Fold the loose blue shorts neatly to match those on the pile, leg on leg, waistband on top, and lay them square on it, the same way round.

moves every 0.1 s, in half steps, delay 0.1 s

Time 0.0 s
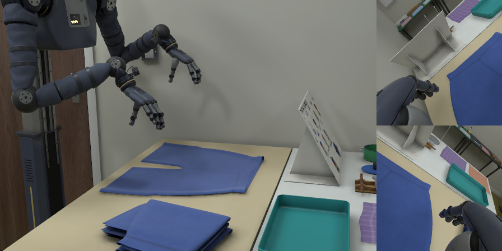C514 R467595655500600500591500458096t515488623i521606624m504606625r487607622l472604602e371568638 L499571748500600500409500542096t515512623i521394624m504394625r487393622l472396602e426550814

hold
R496500487500502500500
R490502468500506500500
R484504451500508500500
R482504441500510500500
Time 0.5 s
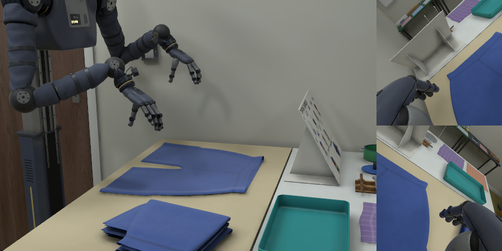C514 R466595651500600500589500455096t515488623i521606624m504606625r487607622l472604602e370568637 L499571748500600500409500542096t515512623i521394624m504394625r487393622l472396602e426550814

R479504433500512500500
R478504428500514500500
R476504422500514500500
R475504418500514500500e469484463
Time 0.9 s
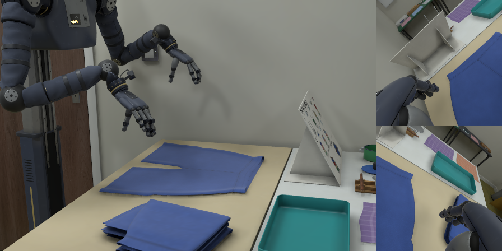C514 R461596636500600500585500447096t515488623i521606624m504606625r487607622l472604602e364566631 L499571748500600500409500542096t515512623i521394624m504394625r487393622l472396602e426550814

R474506414500514500500e469482463
R472506411500516500500e470482468
R472506411500516500500e472480470
R472506411500516500500e474480472
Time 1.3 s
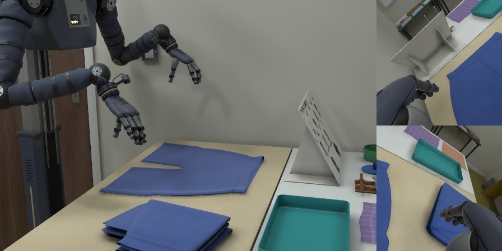C514 R455597617500600501578500438096t515488623i521606624m504606625r487607622l472604602e357562624 L499571748500600500409500542096t515512623i521394624m504394625r487393622l472396602e426550814

R474504412498516500500e477480475
R474504414498516500500e479482475
R475506416500516500500
R477506420500514500500
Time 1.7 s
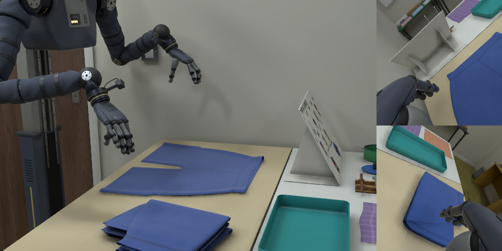C514 R449599598500600500570500429096t515488623i521606624m504606625r487607622l472604602e351558618 L499572748500600500409500542096t515512623i521394624m504394625r487393622l472396602e426550814

R478504426500512500500
R479504433500512500500
R482504443500512500500
R483502449498510500500
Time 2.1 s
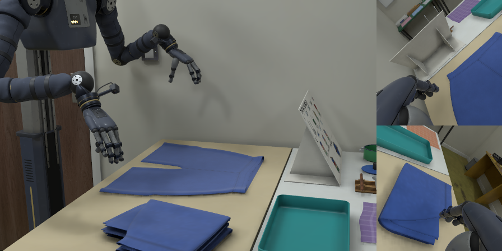C514 R444600582500600501563501423096t515488623i521606624m504606625r487607622l472604602e349555614 L499571748500600500409500542096t515512623i521394624m504394625r487393622l472396602e426550814

R489500464498506500500
hold
R500500498
hold
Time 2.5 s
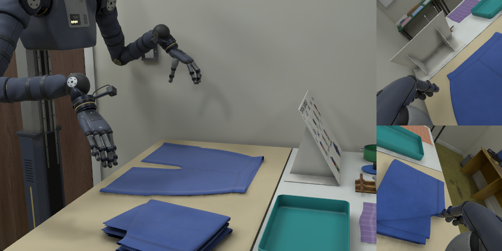C514 R442600576500600500560500420096t515488623i521606624m504606625r487607622l472604602e348553612 L499571748500600500409500542096t515512623i521394624m504394625r487393622l472396602e426550814

Rt500501500i500499500m500499500r500499500 Lt500499500i500501500m500501500r500501500l500501500
R503498510500496500500t500504501i500498501l500499500 L501500492t500497501i500502501
R505496525500490500500t500509502i500496501m500497500r500498500l500498501 L505500478t500491502i500504501m500503500r500503500l500501501
R507494537500486500500t500501500i500499500m500498500 L511498467500502500500t500499500i500501500m500502500r500502500
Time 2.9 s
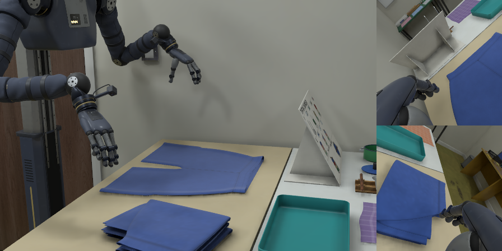C514 R443600578500600500562500422096t515490624i521604625m504606625r487606622l472603603e348553612 L499571747500600500409500542096t515510624i521396625m504395625r487394622l472397602e426550814

R508494544500484500500t500499500i500499500m500497500r500497500l500499501 L513498461500504498500t500499500i500501500m500503500r500503500l500502501
R510492548500482500500t500497500r500498500l500498501 L514498458502504498500t500503499
R511492552500480500500t500501500i500499500m500497500r500497500 L513498453502506498500t500500501i500501500m500503500r500502500l500502501
R512492556502478500500i500498500 L515498450500508498500i500502500l501503502
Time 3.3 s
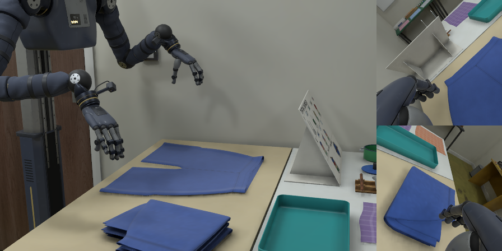C514 R445598587500600500572500430096t515491624i521603625m504602625r488603622l472601604e347553613 L502571738501600501410500545096t515508624i521397625m504398625r488397622l472399604e433553808

R514490560502476500500i500498500m500499500r500499500l500503499e499496494 L516496446500508498500t500498500i500502500m500501500l500501501
R513488564500476500500t500504501i500497501m500499500r500499500l500499501e501496494 L516494444502510498500t500496501i500503501r500502500
R513488566500474500500t500502500l500501500 L518494440502510498500t500492501i500505501m500502500r500503500l500501501
R515490569500474500500t500504501i500497501r500497500l500496502 L519492438501512496500t500498500i500503500m500501500
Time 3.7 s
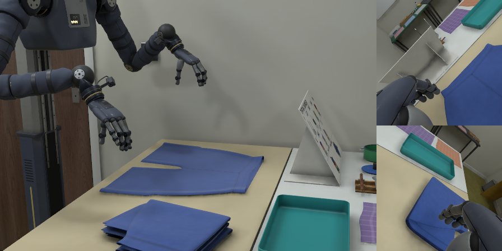C514 R448596601500600500583500444091t515495625i521600625m504601625r488601622l472602604e347553612 L505570726502600502414501551091t515506625i521401625m504399625r488399622l472400605e442556800

R514488571500474500500t500507501i500495500m500498500r500496500l500496502 L519490438501514496500t500493501i500505500m500503500r500503500l500502501
R514488573502472500500t500502500i500501500m500499500r500497500 L519490436503514496500t500501500i500499500m500501500
R516488575502470500500t500508501i500498500m500497500r500497500l500499500 L519490434503516496500t500493501i500503501m500504500r500503500l500502501
R516488575500470500500t500498499i500499499m500496500 L519488432503516496500t500501499i500500499
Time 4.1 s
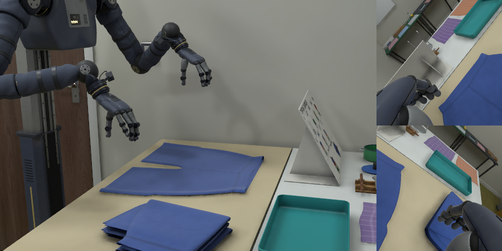C514 R451594614500600500592500460083t515500625i521596626m504599625r488597622l472596606e349554613 L509569714505600504419502558082t515500626i521405626m504402625r488402622l472402606e452557788

R516488575500470500500t500504500i500496500m500498500r500497500l500499500 L519486432503516496500t500496500i500504500m500502500r500503500l500502501
R516488577502470500500t500513500i500493501m500496500l500501499 L519484432503518494500t500503498i500500499m500502500
R515486579502470500500t500502500i500498500m500498500r500498500l499501500 L519484434503520494500t500496500i500503500m500503500r500503500l500502501
R516486577500472500500t500506500i500495500m500496500 L519482434503520494500t500489500i500507500m500506500
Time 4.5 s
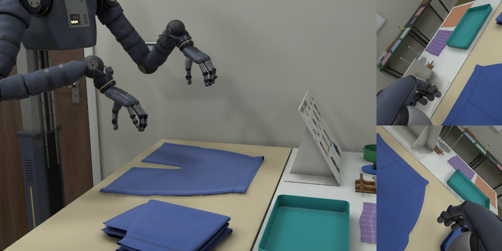C514 R455591633499600500599500485070t515508625i521591626m504595625r488594622l473592608e354556614 L514565697509599506428502570078t515499625i521407625m504405625r488405621l472404607e460556776

R516488575500472500500t500493499i500504499m500499500l499501500 L519482434503520494500t500497500i500502500m500501500r500502500l500502501
R516488575502472500500t500497499i500502499r500498500 L519482434503520494500t500495500i500504500m500502500
R516488573502472500500t500496499i500502499m500499500r500499500 L517480434503520494500t500505499i500499500m500502500r500502500l500502501
R514488571500472500500t500501500i500499500r500497500l500499500 L517478436503522494500i500499500m500502500r500502500
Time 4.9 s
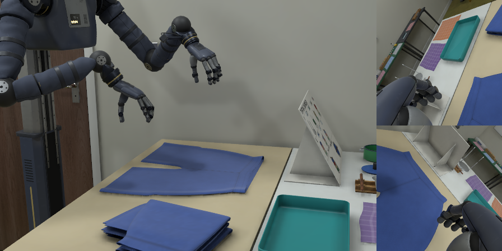C514 R458588650499600500600501506074t515504625i521592625m504593625r488593622l472593608e362558616 L518561683514599507440503580067t515492625i521412625m504408625r488408621l472406608e468552765

R513488568500472500500t500508500i500495501m500497500r500496500l500498501 L518478440503522494500t500502500i500499500r500501500
R513488568502474498500t500501500i500498500m500499500 L516480442505520495500i500501500m500502500r500502500l500502501
R513490564502476500500t500506500i500495500m500498500r500497500l500498501 L516480444505520497500i500501500m500501500r500501500l500501500
R514490560500478500500t500498500i500498500m500496500 L515478448503520496500t500498500i500501500r500503500l500502501
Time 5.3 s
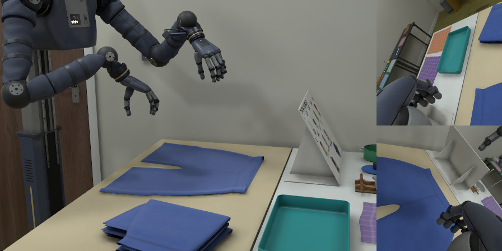C514 R461586665500600500597500526067t515508625i521589626m504591625r488589622l472591609e371561619 L522557669518598508453501588069t515495625i521411625m504411625r488410621l472409608e474546754

R512490556500478500500t500505500i500499500m500498500r500498500l501498501 L515478450501518494500t500491500i500504500m500502500r500504500l500502501e528460474
R511492554500478500500t500510499i500496500m500497500r500498500 L513482453503516494500t500499500i500501500m500501500e529458478
R509492550500480500500t500501500i500499500m500499500r500497500l500498500 L512482459503516496500t500490500i500507500m500505500r500503500l500503500
R508492544502484500500t500505500i500495500m500496500l500498500 L509484461503516496500t499501500i500502500m500504500l500502500
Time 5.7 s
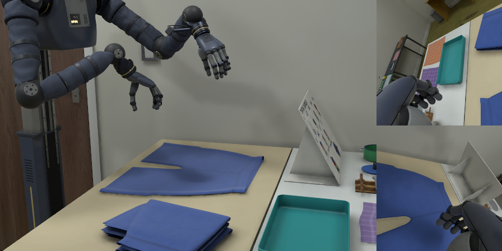C514 R464584677499600499591501542057t515515624i521585625m504588625r488587622l473589609e380561623 L526553659522597508466500594062t515490625i521414625m504412625r488414621l472411609e480537746

R509492540502486500500t500494500i500499500 L509484465501514496500t500495500i500503500m500501500
R504496527500490500500 L507488477500508498500t500504500i500499500m500501500
Ri500501500 L503494490l500498499
R500498502 Ll499496499
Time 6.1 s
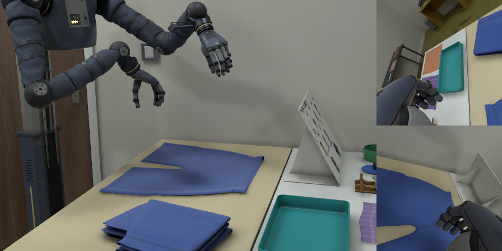C514 R465583684499600500587501550058t515511624i521583626m504585625r488585622l473587609e386562626 L528550652525597507474500596056t515487625i521417625m504415625r488415621l473416611e482532740

Ll499496499
hold
R500504500 L500504500
R500516500e498514498 L500514500e500514500
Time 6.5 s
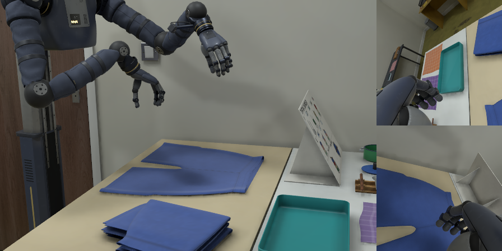C514 R465582684500600500587501550060t515509624i521584626m504585625r488585622l473587609e386562626 L527550652525597507474500596059t515491625i521416625m504416625r488415621l473414610e482532740

R500530500e500530498 L500530500l500498499e500530500
R500540500e500540498 L500542502e500542502
R500548500e496542499 L500550500e498546502
R500550500e496542499 L500550500e498544502
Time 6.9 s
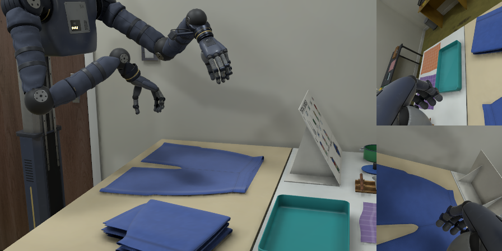C514 R465590684499600500587501550060t515509624i521584626m504585625r488585622l473587609e386567626 L527557652525597507474500596060t515491625i521416625m504416625r488415621l473416611e482538740

R500544500e498542500 L498544500e500542500
R500540500e500542500 L500538500e500540500
R500538500e500540500 L500538500e500540500
R500538500e500540500 L500538500e500540500
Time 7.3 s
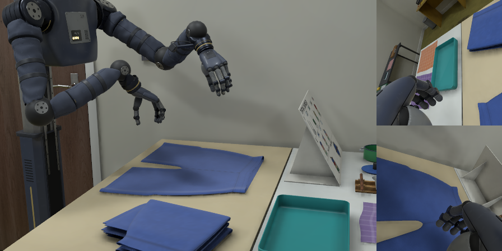C514 R465600684499600500587501550060t515509624i521584626m504585625r488585622l473587609e385576626 L527567652525597507474500596060t515491625i521416625m504416625r488415621l473416611e482547740

R500540500e498540500 L500540500e500540500
R500538500e500540500 L500538500e500540500
R500540500e500540498 L500538500e500540500
R500540500e500540498 L500540500e500540500
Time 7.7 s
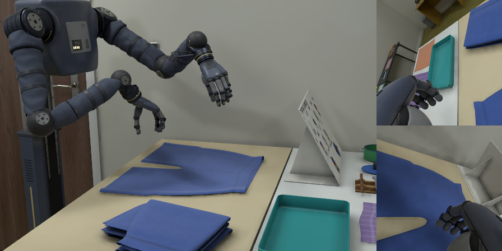C514 R465608684499600500587501550060t515509624i521584626m504585625r488585622l473587609e385585626 L527576652525597507474500596060t515491625i521416625m504416625r488415621l473416611e482556740

R500536500e500540500 L500536500e502538500
R500524500e504538499 L500524500e504532499
L500510502
hold
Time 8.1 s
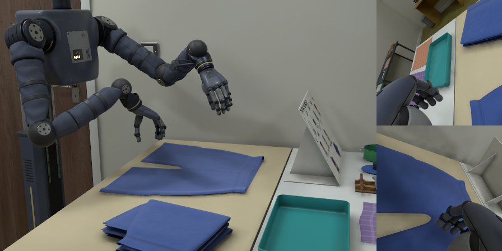C514 R466615684499600500587501550060t515509624i521584626m504585625r488585622l473587609e386594626 L528583652525597507474500596060t515491625i521416625m504416625r488415621l473416611e482564740

L498498500
R498502502
hold
R500502500 B500500501
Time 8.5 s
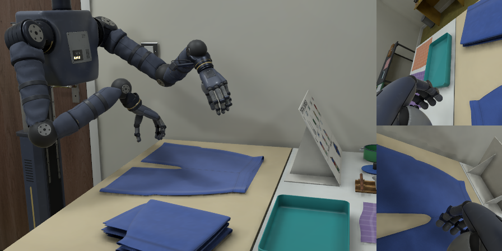C514 R465615684499600500587501550060t515509624i521584626m504585625r488585622l473587609e386594626 L527582652525597507474500596060t515491625i521416625m504416625r488415621l473416611e482565740

B502500508
B506500522
L504502503 B510500538
R504502503 L505502505 B513501551
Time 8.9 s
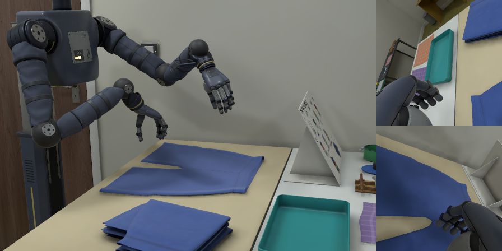C514 R468615687500600500584500553060t515509624i521584626m504585625r488585622l473587609e389594626 L531582658525597508469500595060t515491625i521416625m504416625r488415621l473416611e482565742

R503502505500498500500 L505502505 B515501561
R501500504 L501502504 B517501567
B518501570
B518501569
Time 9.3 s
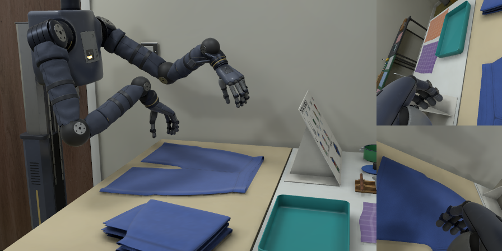C514 R479615703500600500572500569060t515509624i521584626m504585625r488585622l473587609e411594628 L546583687523597512452500588060t515491625i521416625m504416625r488415621l473416611e482565759

B516501564
B514501555
L498498500 B511501544
B508500529
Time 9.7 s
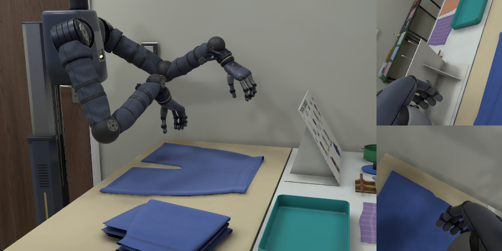C514 R486615720500600500558501581060t515509624i521584626m504585625r488585622l473587609e435594634 L556583716520597516437500578060t515491625i521416625m504416625r488415621l473416611e479565777

L497498495 B503500513
R499500496 L499498494
L497498494
R498498498500502500500 L498498498
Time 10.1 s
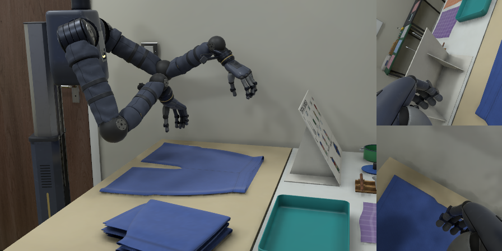C514 R487615723500600500555500583060t515509624i521584626m504585625r488585622l473587609e441594636 L557582722519597517434500575060t515491625i521416625m504416625r488415621l473416611e477565781

hold
hold
hold
hold
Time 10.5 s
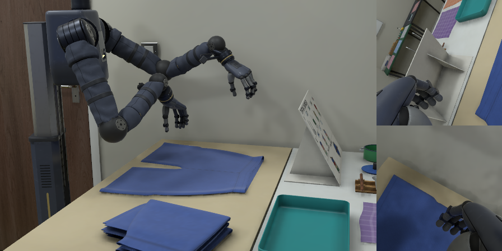C514 R487615723500600500556501583060t515509624i521584626m504585625r488585622l473587609e441594636 L557582722519597517434500575060t515491625i521416625m504416625r488415621l473416611e477565781

R495500520500498500500
R494500542500496500500
R492504557500494500500
R491506563502492502500
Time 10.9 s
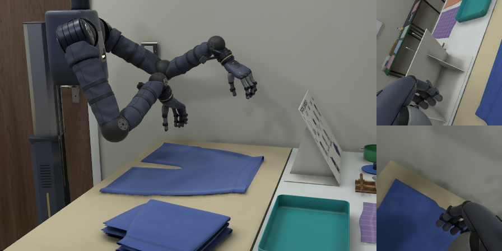C514 R486615727500600500555500584060t515509624i521584626m504585625r488585622l473587609e442595640 L556582721519597517434500575060t515491625i521416625m504416625r488415621l473416611e477565781

R491508565502492502500
R491512567502492500500
R488516569502490500500
R490518569502490500500
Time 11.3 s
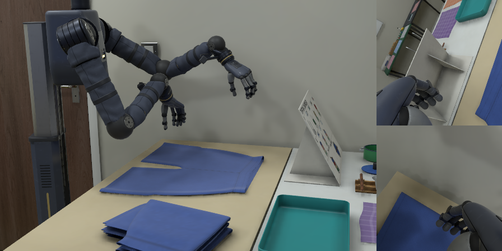C514 R484617744498600501549500587060t515509624i521584626m504585625r488585622l473587609e445595651 L557582722519597517434500575060t515491625i521416625m504416625r488415621l473416611e477565781

R492524570502490502500
R493528568502490502500
R494530562502490500500e512490542
R494530558502488500500e530482530
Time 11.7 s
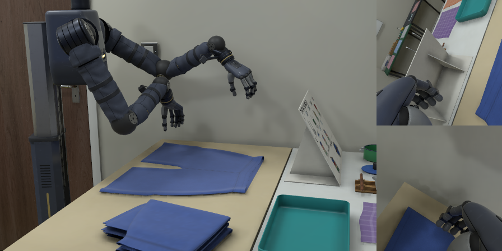C514 R482623759497600501542501591060t515509624i521584626m504585625r488585622l473587609e446595663 L557582722519597517434500575060t515491625i521416625m504416625r488415621l473416611e477565781

R497532552502490500500e543474522
R497534548502490502500e546470520
R498536542502492502500e537472521
R499534536502492500500e529476522
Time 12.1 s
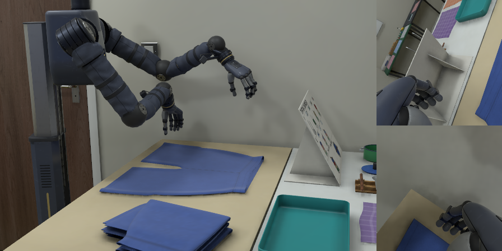C514 R482629769496600501535501594060t515509624i521584626m504585625r488585622l473587609e455589669 L557582722519597517434500575060t515491625i521416625m504416625r488415621l473416611e477565781

R500538530e521480521
R500540526e515482520
R502540518e514484518
R500534514502500500500e512486516
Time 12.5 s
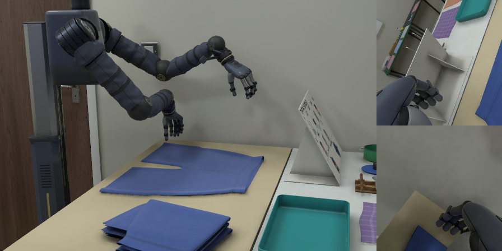C514 R482639777495600501532500595060t515509624i521584626m504585625r488585622l473587609e460585675 L557582722519597517434500575060t515491625i521416625m504416625r488415621l473416611e477565781

R501522508e507492509
hold
hold
hold
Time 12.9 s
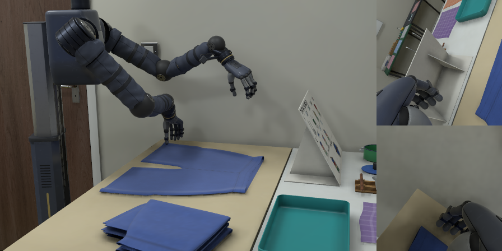C514 R482643778495600502532500595060t515509624i521584626m504585625r488585622l473587609e461583677 L557582722519597517434500575060t515491625i521416625m504416625r488415621l473416611e477565781

hold
R500504500
R502508500e508494501
R500508500e514490502
R500508498e512490502
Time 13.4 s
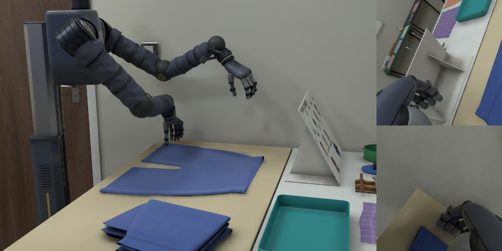C514 R482644778495600502532500595060t515509624i521584626m504585625r488585622l473587609e462582677 L557582722519597517434500575060t515491625i521416625m504416625r488415621l473416611e477565781

R500510498500500502500
R500510500
R500508502
R500508500
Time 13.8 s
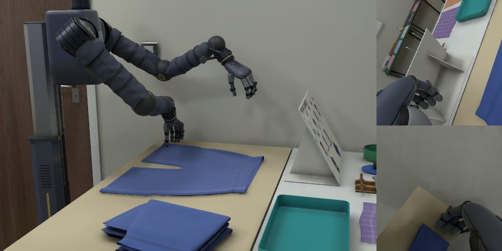C514 R482646778495600502532500595060t515509624i521584626m504585625r488585622l473587609e463581677 L557582722519597517434500575060t515491625i521416625m504416625r488415621l473416611e477565781

R500508498
R498508500
R500512500
R500500498
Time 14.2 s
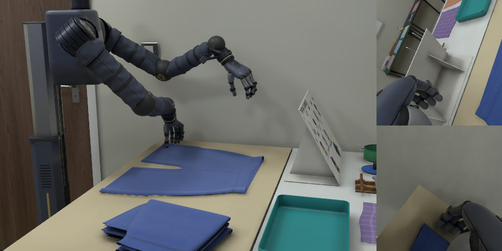C514 R482647778495600502532500595060t515509624i521584626m504584625r488585622l473587609e463581678 L557582722519597517434500575060t515491625i521416625m504416625r488415621l473416611e477564781

hold
hold
R500500500
Rt500501501
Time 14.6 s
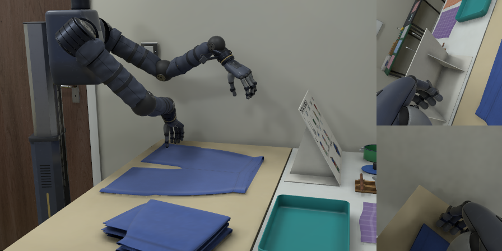C514 R482647778495600502532500595060t515509624i521584626m504584625r488585622l473587609e463581678 L557583722519597517434500575060t515491625i521416625m504416625r488415621l473416611e477565781

hold
hold
R500504500
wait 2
Rt500501499
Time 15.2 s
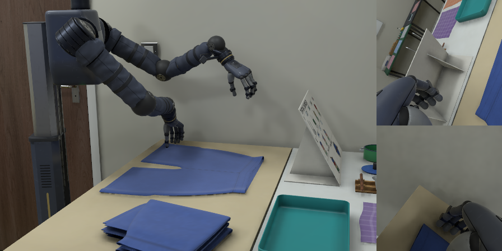C514 R482647778495600502532500595060t515509625i521584626m504584625r488585622l473587609e463581678 L556582722519597517434500575060t515491625i521416625m504416625r488415621l473416611e477565781

R500506498
Rt500503500i500498500m500498500r500497500l500498500
Rt500505500i500497500r500493500l500493500
R499504496t500513500i500493500m500496500
Rt501524497i500488499m500493499r500495500
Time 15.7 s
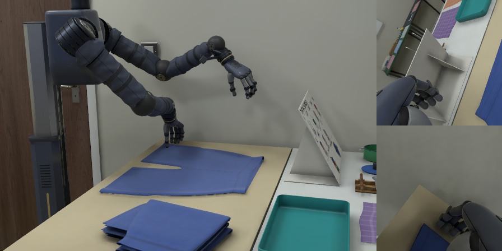C514 R482647778495600502532500595057t515510624i521582626m504583625r488580622l473582609e463581678 L556582722519597517434500575060t515491625i521416625m504416625r488415621l473416611e477565781

R499506496t502525496i500487498m500492499r500497500l500497500
Rt502527493i500485497m500489498r500494500l500494500
R498504498t501511498i500492499m500492500r500492500l500491500
Rt500498502i500499501r500491500l500491500
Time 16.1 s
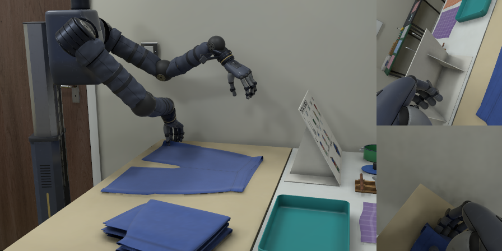C514 R482647777495600502532500595017t516537620i521566623m504572624r488574622l473576609e463581677 L557582722519597517434500575060t515491625i521416625m504416625r488415621l473416611e477565781

R498502498t500492503
R499504496t500491503i500503501m500500501r500498500l500499500
R499506496t499491502i500502501m500500501r500501500l500502500
R499506496t499491502i500502501r500502500l500503500
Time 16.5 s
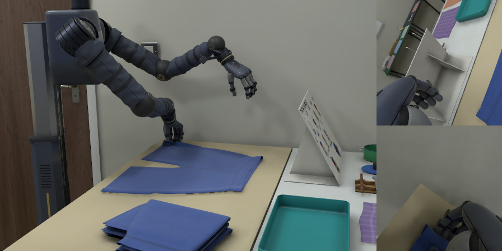C514 R482647777495600502532500595021t516533622i521567625m504569625r488568622l472569609e463582676 L556582722519597517434500575060t515491625i521416625m504416625r488415621l473416611e477565781

R499508494t499494502r500498500l500499500
R499508494t500503500i500497499m500499500r500496500l500496500
R499508492t501513497i500492498m500496499l500495500
Rt502523492i500486496m500493498r500497500
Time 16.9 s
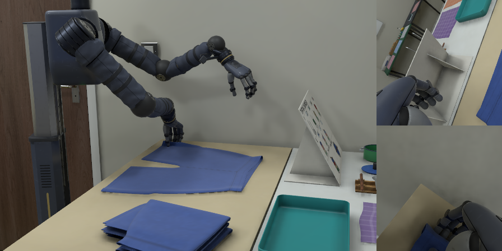C514 R481647776495600502532500595022t516532623i521567625m504569625r488566622l472568609e463582676 L556582722519597517434500575060t515491625i521416625m504416625r488415621l473416611e477565781

R499506496t503527488i499484495m500491497r500498500l500498500
R499504496t502521490i499487496m500492498r500497500l500497500
R499504496r500497500
R499504496i500487496m500495499r500497500l500497500
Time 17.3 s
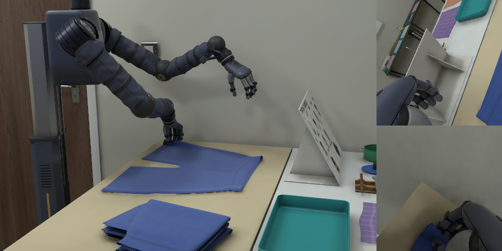C514 R481648776495600502532500595001t516546619i520561624m504562623r488563622l472565609e462582675 L557582722519597517434500575060t515491625i521416625m504416625r488415621l473416611e477565781

R499506496t503518491i500486495m500494498r500497500l500497500
R499506496i500485495m500493498
R497508495t503519491r500498500l500498500
R497508494i499484494
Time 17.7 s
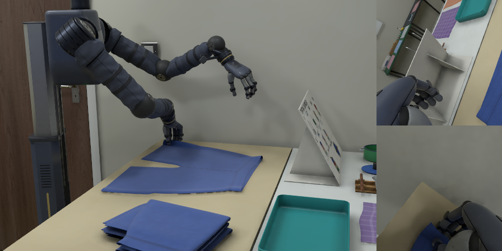C514 R481647775495600502532499595000t516546619i521561624m504562623r488560622l472562609e462582674 L556582722519597517434500575060t515491625i521416625m504416625r488415621l473416611e477565781

Rm501493498r500498500l500498500
Rt502519490i499483494
R499506496
Ri500482494
Rt503520490m500492498r500499500
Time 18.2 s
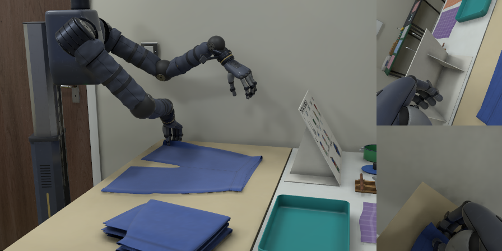C514 R481647775495600502532499595000t516546620i520561625m504561624r488558622l472559609e462583674 L557582722519597517434500575060t515491625i521416625m504416625r488415621l473416611e477565781

hold
Rt503521489i499482493m500492497r500498500l500499500
Ri499481493m500491497l500498500
hold
R500500500500500500500
R501496496t503522489
R499492492500500502500r500499500
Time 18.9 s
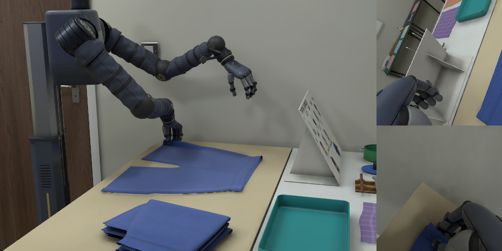C514 R481647775495600503532499595000t516546620i520561625m503560625r488556622l472558609e462583673 L557582722519597517434500575060t515491625i521416625m504416625r488415621l473416611e477565781

R498482488499502504500t503523488i500480492m501491496l501499500
R496472485499502504500r500498500
R494468483499500504500
R495468481
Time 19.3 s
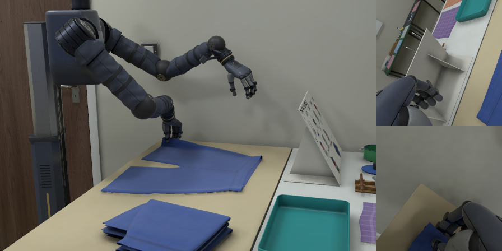C514 R480643772493600502533500595000t516546621i521561625m503560625r488555622l473557609e463582670 L557582722519597517434500575060t515491625i521416625m504416625r488415621l473416611e477565781

R493466479
R491464475
R490466472
R490468470
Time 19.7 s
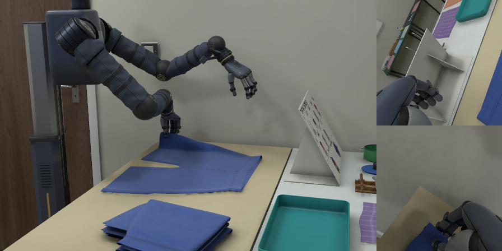C514 R479636768492600502532500595000t517546621i521561626m504560625r488554622l473557609e465582664 L557582722519597517434500575060t515491625i521416625m504416625r488415621l473416611e477565781

R490470468
R488472468
R488474468
R488478468
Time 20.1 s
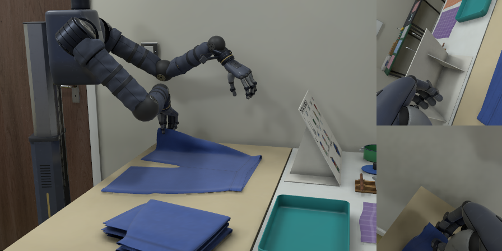C514 R476629760492600502532500595000t517546621i521561626m504560625r488554622l473557609e466581657 L557582722519597517434500575060t515491625i521416625m504416625r488415621l473416611e477565781

R490482470
R491484475
R494490483
hold
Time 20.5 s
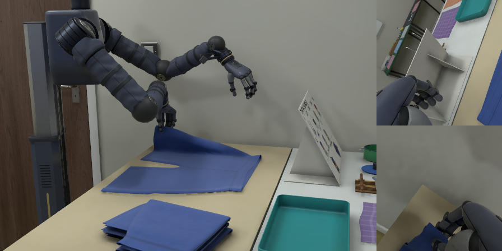C514 R474625754492600502532500595000t517546621i521561625m504560625r488554622l473557609e466581650 L557582722519597517434500575060t515491625i521416625m504416625r488415621l473416611e477565781

R498500500
hold
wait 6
R500500502 B500500499
R498500502 L501500496 B501500497
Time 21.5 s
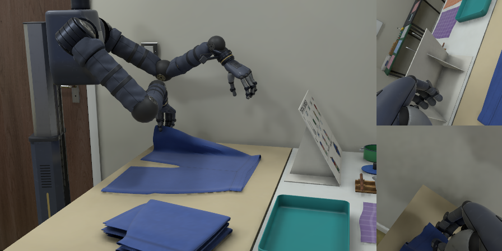C514 R474625754492600502532501595000t517546621i521561626m504560625r488554622l473557609e466581649 L557582722519597517434500575060t515491625i521416625m504416625r488415621l473416611e477565781

R496500501 L499500492 B501500495
R495500503500498500500 L499500490500502500500 B501500492
R493500505 L499500490 B502500490
R491500507500498500500e505496507 L500498488500502500500 B502500489
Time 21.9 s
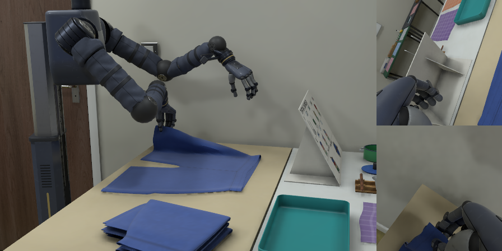C514 R474625753492600502533501594000t517546621i521561625m504560625r488554622l473557609e466581649 L557583717520597516436500577060t515491625i521416625m504416625r488415621l473416611e479564779

R490500511500496500500 L501500490500502500500 B502500487
R490498513500494500500 L501500492500502500500 B503500485
R486498514500494500500 L499498490500502500500 B503500483
R486500516500494500500 L499498490 B503500482
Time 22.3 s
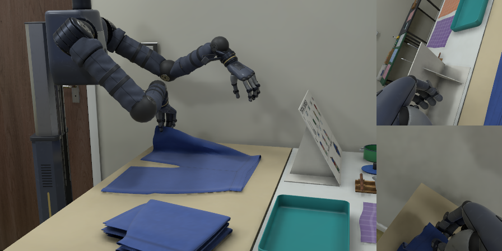C514 R475625752492600502534501594000t517546621i521561625m504560625r488554622l473557609e465580648 L558582708520597515440500580060t515491625i521416625m504416625r488415621l473416611e483564774

R483500518500494500500 L499500492500502500500 B503500481
R481498520500494500500 L499500494 B504500480
R481500522500494500500 L499500494 B504500479
R481500524500492500500 L499500494 B504500478
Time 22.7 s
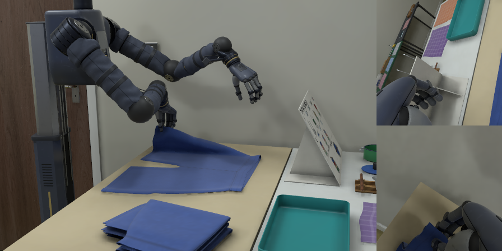C514 R475624751492600502535501594000t517546621i521561625m504560625r488554622l473557609e463580648 L559582697521597514446500584060t515491625i521416625m504416625r488415621l473416611e488564767

R481500524500490500500 L499500494 B504500477
R479500523500492500500 L499498494500502500500 B505500476
R478498525500492500500 B505500476
R478500525500490500500 L500500498 B504500476
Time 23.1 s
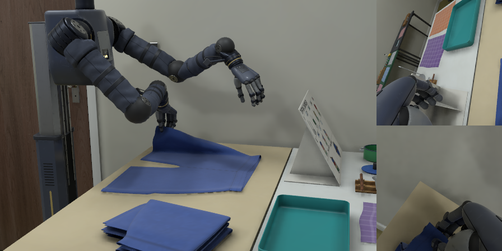C514 R475625751492600502536501593000t517546621i521561625m504560625r488554622l473557609e461581648 L559582684522597512453500588060t515491625i521416625m504416625r488415621l473416611e493563760

R478500527500490500500 B504500476
R478500527500492500500 L498500500 B504500476
R478498527502492500500 B504500477
R478500527500490500500 L500500502 B504500478
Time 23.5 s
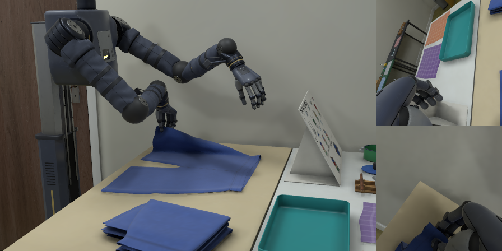C514 R475625751492600502536501593000t517546621i521561625m504560625r488554622l473557609e458581648 L558582673523597511459500591060t515491625i521416625m504416625r488415621l473416611e498563752

R478498527500490500500 B505500478
R480498526500492500500 L501500504 B504500479
R483500524500492500500 L501500504 B504500480
R481500524500492500500 L499500506500498500500 B503500482
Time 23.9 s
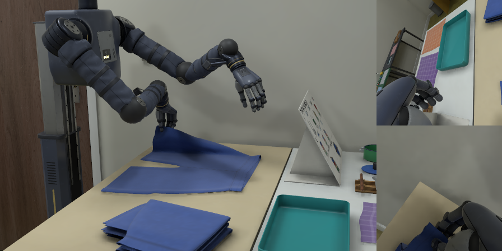C514 R475625751492600502536501593000t517546621i521561625m504560625r488554622l473557609e456581649 L557583661524597509465500594060t515491625i521416625m504416625r488415621l473416611e502563745

R481498524500492500500 L501498506 B503500483
R483500520500492500500 L503500508 B503500485
R485500518500492500500 L503500508500498500500 B503500486
R488500516500494500500 L503500508 B502500488
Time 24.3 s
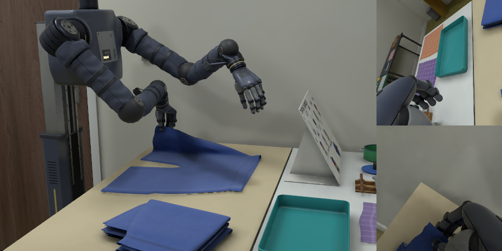C514 R475625752492600502534501594000t517546621i521561625m504560625r488554622l473557609e455581650 L556582654524597508469500595060t515491625i521416625m504416625r488415621l473416611e505564740

R490500515500496500500 L503498508 B502500490
R490500515500496500500 L503498508500498500500 B501500492
R490498513502496500500 L503500508 B501500494
R493500509500496500500 L503500510500498500500 B501500497
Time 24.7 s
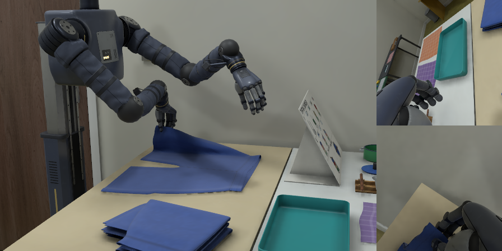C514 R474625753491600502534501594000t517546621i521561625m504560625r488554622l473557609e454581651 L556582651524597508471500596060t515491625i521416625m504416625r488415621l473416611e507564738

R495500505 L503500510
R497500504500498500500 L503500510500498500500
R497500504 L503500508
R497500504
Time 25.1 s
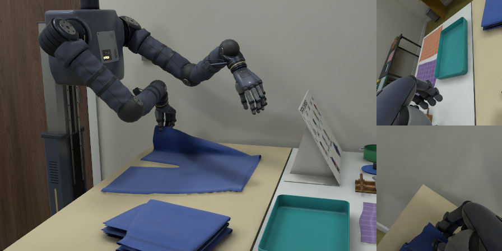C514 R474625754491600502532501595000t517546621i521561626m504560625r488554622l473557609e454581652 L557582653524597508470500595060t515491625i521416625m504416625r488415621l473416611e508564739

hold
L500500500
hold
hold
L503504519500504500500
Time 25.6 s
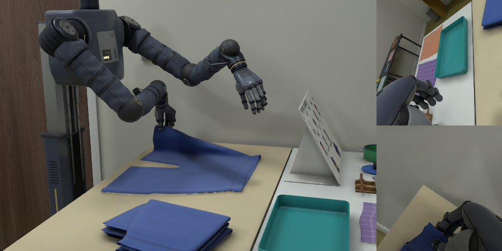C514 R474625754491600502532501595000t517546621i521561625m504560625r488554622l473557609e454581652 L557582653524597508470500595060t515491625i521416625m504416625r488415621l473416611e508564739

L509510540498508498500
L513516552498510498500
L514518558498510498500
L514522560498512498500
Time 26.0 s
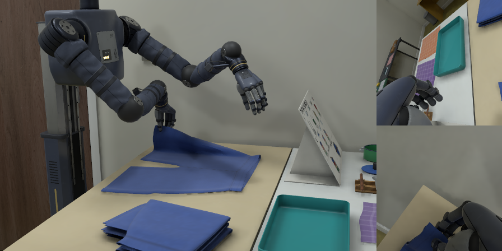C514 R473625754491600502532501595000t517546621i521561625m504560625r488554622l473557609e454581652 L559584660526596506474501597060t515491625i521416625m504416625r488415621l473416611e508567746

L513526564498512498500
L515530567498514498500
L515532569498514498500
L514536571498514498500
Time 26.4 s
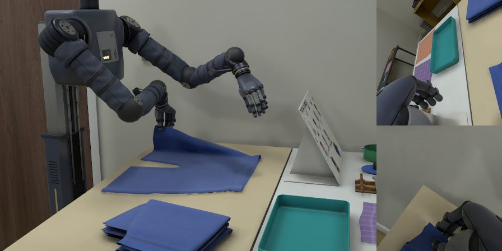C514 R473625754491600502532501595000t517546621i521561625m504560625r488554622l473557609e454581652 L562591676528596502485503599060t515491625i521416625m504416625r488415621l473416611e506570759

L514542571498516498500
L515546569498518498500
L513548568498516498500
L511550566499516496500
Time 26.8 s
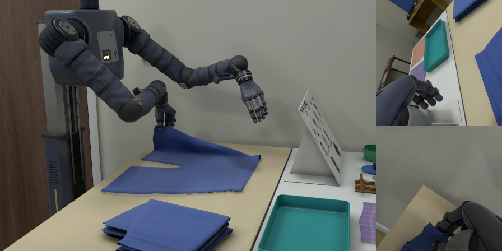C514 R473625754491600502532501595000t517546621i521561626m504560625r488554622l473557609e454581652 L566600691530595497497504600060t515491625i521416625m504416625r488415621l473416611e503572772

L511552564499516496500
L510554560498516498500
L508554556498518498500
L507556553498518498500
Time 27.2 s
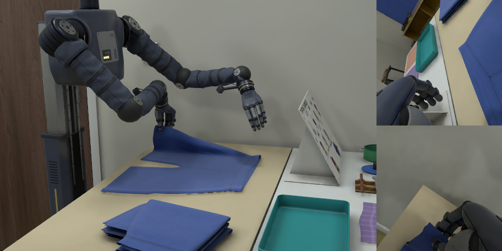C514 R473625754491600502532501595000t517546621i521561625m504560625r488554622l473557609e454581652 L568612705532594491510506599060t515491625i521416625m504416625r488415621l473416611e498574781

L507554551499516496500
L504554545499514496500
L502552541498514498500
L503554537498512498500
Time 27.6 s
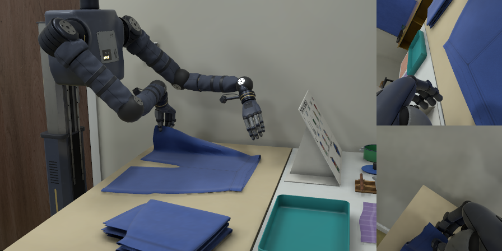C514 R474625754491600502532501595000t517546621i521561626m504560625r488554622l473557609e454581652 L569624715533593486522507597060t515491625i521416625m504416625r488415621l473416611e495575785

L502554533496510497500
L500552528496508499500
L499550524498506500500
L499546520498506500500
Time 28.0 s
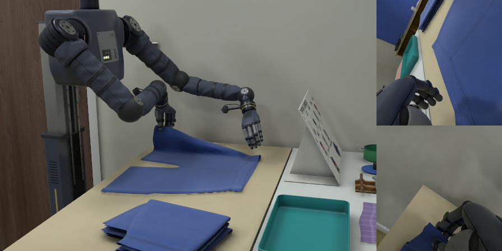C514 R474625754491600502532501595000t517546621i521561626m504560625r488554622l473557609e454581652 L570635722532593481529509595060t515491625i521416625m504416625r488415621l473416611e494577784

L498540516498506500500
L501522508
L500506502
hold
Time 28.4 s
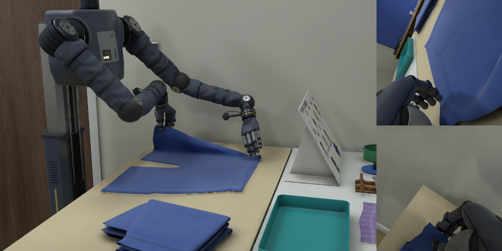C514 R474625754491600502532501595000t517546621i521561626m504560625r488554622l473557609e454581652 L570642725532592479532511594060t515491625i521416625m504416625r488415621l473416611e494578781

hold
hold
L500502498
L500504498500500498500
L500506498
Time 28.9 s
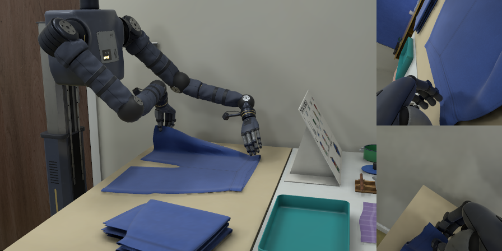C514 R473625754491600502532501595000t517546621i521561626m504560625r488554622l473557609e454581652 L570642725532592479532510594060t515491625i521416625m504416625r488415621l473416611e494578781

L500508500
L500508500
L500508500
L500508500
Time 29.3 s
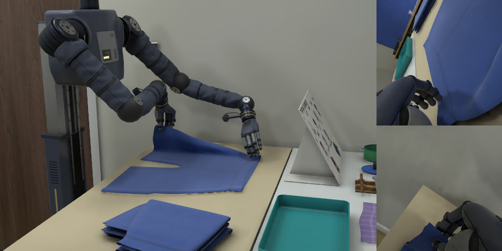C514 R473625754491600502532501595000t517546621i521561626m504560625r488554622l473557609e454581652 L570644725533592479532510594060t515491625i521416625m504416625r488415621l473416611e494579780

L500508500
L500510500
L500510500
L500508498
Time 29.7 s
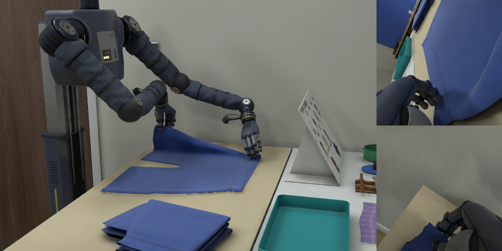C514 R473625754491600502532501595000t517546621i521561626m504560625r488554622l473557609e454581652 L570646725533592479532510594060t515491625i521416625m504416625r488415621l473416611e494579779

L500512500
L502502500t500500499
L500500500
hold
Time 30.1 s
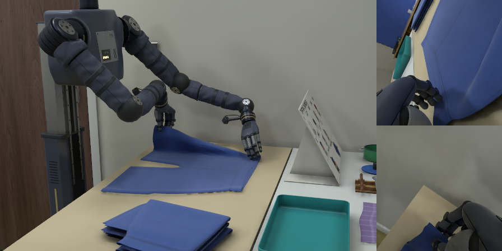C514 R473625754491600502532501595000t517546621i521561626m504560625r488554622l473557609e454581652 L570646725533592480532509594059t514491625i521416625m504416625r488415621l473416611e494579778

Lt501500500
hold
hold
hold
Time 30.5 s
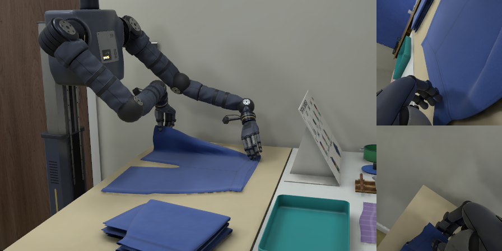C514 R473625754491600502532501595000t517546621i521561626m504560625r488554622l473557609e454581652 L570646725533592479532510594060t515491624i521416625m504416625r488415621l473416611e494579778

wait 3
Lt500500501
hold
hold
L500502500
L500504500
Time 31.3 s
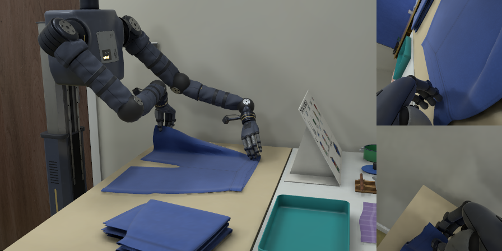C514 R473625754491600502532501595000t517546621i521561626m504560625r488554622l473557609e454581652 L570646725533592479532510594060t515491625i521416625m504416625r488415621l473416611e494579778

L500506500
hold
L500506498r500505500l499500499
L499506496t501493500i500504500m500502500r500507500l499503499
Lt501484498i500509499m500505499
L497506494498500502500t502472495i500515499m500508499
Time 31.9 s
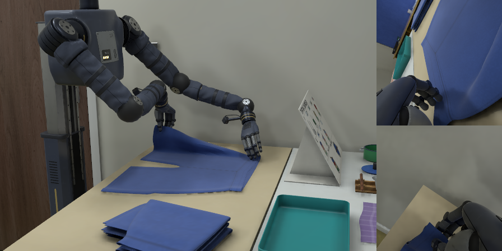C514 R473625754491600502532501595000t517546621i521561626m504560625r488554622l473557609e454581652 L570646724533592480532509594059t515491625i521416625m504416625r488417621l473418611e494579778

L497504492t503472494i500515498m500510499r500504500l500503499
L497502494t501507501i500498501m500503501r500501500l500501499
L499500496t499514503i500496501m500502501r500503500l500503500
L499502496t499508503i500500501m500499501r500508500l500508500
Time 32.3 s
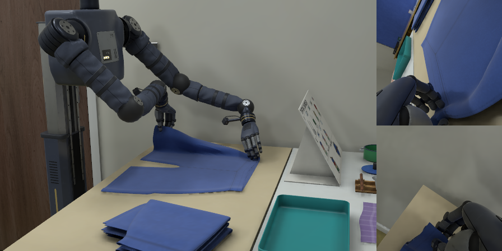C514 R473625754491600502532501595000t517546621i521561626m504560625r488554622l473557609e454581652 L569647723533592479532510594022t516465621i521431624m504426625r488423621l473422609e494579778

L499504496t501494500i500506500m500501500
L499504496t502487498i500509499m500503499
L497504494t502483496i500509498m500505499r500503500l500502500
L497504494t502486496i500509498m500505499r500503500l500502500
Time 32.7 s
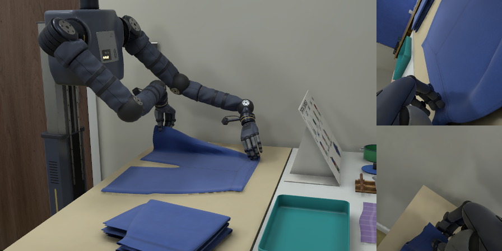C514 R473625754491600502532501595000t517546621i521561626m504560625r488554622l473557609e454581652 L569646722533592479532510594030t514473624i521431625m504425625r488430622l473429609e494580777

L499504496t501487496i500509498m500505499l500503500
L499504496t501493498m500504499r500503500l500504500
L499504496t501490497i500509498m500505499r500503500
L499504496t501492497m500504499r500503500l500503500
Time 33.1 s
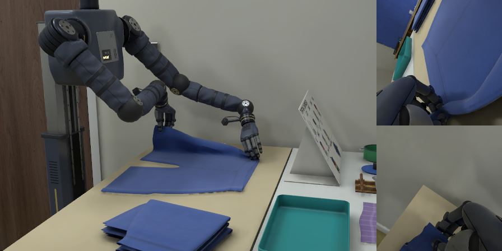C514 R473625754491600502532501595000t517546621i521561626m504560625r488554622l473557609e454581652 L569647721533592479532511594005t516455619i521439624m504432624r488434621l473432609e494580777

L499504496t502485493i500511496m500506499r500503500l500503500
L497504495r500503500l500503500
L497506494t502482491i499514495m500505499
L497506494t502482491i499515495m500504499r500502500l500502500
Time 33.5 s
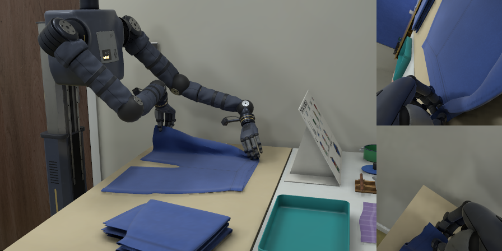C514 R473625754491600502532501595000t517546621i521561626m504560625r488554622l473557609e454581652 L568647720533592478532511594001t517454619i521440624m504437623r488438622l472436609e494580777

L497506494t502481491m500504499
Li500517494m500505499r500502500l500502500
L497506495t502480490l500502500
L497506494i499518493m500505498r500502500l500502500
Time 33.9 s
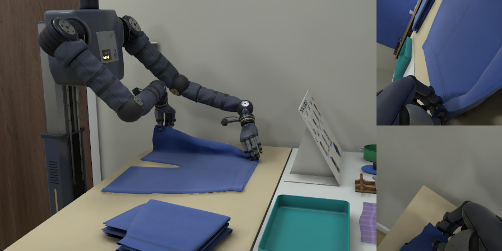C514 R473625754491600502532501595000t517546621i521561626m504560625r488554622l473557609e454581652 L568647719533592478532511594000t517454620i521439625m504438624r488440622l472438609e494580776

L497508494t502479489m500506498
Li499519493r500502500l500501500
L498506498
Ll500501500
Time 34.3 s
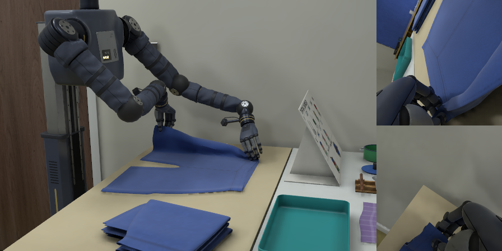C514 R473625754491600502532501595000t517546621i521561626m504560625r488554622l473557609e454581652 L568647718533592478532511594000t516454620i520439625m504439624r488442622l472440609e493580776

hold
hold
R499490492 L496498497502500498500i499520493
R498480484 L495490493504500499500
R497474479502500502500 L495484491506500499500t502478489m501506498r500501500l500501500
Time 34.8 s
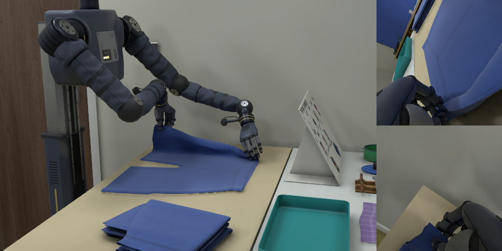C514 R473623753491600502532501595000t517546621i521561626m504560625r488554622l473557609e454581651 L568646718533592479532510594000t517454620i521439625m504440624r488443621l472441609e493581777

R493472477 L495478489506500499500t501484493i499517494m501504499
R493470475502500502500 L496474487504500499500t500491497i499513496m500502499
R494470473501500504500 L496472485504500499500t500494498i499512496m500502499r500502500l500501500
R492468471 L494472483506500499500
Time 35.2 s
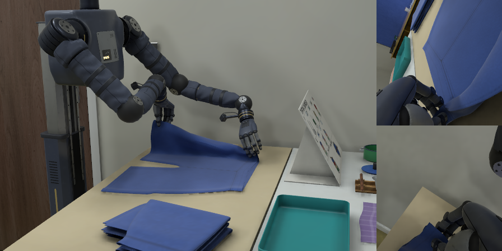C514 R472617748490599504532500595000t517546621i521561626m504560625r488554622l473557609e454580646 L567641716534592483532506595000t517454621i522439626m504439624r488444621l472442609e493580779

R492468469 L495472481506500499500
R491466466502500502500 L495470479506502497500
R491464464501500504500 L493468477506502497500
R489464462504498503500 L491466475506500499500
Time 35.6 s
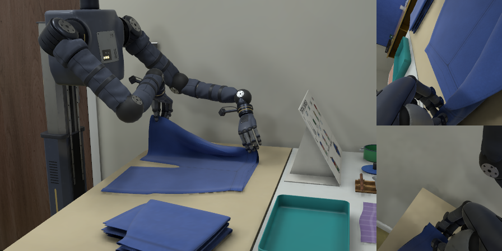C514 R470610741488599505532499595000t517546621i521561626m504560625r488554622l473557609e455578639 L566635711536593487532501595000t517455621i522440626m504439624r488445621l472443609e493579780

R487462462506500499500 L490464470506500499500
R487458460506500499500 L489460464506500499500
R486456456506500499500 L485456460506500499500
R484456453506500497500 L484456457506500499500
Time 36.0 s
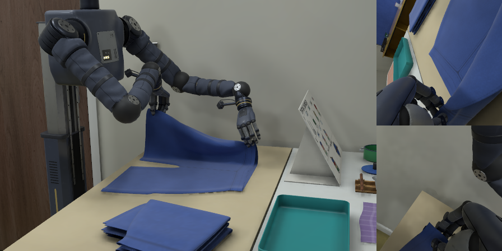C514 R468602734488599508532496595000t517546621i521561626m504560625r488554622l473557609e454577630 L564628706536593491532496595000t517455621i522440626m504439624r488445621l472443609e495578780

R482456453506500497500 L484456453506500497500
R484458453506500499500 L484458451506500497500
R483462451506500499500 L483462449506500497500
R483472449508498497500m501490496 L483470451506500499500
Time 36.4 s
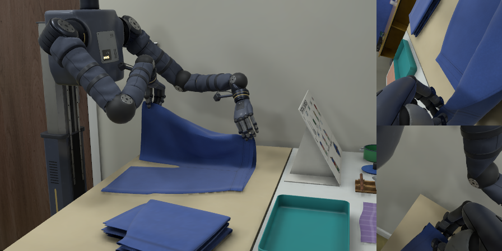C514 R465593724490599514532490594000t517546621i521561626m504560625r488554622l473557609e450574620 L560619696538592496532491594000t517455621i522440626m504439624r488445621l472443609e498576776

R481480447508498497500i499479492 L484478451506500499500
R479490445508500499500 L484490453506500497500
R481498445508500497500l500499500 L484498455506500497500
R480508443508500497500t502524487 L484504455506500497500
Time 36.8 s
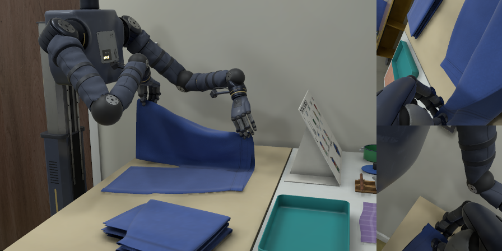C514 R460588711492598521532483593000t517546621i522561626m504560625r488554622l473557609e442572607 L557614685540592501532485594000t517455622i522440626m504439624r488445621l472443609e501575768

R480514439510500497500 L484506455506500497500
R478520436510500497500 L484510455508500497500
R478524436510500497500 L484512457508500497500
R478526438510500497500 L486512458506500497500
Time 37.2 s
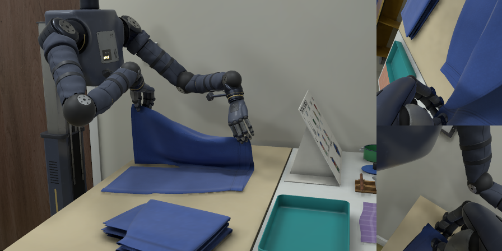C514 R456591698495596528531475592000t517546621i522561626m504560626r488554622l473556609e424569592 L553616675542591507531479593000t517455622i522440626m504439624r488445621l472443609e502575760

R480530441508500497500 L487514460506500499500
R480532441508500497500 L487516462506500499500
R480534443510500497500 L487516464506500497500
R481534445510500497500 L488516468506500497500
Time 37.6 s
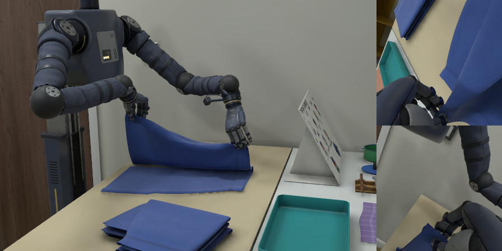C514 R452597686497594534531468590000t517546621i522561626m504560626r488554622l473556609e405561581 L551619668543590511531474592000t517455622i522440626m504439624r488445621l472443609e502575751

R483534449508500497500 L490516470505500497500
R484534453508498497500 L490518472504500499500
R484534455509500495500 L491518475504502499500
R486536458509500495500 L491518477504502499500
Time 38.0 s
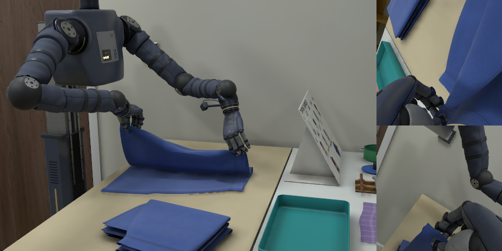C514 R448605674499591542530460587000t517546621i522561626m504560626r488554622l473556609e391553578 L548623660544588515530469590000t517455622i522440626m504439624r488445621l472443609e501575744

R485540460509500495500 L493518479504500499500
R487542464509500495500 L495520481504500499500
R489542464507500495500 L493520481502500498500
R488542468507500495500 L494522485502500498500
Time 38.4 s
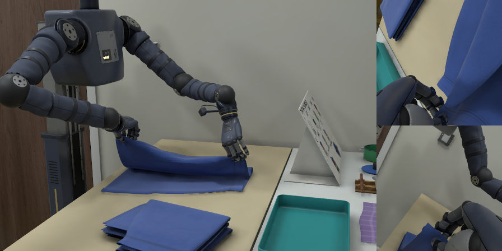C514 R445614666503588548529453584000t517547621i522561626m504560626r488554622l473556609e383552578 L547627656545587518530466589000t517455622i522440626m504439624r488445621l472443609e500574738

R488540470507500495500 L494522485504500499500
R489538474506500497500i498478491 L496520487
R491538475506500497500 L496516487502500498500
R493536479505502497500 L497518492502500498500
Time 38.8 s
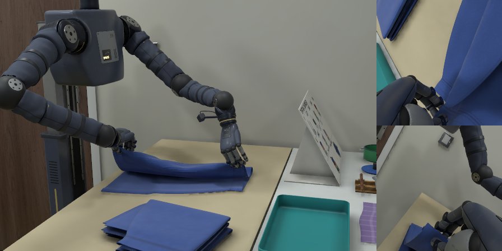C514 R443621660505585552527449581000t518547621i522561626m504560626r488554622l473556609e379553580 L546631653546587520530464588000t517455622i522440626m504439624r488445621l472443609e498574733

R493530481505502497500m500489495 L497514492502500498500
R495516489e502504502 L497508495
Re506498499
R500500500r500499499
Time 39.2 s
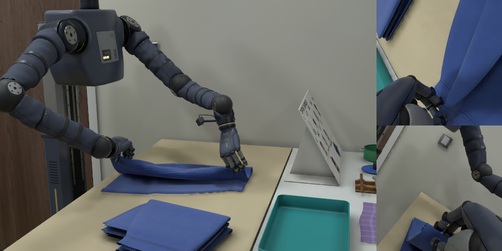C514 R442627656508583555527445579000t518547621i524561626m503560626r488554622l473556609e378556581 L545634651547586521529462588000t517455622i522440626m504439624r488445621l472443609e497574730

hold
hold
hold
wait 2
R499508496502500498500 L500504498
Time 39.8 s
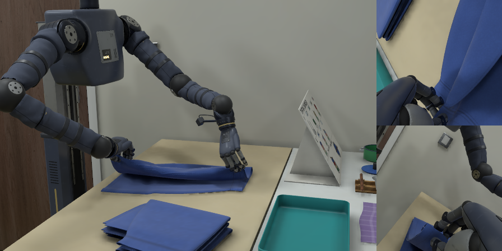C514 R442628656508583555527446579000t518547621i524561626m503560626r488554621l473556609e378555581 L545634651547586521530462588000t517455622i522440626m504439624r488445621l472443609e497574730

R495518489505500497500 L499508494502500500500
R492526485506500497500 L497510490
R492528483509502495500 L497512490502500498500
R495530481509502495500 L497514490502500498500
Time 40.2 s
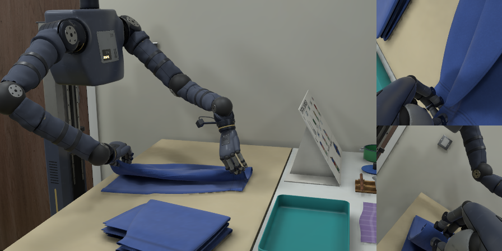C514 R441632654510581558526442577000t518547621i524561626m503560626r488554621l473556609e378557582 L545636650547586522530461587000t517455622i522440626m504439624r488445621l472443609e496573728

R492532483509502495500 L497514490e502492482
R494532483509502495500 L497516490502500500500e504488482
R494532485507502495500 L497516490504500499500e501488480
R494530487505502495500e495526520 L495516489e498490482
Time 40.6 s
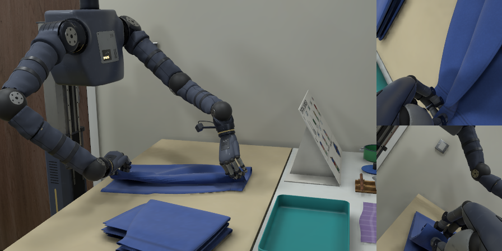C514 R440638650514576563525436572000t518547621i524561626m503560626r488554622l473556609e377563585 L544640648547585524529459587000t517455622i522440626m504439624r488445621l472443609e496572725

R493528489505502495500e493526521 L495514491e498490484
R495524491505502497500e493524519 L497514494e498490486
R497518494503502496500e496520516 L499512496502500500500e498492486
R498510498 L498506498
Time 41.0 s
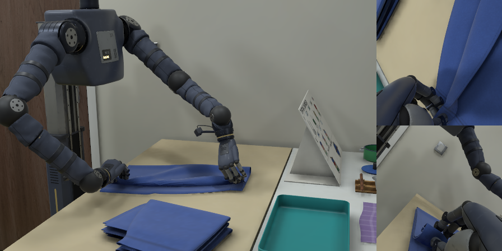C514 R439643648517574565523432570000t518547621i524561626m503560626r488554622l473556609e376568589 L544642646548584525529458586000t517455622i522440626m504439624r488445621l472443609e496569721

hold
L500500500
hold
hold
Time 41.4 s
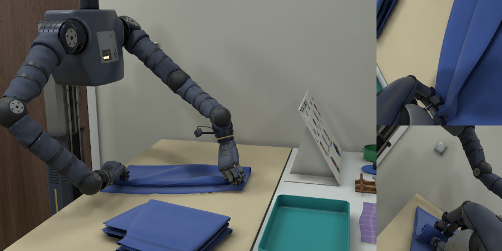C514 R439645648518573566523432570000t518547621i524561626m503560626r488554622l473556609e376569590 L543643645548584526529457586000t517455622i522440626m504439624r488445621l472443609e495569719

hold
L500500500498500500500
R498496498494500501500t500519490i496481493m501491496 L500498498494500501500t499494498i499509497r499499500
R497494495488502502500t498505498i497489496m501496498r500503500l499504500 L499496496492500503500t499503500i499504498m500500501r499495500l500496500e508500513
R497492494485502504500t497488503i498500499m501503500r500509500l499509500e485478490 L499496494490500503500t498513503i499498500m500497501r500491500l500493500
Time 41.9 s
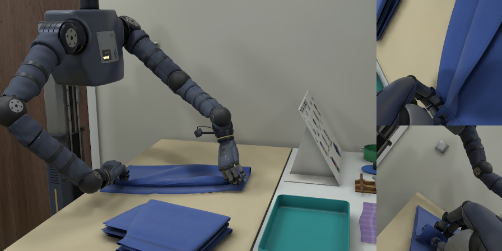C514 R439645647518575564523433571000t518547621i523561626m503560626r488554622l473556609e375569590 L543643645547585524529459587000t517455622i522440626m504439624r488445621l472443609e496569720

R497492492485502504500t498486503m501502499r500507500l500508500 L497494492488500502500t498514503i499497500l500493500
R495492491486502502500t498479503i499508500m501508500r500510500l501508500 L497496492487500504500t499518502i500490500m500494500r500491500l500492500e510500516
R497494490486502502500t499489501i500504500m500503500r500503500l500503500 L497498492487500504500t500507501i500496500m500498500r500497500l500496500e510496514
R497496490483502504500t500490500i500508500m500507500r500507500l500508500 L497498492487500504500t500507500i500493500m500494500r500494500l501493500e509500511
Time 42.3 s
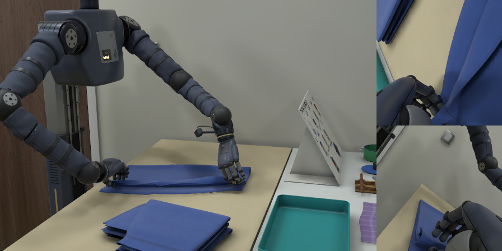C514 R438643645517582554526443578020t515529624i521564625m504565625r488565622l473566609e373563587 L543642643545588516530469590022t515472625i521435625m504435625r488435621l472433609e497569723

R496496487483500504500t500498500i500503500m500502500r500503500l500504500 L495500491487500504500t500502500i500498500m500497500r500497500l501496500e505502511
R496496487481500505500t500495500i500506500m500506500r500507500l500508500 L497500490487500504500t500505500i500494500m500494500r500494500l500493500e501506508
R494498485479500507500r500504500l500504500 L496500487485500506500t500502500i500498500m500498500r500497500l500497500e497508508
R494500483477500507500t500495500i500505500m500506500r500505500l500506500 L496500487483502506500t500505500i500495500m500495500r500495500l500495500
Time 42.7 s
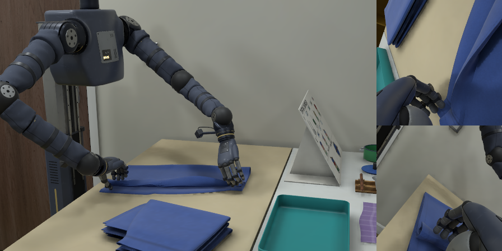C514 R437643642514590542529456585032t515524624i521570625m504570625r488571622l473573610e372558584 L542642640542591507531479593032t515476625i521430625m504430625r487429622l472427610e498570726

R495498481477500507500r500503500 L496500487483500506500
R493498481477500509500m500502500 L494502487483500506500
R493500481477500509500 L494502485483500504500
R493500479477500507500 L496500485485500504500
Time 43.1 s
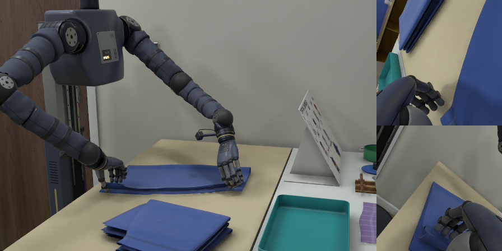C514 R435643637508596525531474591040t515520624i521574625m504574625r488574622l473577610e373551580 L541643637538592495532492594039t515480625i521426625m504426625r487425622l473423610e497572727

R491498477479500507500 L494500485485500506500
R491494477483500506500 L494496483487500504500
R493490477485500504500 L495490481492500503500e503494494
R491482477487500504500 L493482479494500501500e509488495
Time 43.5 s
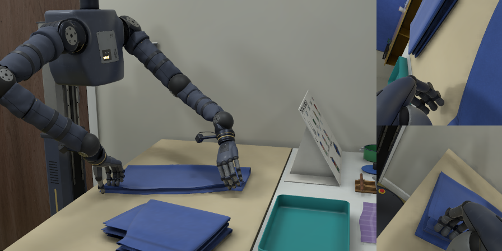C514 R433642631503599511532489594040t515520624i521574625m504574625r488575622l473577610e373546578 L539642633535593486532503595039t515480625i521426625m504426625r487425622l473423610e496574727

R491476475489500505500 L493476479494500501500e506490499
R492472473489500505500 L491472479492500503500
R491472475490500503500 L493472479494500503500
R494482485494500501500 L496482487496500501500
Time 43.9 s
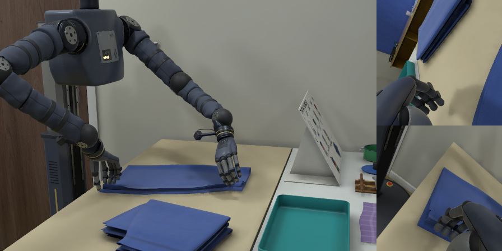C514 R431638626501600503532497595040t515520624i521574625m504574625r488575622l473577610e372539577 L538638628534592482532507595039t515480625i521426625m504426625r487425622l473423610e497572726

L499492496
hold
hold
hold
hold
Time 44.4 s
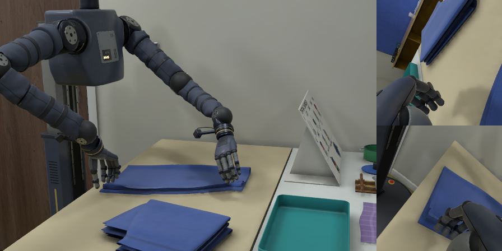C514 R431636624500600500532500595040t515520624i521574625m504574625r488575622l473577610e371536576 L537635627533592480532509594039t515480625i521426625m504426625r487425622l473423610e497571726

R506496499500508500500t500497500i500503500m500503500r500503500l500502500 L492494513500492502500t500503500i500497500m500497500r500497500l500497500
R512492498502516502500t500496500i500504500m500504500r500504500l500504500 L485488524499486506500
R516488498502520502500t500496500i500504500r500504500 L481486534497482508500t500504500i500496500m500496500r500496500l500496500
R520488499502522500500t500496500i500503500m500503500r500503500l500503500 L481486538497478508500t500503500
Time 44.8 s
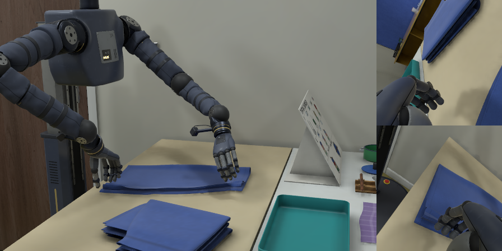C514 R432635623499600501537499593044t515518624i521576625m504577625r488577622l473579610e371536576 L536634629532593482527510596043t515482625i521424625m504424625r487423622l473421610e498573731

R520488499502524500500i500503500m500503500r500503500l500502500 L478486539497476508500t500504500i500497500m500497500r500497500l500497500
R522488499504526503500t500496500i500503500m500503500r500503500l500503500 L474484539497474510500i500497500m500497500r500497500l500497500
R526488500504528503500i500503500m500503500r500503500l500503500 L472484543498472512500t500504500i500497500m500497500r500496500l500497500
R528488502504530501500t500496500i500503500m500503500r500503500l500503500 L474484545498470512500i500497500m500497500l500497500
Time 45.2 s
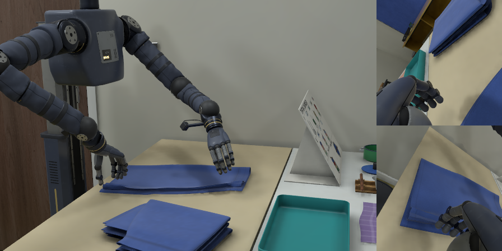C514 R436632623498600503554498584052t515514624i521580625m504580625r488581622l473583610e371534576 L531631638530594485509513599051t515486625i521420625m504420625r487420622l472417610e497579744

R530488504502532500500i500503500m500503500r500503500l500503500 L473484549496468512500t500504500i500497500m500497500r500497500l500497500
R530488504502534502500t500497500i500503500m500503500r500503500l500503500 L471486550496468512500t500504500i500496500m500497500r500497500l500497500
R533490507504536503500t500497500i500503500m500503500r500503500 L469488550498466512500m500497500r500497500l500497500
R535492507504536501500t500497500i500503500m500503500r500503500l500502499 L469490550498466512500t501503500i500496500m500496500r500496500l500497499
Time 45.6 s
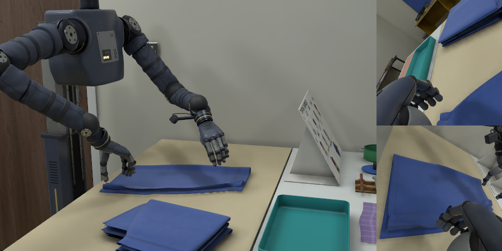C514 R444630624498600506575498567060t514509624i521584625m504584625r487585622l472588610e371534576 L524627650524597489481516597060t514491625i521416625m504416625r487415622l472412610e490586754

R535494507504536501500t501497500i500503500m500503500r500503500l500502499 L469494550496466512500t501503500
R535496509504538503500t501497500i500504500m500503500r500504500l500503499 L467496552496464512500t500504500i500496500m500496500r500496500l500498499
R537498513504538503500t500497500m500503500l500501500 L465498552498464514500l500496499
R542498518504536503500t500496500i500503500m500503500r500503500l500501500 L464500554498464514500t500504500i500496500m500496500r500496500l499494498
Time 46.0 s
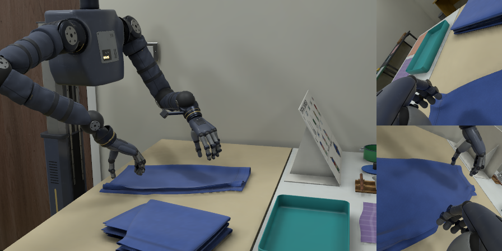C514 R452629626499600509590497544068t515506624i521588625m504588625r487589622l472591609e372539577 L516625661517598492454515588068t515495625i521411625m504412625r487411622l473413610e479593763

R545500522504536501500i500503500m500503500r500503500l500503499 L462504555498466512500
R549502525504538501500t500496500i500503500m500503500r500503500 L460506557498466512500t500504500i500497500m500496500r500496500l500495498e445516535
R549500527504538503500i500503500m500503500r500503500l500503499e512576530 L462506557498466512500i500498500
R549500529504536503500t500496500i500503500m500504500r500503500l500503499 L464506554496466512500t500504500i500497500m500497500r500497500l500495498
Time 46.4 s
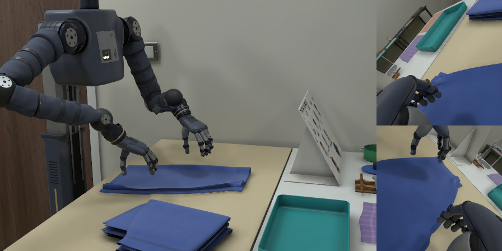C514 R462629631501599513598497517075t515502624i521592625m504592625r487592622l472593608e372552581 L508626674510599493431512572076t515499625i521408625m504408625r487407622l473408608e467597770

R545500528502534500500i500503500r500503500l500503499 L467508548496466512500m500498500
R539500528502534500500t500496500i500504500m500504500r500504500l500503499 L468508542498468512500t500503500i500496500m500497500r500497500l499495498
R533500523504534503500t500498500l500502499 L471508532498468512500
R528502518504532503500i500501500 L476510525498470512500
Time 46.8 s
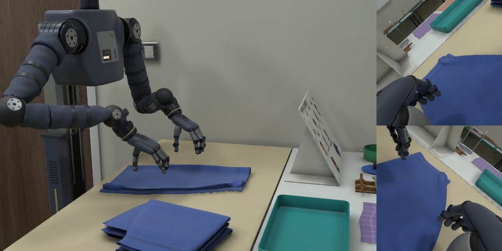C514 R471629637503599515600498491084t515497624i521596625m504596625r487597622l472597606e376569590 L501628684503600492415507552083t515502625i521404625m504404625r487404622l472403606e454600775

R520506513502524500500 L481514520499478508500
R517512510500514500500 L484518514499488504500
R513520508500508502500 L486522512499492504500
R511526508500508500500 L488526511499492504500
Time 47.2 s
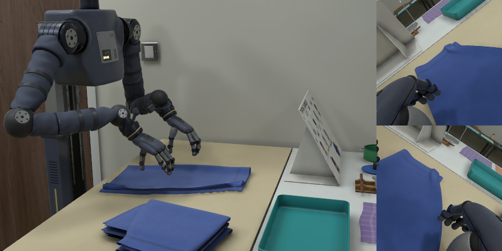C514 R476631640504599516597500475085t515497624i521597625m504597625r487597622l473596607e379579598 L496631688499600491408502539085t515503625i521403625m504404625r487403622l472402606e446601775

R509530507500508500500 L491528507500492502500
R505530507502506500500 L493528507500494502500
R504528503502506500500 L495526503500494502500
R504524503500504500500 L495524503
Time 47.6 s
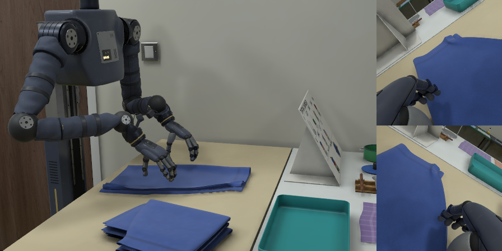C514 R477636641505599516596500471085t515497624i521597625m504597625r487598622l473596607e380583602 L495636689497599490406501534085t515503625i521403625m504404625r487403622l472402606e442601776

R502514500 L498514502500498500500
hold
hold
hold
R500502500500502500500 L498502498
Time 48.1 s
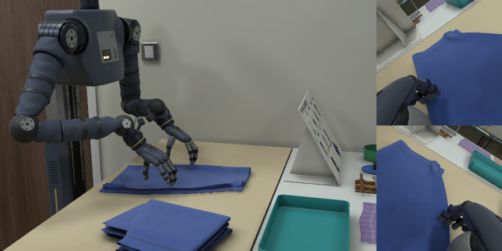C514 R478640641505599516595500469085t515497624i521597625m504597625r487598622l473596607e380585604 L494639690497599490405500532085t515503625i521403625m504404625r487403622l472402606e440601777

R500506500 L498506498
R500508500500502498500 L498510498500498502500
R500510500 L500510498
R500510500 L500510500500500500500
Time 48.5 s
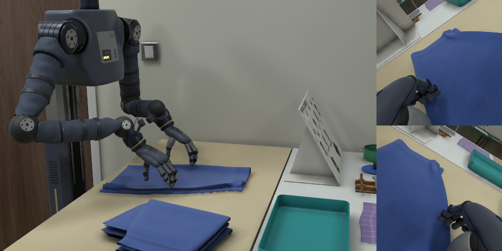C514 R478641641506598516595500468085t515497624i521597625m504597625r487598622l473596607e379585605 L494641689496599490405499531085t515503625i521403625m504404625r487403622l472402606e440601776

R500512500 L500512500e505498507
R500512500 L500512500
R500510500 L500510500
R500510500 L500512500
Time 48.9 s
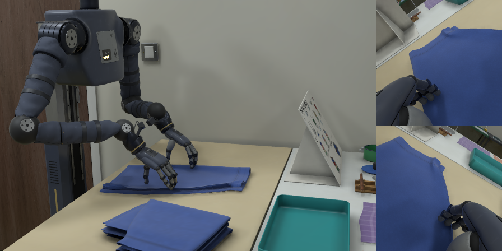C514 R478643641506598516595500468085t515497624i521597625m504597625r487598622l473596607e379586606 L494643689496599490405500532085t515503625i521403625m504404625r487403622l472402606e440600776

R500512500 L500512500
R500512500 L500512500
R500512500 L500512500
R500510500 L500510502
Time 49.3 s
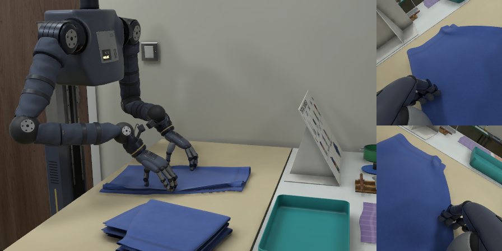C514 R478646641506598516595499468085t515497624i521597625m504597625r487598622l473596607e379586607 L494646689497599490405500532085t515503625i521403625m504404625r488403622l472402606e440600776

R500498500 L500498502m500499500
hold
hold
Rm500499500 L500502500
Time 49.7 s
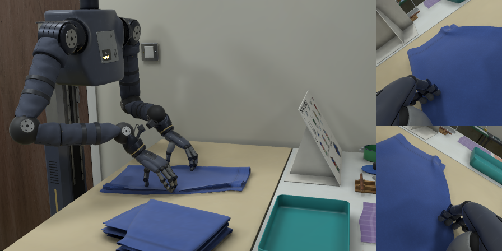C514 R478646641506598516595499467085t515497624i521597625m504597625r487598622l473596607e379586607 L494646689497599490405500532085t515503625i521403625m504403625r488403622l472402606e440600776

hold
hold
hold
R500502500m500500501
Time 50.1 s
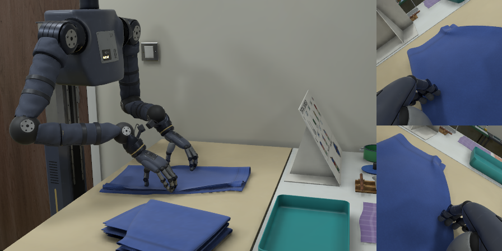C514 R478646641506598516595499468085t515497624i521597625m504597625r487598622l473596607e379586607 L494646689497599490405500532085t515503625i521403625m504403625r488403621l472402606e440600776

R500504502 L500504500
L500508500
R500504502
hold
R500506500m500499500 L500508500
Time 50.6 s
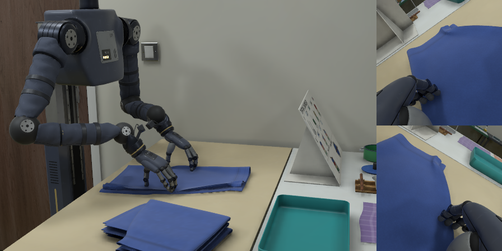C514 R478646641507598516595499467085t515497624i521597625m504597626r487598622l473596607e379586607 L494646689497599490405500532085t515503625i521403625m504403625r488403621l472402606e440600776

Lr499499500
R500506502
Rt500504501i500498500r500494500l500497501 Lt500497500i500502500m500502500r499506500l500505502
Rt500512501i500494501m500497500 Lt501487501i500507501m500505500
R500506500t501520501i499491501m500495500 Lt501476501i499512501m500508500
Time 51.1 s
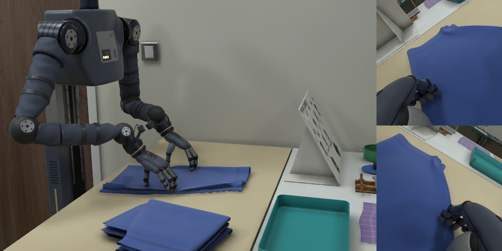C514 R478646641507598516595499467083t515498625i521595626m504597625r487595622l473593608e379586607 L494646689497599490405501532083t515502625i521404625m504404625r488405621l472405607e440600776

Rt501520500i499491501m500494500r500498500 Lt501475500i499513501m500508500r500505500l500503501
Rt501525498i499488500m500491500r500497500l499501500 Lt501477498i500512500m500509500r500505500l501504501
R500508500t500517498m500490500r500495500l499499500 L500510500t500488498i500508499m500508500r500507500l501506501
Rt500511498i500491499m500489500r500490500l499494500 L500508500t500493498i500509499m500512500r500513501l500512501
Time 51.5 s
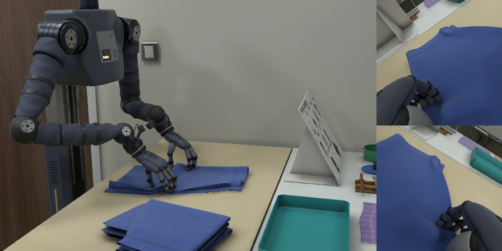C514 R478646641507598516595499468052t516521625i520583626m504591625r487590622l473590609e379586607 L494646689497599490405500532048t516478625i521417626m504412625r488411621l472410608e440601776

R498506500i501492498m500487500r500486500l500488500 Lt499499499i500508499m500512500r500514501l500513501
Rt500500499i501495499m500490500r500490500l500491500 Lt499501499i500504499m500508500r500510500l500508500
Rt499491501i500503500m500497501r500499500l500500501 Lt499508501i500496500m500500501r499500500l500498501
Rt499483501i500510501m500504501r500508500l500506501 Lt499515501i500489500m500493501r500492500l500491500
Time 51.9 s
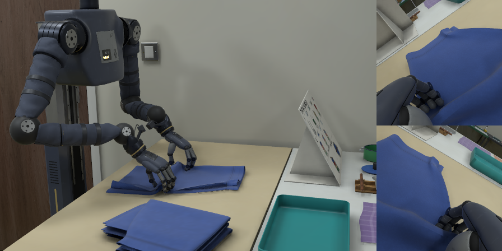C514 R478646641507598516595499468037t516526623i521575625m504581624r487577622l473579609e379586607 L494646689497599490405501532037t516476623i521426625m504422625r488423622l473423609e440601776

Rt499482501i500511500m500506501r500510500l500507500 Lt499516501i500489501m500492501r500490500l500490500
Rt499484500m500507501 Lt500514500i501491500m500491501r500490500
Rt499489500m500506501l500504499 Lt500510500i500496500m501493501r500492500l500497499
Rt499492500m500506501 Lt500507499m501494500
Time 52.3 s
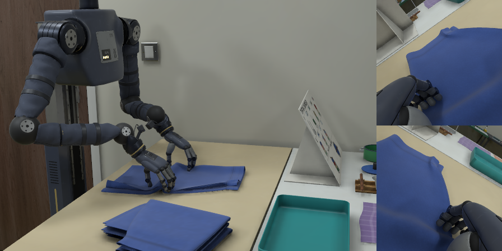C514 R478646641507598516595499468063t515507624i521586625m504585625r487587622l473586610e379586607 L494646689497599490405501532064t515493624i521413626m504415625r488414622l472411609e440601776

Lr499496500
Rt500505500i500498500m500500501r500493500l500494500 L500508500t500495500i500502500m500501500r499505500l500503499
Rt501517500i500493500m500496500 Lt501481500i500508500m500506500r499507500
Rt502529497i500486499m500492499 L500508500t502468497i500515499m500509500
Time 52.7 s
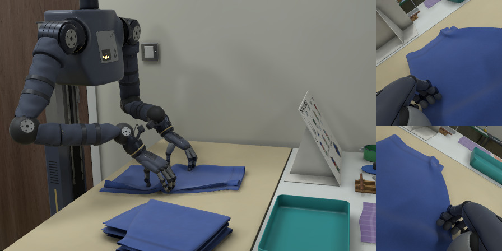C514 R478646641507598516595499468066t515505624i521585625m505586625r487584622l473585610e379586607 L494646689497599490405501532067t515495624i521413625m504412624r488413622l473415610e440601776

Rt502533494i499484498m500490499r500497500l500498500 Lt502466494i500517498m500511499r500505500l499501500
R500506500i500486498m500488499r500494500l500494500 Lt502475494i500515498m500512499r500508500l500507500
R500506500t500508498i500492499m500490500r500490500l500490500 Lt500492498m500511500r500511500l500511500
Rt499498501i500497500r500493500l500493500 L498508502t499501501i500504500m500508500r500508500l500508500
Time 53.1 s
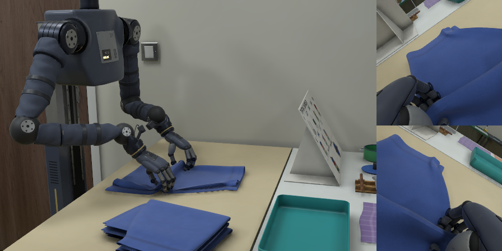C514 R478646641507598516595499468020t517538620i521568623m505576624r487577622l473579609e379586607 L494646689497599490405501532019t517462619i521431624m504423624r488422621l473421609e440601776

Rt498489503i500505501m499500501r500499500l499500500 Lt498511504i500496501m500501501r500501500l499500500
Rt498481504i500511502m499505502r500506500l500507500 Lt498519504i500489502m500495501r500495500l500494500
Rt499481503i500512502m499506502r500508500l500508500 Lt499520503i500488501m500494501r500494500l500492500
R498506500t499484502m500507502 Lt499518502i500490501m500493502r500494500
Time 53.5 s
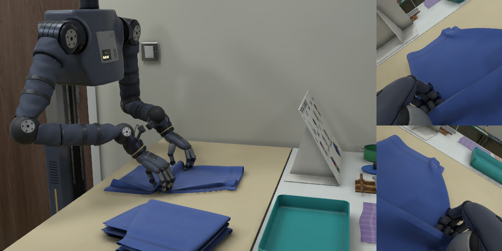C514 R478646641507598516595499468035t515524623i521574625m504574624r487576622l472579609e379587607 L494646689497599490405501532033t515474623i521427625m504425624r488424621l472422609e440601776

Rt500489501m500507502 Lt500514500i500492500m499494501r500495500
Rt499492501i500502500m500507502 Lt500510500m499495501r500496500
Rt499494500m500507502 Lt500507500i500496500m499495501
Rt500506500i500498500m500501501r500493500l500493500 Lt500495500i500501500m500499501r500505500l500505500
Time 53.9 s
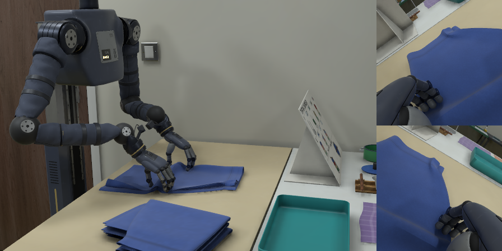C514 R478646641507598516595499468051t515513625i521579626m504577625r487580622l473582609e379586607 L494646689497599490405500532053t515489624i521419625m504421624r488420621l472418609e440600776

Rt501515498i500494499m500498500 Lt501481498i500508499m500503500
Rt501525495i500488498m500495499 L502508500t502469494i500515498m500506499
R500506500t502528493i500487498m500493499 Lt503464490i500518497m500509499r500503500
Rt501520495i500490498m500493499r500497500l500497500 Lt502473491i500516497m500510499r500505500l500504500
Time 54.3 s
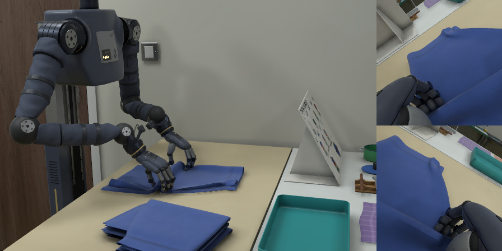C514 R478646641507598516595499468030t516529622i521571624m504575624r487573622l473575609e379587607 L494646689497599490405500532027t516469621i521428624m504425624r488424621l472423609e440601776

Rt500506499i500495499m500494500r500495500l500495500 Lt501490498i500508499r500507500l500507500
R498506500t499497502i500498500r500494500l500494500 L498508502t499502503i500504500m500506500r500507500l500508500
Rt499493503i500500501m500497501r500495500l500495500 Lt499506504i500502501m500504501r500506501l500507500
Rt499493503i500502501r500496500l500496500 Lt498507503i500501501r500506500l500505500
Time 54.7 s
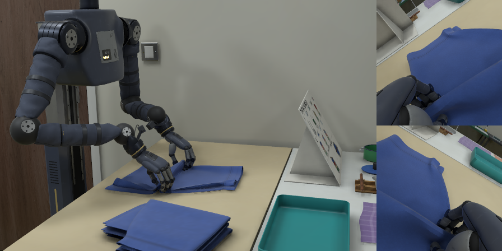C514 R478646641507598516595499468014t516538621i521565623m505570623r487568622l472570609e379587607 L494646689497599490405501532010t517458620i521435624m504431623r488431621l472430609e440601776

R498506500t499494502i500502501r500497500 Lt499506503i500500501l500504500
Rt499495501 Lt499505502l500502500
Rt499494501i500502500m499500501r500502500l500502500 Lt499507502i500497501m500500501r499500500l500498500
Rt499493502i500503501r500504500l500504500 Lt499510501i500495500m500498501r500496500l500495500
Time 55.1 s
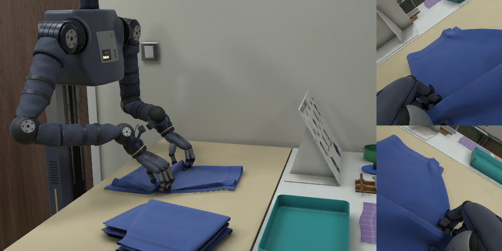C514 R478646641507598516595499468020t516533623i521566625m505569624r487565622l472567609e379587607 L494646689497599490405501532015t516465623i521436625m504433624r488435621l472435609e440601776

Rt499493502r500505500l500505500 Lt499510501i500495500l501494500
Rt500494502m500501502 Lt499509501i500495501m500498501r500496500
Rt500495501 Lt500507501r500496500
Rt500501500i500499500m500502501r500495500l500495500 Lt500498500i500499500r500503501l500504500
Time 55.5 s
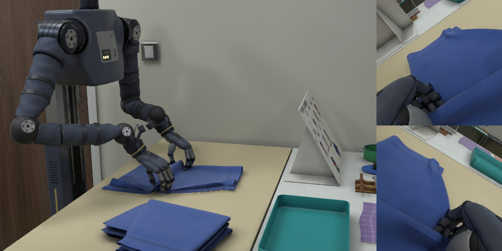C514 R478646641507598516595499468028t515526625i521569625m504569625r487570622l472572609e379587607 L494646689497599490405501532028t515474624i521431625m504431624r488432621l473429609e440601776

Rt500508498i500496499m500500501 Lt501488498i500504499m500501500
Rt500513497i500494499m500499500 L498508500t502480495i500508498m500504499
Rt501513497i500494499m500498500 Lt502478493i500510497m500505499
Rt501517495i500491498m500496499l500499500 Lt502476490i500513496m500507498r500503500l500502500
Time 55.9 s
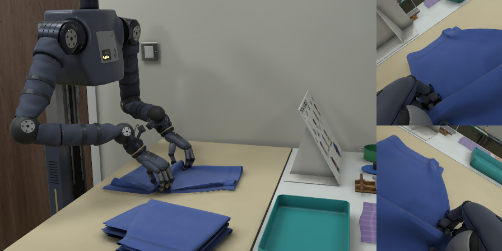C514 R478646641507598516595499468018t516534623i521565625m504569624r487565622l472567609e379587607 L494646689497599490405500532013t516462621i521436624m504433624r488434622l473433609e440601776

R496506499t502519493i500490497m500494499r500498500l500498500 Lt502483493m500507499
Rt502522489i499487495m500492498 L498508502t502481491i499512496m500507498r499503500l500503500
R498506500t502520490i499487495m500492498r500497500l500497500 Lt502480490i499513496m500507498
Rt502520490i499486495m500492498 Lt502479490i499514496m500508498r500503500l500503500
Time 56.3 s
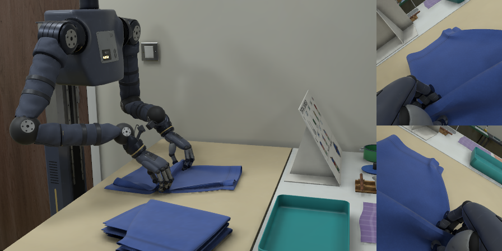C514 R478646641507598516595499468006t516543621i521561624m504566624r487564622l472565609e379587607 L494646689497599490405501532007t516458621i521437624m504435624r488436622l473435609e440601776

Rt503520490
R498508500i500485495m500492498r500498499l500498500 Lt503479490i499515495m501508498r500504499
Rt503521489r500497499 L498510502t503478489i499516494m501509497l500502500
Rm500492498 Li500516495r500504499
R498506500t503522489i499485494m500492498l500499500 Lt503477489
Ri499484494
R498508500m500492498 Li499517494m500509497r500503500l500501500
Rt503522489m500491498r500498500l500499500 L498508502t502476488r500504500
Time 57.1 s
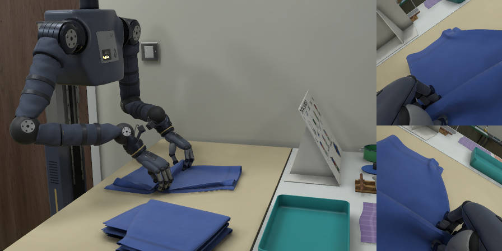C514 R478646641507598516595499468004t516544621i521561624m504564624r487560621l472561609e379587607 L494646689497599490405501532006t517458621i522438625m504437624r487438622l472439609e440601776

hold
R498508500t503523488i499483494
Rm500491497r500498500l500499500 Lr501507498
Lm501509497
Rt503524488i499482493r500497500 Ll500501500
Rl500499500
Li499518494m500509497r500505498
Rm501491497
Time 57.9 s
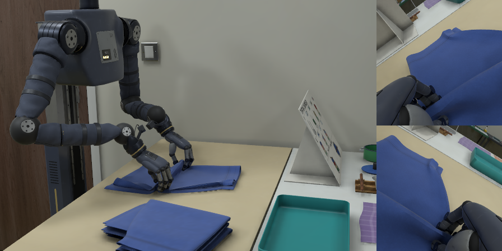C514 R478646641507598516595499468003t515544621i519561625m504563624r487558622l472559609e379587607 L494646689497599490405501532005t517459622i521438625m504438624r488442622l472441609e440601776

R498502500r501498499 L498506502t502475487
R498496500 L498498502t502474487m500509497l500501500
R498488498500500502500t504524487m500491497 L498490502i498518493
R500480498500500502500l500499500 L500482502m500509497
R500474498 L502476500t502473487i499519493l500501500
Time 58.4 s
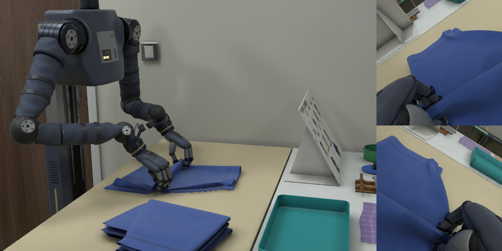C514 R478645641506598516595500468002t515544621i519561625m505561624r487558622l472559609e379586607 L494645689497599490405500532004t517459622i521438625m504440624r487444621l472441609e440601776

R502472498t504525487i501481493 L502472500
R502472498 L502470500t503473486m501508496r501503499
R502470498500500502500r500497499 L504470499t503472485i498520492m501509496l500501500
R502468498m500491497l500499500 L504468499
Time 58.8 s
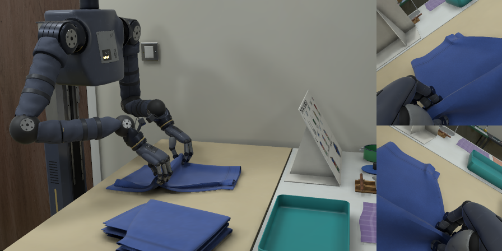C514 R478639641506599516595500468002t517544622i522560625m505561625r488558622l472558609e380585605 L494639689496599490405500532004t517459622i522438625m504440625r487444621l472442609e440601776

R504464499t502526486 L504464499
R504462499i497481492 L504462499
R505460497500500498500r500497499 L504460499500500498500
R506458497499500496500 L506458499499500496500
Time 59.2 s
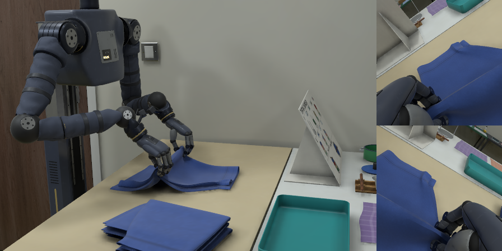C514 R479631640505599516595501468002t517544622i522560625m504560625r487558622l472557609e381584603 L495632689496599490405500532004t517458622i519438625m504441625r488445621l472443609e442601774

R507456495499500494500i500480492 L508456497499500496500e515500494
R509456495499500494500 L508456497499500494500e517500492
R511454493499500496500 L510456497499500494500
R513454494499500496500m500491496 L513454496499498496500
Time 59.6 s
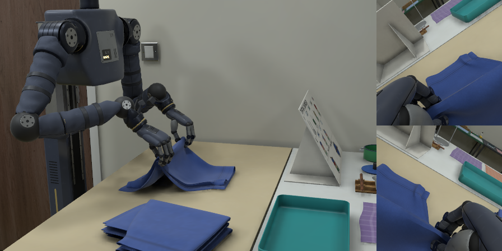C514 R481622640509598515595497468002t517543622i523560625m504560625r487558622l472557609e382582601 L497622688500599489405504532004t517458622i519438625m504441625r488445621l472443609e444601772

R513454494497500494500t502527486e518492486 L515454494499498496500
R515454494497502494500 L517454492497502494500
R517454492497504494500r501497500l500499500 L519454491497504494500e536498491
R519454493497506494500 L526454489497506494500e550494491
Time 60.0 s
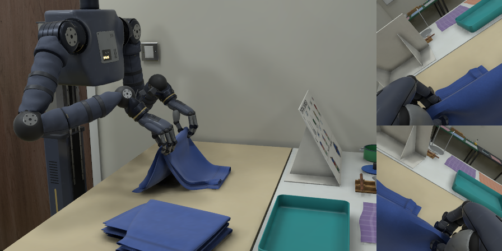C514 R484612638513598513594492467002t518544622i523560625m504560625r487557622l472557609e386581599 L500612687504599487406508532004t517458622i519438625m504441625r488445621l472443609e448602769

R523454491497506494500 L532454488497506494500t503472486e554492491
R526454489497506494500r500497499 L536454489497506492500e556490490
R526456489497506494500 L536454487497508492500e552488487
R526460489497506494500 L538460485497508494500i501521492
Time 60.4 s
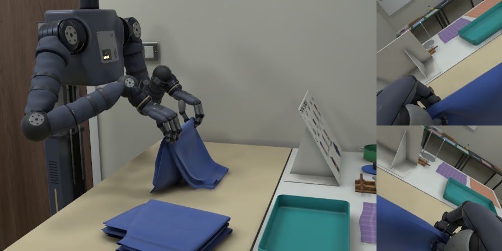C514 R489602636518598511592487463002t518544622i523560626m504560625r487557623l472556609e392582598 L507602684509598485408514536003t517458622i519438625m504441625r488445621l472443609e459600766

R525464491497508492500 L540464485497506494500
R523470491497508492500 L540470485497508494500l500501500
R521476493497510494500 L538476485497510494500t502472485m501509496
R519480495497512494500 L538480487497512494500i499522492
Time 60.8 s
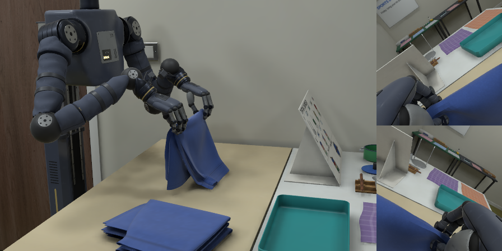C514 R495594634524597507589481459002t518544622i523560626m504560625r487557623l472556609e398583599 L516594680513598482411519541003t518458623i521437626m504441625r488445621l472443609e468598763

R518482498497512492500 L538482487497514494500
R518482498497512492500 L538482487497514494500
R516484498499512494500 L538484487497514494500m500510496
R516486500499512494500 L536486487497514494500
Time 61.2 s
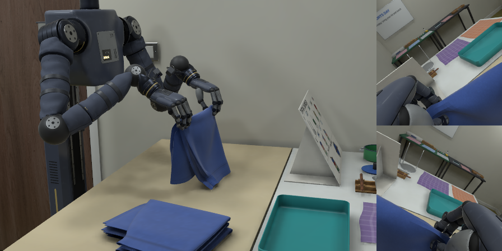C514 R499590633530595503584475451002t517544622i523560626m504560625r487557623l472556609e403585603 L524590677515597479416524550003t518458623i520438626m505441625r488446621l472444609e475595763

R516488500497512494500 L536488489495512493500
R514490502497510494500 L536488489495512495500
R514492502497510494500 L534490489497512495500
R514492502499510496500 L532492488499510496500
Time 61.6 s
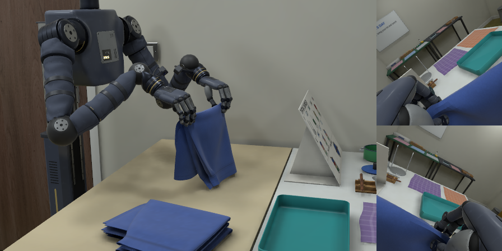C514 R503587632534594499578471445002t517544622i524560626m504560625r487557623l472556609e407588606 L532588674517595474423529557003t518458623i519438626m504441625r488446621l472444609e481592764

R512494502499510496500 L530496490499510496500
R510496501499508496500 L527496492497508495500
R508498503499506496500 L525498493497508495500
R506498503499504496500 L517498494
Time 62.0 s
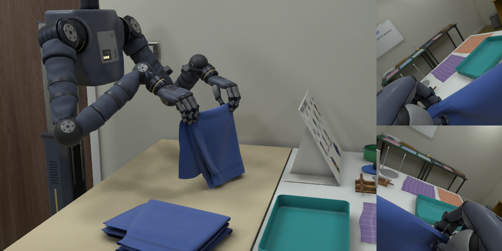C514 R506586632537593495573467440002t517544622i524560626m504560625r487557623l472556609e411589610 L539587671517594472428532562003t518458623i519438626m504441625r488446621l472444609e485589764

L508498497498502498500
R500500500500502500500
hold
hold
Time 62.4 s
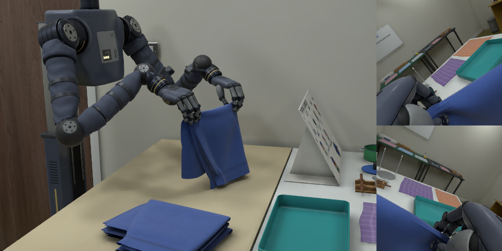C514 R507586633539592494571466438002t517544622i524560626m504560625r487557623l472556609e412590611 L542587670518594470431534564003t518457623i519438626m504441625r488446621l472444609e486589764

hold
hold
hold
hold
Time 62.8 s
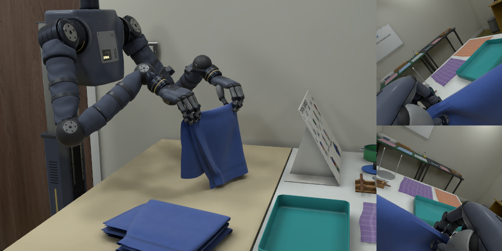C514 R507586633539592494571466438002t517544622i524560626m504560625r487557623l472556609e412590611 L542587671518594470431534564003t518457623i519438626m504441625r488446621l472444609e486589764

hold
hold
hold
hold
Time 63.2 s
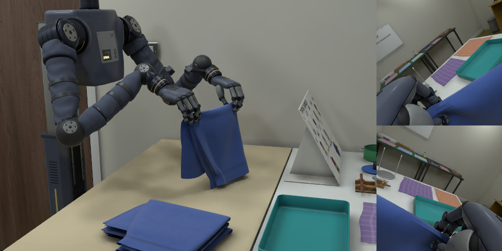C514 R507586633539592494571466438002t517544622i524560626m504560625r487557623l472556609e412590611 L542587670518594470431534564003t518458623i519438626m504441625r488446621l472444609e486589764

hold
hold
hold
hold
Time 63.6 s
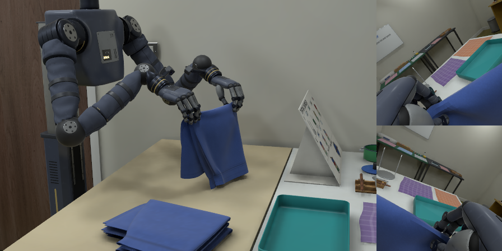C514 R507586633539592494571466438002t517544622i524560626m504560625r487557623l472556609e412590611 L542587670518594470431534564003t518458623i519438626m504441625r488446621l472444609e486589764

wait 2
R498496500 L498496502
R498484500e499482494 L498484502e503482505
R500468500e499464494 L500466500e505464505
R500456500e500456498 L500454500e504454501
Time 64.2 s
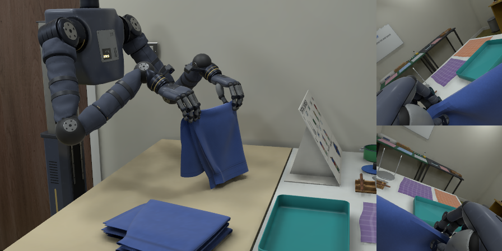C514 R507584633539592494571466438002t517544622i524560626m504560625r487557623l472556609e412588610 L542584670518594470431534564003t518458623i519438626m504441625r488446621l472444609e486587764

R498452500e502456500 L500452502e502456498
R498454500e502458500 L500454502e500458500
R500466500e496462499 L500466500e498462502
R500484500e496478499 L500484500e498480502
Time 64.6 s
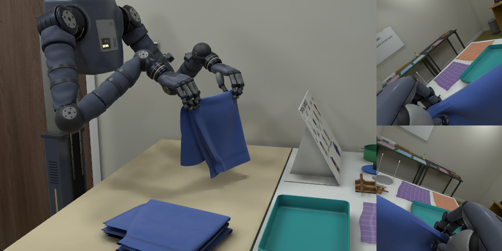C514 R507575633539592494571466438002t517544622i524560626m504560625r487557623l472556609e413579610 L542575671518594470431534564003t518458623i519438626m504441625r488446620l472444609e487578764

hold
hold
hold
hold
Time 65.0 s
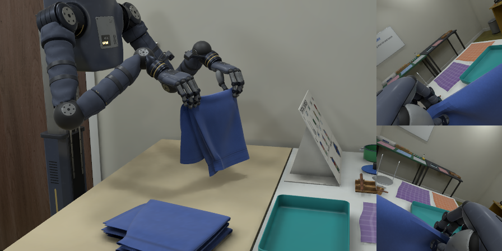C514 R507573633539592494571466438002t517544622i524560626m504560625r487557623l472556609e412576610 L542574670518594470431534564003t518458623i519438626m504441625r488446620l472444609e487575765

hold
B500500499
B500500493
B500500483
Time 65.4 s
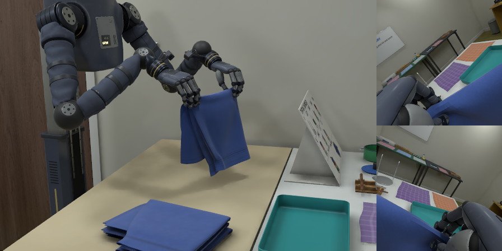C514 R507573632539592494571466438002t517544622i524560626m504560625r487557623l472556609e412576610 L542573670518594470431534564003t518458623i519438626m504441625r488446620l472444609e487575764

R498498500 B500500473
R496498497 B500500464
L496498497 B500500456
R496500497 B500500448
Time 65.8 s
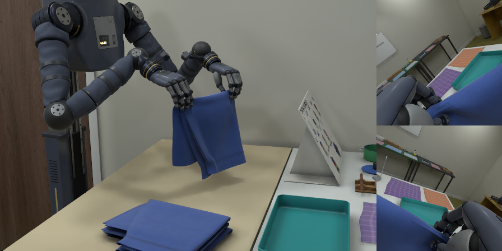C514 R499573623538592490565466432002t517544622i524560626m504560625r487557623l472556609e405576610 L537573658515594469437534570003t518458623i519438626m504441625r488446620l472444609e490575758

B500500441
B500500434
R498498500 L498500498 B500500429
B500500425
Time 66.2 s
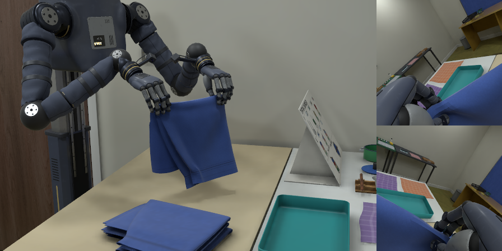C514 R484573609536592484553466423002t517544622i524560626m504560625r487557623l472556609e386576611 L527573637510594467449534579003t518457623i519438626m504442625r488446620l472444609e497575742

B500500422
B500500420
R498498502 B500500419
B500500419
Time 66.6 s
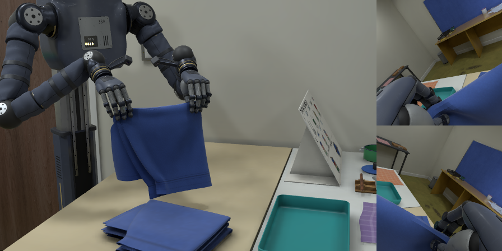C514 R458573593531592476534466412002t516544622i524560626m504560625r487557623l472556609e363576617 L506574610502594465468534589002t519457623i519438626m504442625r488446620l472444609e501575719

Li501522491 B500500421
B500500424
Ll501501500 B500500428
B500500433
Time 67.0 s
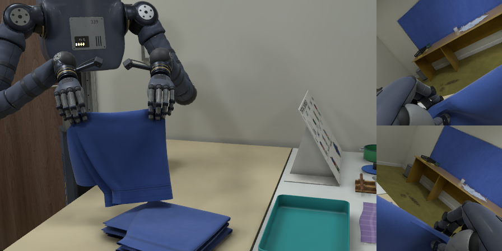C514 R424573582524592469509466406002t516544622i524560626m504560625r487557623l472556609e342576629 L475574586493594466493534594002t521458623i524439626m504442625r488446620l472444609e500575695

B500500439
L502498502 B500500446
B500500454
B500500462
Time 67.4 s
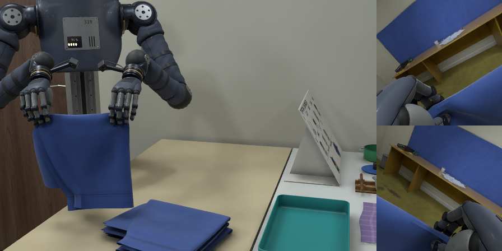C514 R401573581518592465493466406002t515544622i524560626m504561625r487557623l472556609e327576642 L452574575487594468510534594002t521458623i524439626m504442625r488446620l473445609e495575677

R502498500 B500500471
R504498501 L504498503 B500500480
B500500490
B503500502
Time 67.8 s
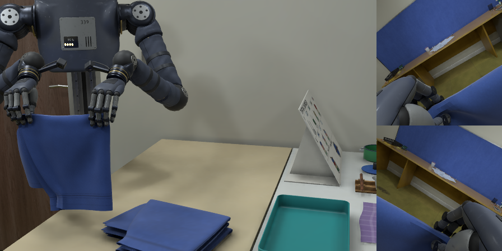C514 R390573581515592464485466407002t515544622i524560626m504561625r487557623l472556609e321576650 L441574572485594469517534593002t521458623i524439626m504442625r488446620l473445609e492575669

B511500517
R502500498 B522501534
L507502495 B532501548
R507504491 B540502558
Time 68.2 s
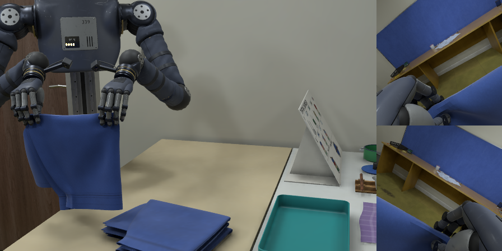C514 R400573575518592465491466406002t515544622i524560626m504561625r487557623l472556609e325576641 L451573569487594467511534593002t521458623i524439626m504442625r488446620l473445609e495575668

R507502495 L507504495 B546503566
B548503570
R504498503 B547503568
B544503564
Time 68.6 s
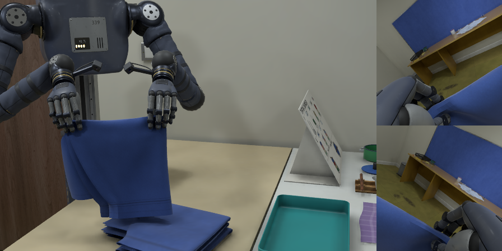C514 R429573559523592469508466406002t516544622i524560626m504561625r487557623l472556609e346576609 L481574562493594466494534594002t521458623i524439626m504442625r488446620l473445609e506575669

B538502555
B530501542
R494496503 B520501528
B509501513
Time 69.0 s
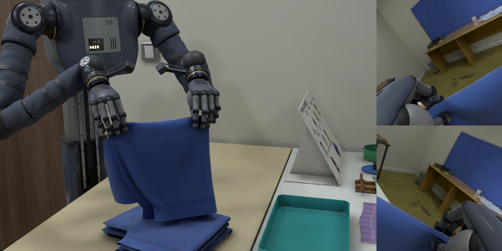C514 R460574549528592473524466409002t516544622i524560626m504561625r487557623l472556609e368576585 L509574561498594465479533592002t520458623i524439626m504442625r488446620l473445609e516575670

R489496505 L492494503
hold
hold
R502500500
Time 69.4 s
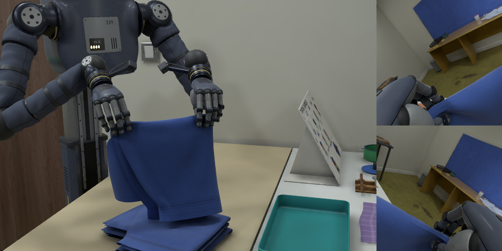C514 R462573549529592473525466409002t516544622i524560626m504561625r487557623l472556609e371576582 L512573562499594465477534591002t520458623i524439626m504442625r488446620l473445609e518575670

hold
hold
hold
hold
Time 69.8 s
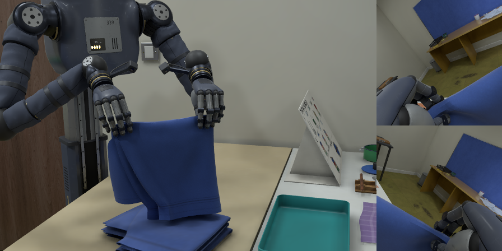C514 R463573549529592474525466409002t516544622i524560626m504561625r487557623l472556609e371576582 L513574561499594465477534591002t520458623i524439626m504442625r488446620l473445609e518575670

hold
B500500500
hold
hold
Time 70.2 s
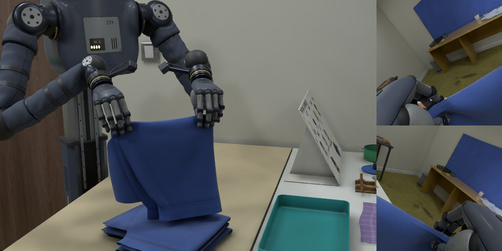C514 R463573549529592474525466409002t516544622i524560626m504561625r487557623l472556609e371576582 L512574561499594465477534591002t520458623i524439626m504442625r488446620l473445609e518575670

hold
hold
hold
hold
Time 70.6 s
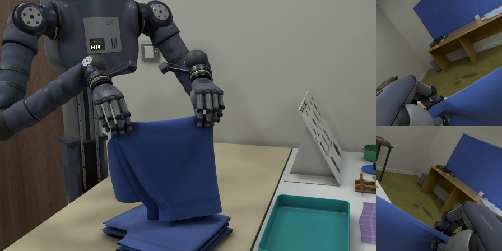C514 R462573549529592474525466409002t516544622i524560626m504561625r487557623l472556609e371576582 L512574562499594465477534591002t520458623i524439626m504442625r488446620l473445609e518575670

hold
hold
hold
hold
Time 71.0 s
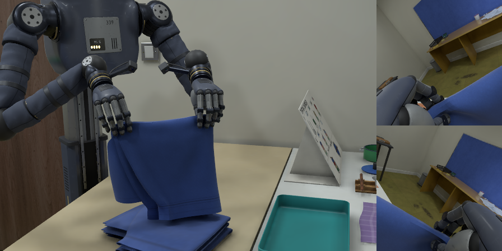C514 R462573549529592474525466409002t516544622i524560626m504561625r487557623l472556609e371576582 L512574562499594465477534591002t520458623i524439626m504442625r488446620l473445609e518575670

hold
hold
hold
hold
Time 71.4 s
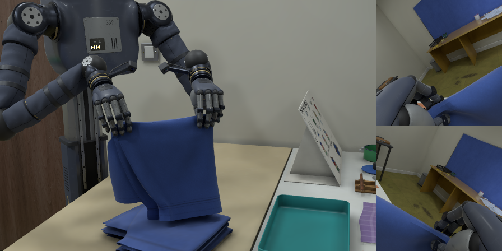C514 R462573549529592474525466409002t516544622i524560626m504561625r487557623l472556609e371576582 L512574561499594465477534591002t520458623i524439626m504442625r488446620l473445609e518575670

hold
hold
hold
hold
hold
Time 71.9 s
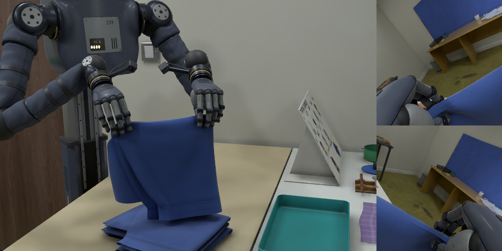C514 R462573549529592474525466409002t516544622i524560626m504561625r487557623l472556609e371576582 L512574561499594465477534591002t520458623i524439626m504442625r488446620l473445609e518575670

hold
hold
hold
hold
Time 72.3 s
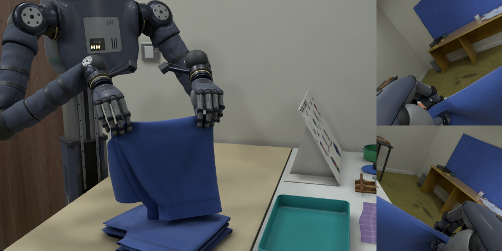C514 R462573549529592474525466409002t516544622i524560626m504561625r487557623l472556609e371576582 L512574561499594465477534591002t520458623i524439626m504442625r488446620l473445609e518575670

hold
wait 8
R494500497498502498500 L495500489498504498500
R491502495499506496500 L491500479499508496500
R487504492499508496500 L488500470499510496500
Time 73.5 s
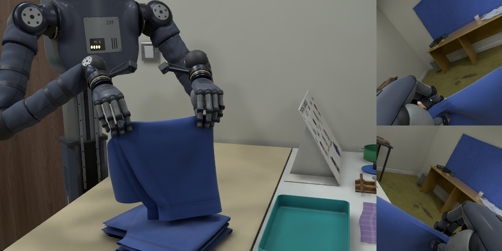C514 R462573549529592473525465409002t516544622i524560626m504561625r487557623l472556609e370576582 L512574561499594465478534591002t520458623i524439626m504442625r488446620l473445609e518575670

R485504492498510498500 L488498468498512498500
R483502490496512497500 L487502464498514498500
R483502490497514495500 L487502462499514496500
R481502489499514496500 L485502460499516496500
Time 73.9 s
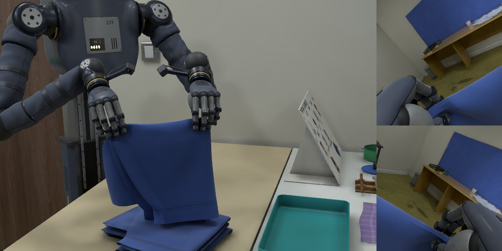C514 R459574547529591469517464408002t516544622i524560626m504561625r487557623l472556609e368577584 L509574553498593464487535593002t521458623i524439626m504442625r488446620l473445609e518573665

R481502489498514498500 L484500457496518497500
R482502487496516497500 L482502453496518497500
R482504487496518497500 L483502451497518495500
R482504485497518495500 L481500451497518495500
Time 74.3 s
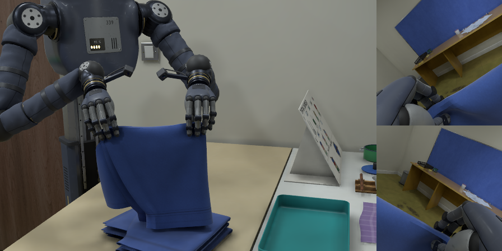C514 R456575544528589465507462408002t516544622i524560626m504561625r487557623l472556609e368578586 L506575545496593463498537593002t521458623i524439626m504442625r488446620l473445609e519569657

R482502485497516495500 L479502451496518497500e509470463
R482504485496516497500 L479504451496518497500e515462462
R484504488496518497500 L479502451495518495500e507464461
R484504488496518497500 L479502451495518495500e494470457
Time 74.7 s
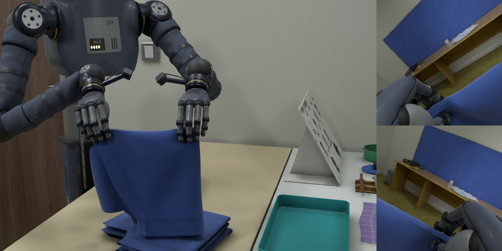C514 R451576540526588459493459409002t515544622i524560626m504561625r487557623l472556609e368579588 L501576533494592462514538591002t521458623i524439626m504442625r488446620l473445609e520562648

R484502486494518497500 L479502451496518497500
R486502486494518497500 L477502450496518497500
R488502486496516497500e506502499 L474502452494518497500
R488504486496516497500 L476502454494518497500
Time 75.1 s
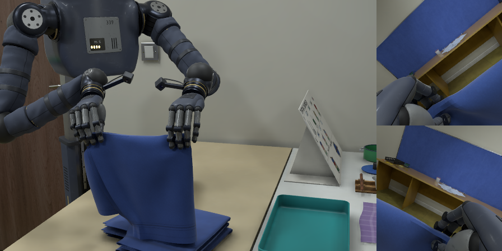C514 R448576537522586454481457412002t515544622i524560626m504561625r487557623l472556609e369580590 L497576523491592461526540588002t521458623i524439626m504442625r488446620l473445609e518556638

R488504486496516497500 L478502457496516497500
R489502488496514497500 L477502459496516497500
R491502489496514499500 L479502463496516497500e470462457
R491502489496512499500 L481502465496514497500e471458460
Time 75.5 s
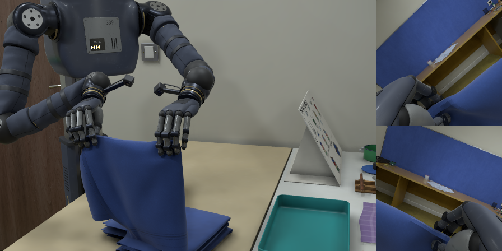C514 R445577534518584449469455416002t515544622i524560626m504561626r487557623l472556609e371581590 L491577511487591460539542582002t521457623i524439626m504442625r488446620l473445609e511549628

R493502489496510499500 L482500467496512497500e469456459
R495500491496510499500 L484502472496510497500e463460459
R495500493498510500500r501492497 L487500476496508497500e462462467
R496500497498506500500 L491500489
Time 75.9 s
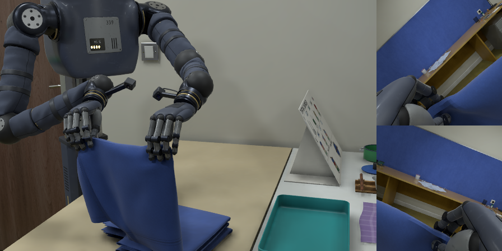C514 R443578531513583445462453420002t515544622i524560626m504561626r487557623l472556609e373581591 L487578504484590459547543577002t522458623i524439626m504442625r488446620l473445609e504540619

L498498498500502500500
Rr501495498
Rr501496498 Lt498471485
hold
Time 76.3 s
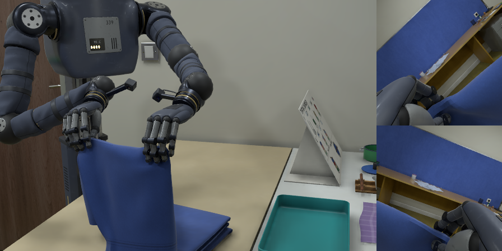C514 R443578530512582444460452422002t515544622i524561626m504561626r487555622l472556609e373581591 L486578502483590459549544575002t522458623i524439626m504442625r488446620l473445609e500536617

hold
Rr501495498
Lm500510496
hold
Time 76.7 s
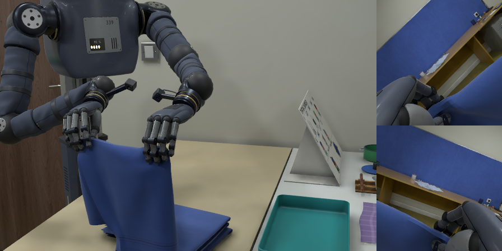C514 R443578530512582444460452422002t515544622i524561626m504561626r487555622l472556609e373581591 L486578502483590459549544575002t522458623i524438626m504442625r488446620l473445609e500536617

hold
hold
hold
hold
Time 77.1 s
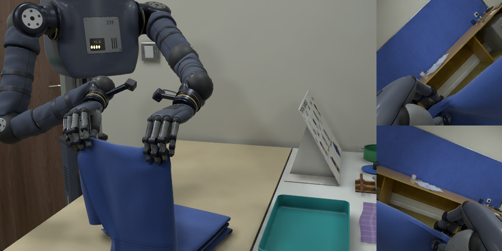C514 R443578530512582444460452422002t515544622i524561626m504561626r488555622l472556609e373581591 L486578502483590459549544575002t522458623i524439626m504442626r488446620l473445609e500536617

hold
hold
hold
hold
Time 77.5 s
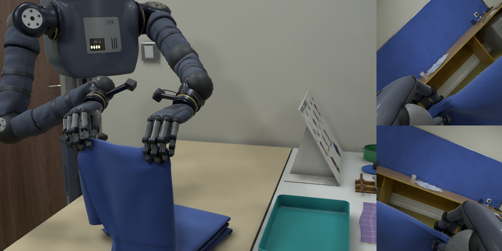C514 R443578530512582444460452422002t515544622i524561626m504561626r488555622l472556609e373581591 L486578502483590459549544575002t522458623i524439626m504442626r488446620l473445609e500536617

hold
hold
hold
hold
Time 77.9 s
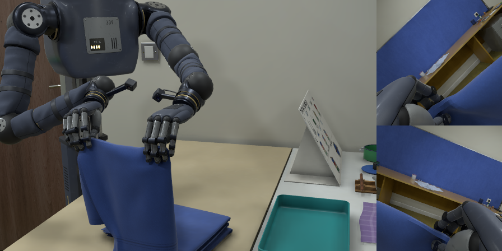C514 R443578530512582444460452422002t515544622i524561626m504561626r488555622l472556609e373581591 L486578502483590459549544575002t522458623i524439626m504442626r488446620l473445609e500536617

hold
hold
hold
hold
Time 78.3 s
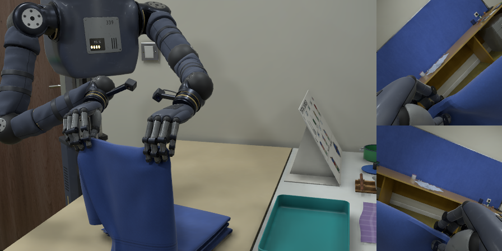C514 R443578530512582444460452422002t515544622i524561626m504561626r488555622l472556609e373581591 L486578502483590459549544575002t522458623i524439626m504442626r488446620l473445609e500536617

hold
hold
hold
hold
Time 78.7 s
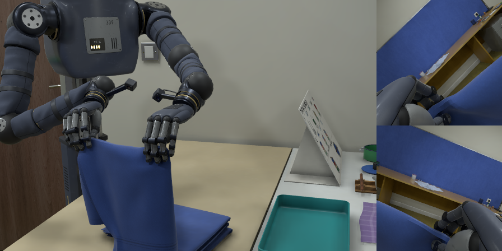C514 R443578530512582444460452422002t515544622i524561626m504561626r488555622l472556609e373581591 L486578502483590459549544575002t522458623i524439626m504442626r488446620l473445609e500536617

hold
hold
hold
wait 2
R501508504 L501508504498500500500
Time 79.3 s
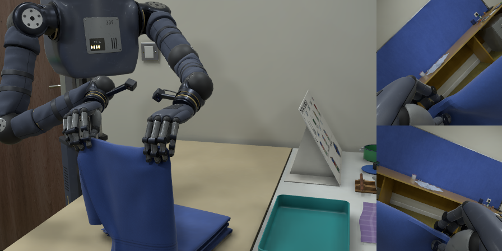C514 R443578530512582444460452422002t515544622i524561626m504561626r488555622l472556609e373581591 L486578502483590459549544575002t522458623i524439626m504442626r488446620l473445609e500536617

R503518506 L503518506
R507524511 L507524509e507510507
R506526513 L507526511e513508510
R508528515498500500500 L508530513498500500500e516514512
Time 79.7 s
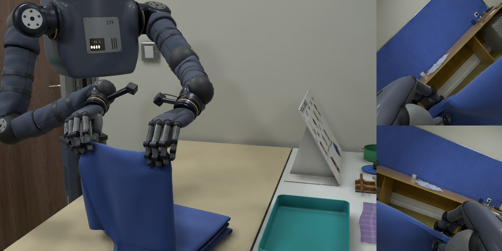C514 R443581531512582444460452422002t515544622i524561626m504561626r488555622l472556609e373582592 L486581503483589458549544575002t522458623i524439626m504442626r488446620l473445609e501538618

R508528515 L510532516e516518514
R510530517 L510530517498500502500e516518516
R511532520 L511530520e516518516
R511532522498500502500 L511534522e518520519
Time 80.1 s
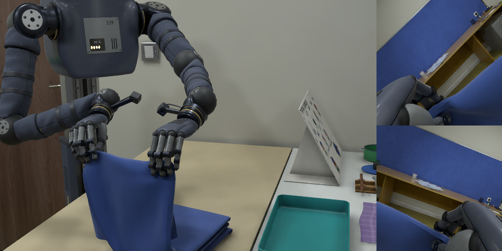C514 R446588534512582443460452422002t515544622i524561626m504561626r488555622l472556609e373583595 L488588506483589457549545575002t522458623i524439626m504442626r488446620l473445609e505542621

R513532522 L513534522498500502500e518520519
R515532524 L515534522e517518521
R515532526498500500500 L515532524498500500500e519520523
R516530528 L515530526498500500500
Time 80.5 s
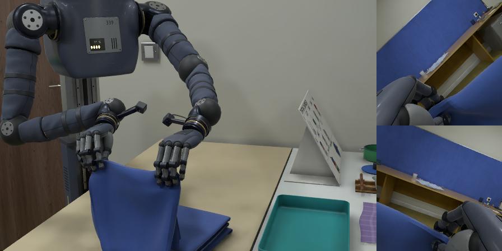C514 R449595539511581443461451422002t515544622i524561626m504561626r488555622l472556609e375585599 L491596511482588457548546574002t522458623i524439626m504442626r488446620l473445609e508546625

R516528528498500502500 L518528529498500502500
R520526533 L520526531
R519526535 L521526535
R521524535 L521524535498500500500
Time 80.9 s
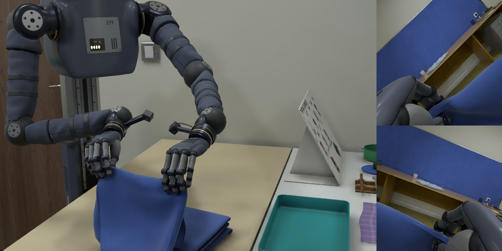C514 R452602545510580441461449423002t515544622i524561626m504561626r488555622l472556609e377587603 L495602517482588455548548574002t522458623i524439626m504442626r488446620l473445609e513551631

R521524535e516504514 L521524535
R521524535498500500500 L520526533498500502500
R518524531 L520526531
R518526531 L518526531
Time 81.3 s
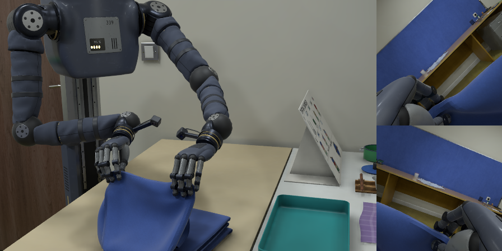C514 R457607553510580441461449424002t515544622i524561626m504561626r488555622l472556609e381588607 L500608525481587454548549573002t522458623i524439626m504442626r488446620l473445609e517556638

R518526529500498502500 L518526529
R516524528 L519526527
R515524526498500500500 L517524527
R515524526 L515522524498500502500
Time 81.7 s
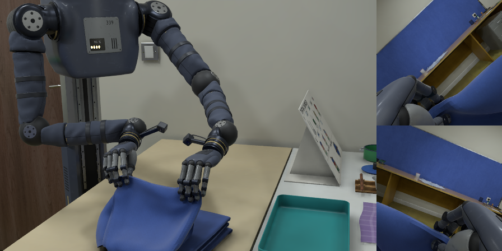C514 R460612558510580441462448424002t515544622i524561626m504561626r488555622l472556609e385588611 L503613530481587454548549573002t522458623i524439626m504442626r488446620l473445609e518560644

R513522524 L513524524
R513520522 L511520520
R511518520 L512518518
R510516517 L512518516
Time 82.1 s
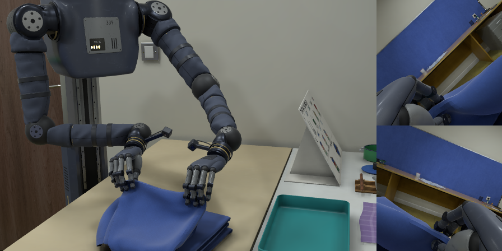C514 R464618563510579440462447424002t515544622i524561626m504561626r488555622l472556609e388589615 L506618536480586453548550572002t522458623i524439626m504442626r488446620l473445609e518563648

R508514515 L510516516
R505508509 L505508509
L502502502
hold
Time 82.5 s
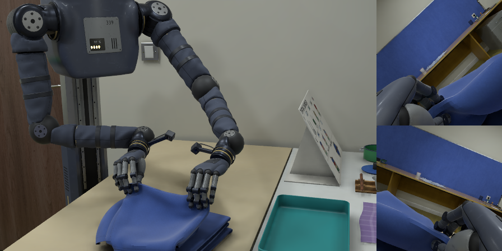C514 R466621567510579440462447424002t515544622i524561626m504561626r488555622l472556609e390589617 L508621539480586453548550572002t522458623i524439626m504442626r488446620l473445609e518565650

R500498500
hold
hold
R505500507498500502500 L505500507
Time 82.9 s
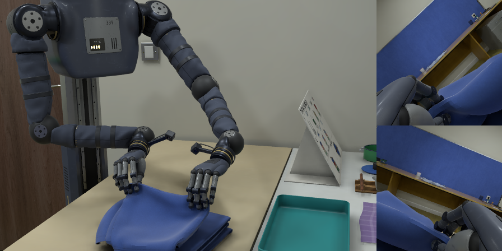C514 R466621567510579440462448424002t515544622i524561626m504561626r488555622l472556609e390589617 L508622539480586453548550572002t522458623i524439626m504442626r488446620l473445609e518565649

R508502513 L508502513
R511504520 L511502520e515500520
R511506522 L511502522
R515506524e518498504 L515506524
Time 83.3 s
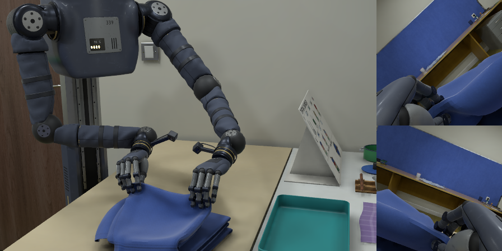C514 R468622570509579439462447424002t515544622i524561626m504561626r488555622l472556609e392589618 L510622542481586453548550572002t522458623i524439626m504442626r488446620l473445609e520565652

R515506524e521496495 L513508524
R515508524e522496489 L517508525
R515510526500500502500e524496489 L515506524
R515508524e524494487 L515510526
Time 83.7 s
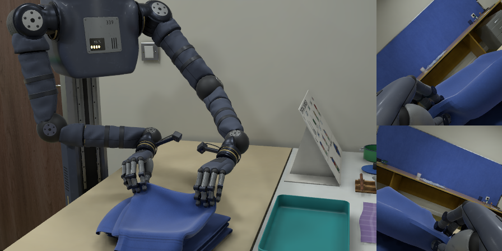C514 R471624575509579439462446425002t515544622i524561626m504561626r488555622l472556609e396588618 L513623547480586453548550572002t521458623i524439626m504442626r488446620l473445609e522566657

R515510524e524494489 L515510524
R513512522e521494495 L513510522
R511510520e520496499 L511510520
R510508517e518496500 L510510517
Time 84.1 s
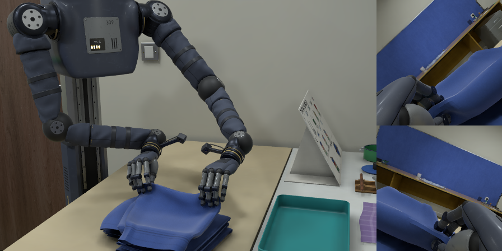C514 R474626579509579439463446425002t515544622i524561626m504561626r488555622l472556609e401587616 L516625552480586453548550572002t521458623i524439626m504442626r488446620l473445609e524567661

R508508515e514496500 L508508513
R505504509e508498499 L505506509
hold
L500500500
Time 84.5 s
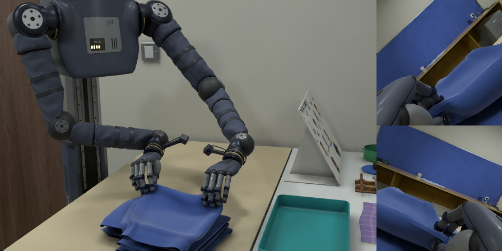C514 R475627582509579439463446425002t515544622i524561626m504561626r488555622l472556609e404586616 L518627554480586453547550572002t521458623i524439626m504442626r488446620l473445609e524568663

hold
hold
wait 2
Re506496483
Re510492471
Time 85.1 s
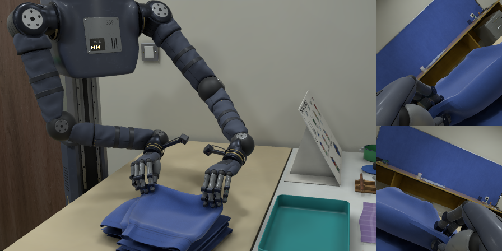C514 R475627582509579439463446425002t515544622i524561626m504561626r488555622l472556609e404586616 L518627554480586453548550572002t521458623i524439626m504442626r488446620l473445609e524568663

R500502500e509492475
R500506502e508494485 L502504502
R501508506502502498500e509496493 L503510505500498502500
R503512508e508496497 L503512506
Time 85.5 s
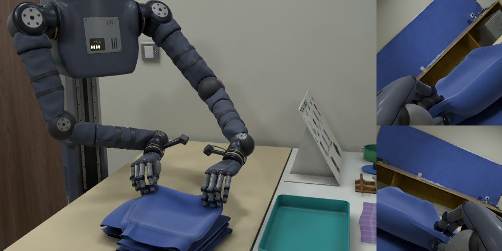C514 R476628582509579439463446425002t515544622i524561626m504561626r488555622l472556609e406585611 L518628554480586453548550572002t521458623i524439626m504442626r488446620l473445609e524568663

R503512506e510498499 L503514506
R503512506 L503514506
R503512506 L503514506
R503512506e508496503 L503512505
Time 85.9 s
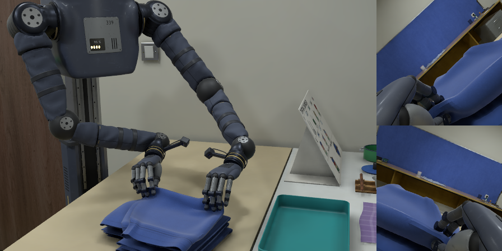C514 R476631584509579440462447425002t515544622i524561626m504561626r488555622l472556609e408584611 L519631556480586453547550573002t521458623i524439626m504442626r488446620l473445609e522569663

R501510504e508496497 L502508502
hold
hold
hold
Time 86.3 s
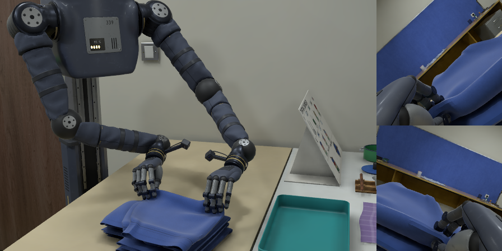C514 R477633584509579439462447425002t515544622i524561626m504561626r488555622l472556609e410583611 L519632556480586453547551573002t521458623i524439626m504442626r488446620l473445609e521569662

R501500504502500498500 L501502504503500496500
R503500505505498497500t503521490i496483494m501492497r500497498l500501500 L503502505505502495500t497477488i496518493m501508496r499500500l499499500
R503500505505498497500t501504498i497492497m500497498r500502499l500505500 L503500505506502497500t495493497i497508497m501501498r499495501l499494500
R503500505505500497500t500491502i498500499m500500499r500506499l500506500 L503498505506500497500t494506501i497502499m500498499r500493501l499492500
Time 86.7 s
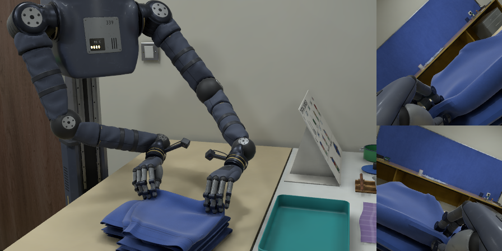C514 R477633585510580441462449423003t515543622i522561626m504561626r488556622l472557609e409584611 L520633557481588455548548573003t521458623i523438626m504442626r488446621l472445609e522569663

R503498506506500497500t500485502i499505499m500505500r500509499l501508500 L503498506505500497500t494514501i499496499m500493499r500490501l500492500
R503496508506500497500i499503500m500502500r500507500l500505500 L505498507505500497500t495510501i499499500m500497500r500495500
R503496506507500495500t500485500i500508500m500507500r500508500l500508500 L505496507507500495500t497514500i499493500m500491500r500493500l501492500
R503496506509500493500t500495500i500503500m500503500r500504500l500505500 L503496506509500493500i500496500m500496500r500496500l501495500
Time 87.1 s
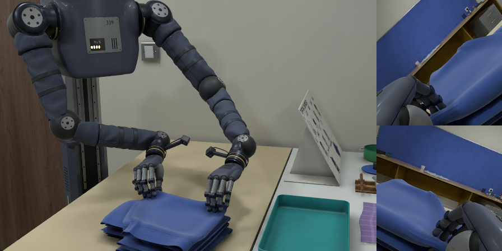C514 R478632587512583445460453421020t515529624i521564625m504564625r488565621l473565609e408584611 L521633559484590459549543575019t515470624i521436625m504436625r487436621l472436609e525568664

R505496507509500493500t500495500i500506500m500506500r500505500l500507500 L503496506511500493500t500508500i500494500m500494500r500493500l500492500
R505496509509500493500i500504500m500504500r500504500l500505500 L505496509511500493500t501501500r500496500
R507494509511500493500t500497500i500505500m500504500r500505500l500505500e497500494 L505494509511500493500t501501500i500496500m500496500r500495500l500495500
R507494511511500493500t500497500i500504500m500504500r500504500l500504500e500498488 L507492511511500493500t501502500i500496500m500496500r500496500l500496500
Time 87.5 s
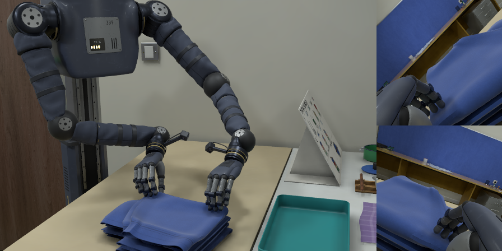C514 R479632589517586451458461418033t515523624i521570625m504571625r488571621l473573609e407584611 L522632561489593466551535578033t514478624i521430626m504430625r487430622l472427609e529565665

R508494513511500491500t500497500i500503500r500504500l500504500e502496488 L506492513511500493500i500496500r500496500l500496500
R510494516513500492500m500502500e501496490 L510492516513500492500m500498500
R510490516515500492500t500498500r500501500e499498490 L508492515513500492500
R506490513513500492500e497498490 L508490513513500492500
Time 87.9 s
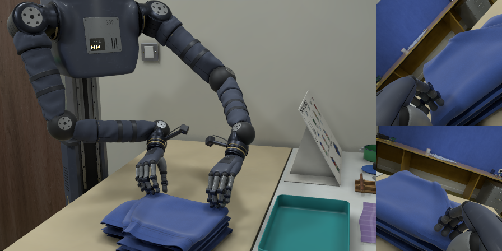C514 R481630592522589459456472415039t515520624i521574625m504574625r488575621l473577610e407584608 L524630564494597475553524581039t515480624i521426626m504426625r487425622l472423609e534560666

R503486506513498494500e492500487 L505486509513500494500e523466491
R500482500511496495500 L503482505513500494500
R497478495510496497500e483504492 L502476502513502496500
R493472493510496499500e483502494 L502472502512502498500
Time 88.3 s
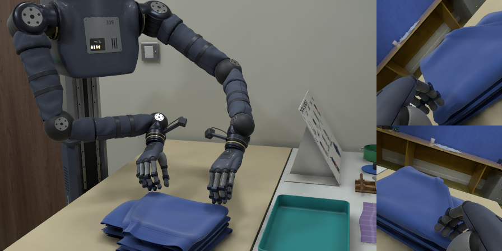C514 R482627593527591468457481412040t515519624i521574625m504574625r488575621l473577609e405584606 L525627566499599485554513583040t515481624i521426626m504426625r487425622l472423609e539553665

R491466493510496499500e484500488 L502466502510500497500
R491464491508496499500e484500482 L502464502510500497500
R491464491508496499500e487498480 L500462500510500497500
R487464488508496499500 L499462496510500497500
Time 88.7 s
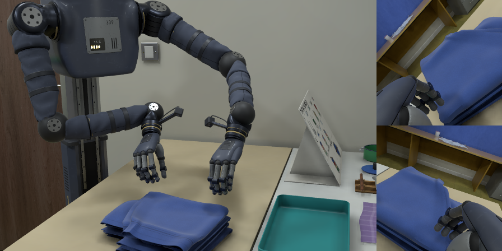C514 R480620592528593475459488409040t515519624i521574625m504574625r488575621l473577609e402584603 L526620567501600493555506584040t515481624i521426626m504426625r487425622l472423609e542547663

R484464486508494497500 L499464494510500497500
R478464483508492497500 L499464492510500499500
R475462478506492497500 L500462488508500499500
R471462476506492497500 L498462484508500497500
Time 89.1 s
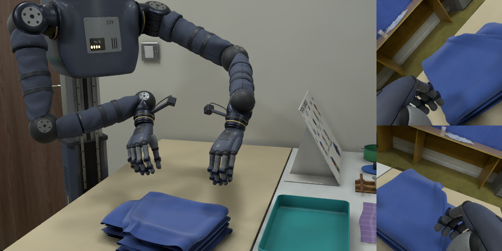C514 R477612589531594483464495407040t515519624i521574625m504574625r488575621l473577609e397583598 L526612565502600500554499584040t515481624i521426626m504426625r487425622l472423609e544541660

R467462473506492497500e461492464 L498460482508500497500
R465464473506492497500e462490467 L500462482508500499500
R478478483e476494481 L499476490
hold
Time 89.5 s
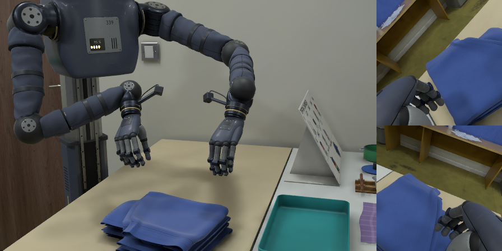C514 R470604583534593489469500405040t515519624i521574625m504574625r488575621l473577609e388582591 L526604562504600506554493584040t515481624i521426626m504426625r487425622l472423609e544537655

R502498502500500500500
R502498502
R500500500
hold
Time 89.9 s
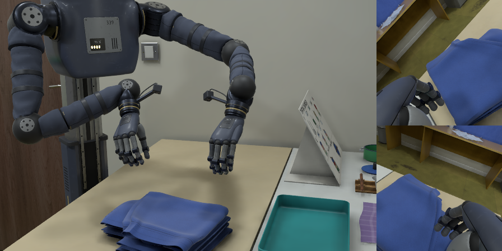C514 R470603584534593490469501405040t515519624i521574625m504574625r488575621l473577609e387581590 L526603562504600506554493584040t515481624i521426626m504426625r487425622l472423609e544536655

L498500498500500498500
hold
R500502500
hold
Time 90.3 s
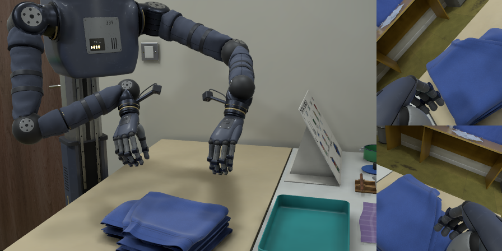C514 R469604583534593490469501405040t515519624i521574625m504574625r488575621l473577609e387582590 L526604562504600506554493584040t515481624i521426626m504426625r487425622l472423609e544536654

hold
hold
R493498491498496500500
R490500483496490499500
R487500476494486499500
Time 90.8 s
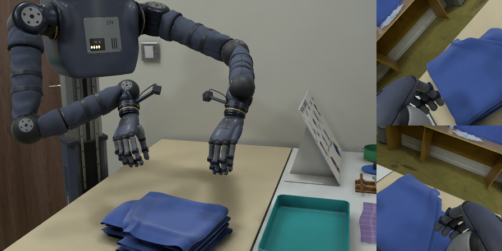C514 R469604583534593490470500405040t515519624i521574625m504574625r488575621l473577609e386581590 L526604562504600506554493584040t515481624i521426626m504426625r487425622l472423609e544536654

R486500472492484499500
R486502470490482499500
R484504470490480499500
R482504467490480501500e454474465
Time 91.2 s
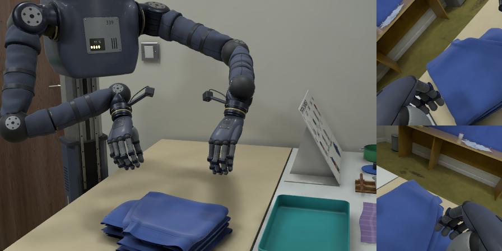C514 R466604577536592488482494402040t515519624i521574625m504574625r488575621l473577609e378578585 L526604562504600506554493584040t515481624i521426626m504426625r487425622l472423609e544536654

R482504467490480501500
R483504465490478499500
R481506461490476499500
R479508459488476498500
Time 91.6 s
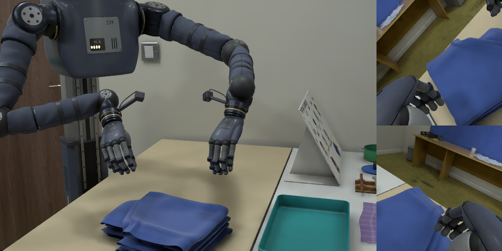C514 R463605569538592487498487401040t515519624i521574625m504574625r488575621l473577609e368573578 L526604562504600506554493584040t515481624i521426626m504426625r487425622l472423609e544536654

R479508459488476498500
R479510461488476498500
R479510459486474498500e449454477
R479510459486474498500
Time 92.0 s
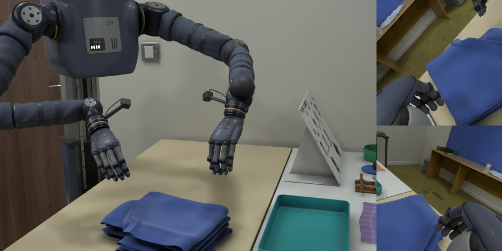C514 R458607560541590486516478404040t515519624i521574625m504574625r488575621l473577609e356565573 L526604562504600506554493584040t515481624i521426626m504426625r487425622l472423609e544536654

R478510457486474498500
R478512457488472498500
R480512457486472498500
R479512459486472498500
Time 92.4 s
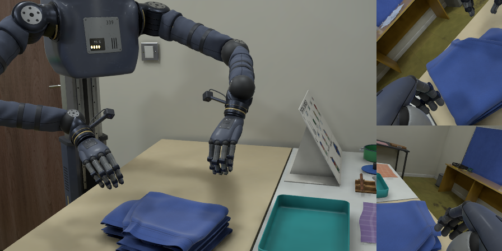C514 R454609552544588486532469410040t515519624i521574625m504574625r488575621l473577609e346555569 L526604562504600506554493584040t515481624i521426626m504426625r487425622l472423609e544536654

R479514459486472498500
R480514457486472498500
R479516459486470500500
R479516461484470498500
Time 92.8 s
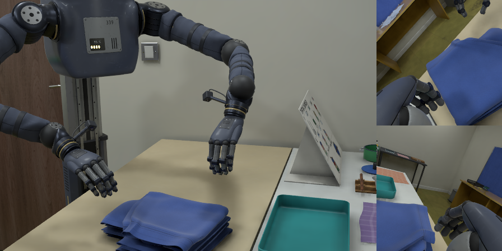C514 R450612542549586487552459425040t515519624i521574625m504574625r488575621l473577609e340549569 L526604562504600506554493584040t515481624i521426626m504426625r487425622l472423609e544536654

R481516463486472498500
R486514472490476499500e494516517
R493510479492482499500
R504506486492484497500
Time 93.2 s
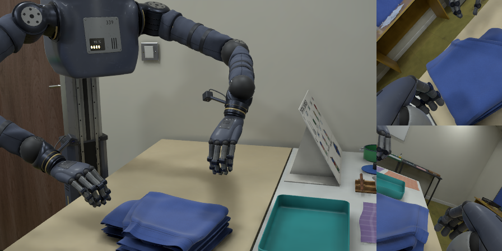C514 R446615534552585488565453440040t515519624i521574625m504574625r488575621l473577609e337550572 L526604562504600506554493584040t515481624i521426626m504426625r487425622l472423609e544536654

R498508486492486499500
R483518477492488503500
R476520468490484503500
R478520469488478498500
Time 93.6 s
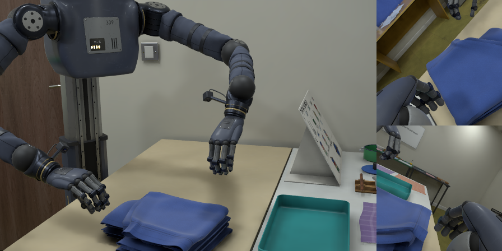C514 R445618530553584490572449453040t515519624i521574625m504574625r488575621l473577609e338565586 L526604562504600506554493584040t515481624i521426626m504426625r487425622l472423609e544536654

R484520468488476498500
R488520468488476498500
R488518470488478498500
R487518474490480499500
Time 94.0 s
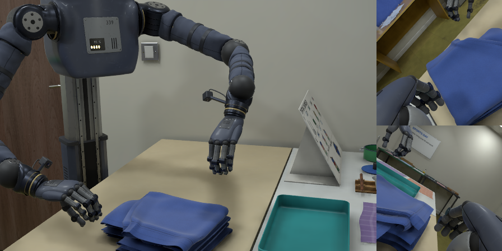C514 R441623523555583492578445470040t515519624i521574625m504574625r488575621l473577609e348573590 L526604562504600506554493584040t515481624i521426626m504426625r487425622l472423609e544536654

R489516476490480501500
R491516477490482501500
R491516479492484501500
R494512485494488499500
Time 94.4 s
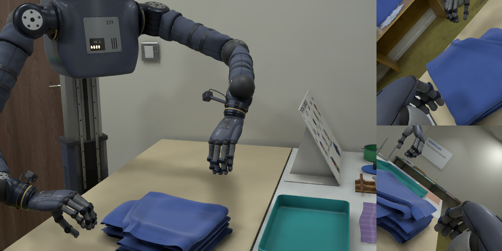C514 R438627518557582494581443487040t515519624i521574625m504574625r488575621l473577609e355574585 L526603562504600506554493584040t515481624i521426626m504426625r487425622l472423609e544536654

hold
R498500500
hold
hold
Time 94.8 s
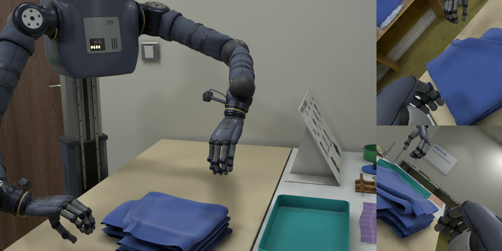C514 R437628516557582495581442492040t515519624i521574625m504574625r488575621l473577609e359573582 L526604562504600506554493584040t515481624i521426626m504426625r487425622l472423609e544536654

hold
R503500508500500498500
R508496517501502496500
R511496524499502494500
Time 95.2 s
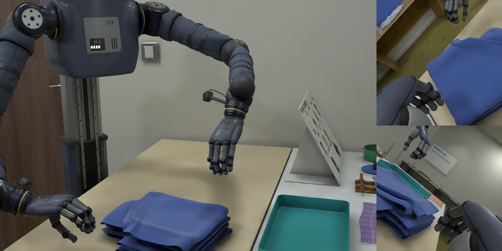C514 R438628517558581495581442492040t515519624i521574625m504574625r488575621l473577609e358573583 L526604562504600506554493584040t515481624i521426626m504426625r487425622l472423609e544536654

R512494528499502492500
R512494530499502492500
R514496530499502492500e497518534
R516498532499504490500e503520537
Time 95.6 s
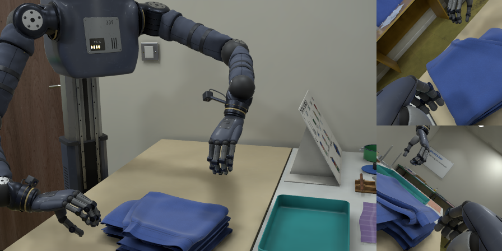C514 R440627522562578493578438491040t515519624i521574625m504574625r488575621l473577609e356576588 L526604562504600506554493584040t515481624i521426626m504426625r487425622l472423609e544536654

R518498533499504490500
R518498533497504490500
R518500533497502490500
R518500533499502490500
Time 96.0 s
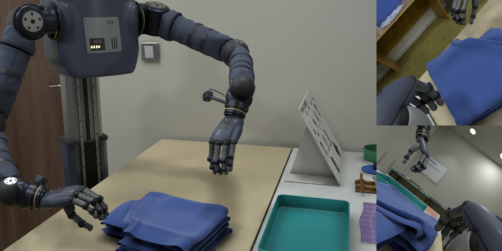C514 R445626530568573491572432490040t515519624i521574625m504574625r488575621l473577609e356579595 L526604562504600506554493584040t515481624i521426626m504426625r487425622l472423609e544536654

R518500529500504488500
R520502527499504490500
R521502525499504490500
R522502519497504492500
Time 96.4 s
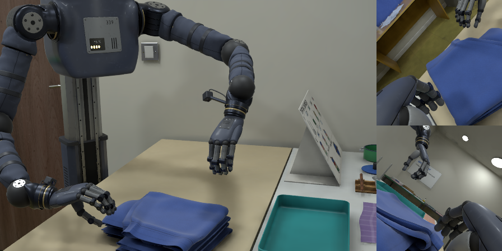C514 R449626536573567488566426489040t515519624i521574625m504574625r488575621l473577609e358583602 L526604562504600506554493584040t515481624i521426626m504426625r487425622l472423609e544536654

R524504517497502492500
R522504513499502494500
R519504511501502494500
R511504508
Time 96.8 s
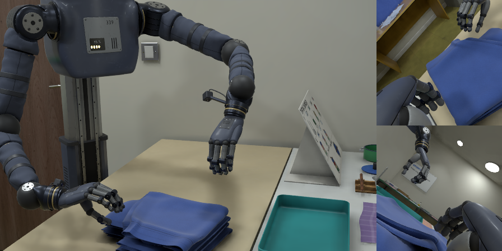C514 R454627539576563486562422488040t515519624i521574625m504574625r488575621l473577609e363585606 L526604562504600506554493584040t515481624i521426626m504426625r487425622l472423609e544536654

hold
hold
R506502497498500500500
R513504496
R517504494
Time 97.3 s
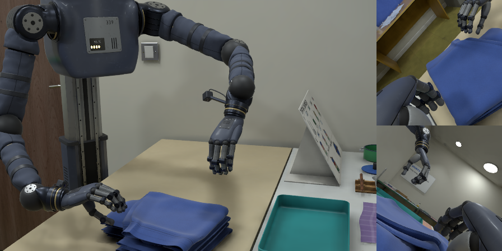C514 R455627540577562486561421488040t515519624i521574625m504574625r488575621l473577609e365585607 L526603562504600506554493584040t515481624i521426626m504426625r487425622l472423609e544536654

R515502494
R515502496500502500500
R515502494
R513502494
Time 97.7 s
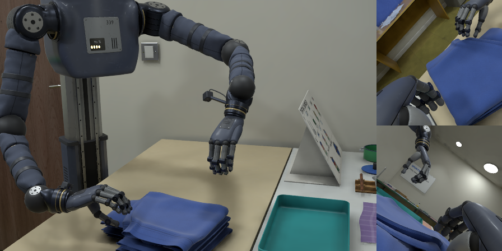C514 R459628539577562485561421488040t515519624i521574625m504574625r488575621l473577609e368586605 L526604562504600506554493584040t515481624i521426626m504426625r487425622l472423609e544536654

R513502492
R515502492
R517500492
R517500492
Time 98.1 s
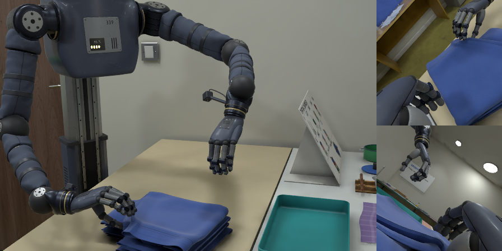C514 R462628537577562485561421488040t515519624i521574625m504574625r488575621l473577609e371586603 L526604562504600506554493584040t515481624i521426626m504426625r487425622l472423609e544536654

R515500492
R515500492
R515500492
R513500492
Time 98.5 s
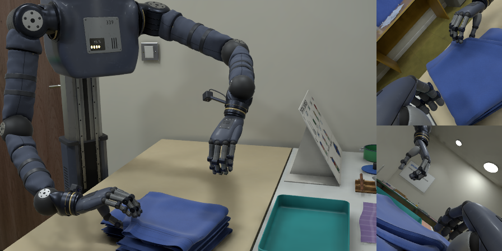C514 R466629535577562485561421488040t515519624i521574625m504574625r488575621l473577609e374585601 L526604562504600506554493584040t515481624i521426626m504426625r487425622l472423609e544536654

R511498493
R509496495
R507494495
R507488493
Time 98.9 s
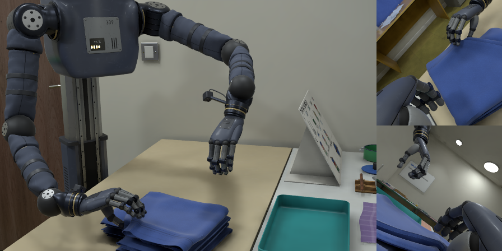C514 R468628534577562485561421488040t515519624i521574625m504574625r488575621l473577609e376585599 L526604562504600506554493584040t515481624i521426626m504426625r487425622l472423609e544536654

R505482493
R505482495
R503484496
R501484496
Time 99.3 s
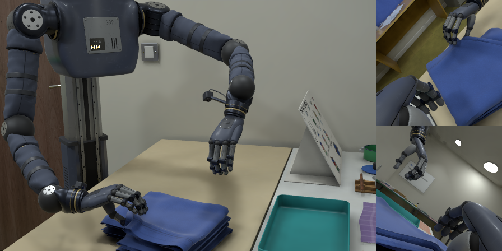C514 R469626532577562485561421488040t515519624i521574625m504574625r488575621l473577609e376585598 L526604562504600506554493584040t515481624i521426626m504426625r487425622l472423609e544536654

R501484496
R501484496
R501482496
R499482496t500501500e498502502
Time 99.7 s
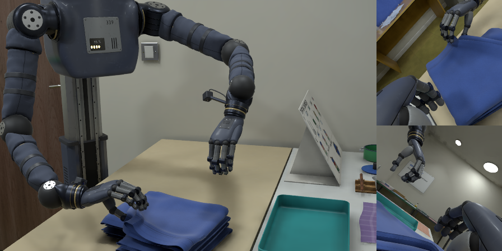C514 R470622531577562485561421488041t515519624i521574625m504574625r488575621l473577609e374584598 L526604562504600506554493584040t515481624i521426626m504426625r487425622l472423609e544536654

R498484498
R500490500
R500496500
hold
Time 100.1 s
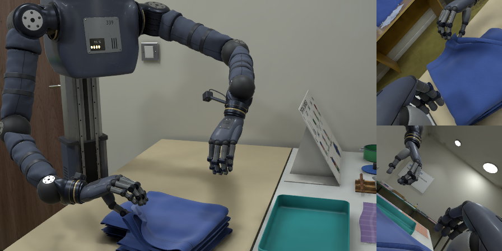C514 R470619531577562485561421488040t515519624i521574625m504574625r488575621l473577609e374584598 L526604562504600506554493584040t515481624i521426626m504426625r487425622l472423609e544536654

hold
hold
R500500500
hold
R502500500
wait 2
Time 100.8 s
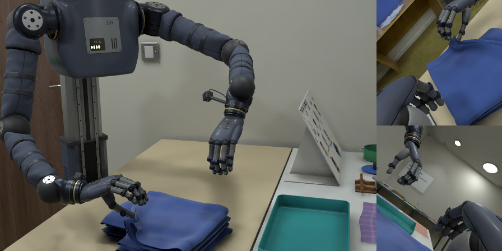C514 R470619531577562485561421488040t515519624i521574625m504574625r488575621l473577609e374584598 L526604562504600506554493584040t515481624i521426626m504426625r487425622l472423609e544536654

hold
R496504501
R490510503
R487512504
R487512504
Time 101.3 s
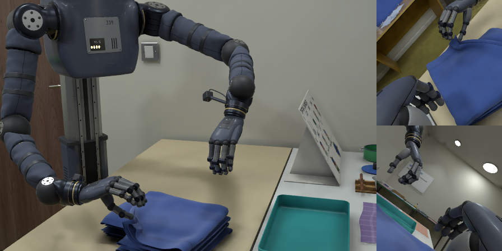C514 R469620531577562485561421488040t515519624i521574625m504574625r488575621l473577609e373584598 L526604562504600506554493584040t515481624i521426626m504426625r487425622l472423609e544536654

R488512502500498500500
R486512502
R486510502
R485512504
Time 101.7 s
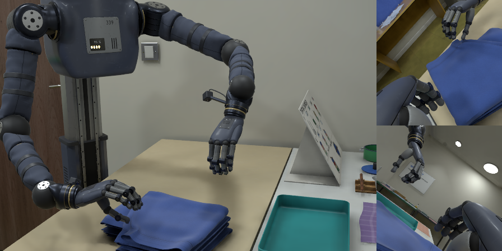C514 R466622532577562485561421489040t515520624i521574625m504574625r488575621l473577609e373585599 L526604562504600506554493584040t515481624i521426626m504426625r487425622l472423609e544536654

R485510504
R483510504
R481510503
R481510503
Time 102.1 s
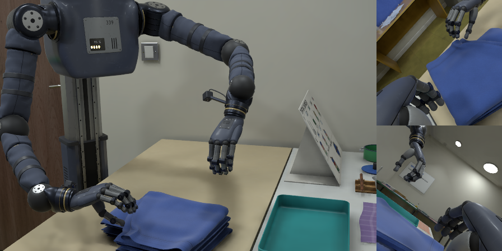C514 R463625532577562485561421489040t515520624i521574625m504574625r488575621l473577609e371585600 L526604562504600506554493584040t515481624i521426626m504426625r487425622l472423609e544536654

R479508503
R477506503
R475504503498498498500
R473504504
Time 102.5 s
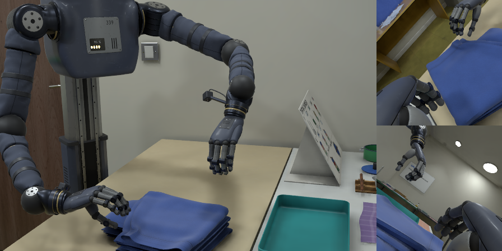C514 R458626533578561485560421489040t515520624i521574625m504574625r488575621l473577609e369585601 L526604562504600506554493584040t515481624i521426626m504426625r487425622l472423609e544536654

R469504504500498498500
R467504502500496498500
R465504501
R465506503500498500500
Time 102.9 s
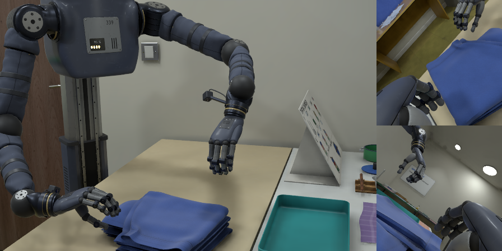C514 R451627534579560487559420491040t515520624i521574625m504574625r488575621l473577609e366584601 L526604562504600506554493584040t515481624i521426626m504426625r487425622l472423609e544536654

R463506503500496498500
R461508503
R462508501501496496500
R459510502501494496500
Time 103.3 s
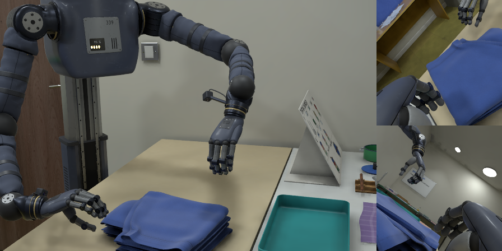C514 R443629535580559489559419492040t515520624i521574625m504574625r488575621l473577609e362583601 L526604562504600506554493584040t515481624i521426626m504426625r487425622l472423609e544536654

R457510502499494496500
R455512504
R453512504500496498500
R455510502501494496500
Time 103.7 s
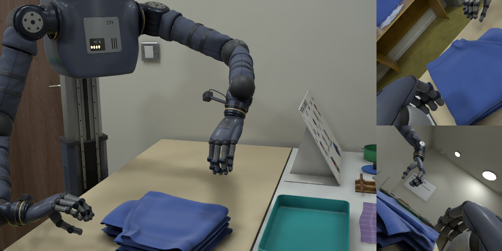C514 R433631535582557491557418494040t515520624i521574625m504574625r488575621l473577609e360582600 L526604562504600506554493584040t515481624i521426626m504426625r487425622l472423609e544536654

R472506500
hold
hold
hold
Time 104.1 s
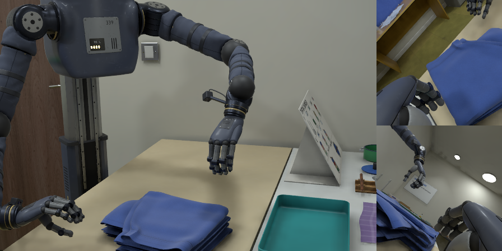C514 R428632536583556493555417495040t515520624i521574625m504574625r488575621l473577609e359581598 L526604562504600506554493584040t515481624i521426626m504426625r487425622l472423609e544536654

hold
R496490499499502504500t500496500i500504500m500504500r500503500l500503500 L501494508t500504500i500496500m500496500r500496500l500497500
R492480499501502508500r500504500l500504500 L502488516500496502500l500496500
R488472500503502510500t500493500i500507500m500507500r500507500l500506500 L503484525498494502500t500507500i500494500m500493500r500494500l500494500
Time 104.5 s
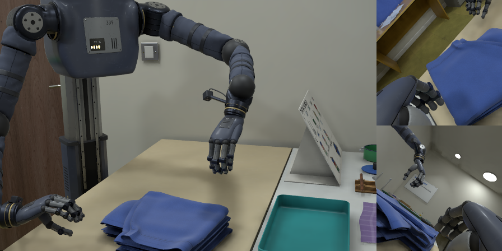C514 R428631535582557492557418495043t515518624i521576625m504576625r487576621l473579610e357581599 L526603563504600506554493584043t515482624i521424626m504424625r487423622l472421610e544536655

R488466500502504512500t500496500i500503500m500503500r500503500l500503500 L504484529498494502500t500503500i500497500m500497500r500497500l500497500
R488462498502504512500t500493500i500507500m500507500r500506500l500506500e457488522 L504482531498494502500t500507500i500493500m500493500r500493500l500494500
R486460498502504512500t500497500i500503500m500503500r500503500l500503500e457486518 L504480531498494502500t500503500i500497500m500497500r500497500l500497500
R484458498502506514500t500492500i500507500m500507500r500508500l500507499 L504478533498492502500t500508500i500493500m500493500r500493500l501493499
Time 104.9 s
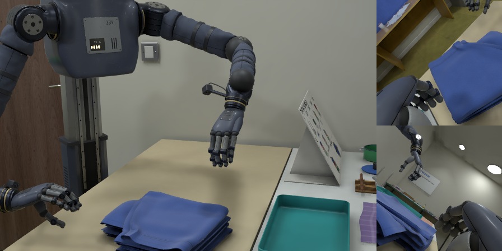C514 R425624535576565492564424492057t515511624i521583625m504583625r487583621l473586610e348579603 L527599569503600504550495586056t515489624i521417626m504417625r487417622l472415610e548534662

R484456498502506516500t500497500i500503500m500503500r500503500l500502500 L505476535500492502500t500503500i500497500m500497500r500497500l501497500
R484454500502504516500t500492500i500508500m500508500r500508500l500505499 L505476537500492502500t500508500i500492500m500492500r500492500l500494498
R484454500502504514500t500497500i500503500m500503500r500503500l500502499 L505476537498492502500t500503500i500497500m500497500r500497500l500498499
R484456498502506514500t500492500i500508500m500508500r500508500l500507497 L505478537498492502500t500508500i500492500m500492500r500492500l500493497e514480542
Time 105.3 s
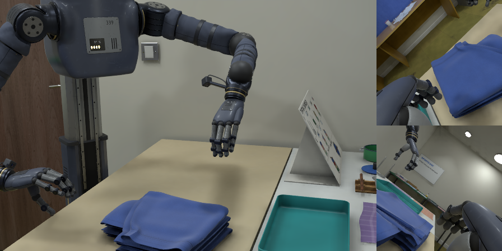C514 R421614535567574490573433488070t515505624i521589625m504589625r487590621l473590609e336573604 L528594577501600503545497589069t515495624i521411626m504411625r487410622l473410609e552531671

R484456498502506514500t500496500i500503500m500503500r500503500l500505498 L505478537498492502500t500504500i500496500m500496500r500496500l499494498
R486458498502504514500t500492500i500508500m500508500r500508500l499509496 L505478535498492502500t500509500i500492500m500492500r500492500l499491496
R486460498502504514500t500496500i500503500m500504500r500504500l499505498 L504478533498492500500t500504500i500496500m500496500r500496500
R488462498502504514500t500492500i500505501m500508500r500508500l499507497 L504482529500494500500t500508499i500493499m500492500r500492500l500493497
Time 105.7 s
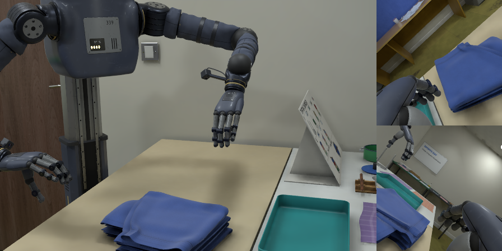C514 R418605534557581489580442484084t515497624i521597625m504596626r487597622l473595607e326563602 L529589584501600501539499592085t515503625i521403626m504403625r487403622l473405607e554528681

R488466498502504512500t500496500i500504500m500504500r500504500e470454482 L504482527500494502500t500504500i500496500m500495500r500495500
R490472499503502510500t501493499i500507499m500508500r500508500l500507496e478460485 L505484525500494502500t500507499i500493499m500492500r500493500l499492496
R492476499501502508500l500505497e482464485 L503488521498496502500m500495500l499494497
R496484499i500506498e489476490 L501494510
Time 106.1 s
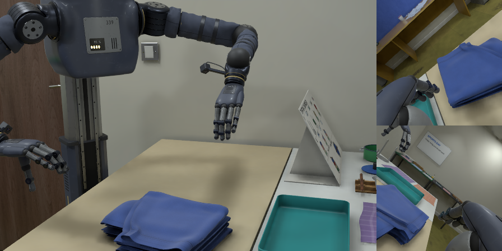C514 R415599534549586489584449481096t515490624i521601626m504604626r487605622l472601604e319552598 L529585590500600500535500594096t515510624i521395625m504395625r487395622l472398604e555525688

hold
Rt500499500
L500500500
hold
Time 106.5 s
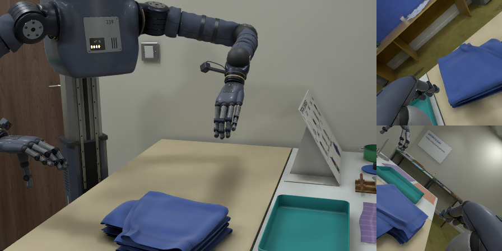C514 R415597534548587489585450481096t515488623i521604625m504606626r487607622l473602604e317549596 L529585591499600500535501594096t515512623i521396625m504394625r487394622l472396602e555525690

hold
hold
hold
hold
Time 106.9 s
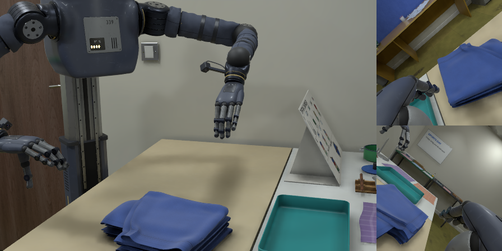C514 R415597534548587489585450481096t515488623i521604625m504606626r487607622l473602603e317549596 L529585591499600500535500594096t515512623i521396625m504394625r487394622l472396602e555525690

hold
hold
L500500500
hold
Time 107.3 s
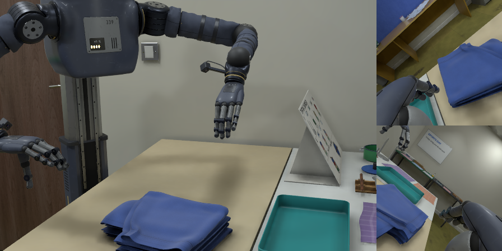C514 R415597534549587489585450481096t515488623i521604625m504606626r487607622l473602603e317549596 L529585591499600500535500594096t515512623i521396625m504394625r487394622l472396602e555525690

hold
hold
hold
hold
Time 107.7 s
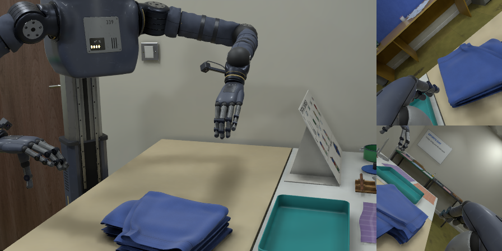C514 R415597534549587489585450481096t515488623i521604625m504606626r487607622l473602603e317549596 L529585591499600500535500594096t515512623i521396625m504394625r487394622l472396602e555525690

done
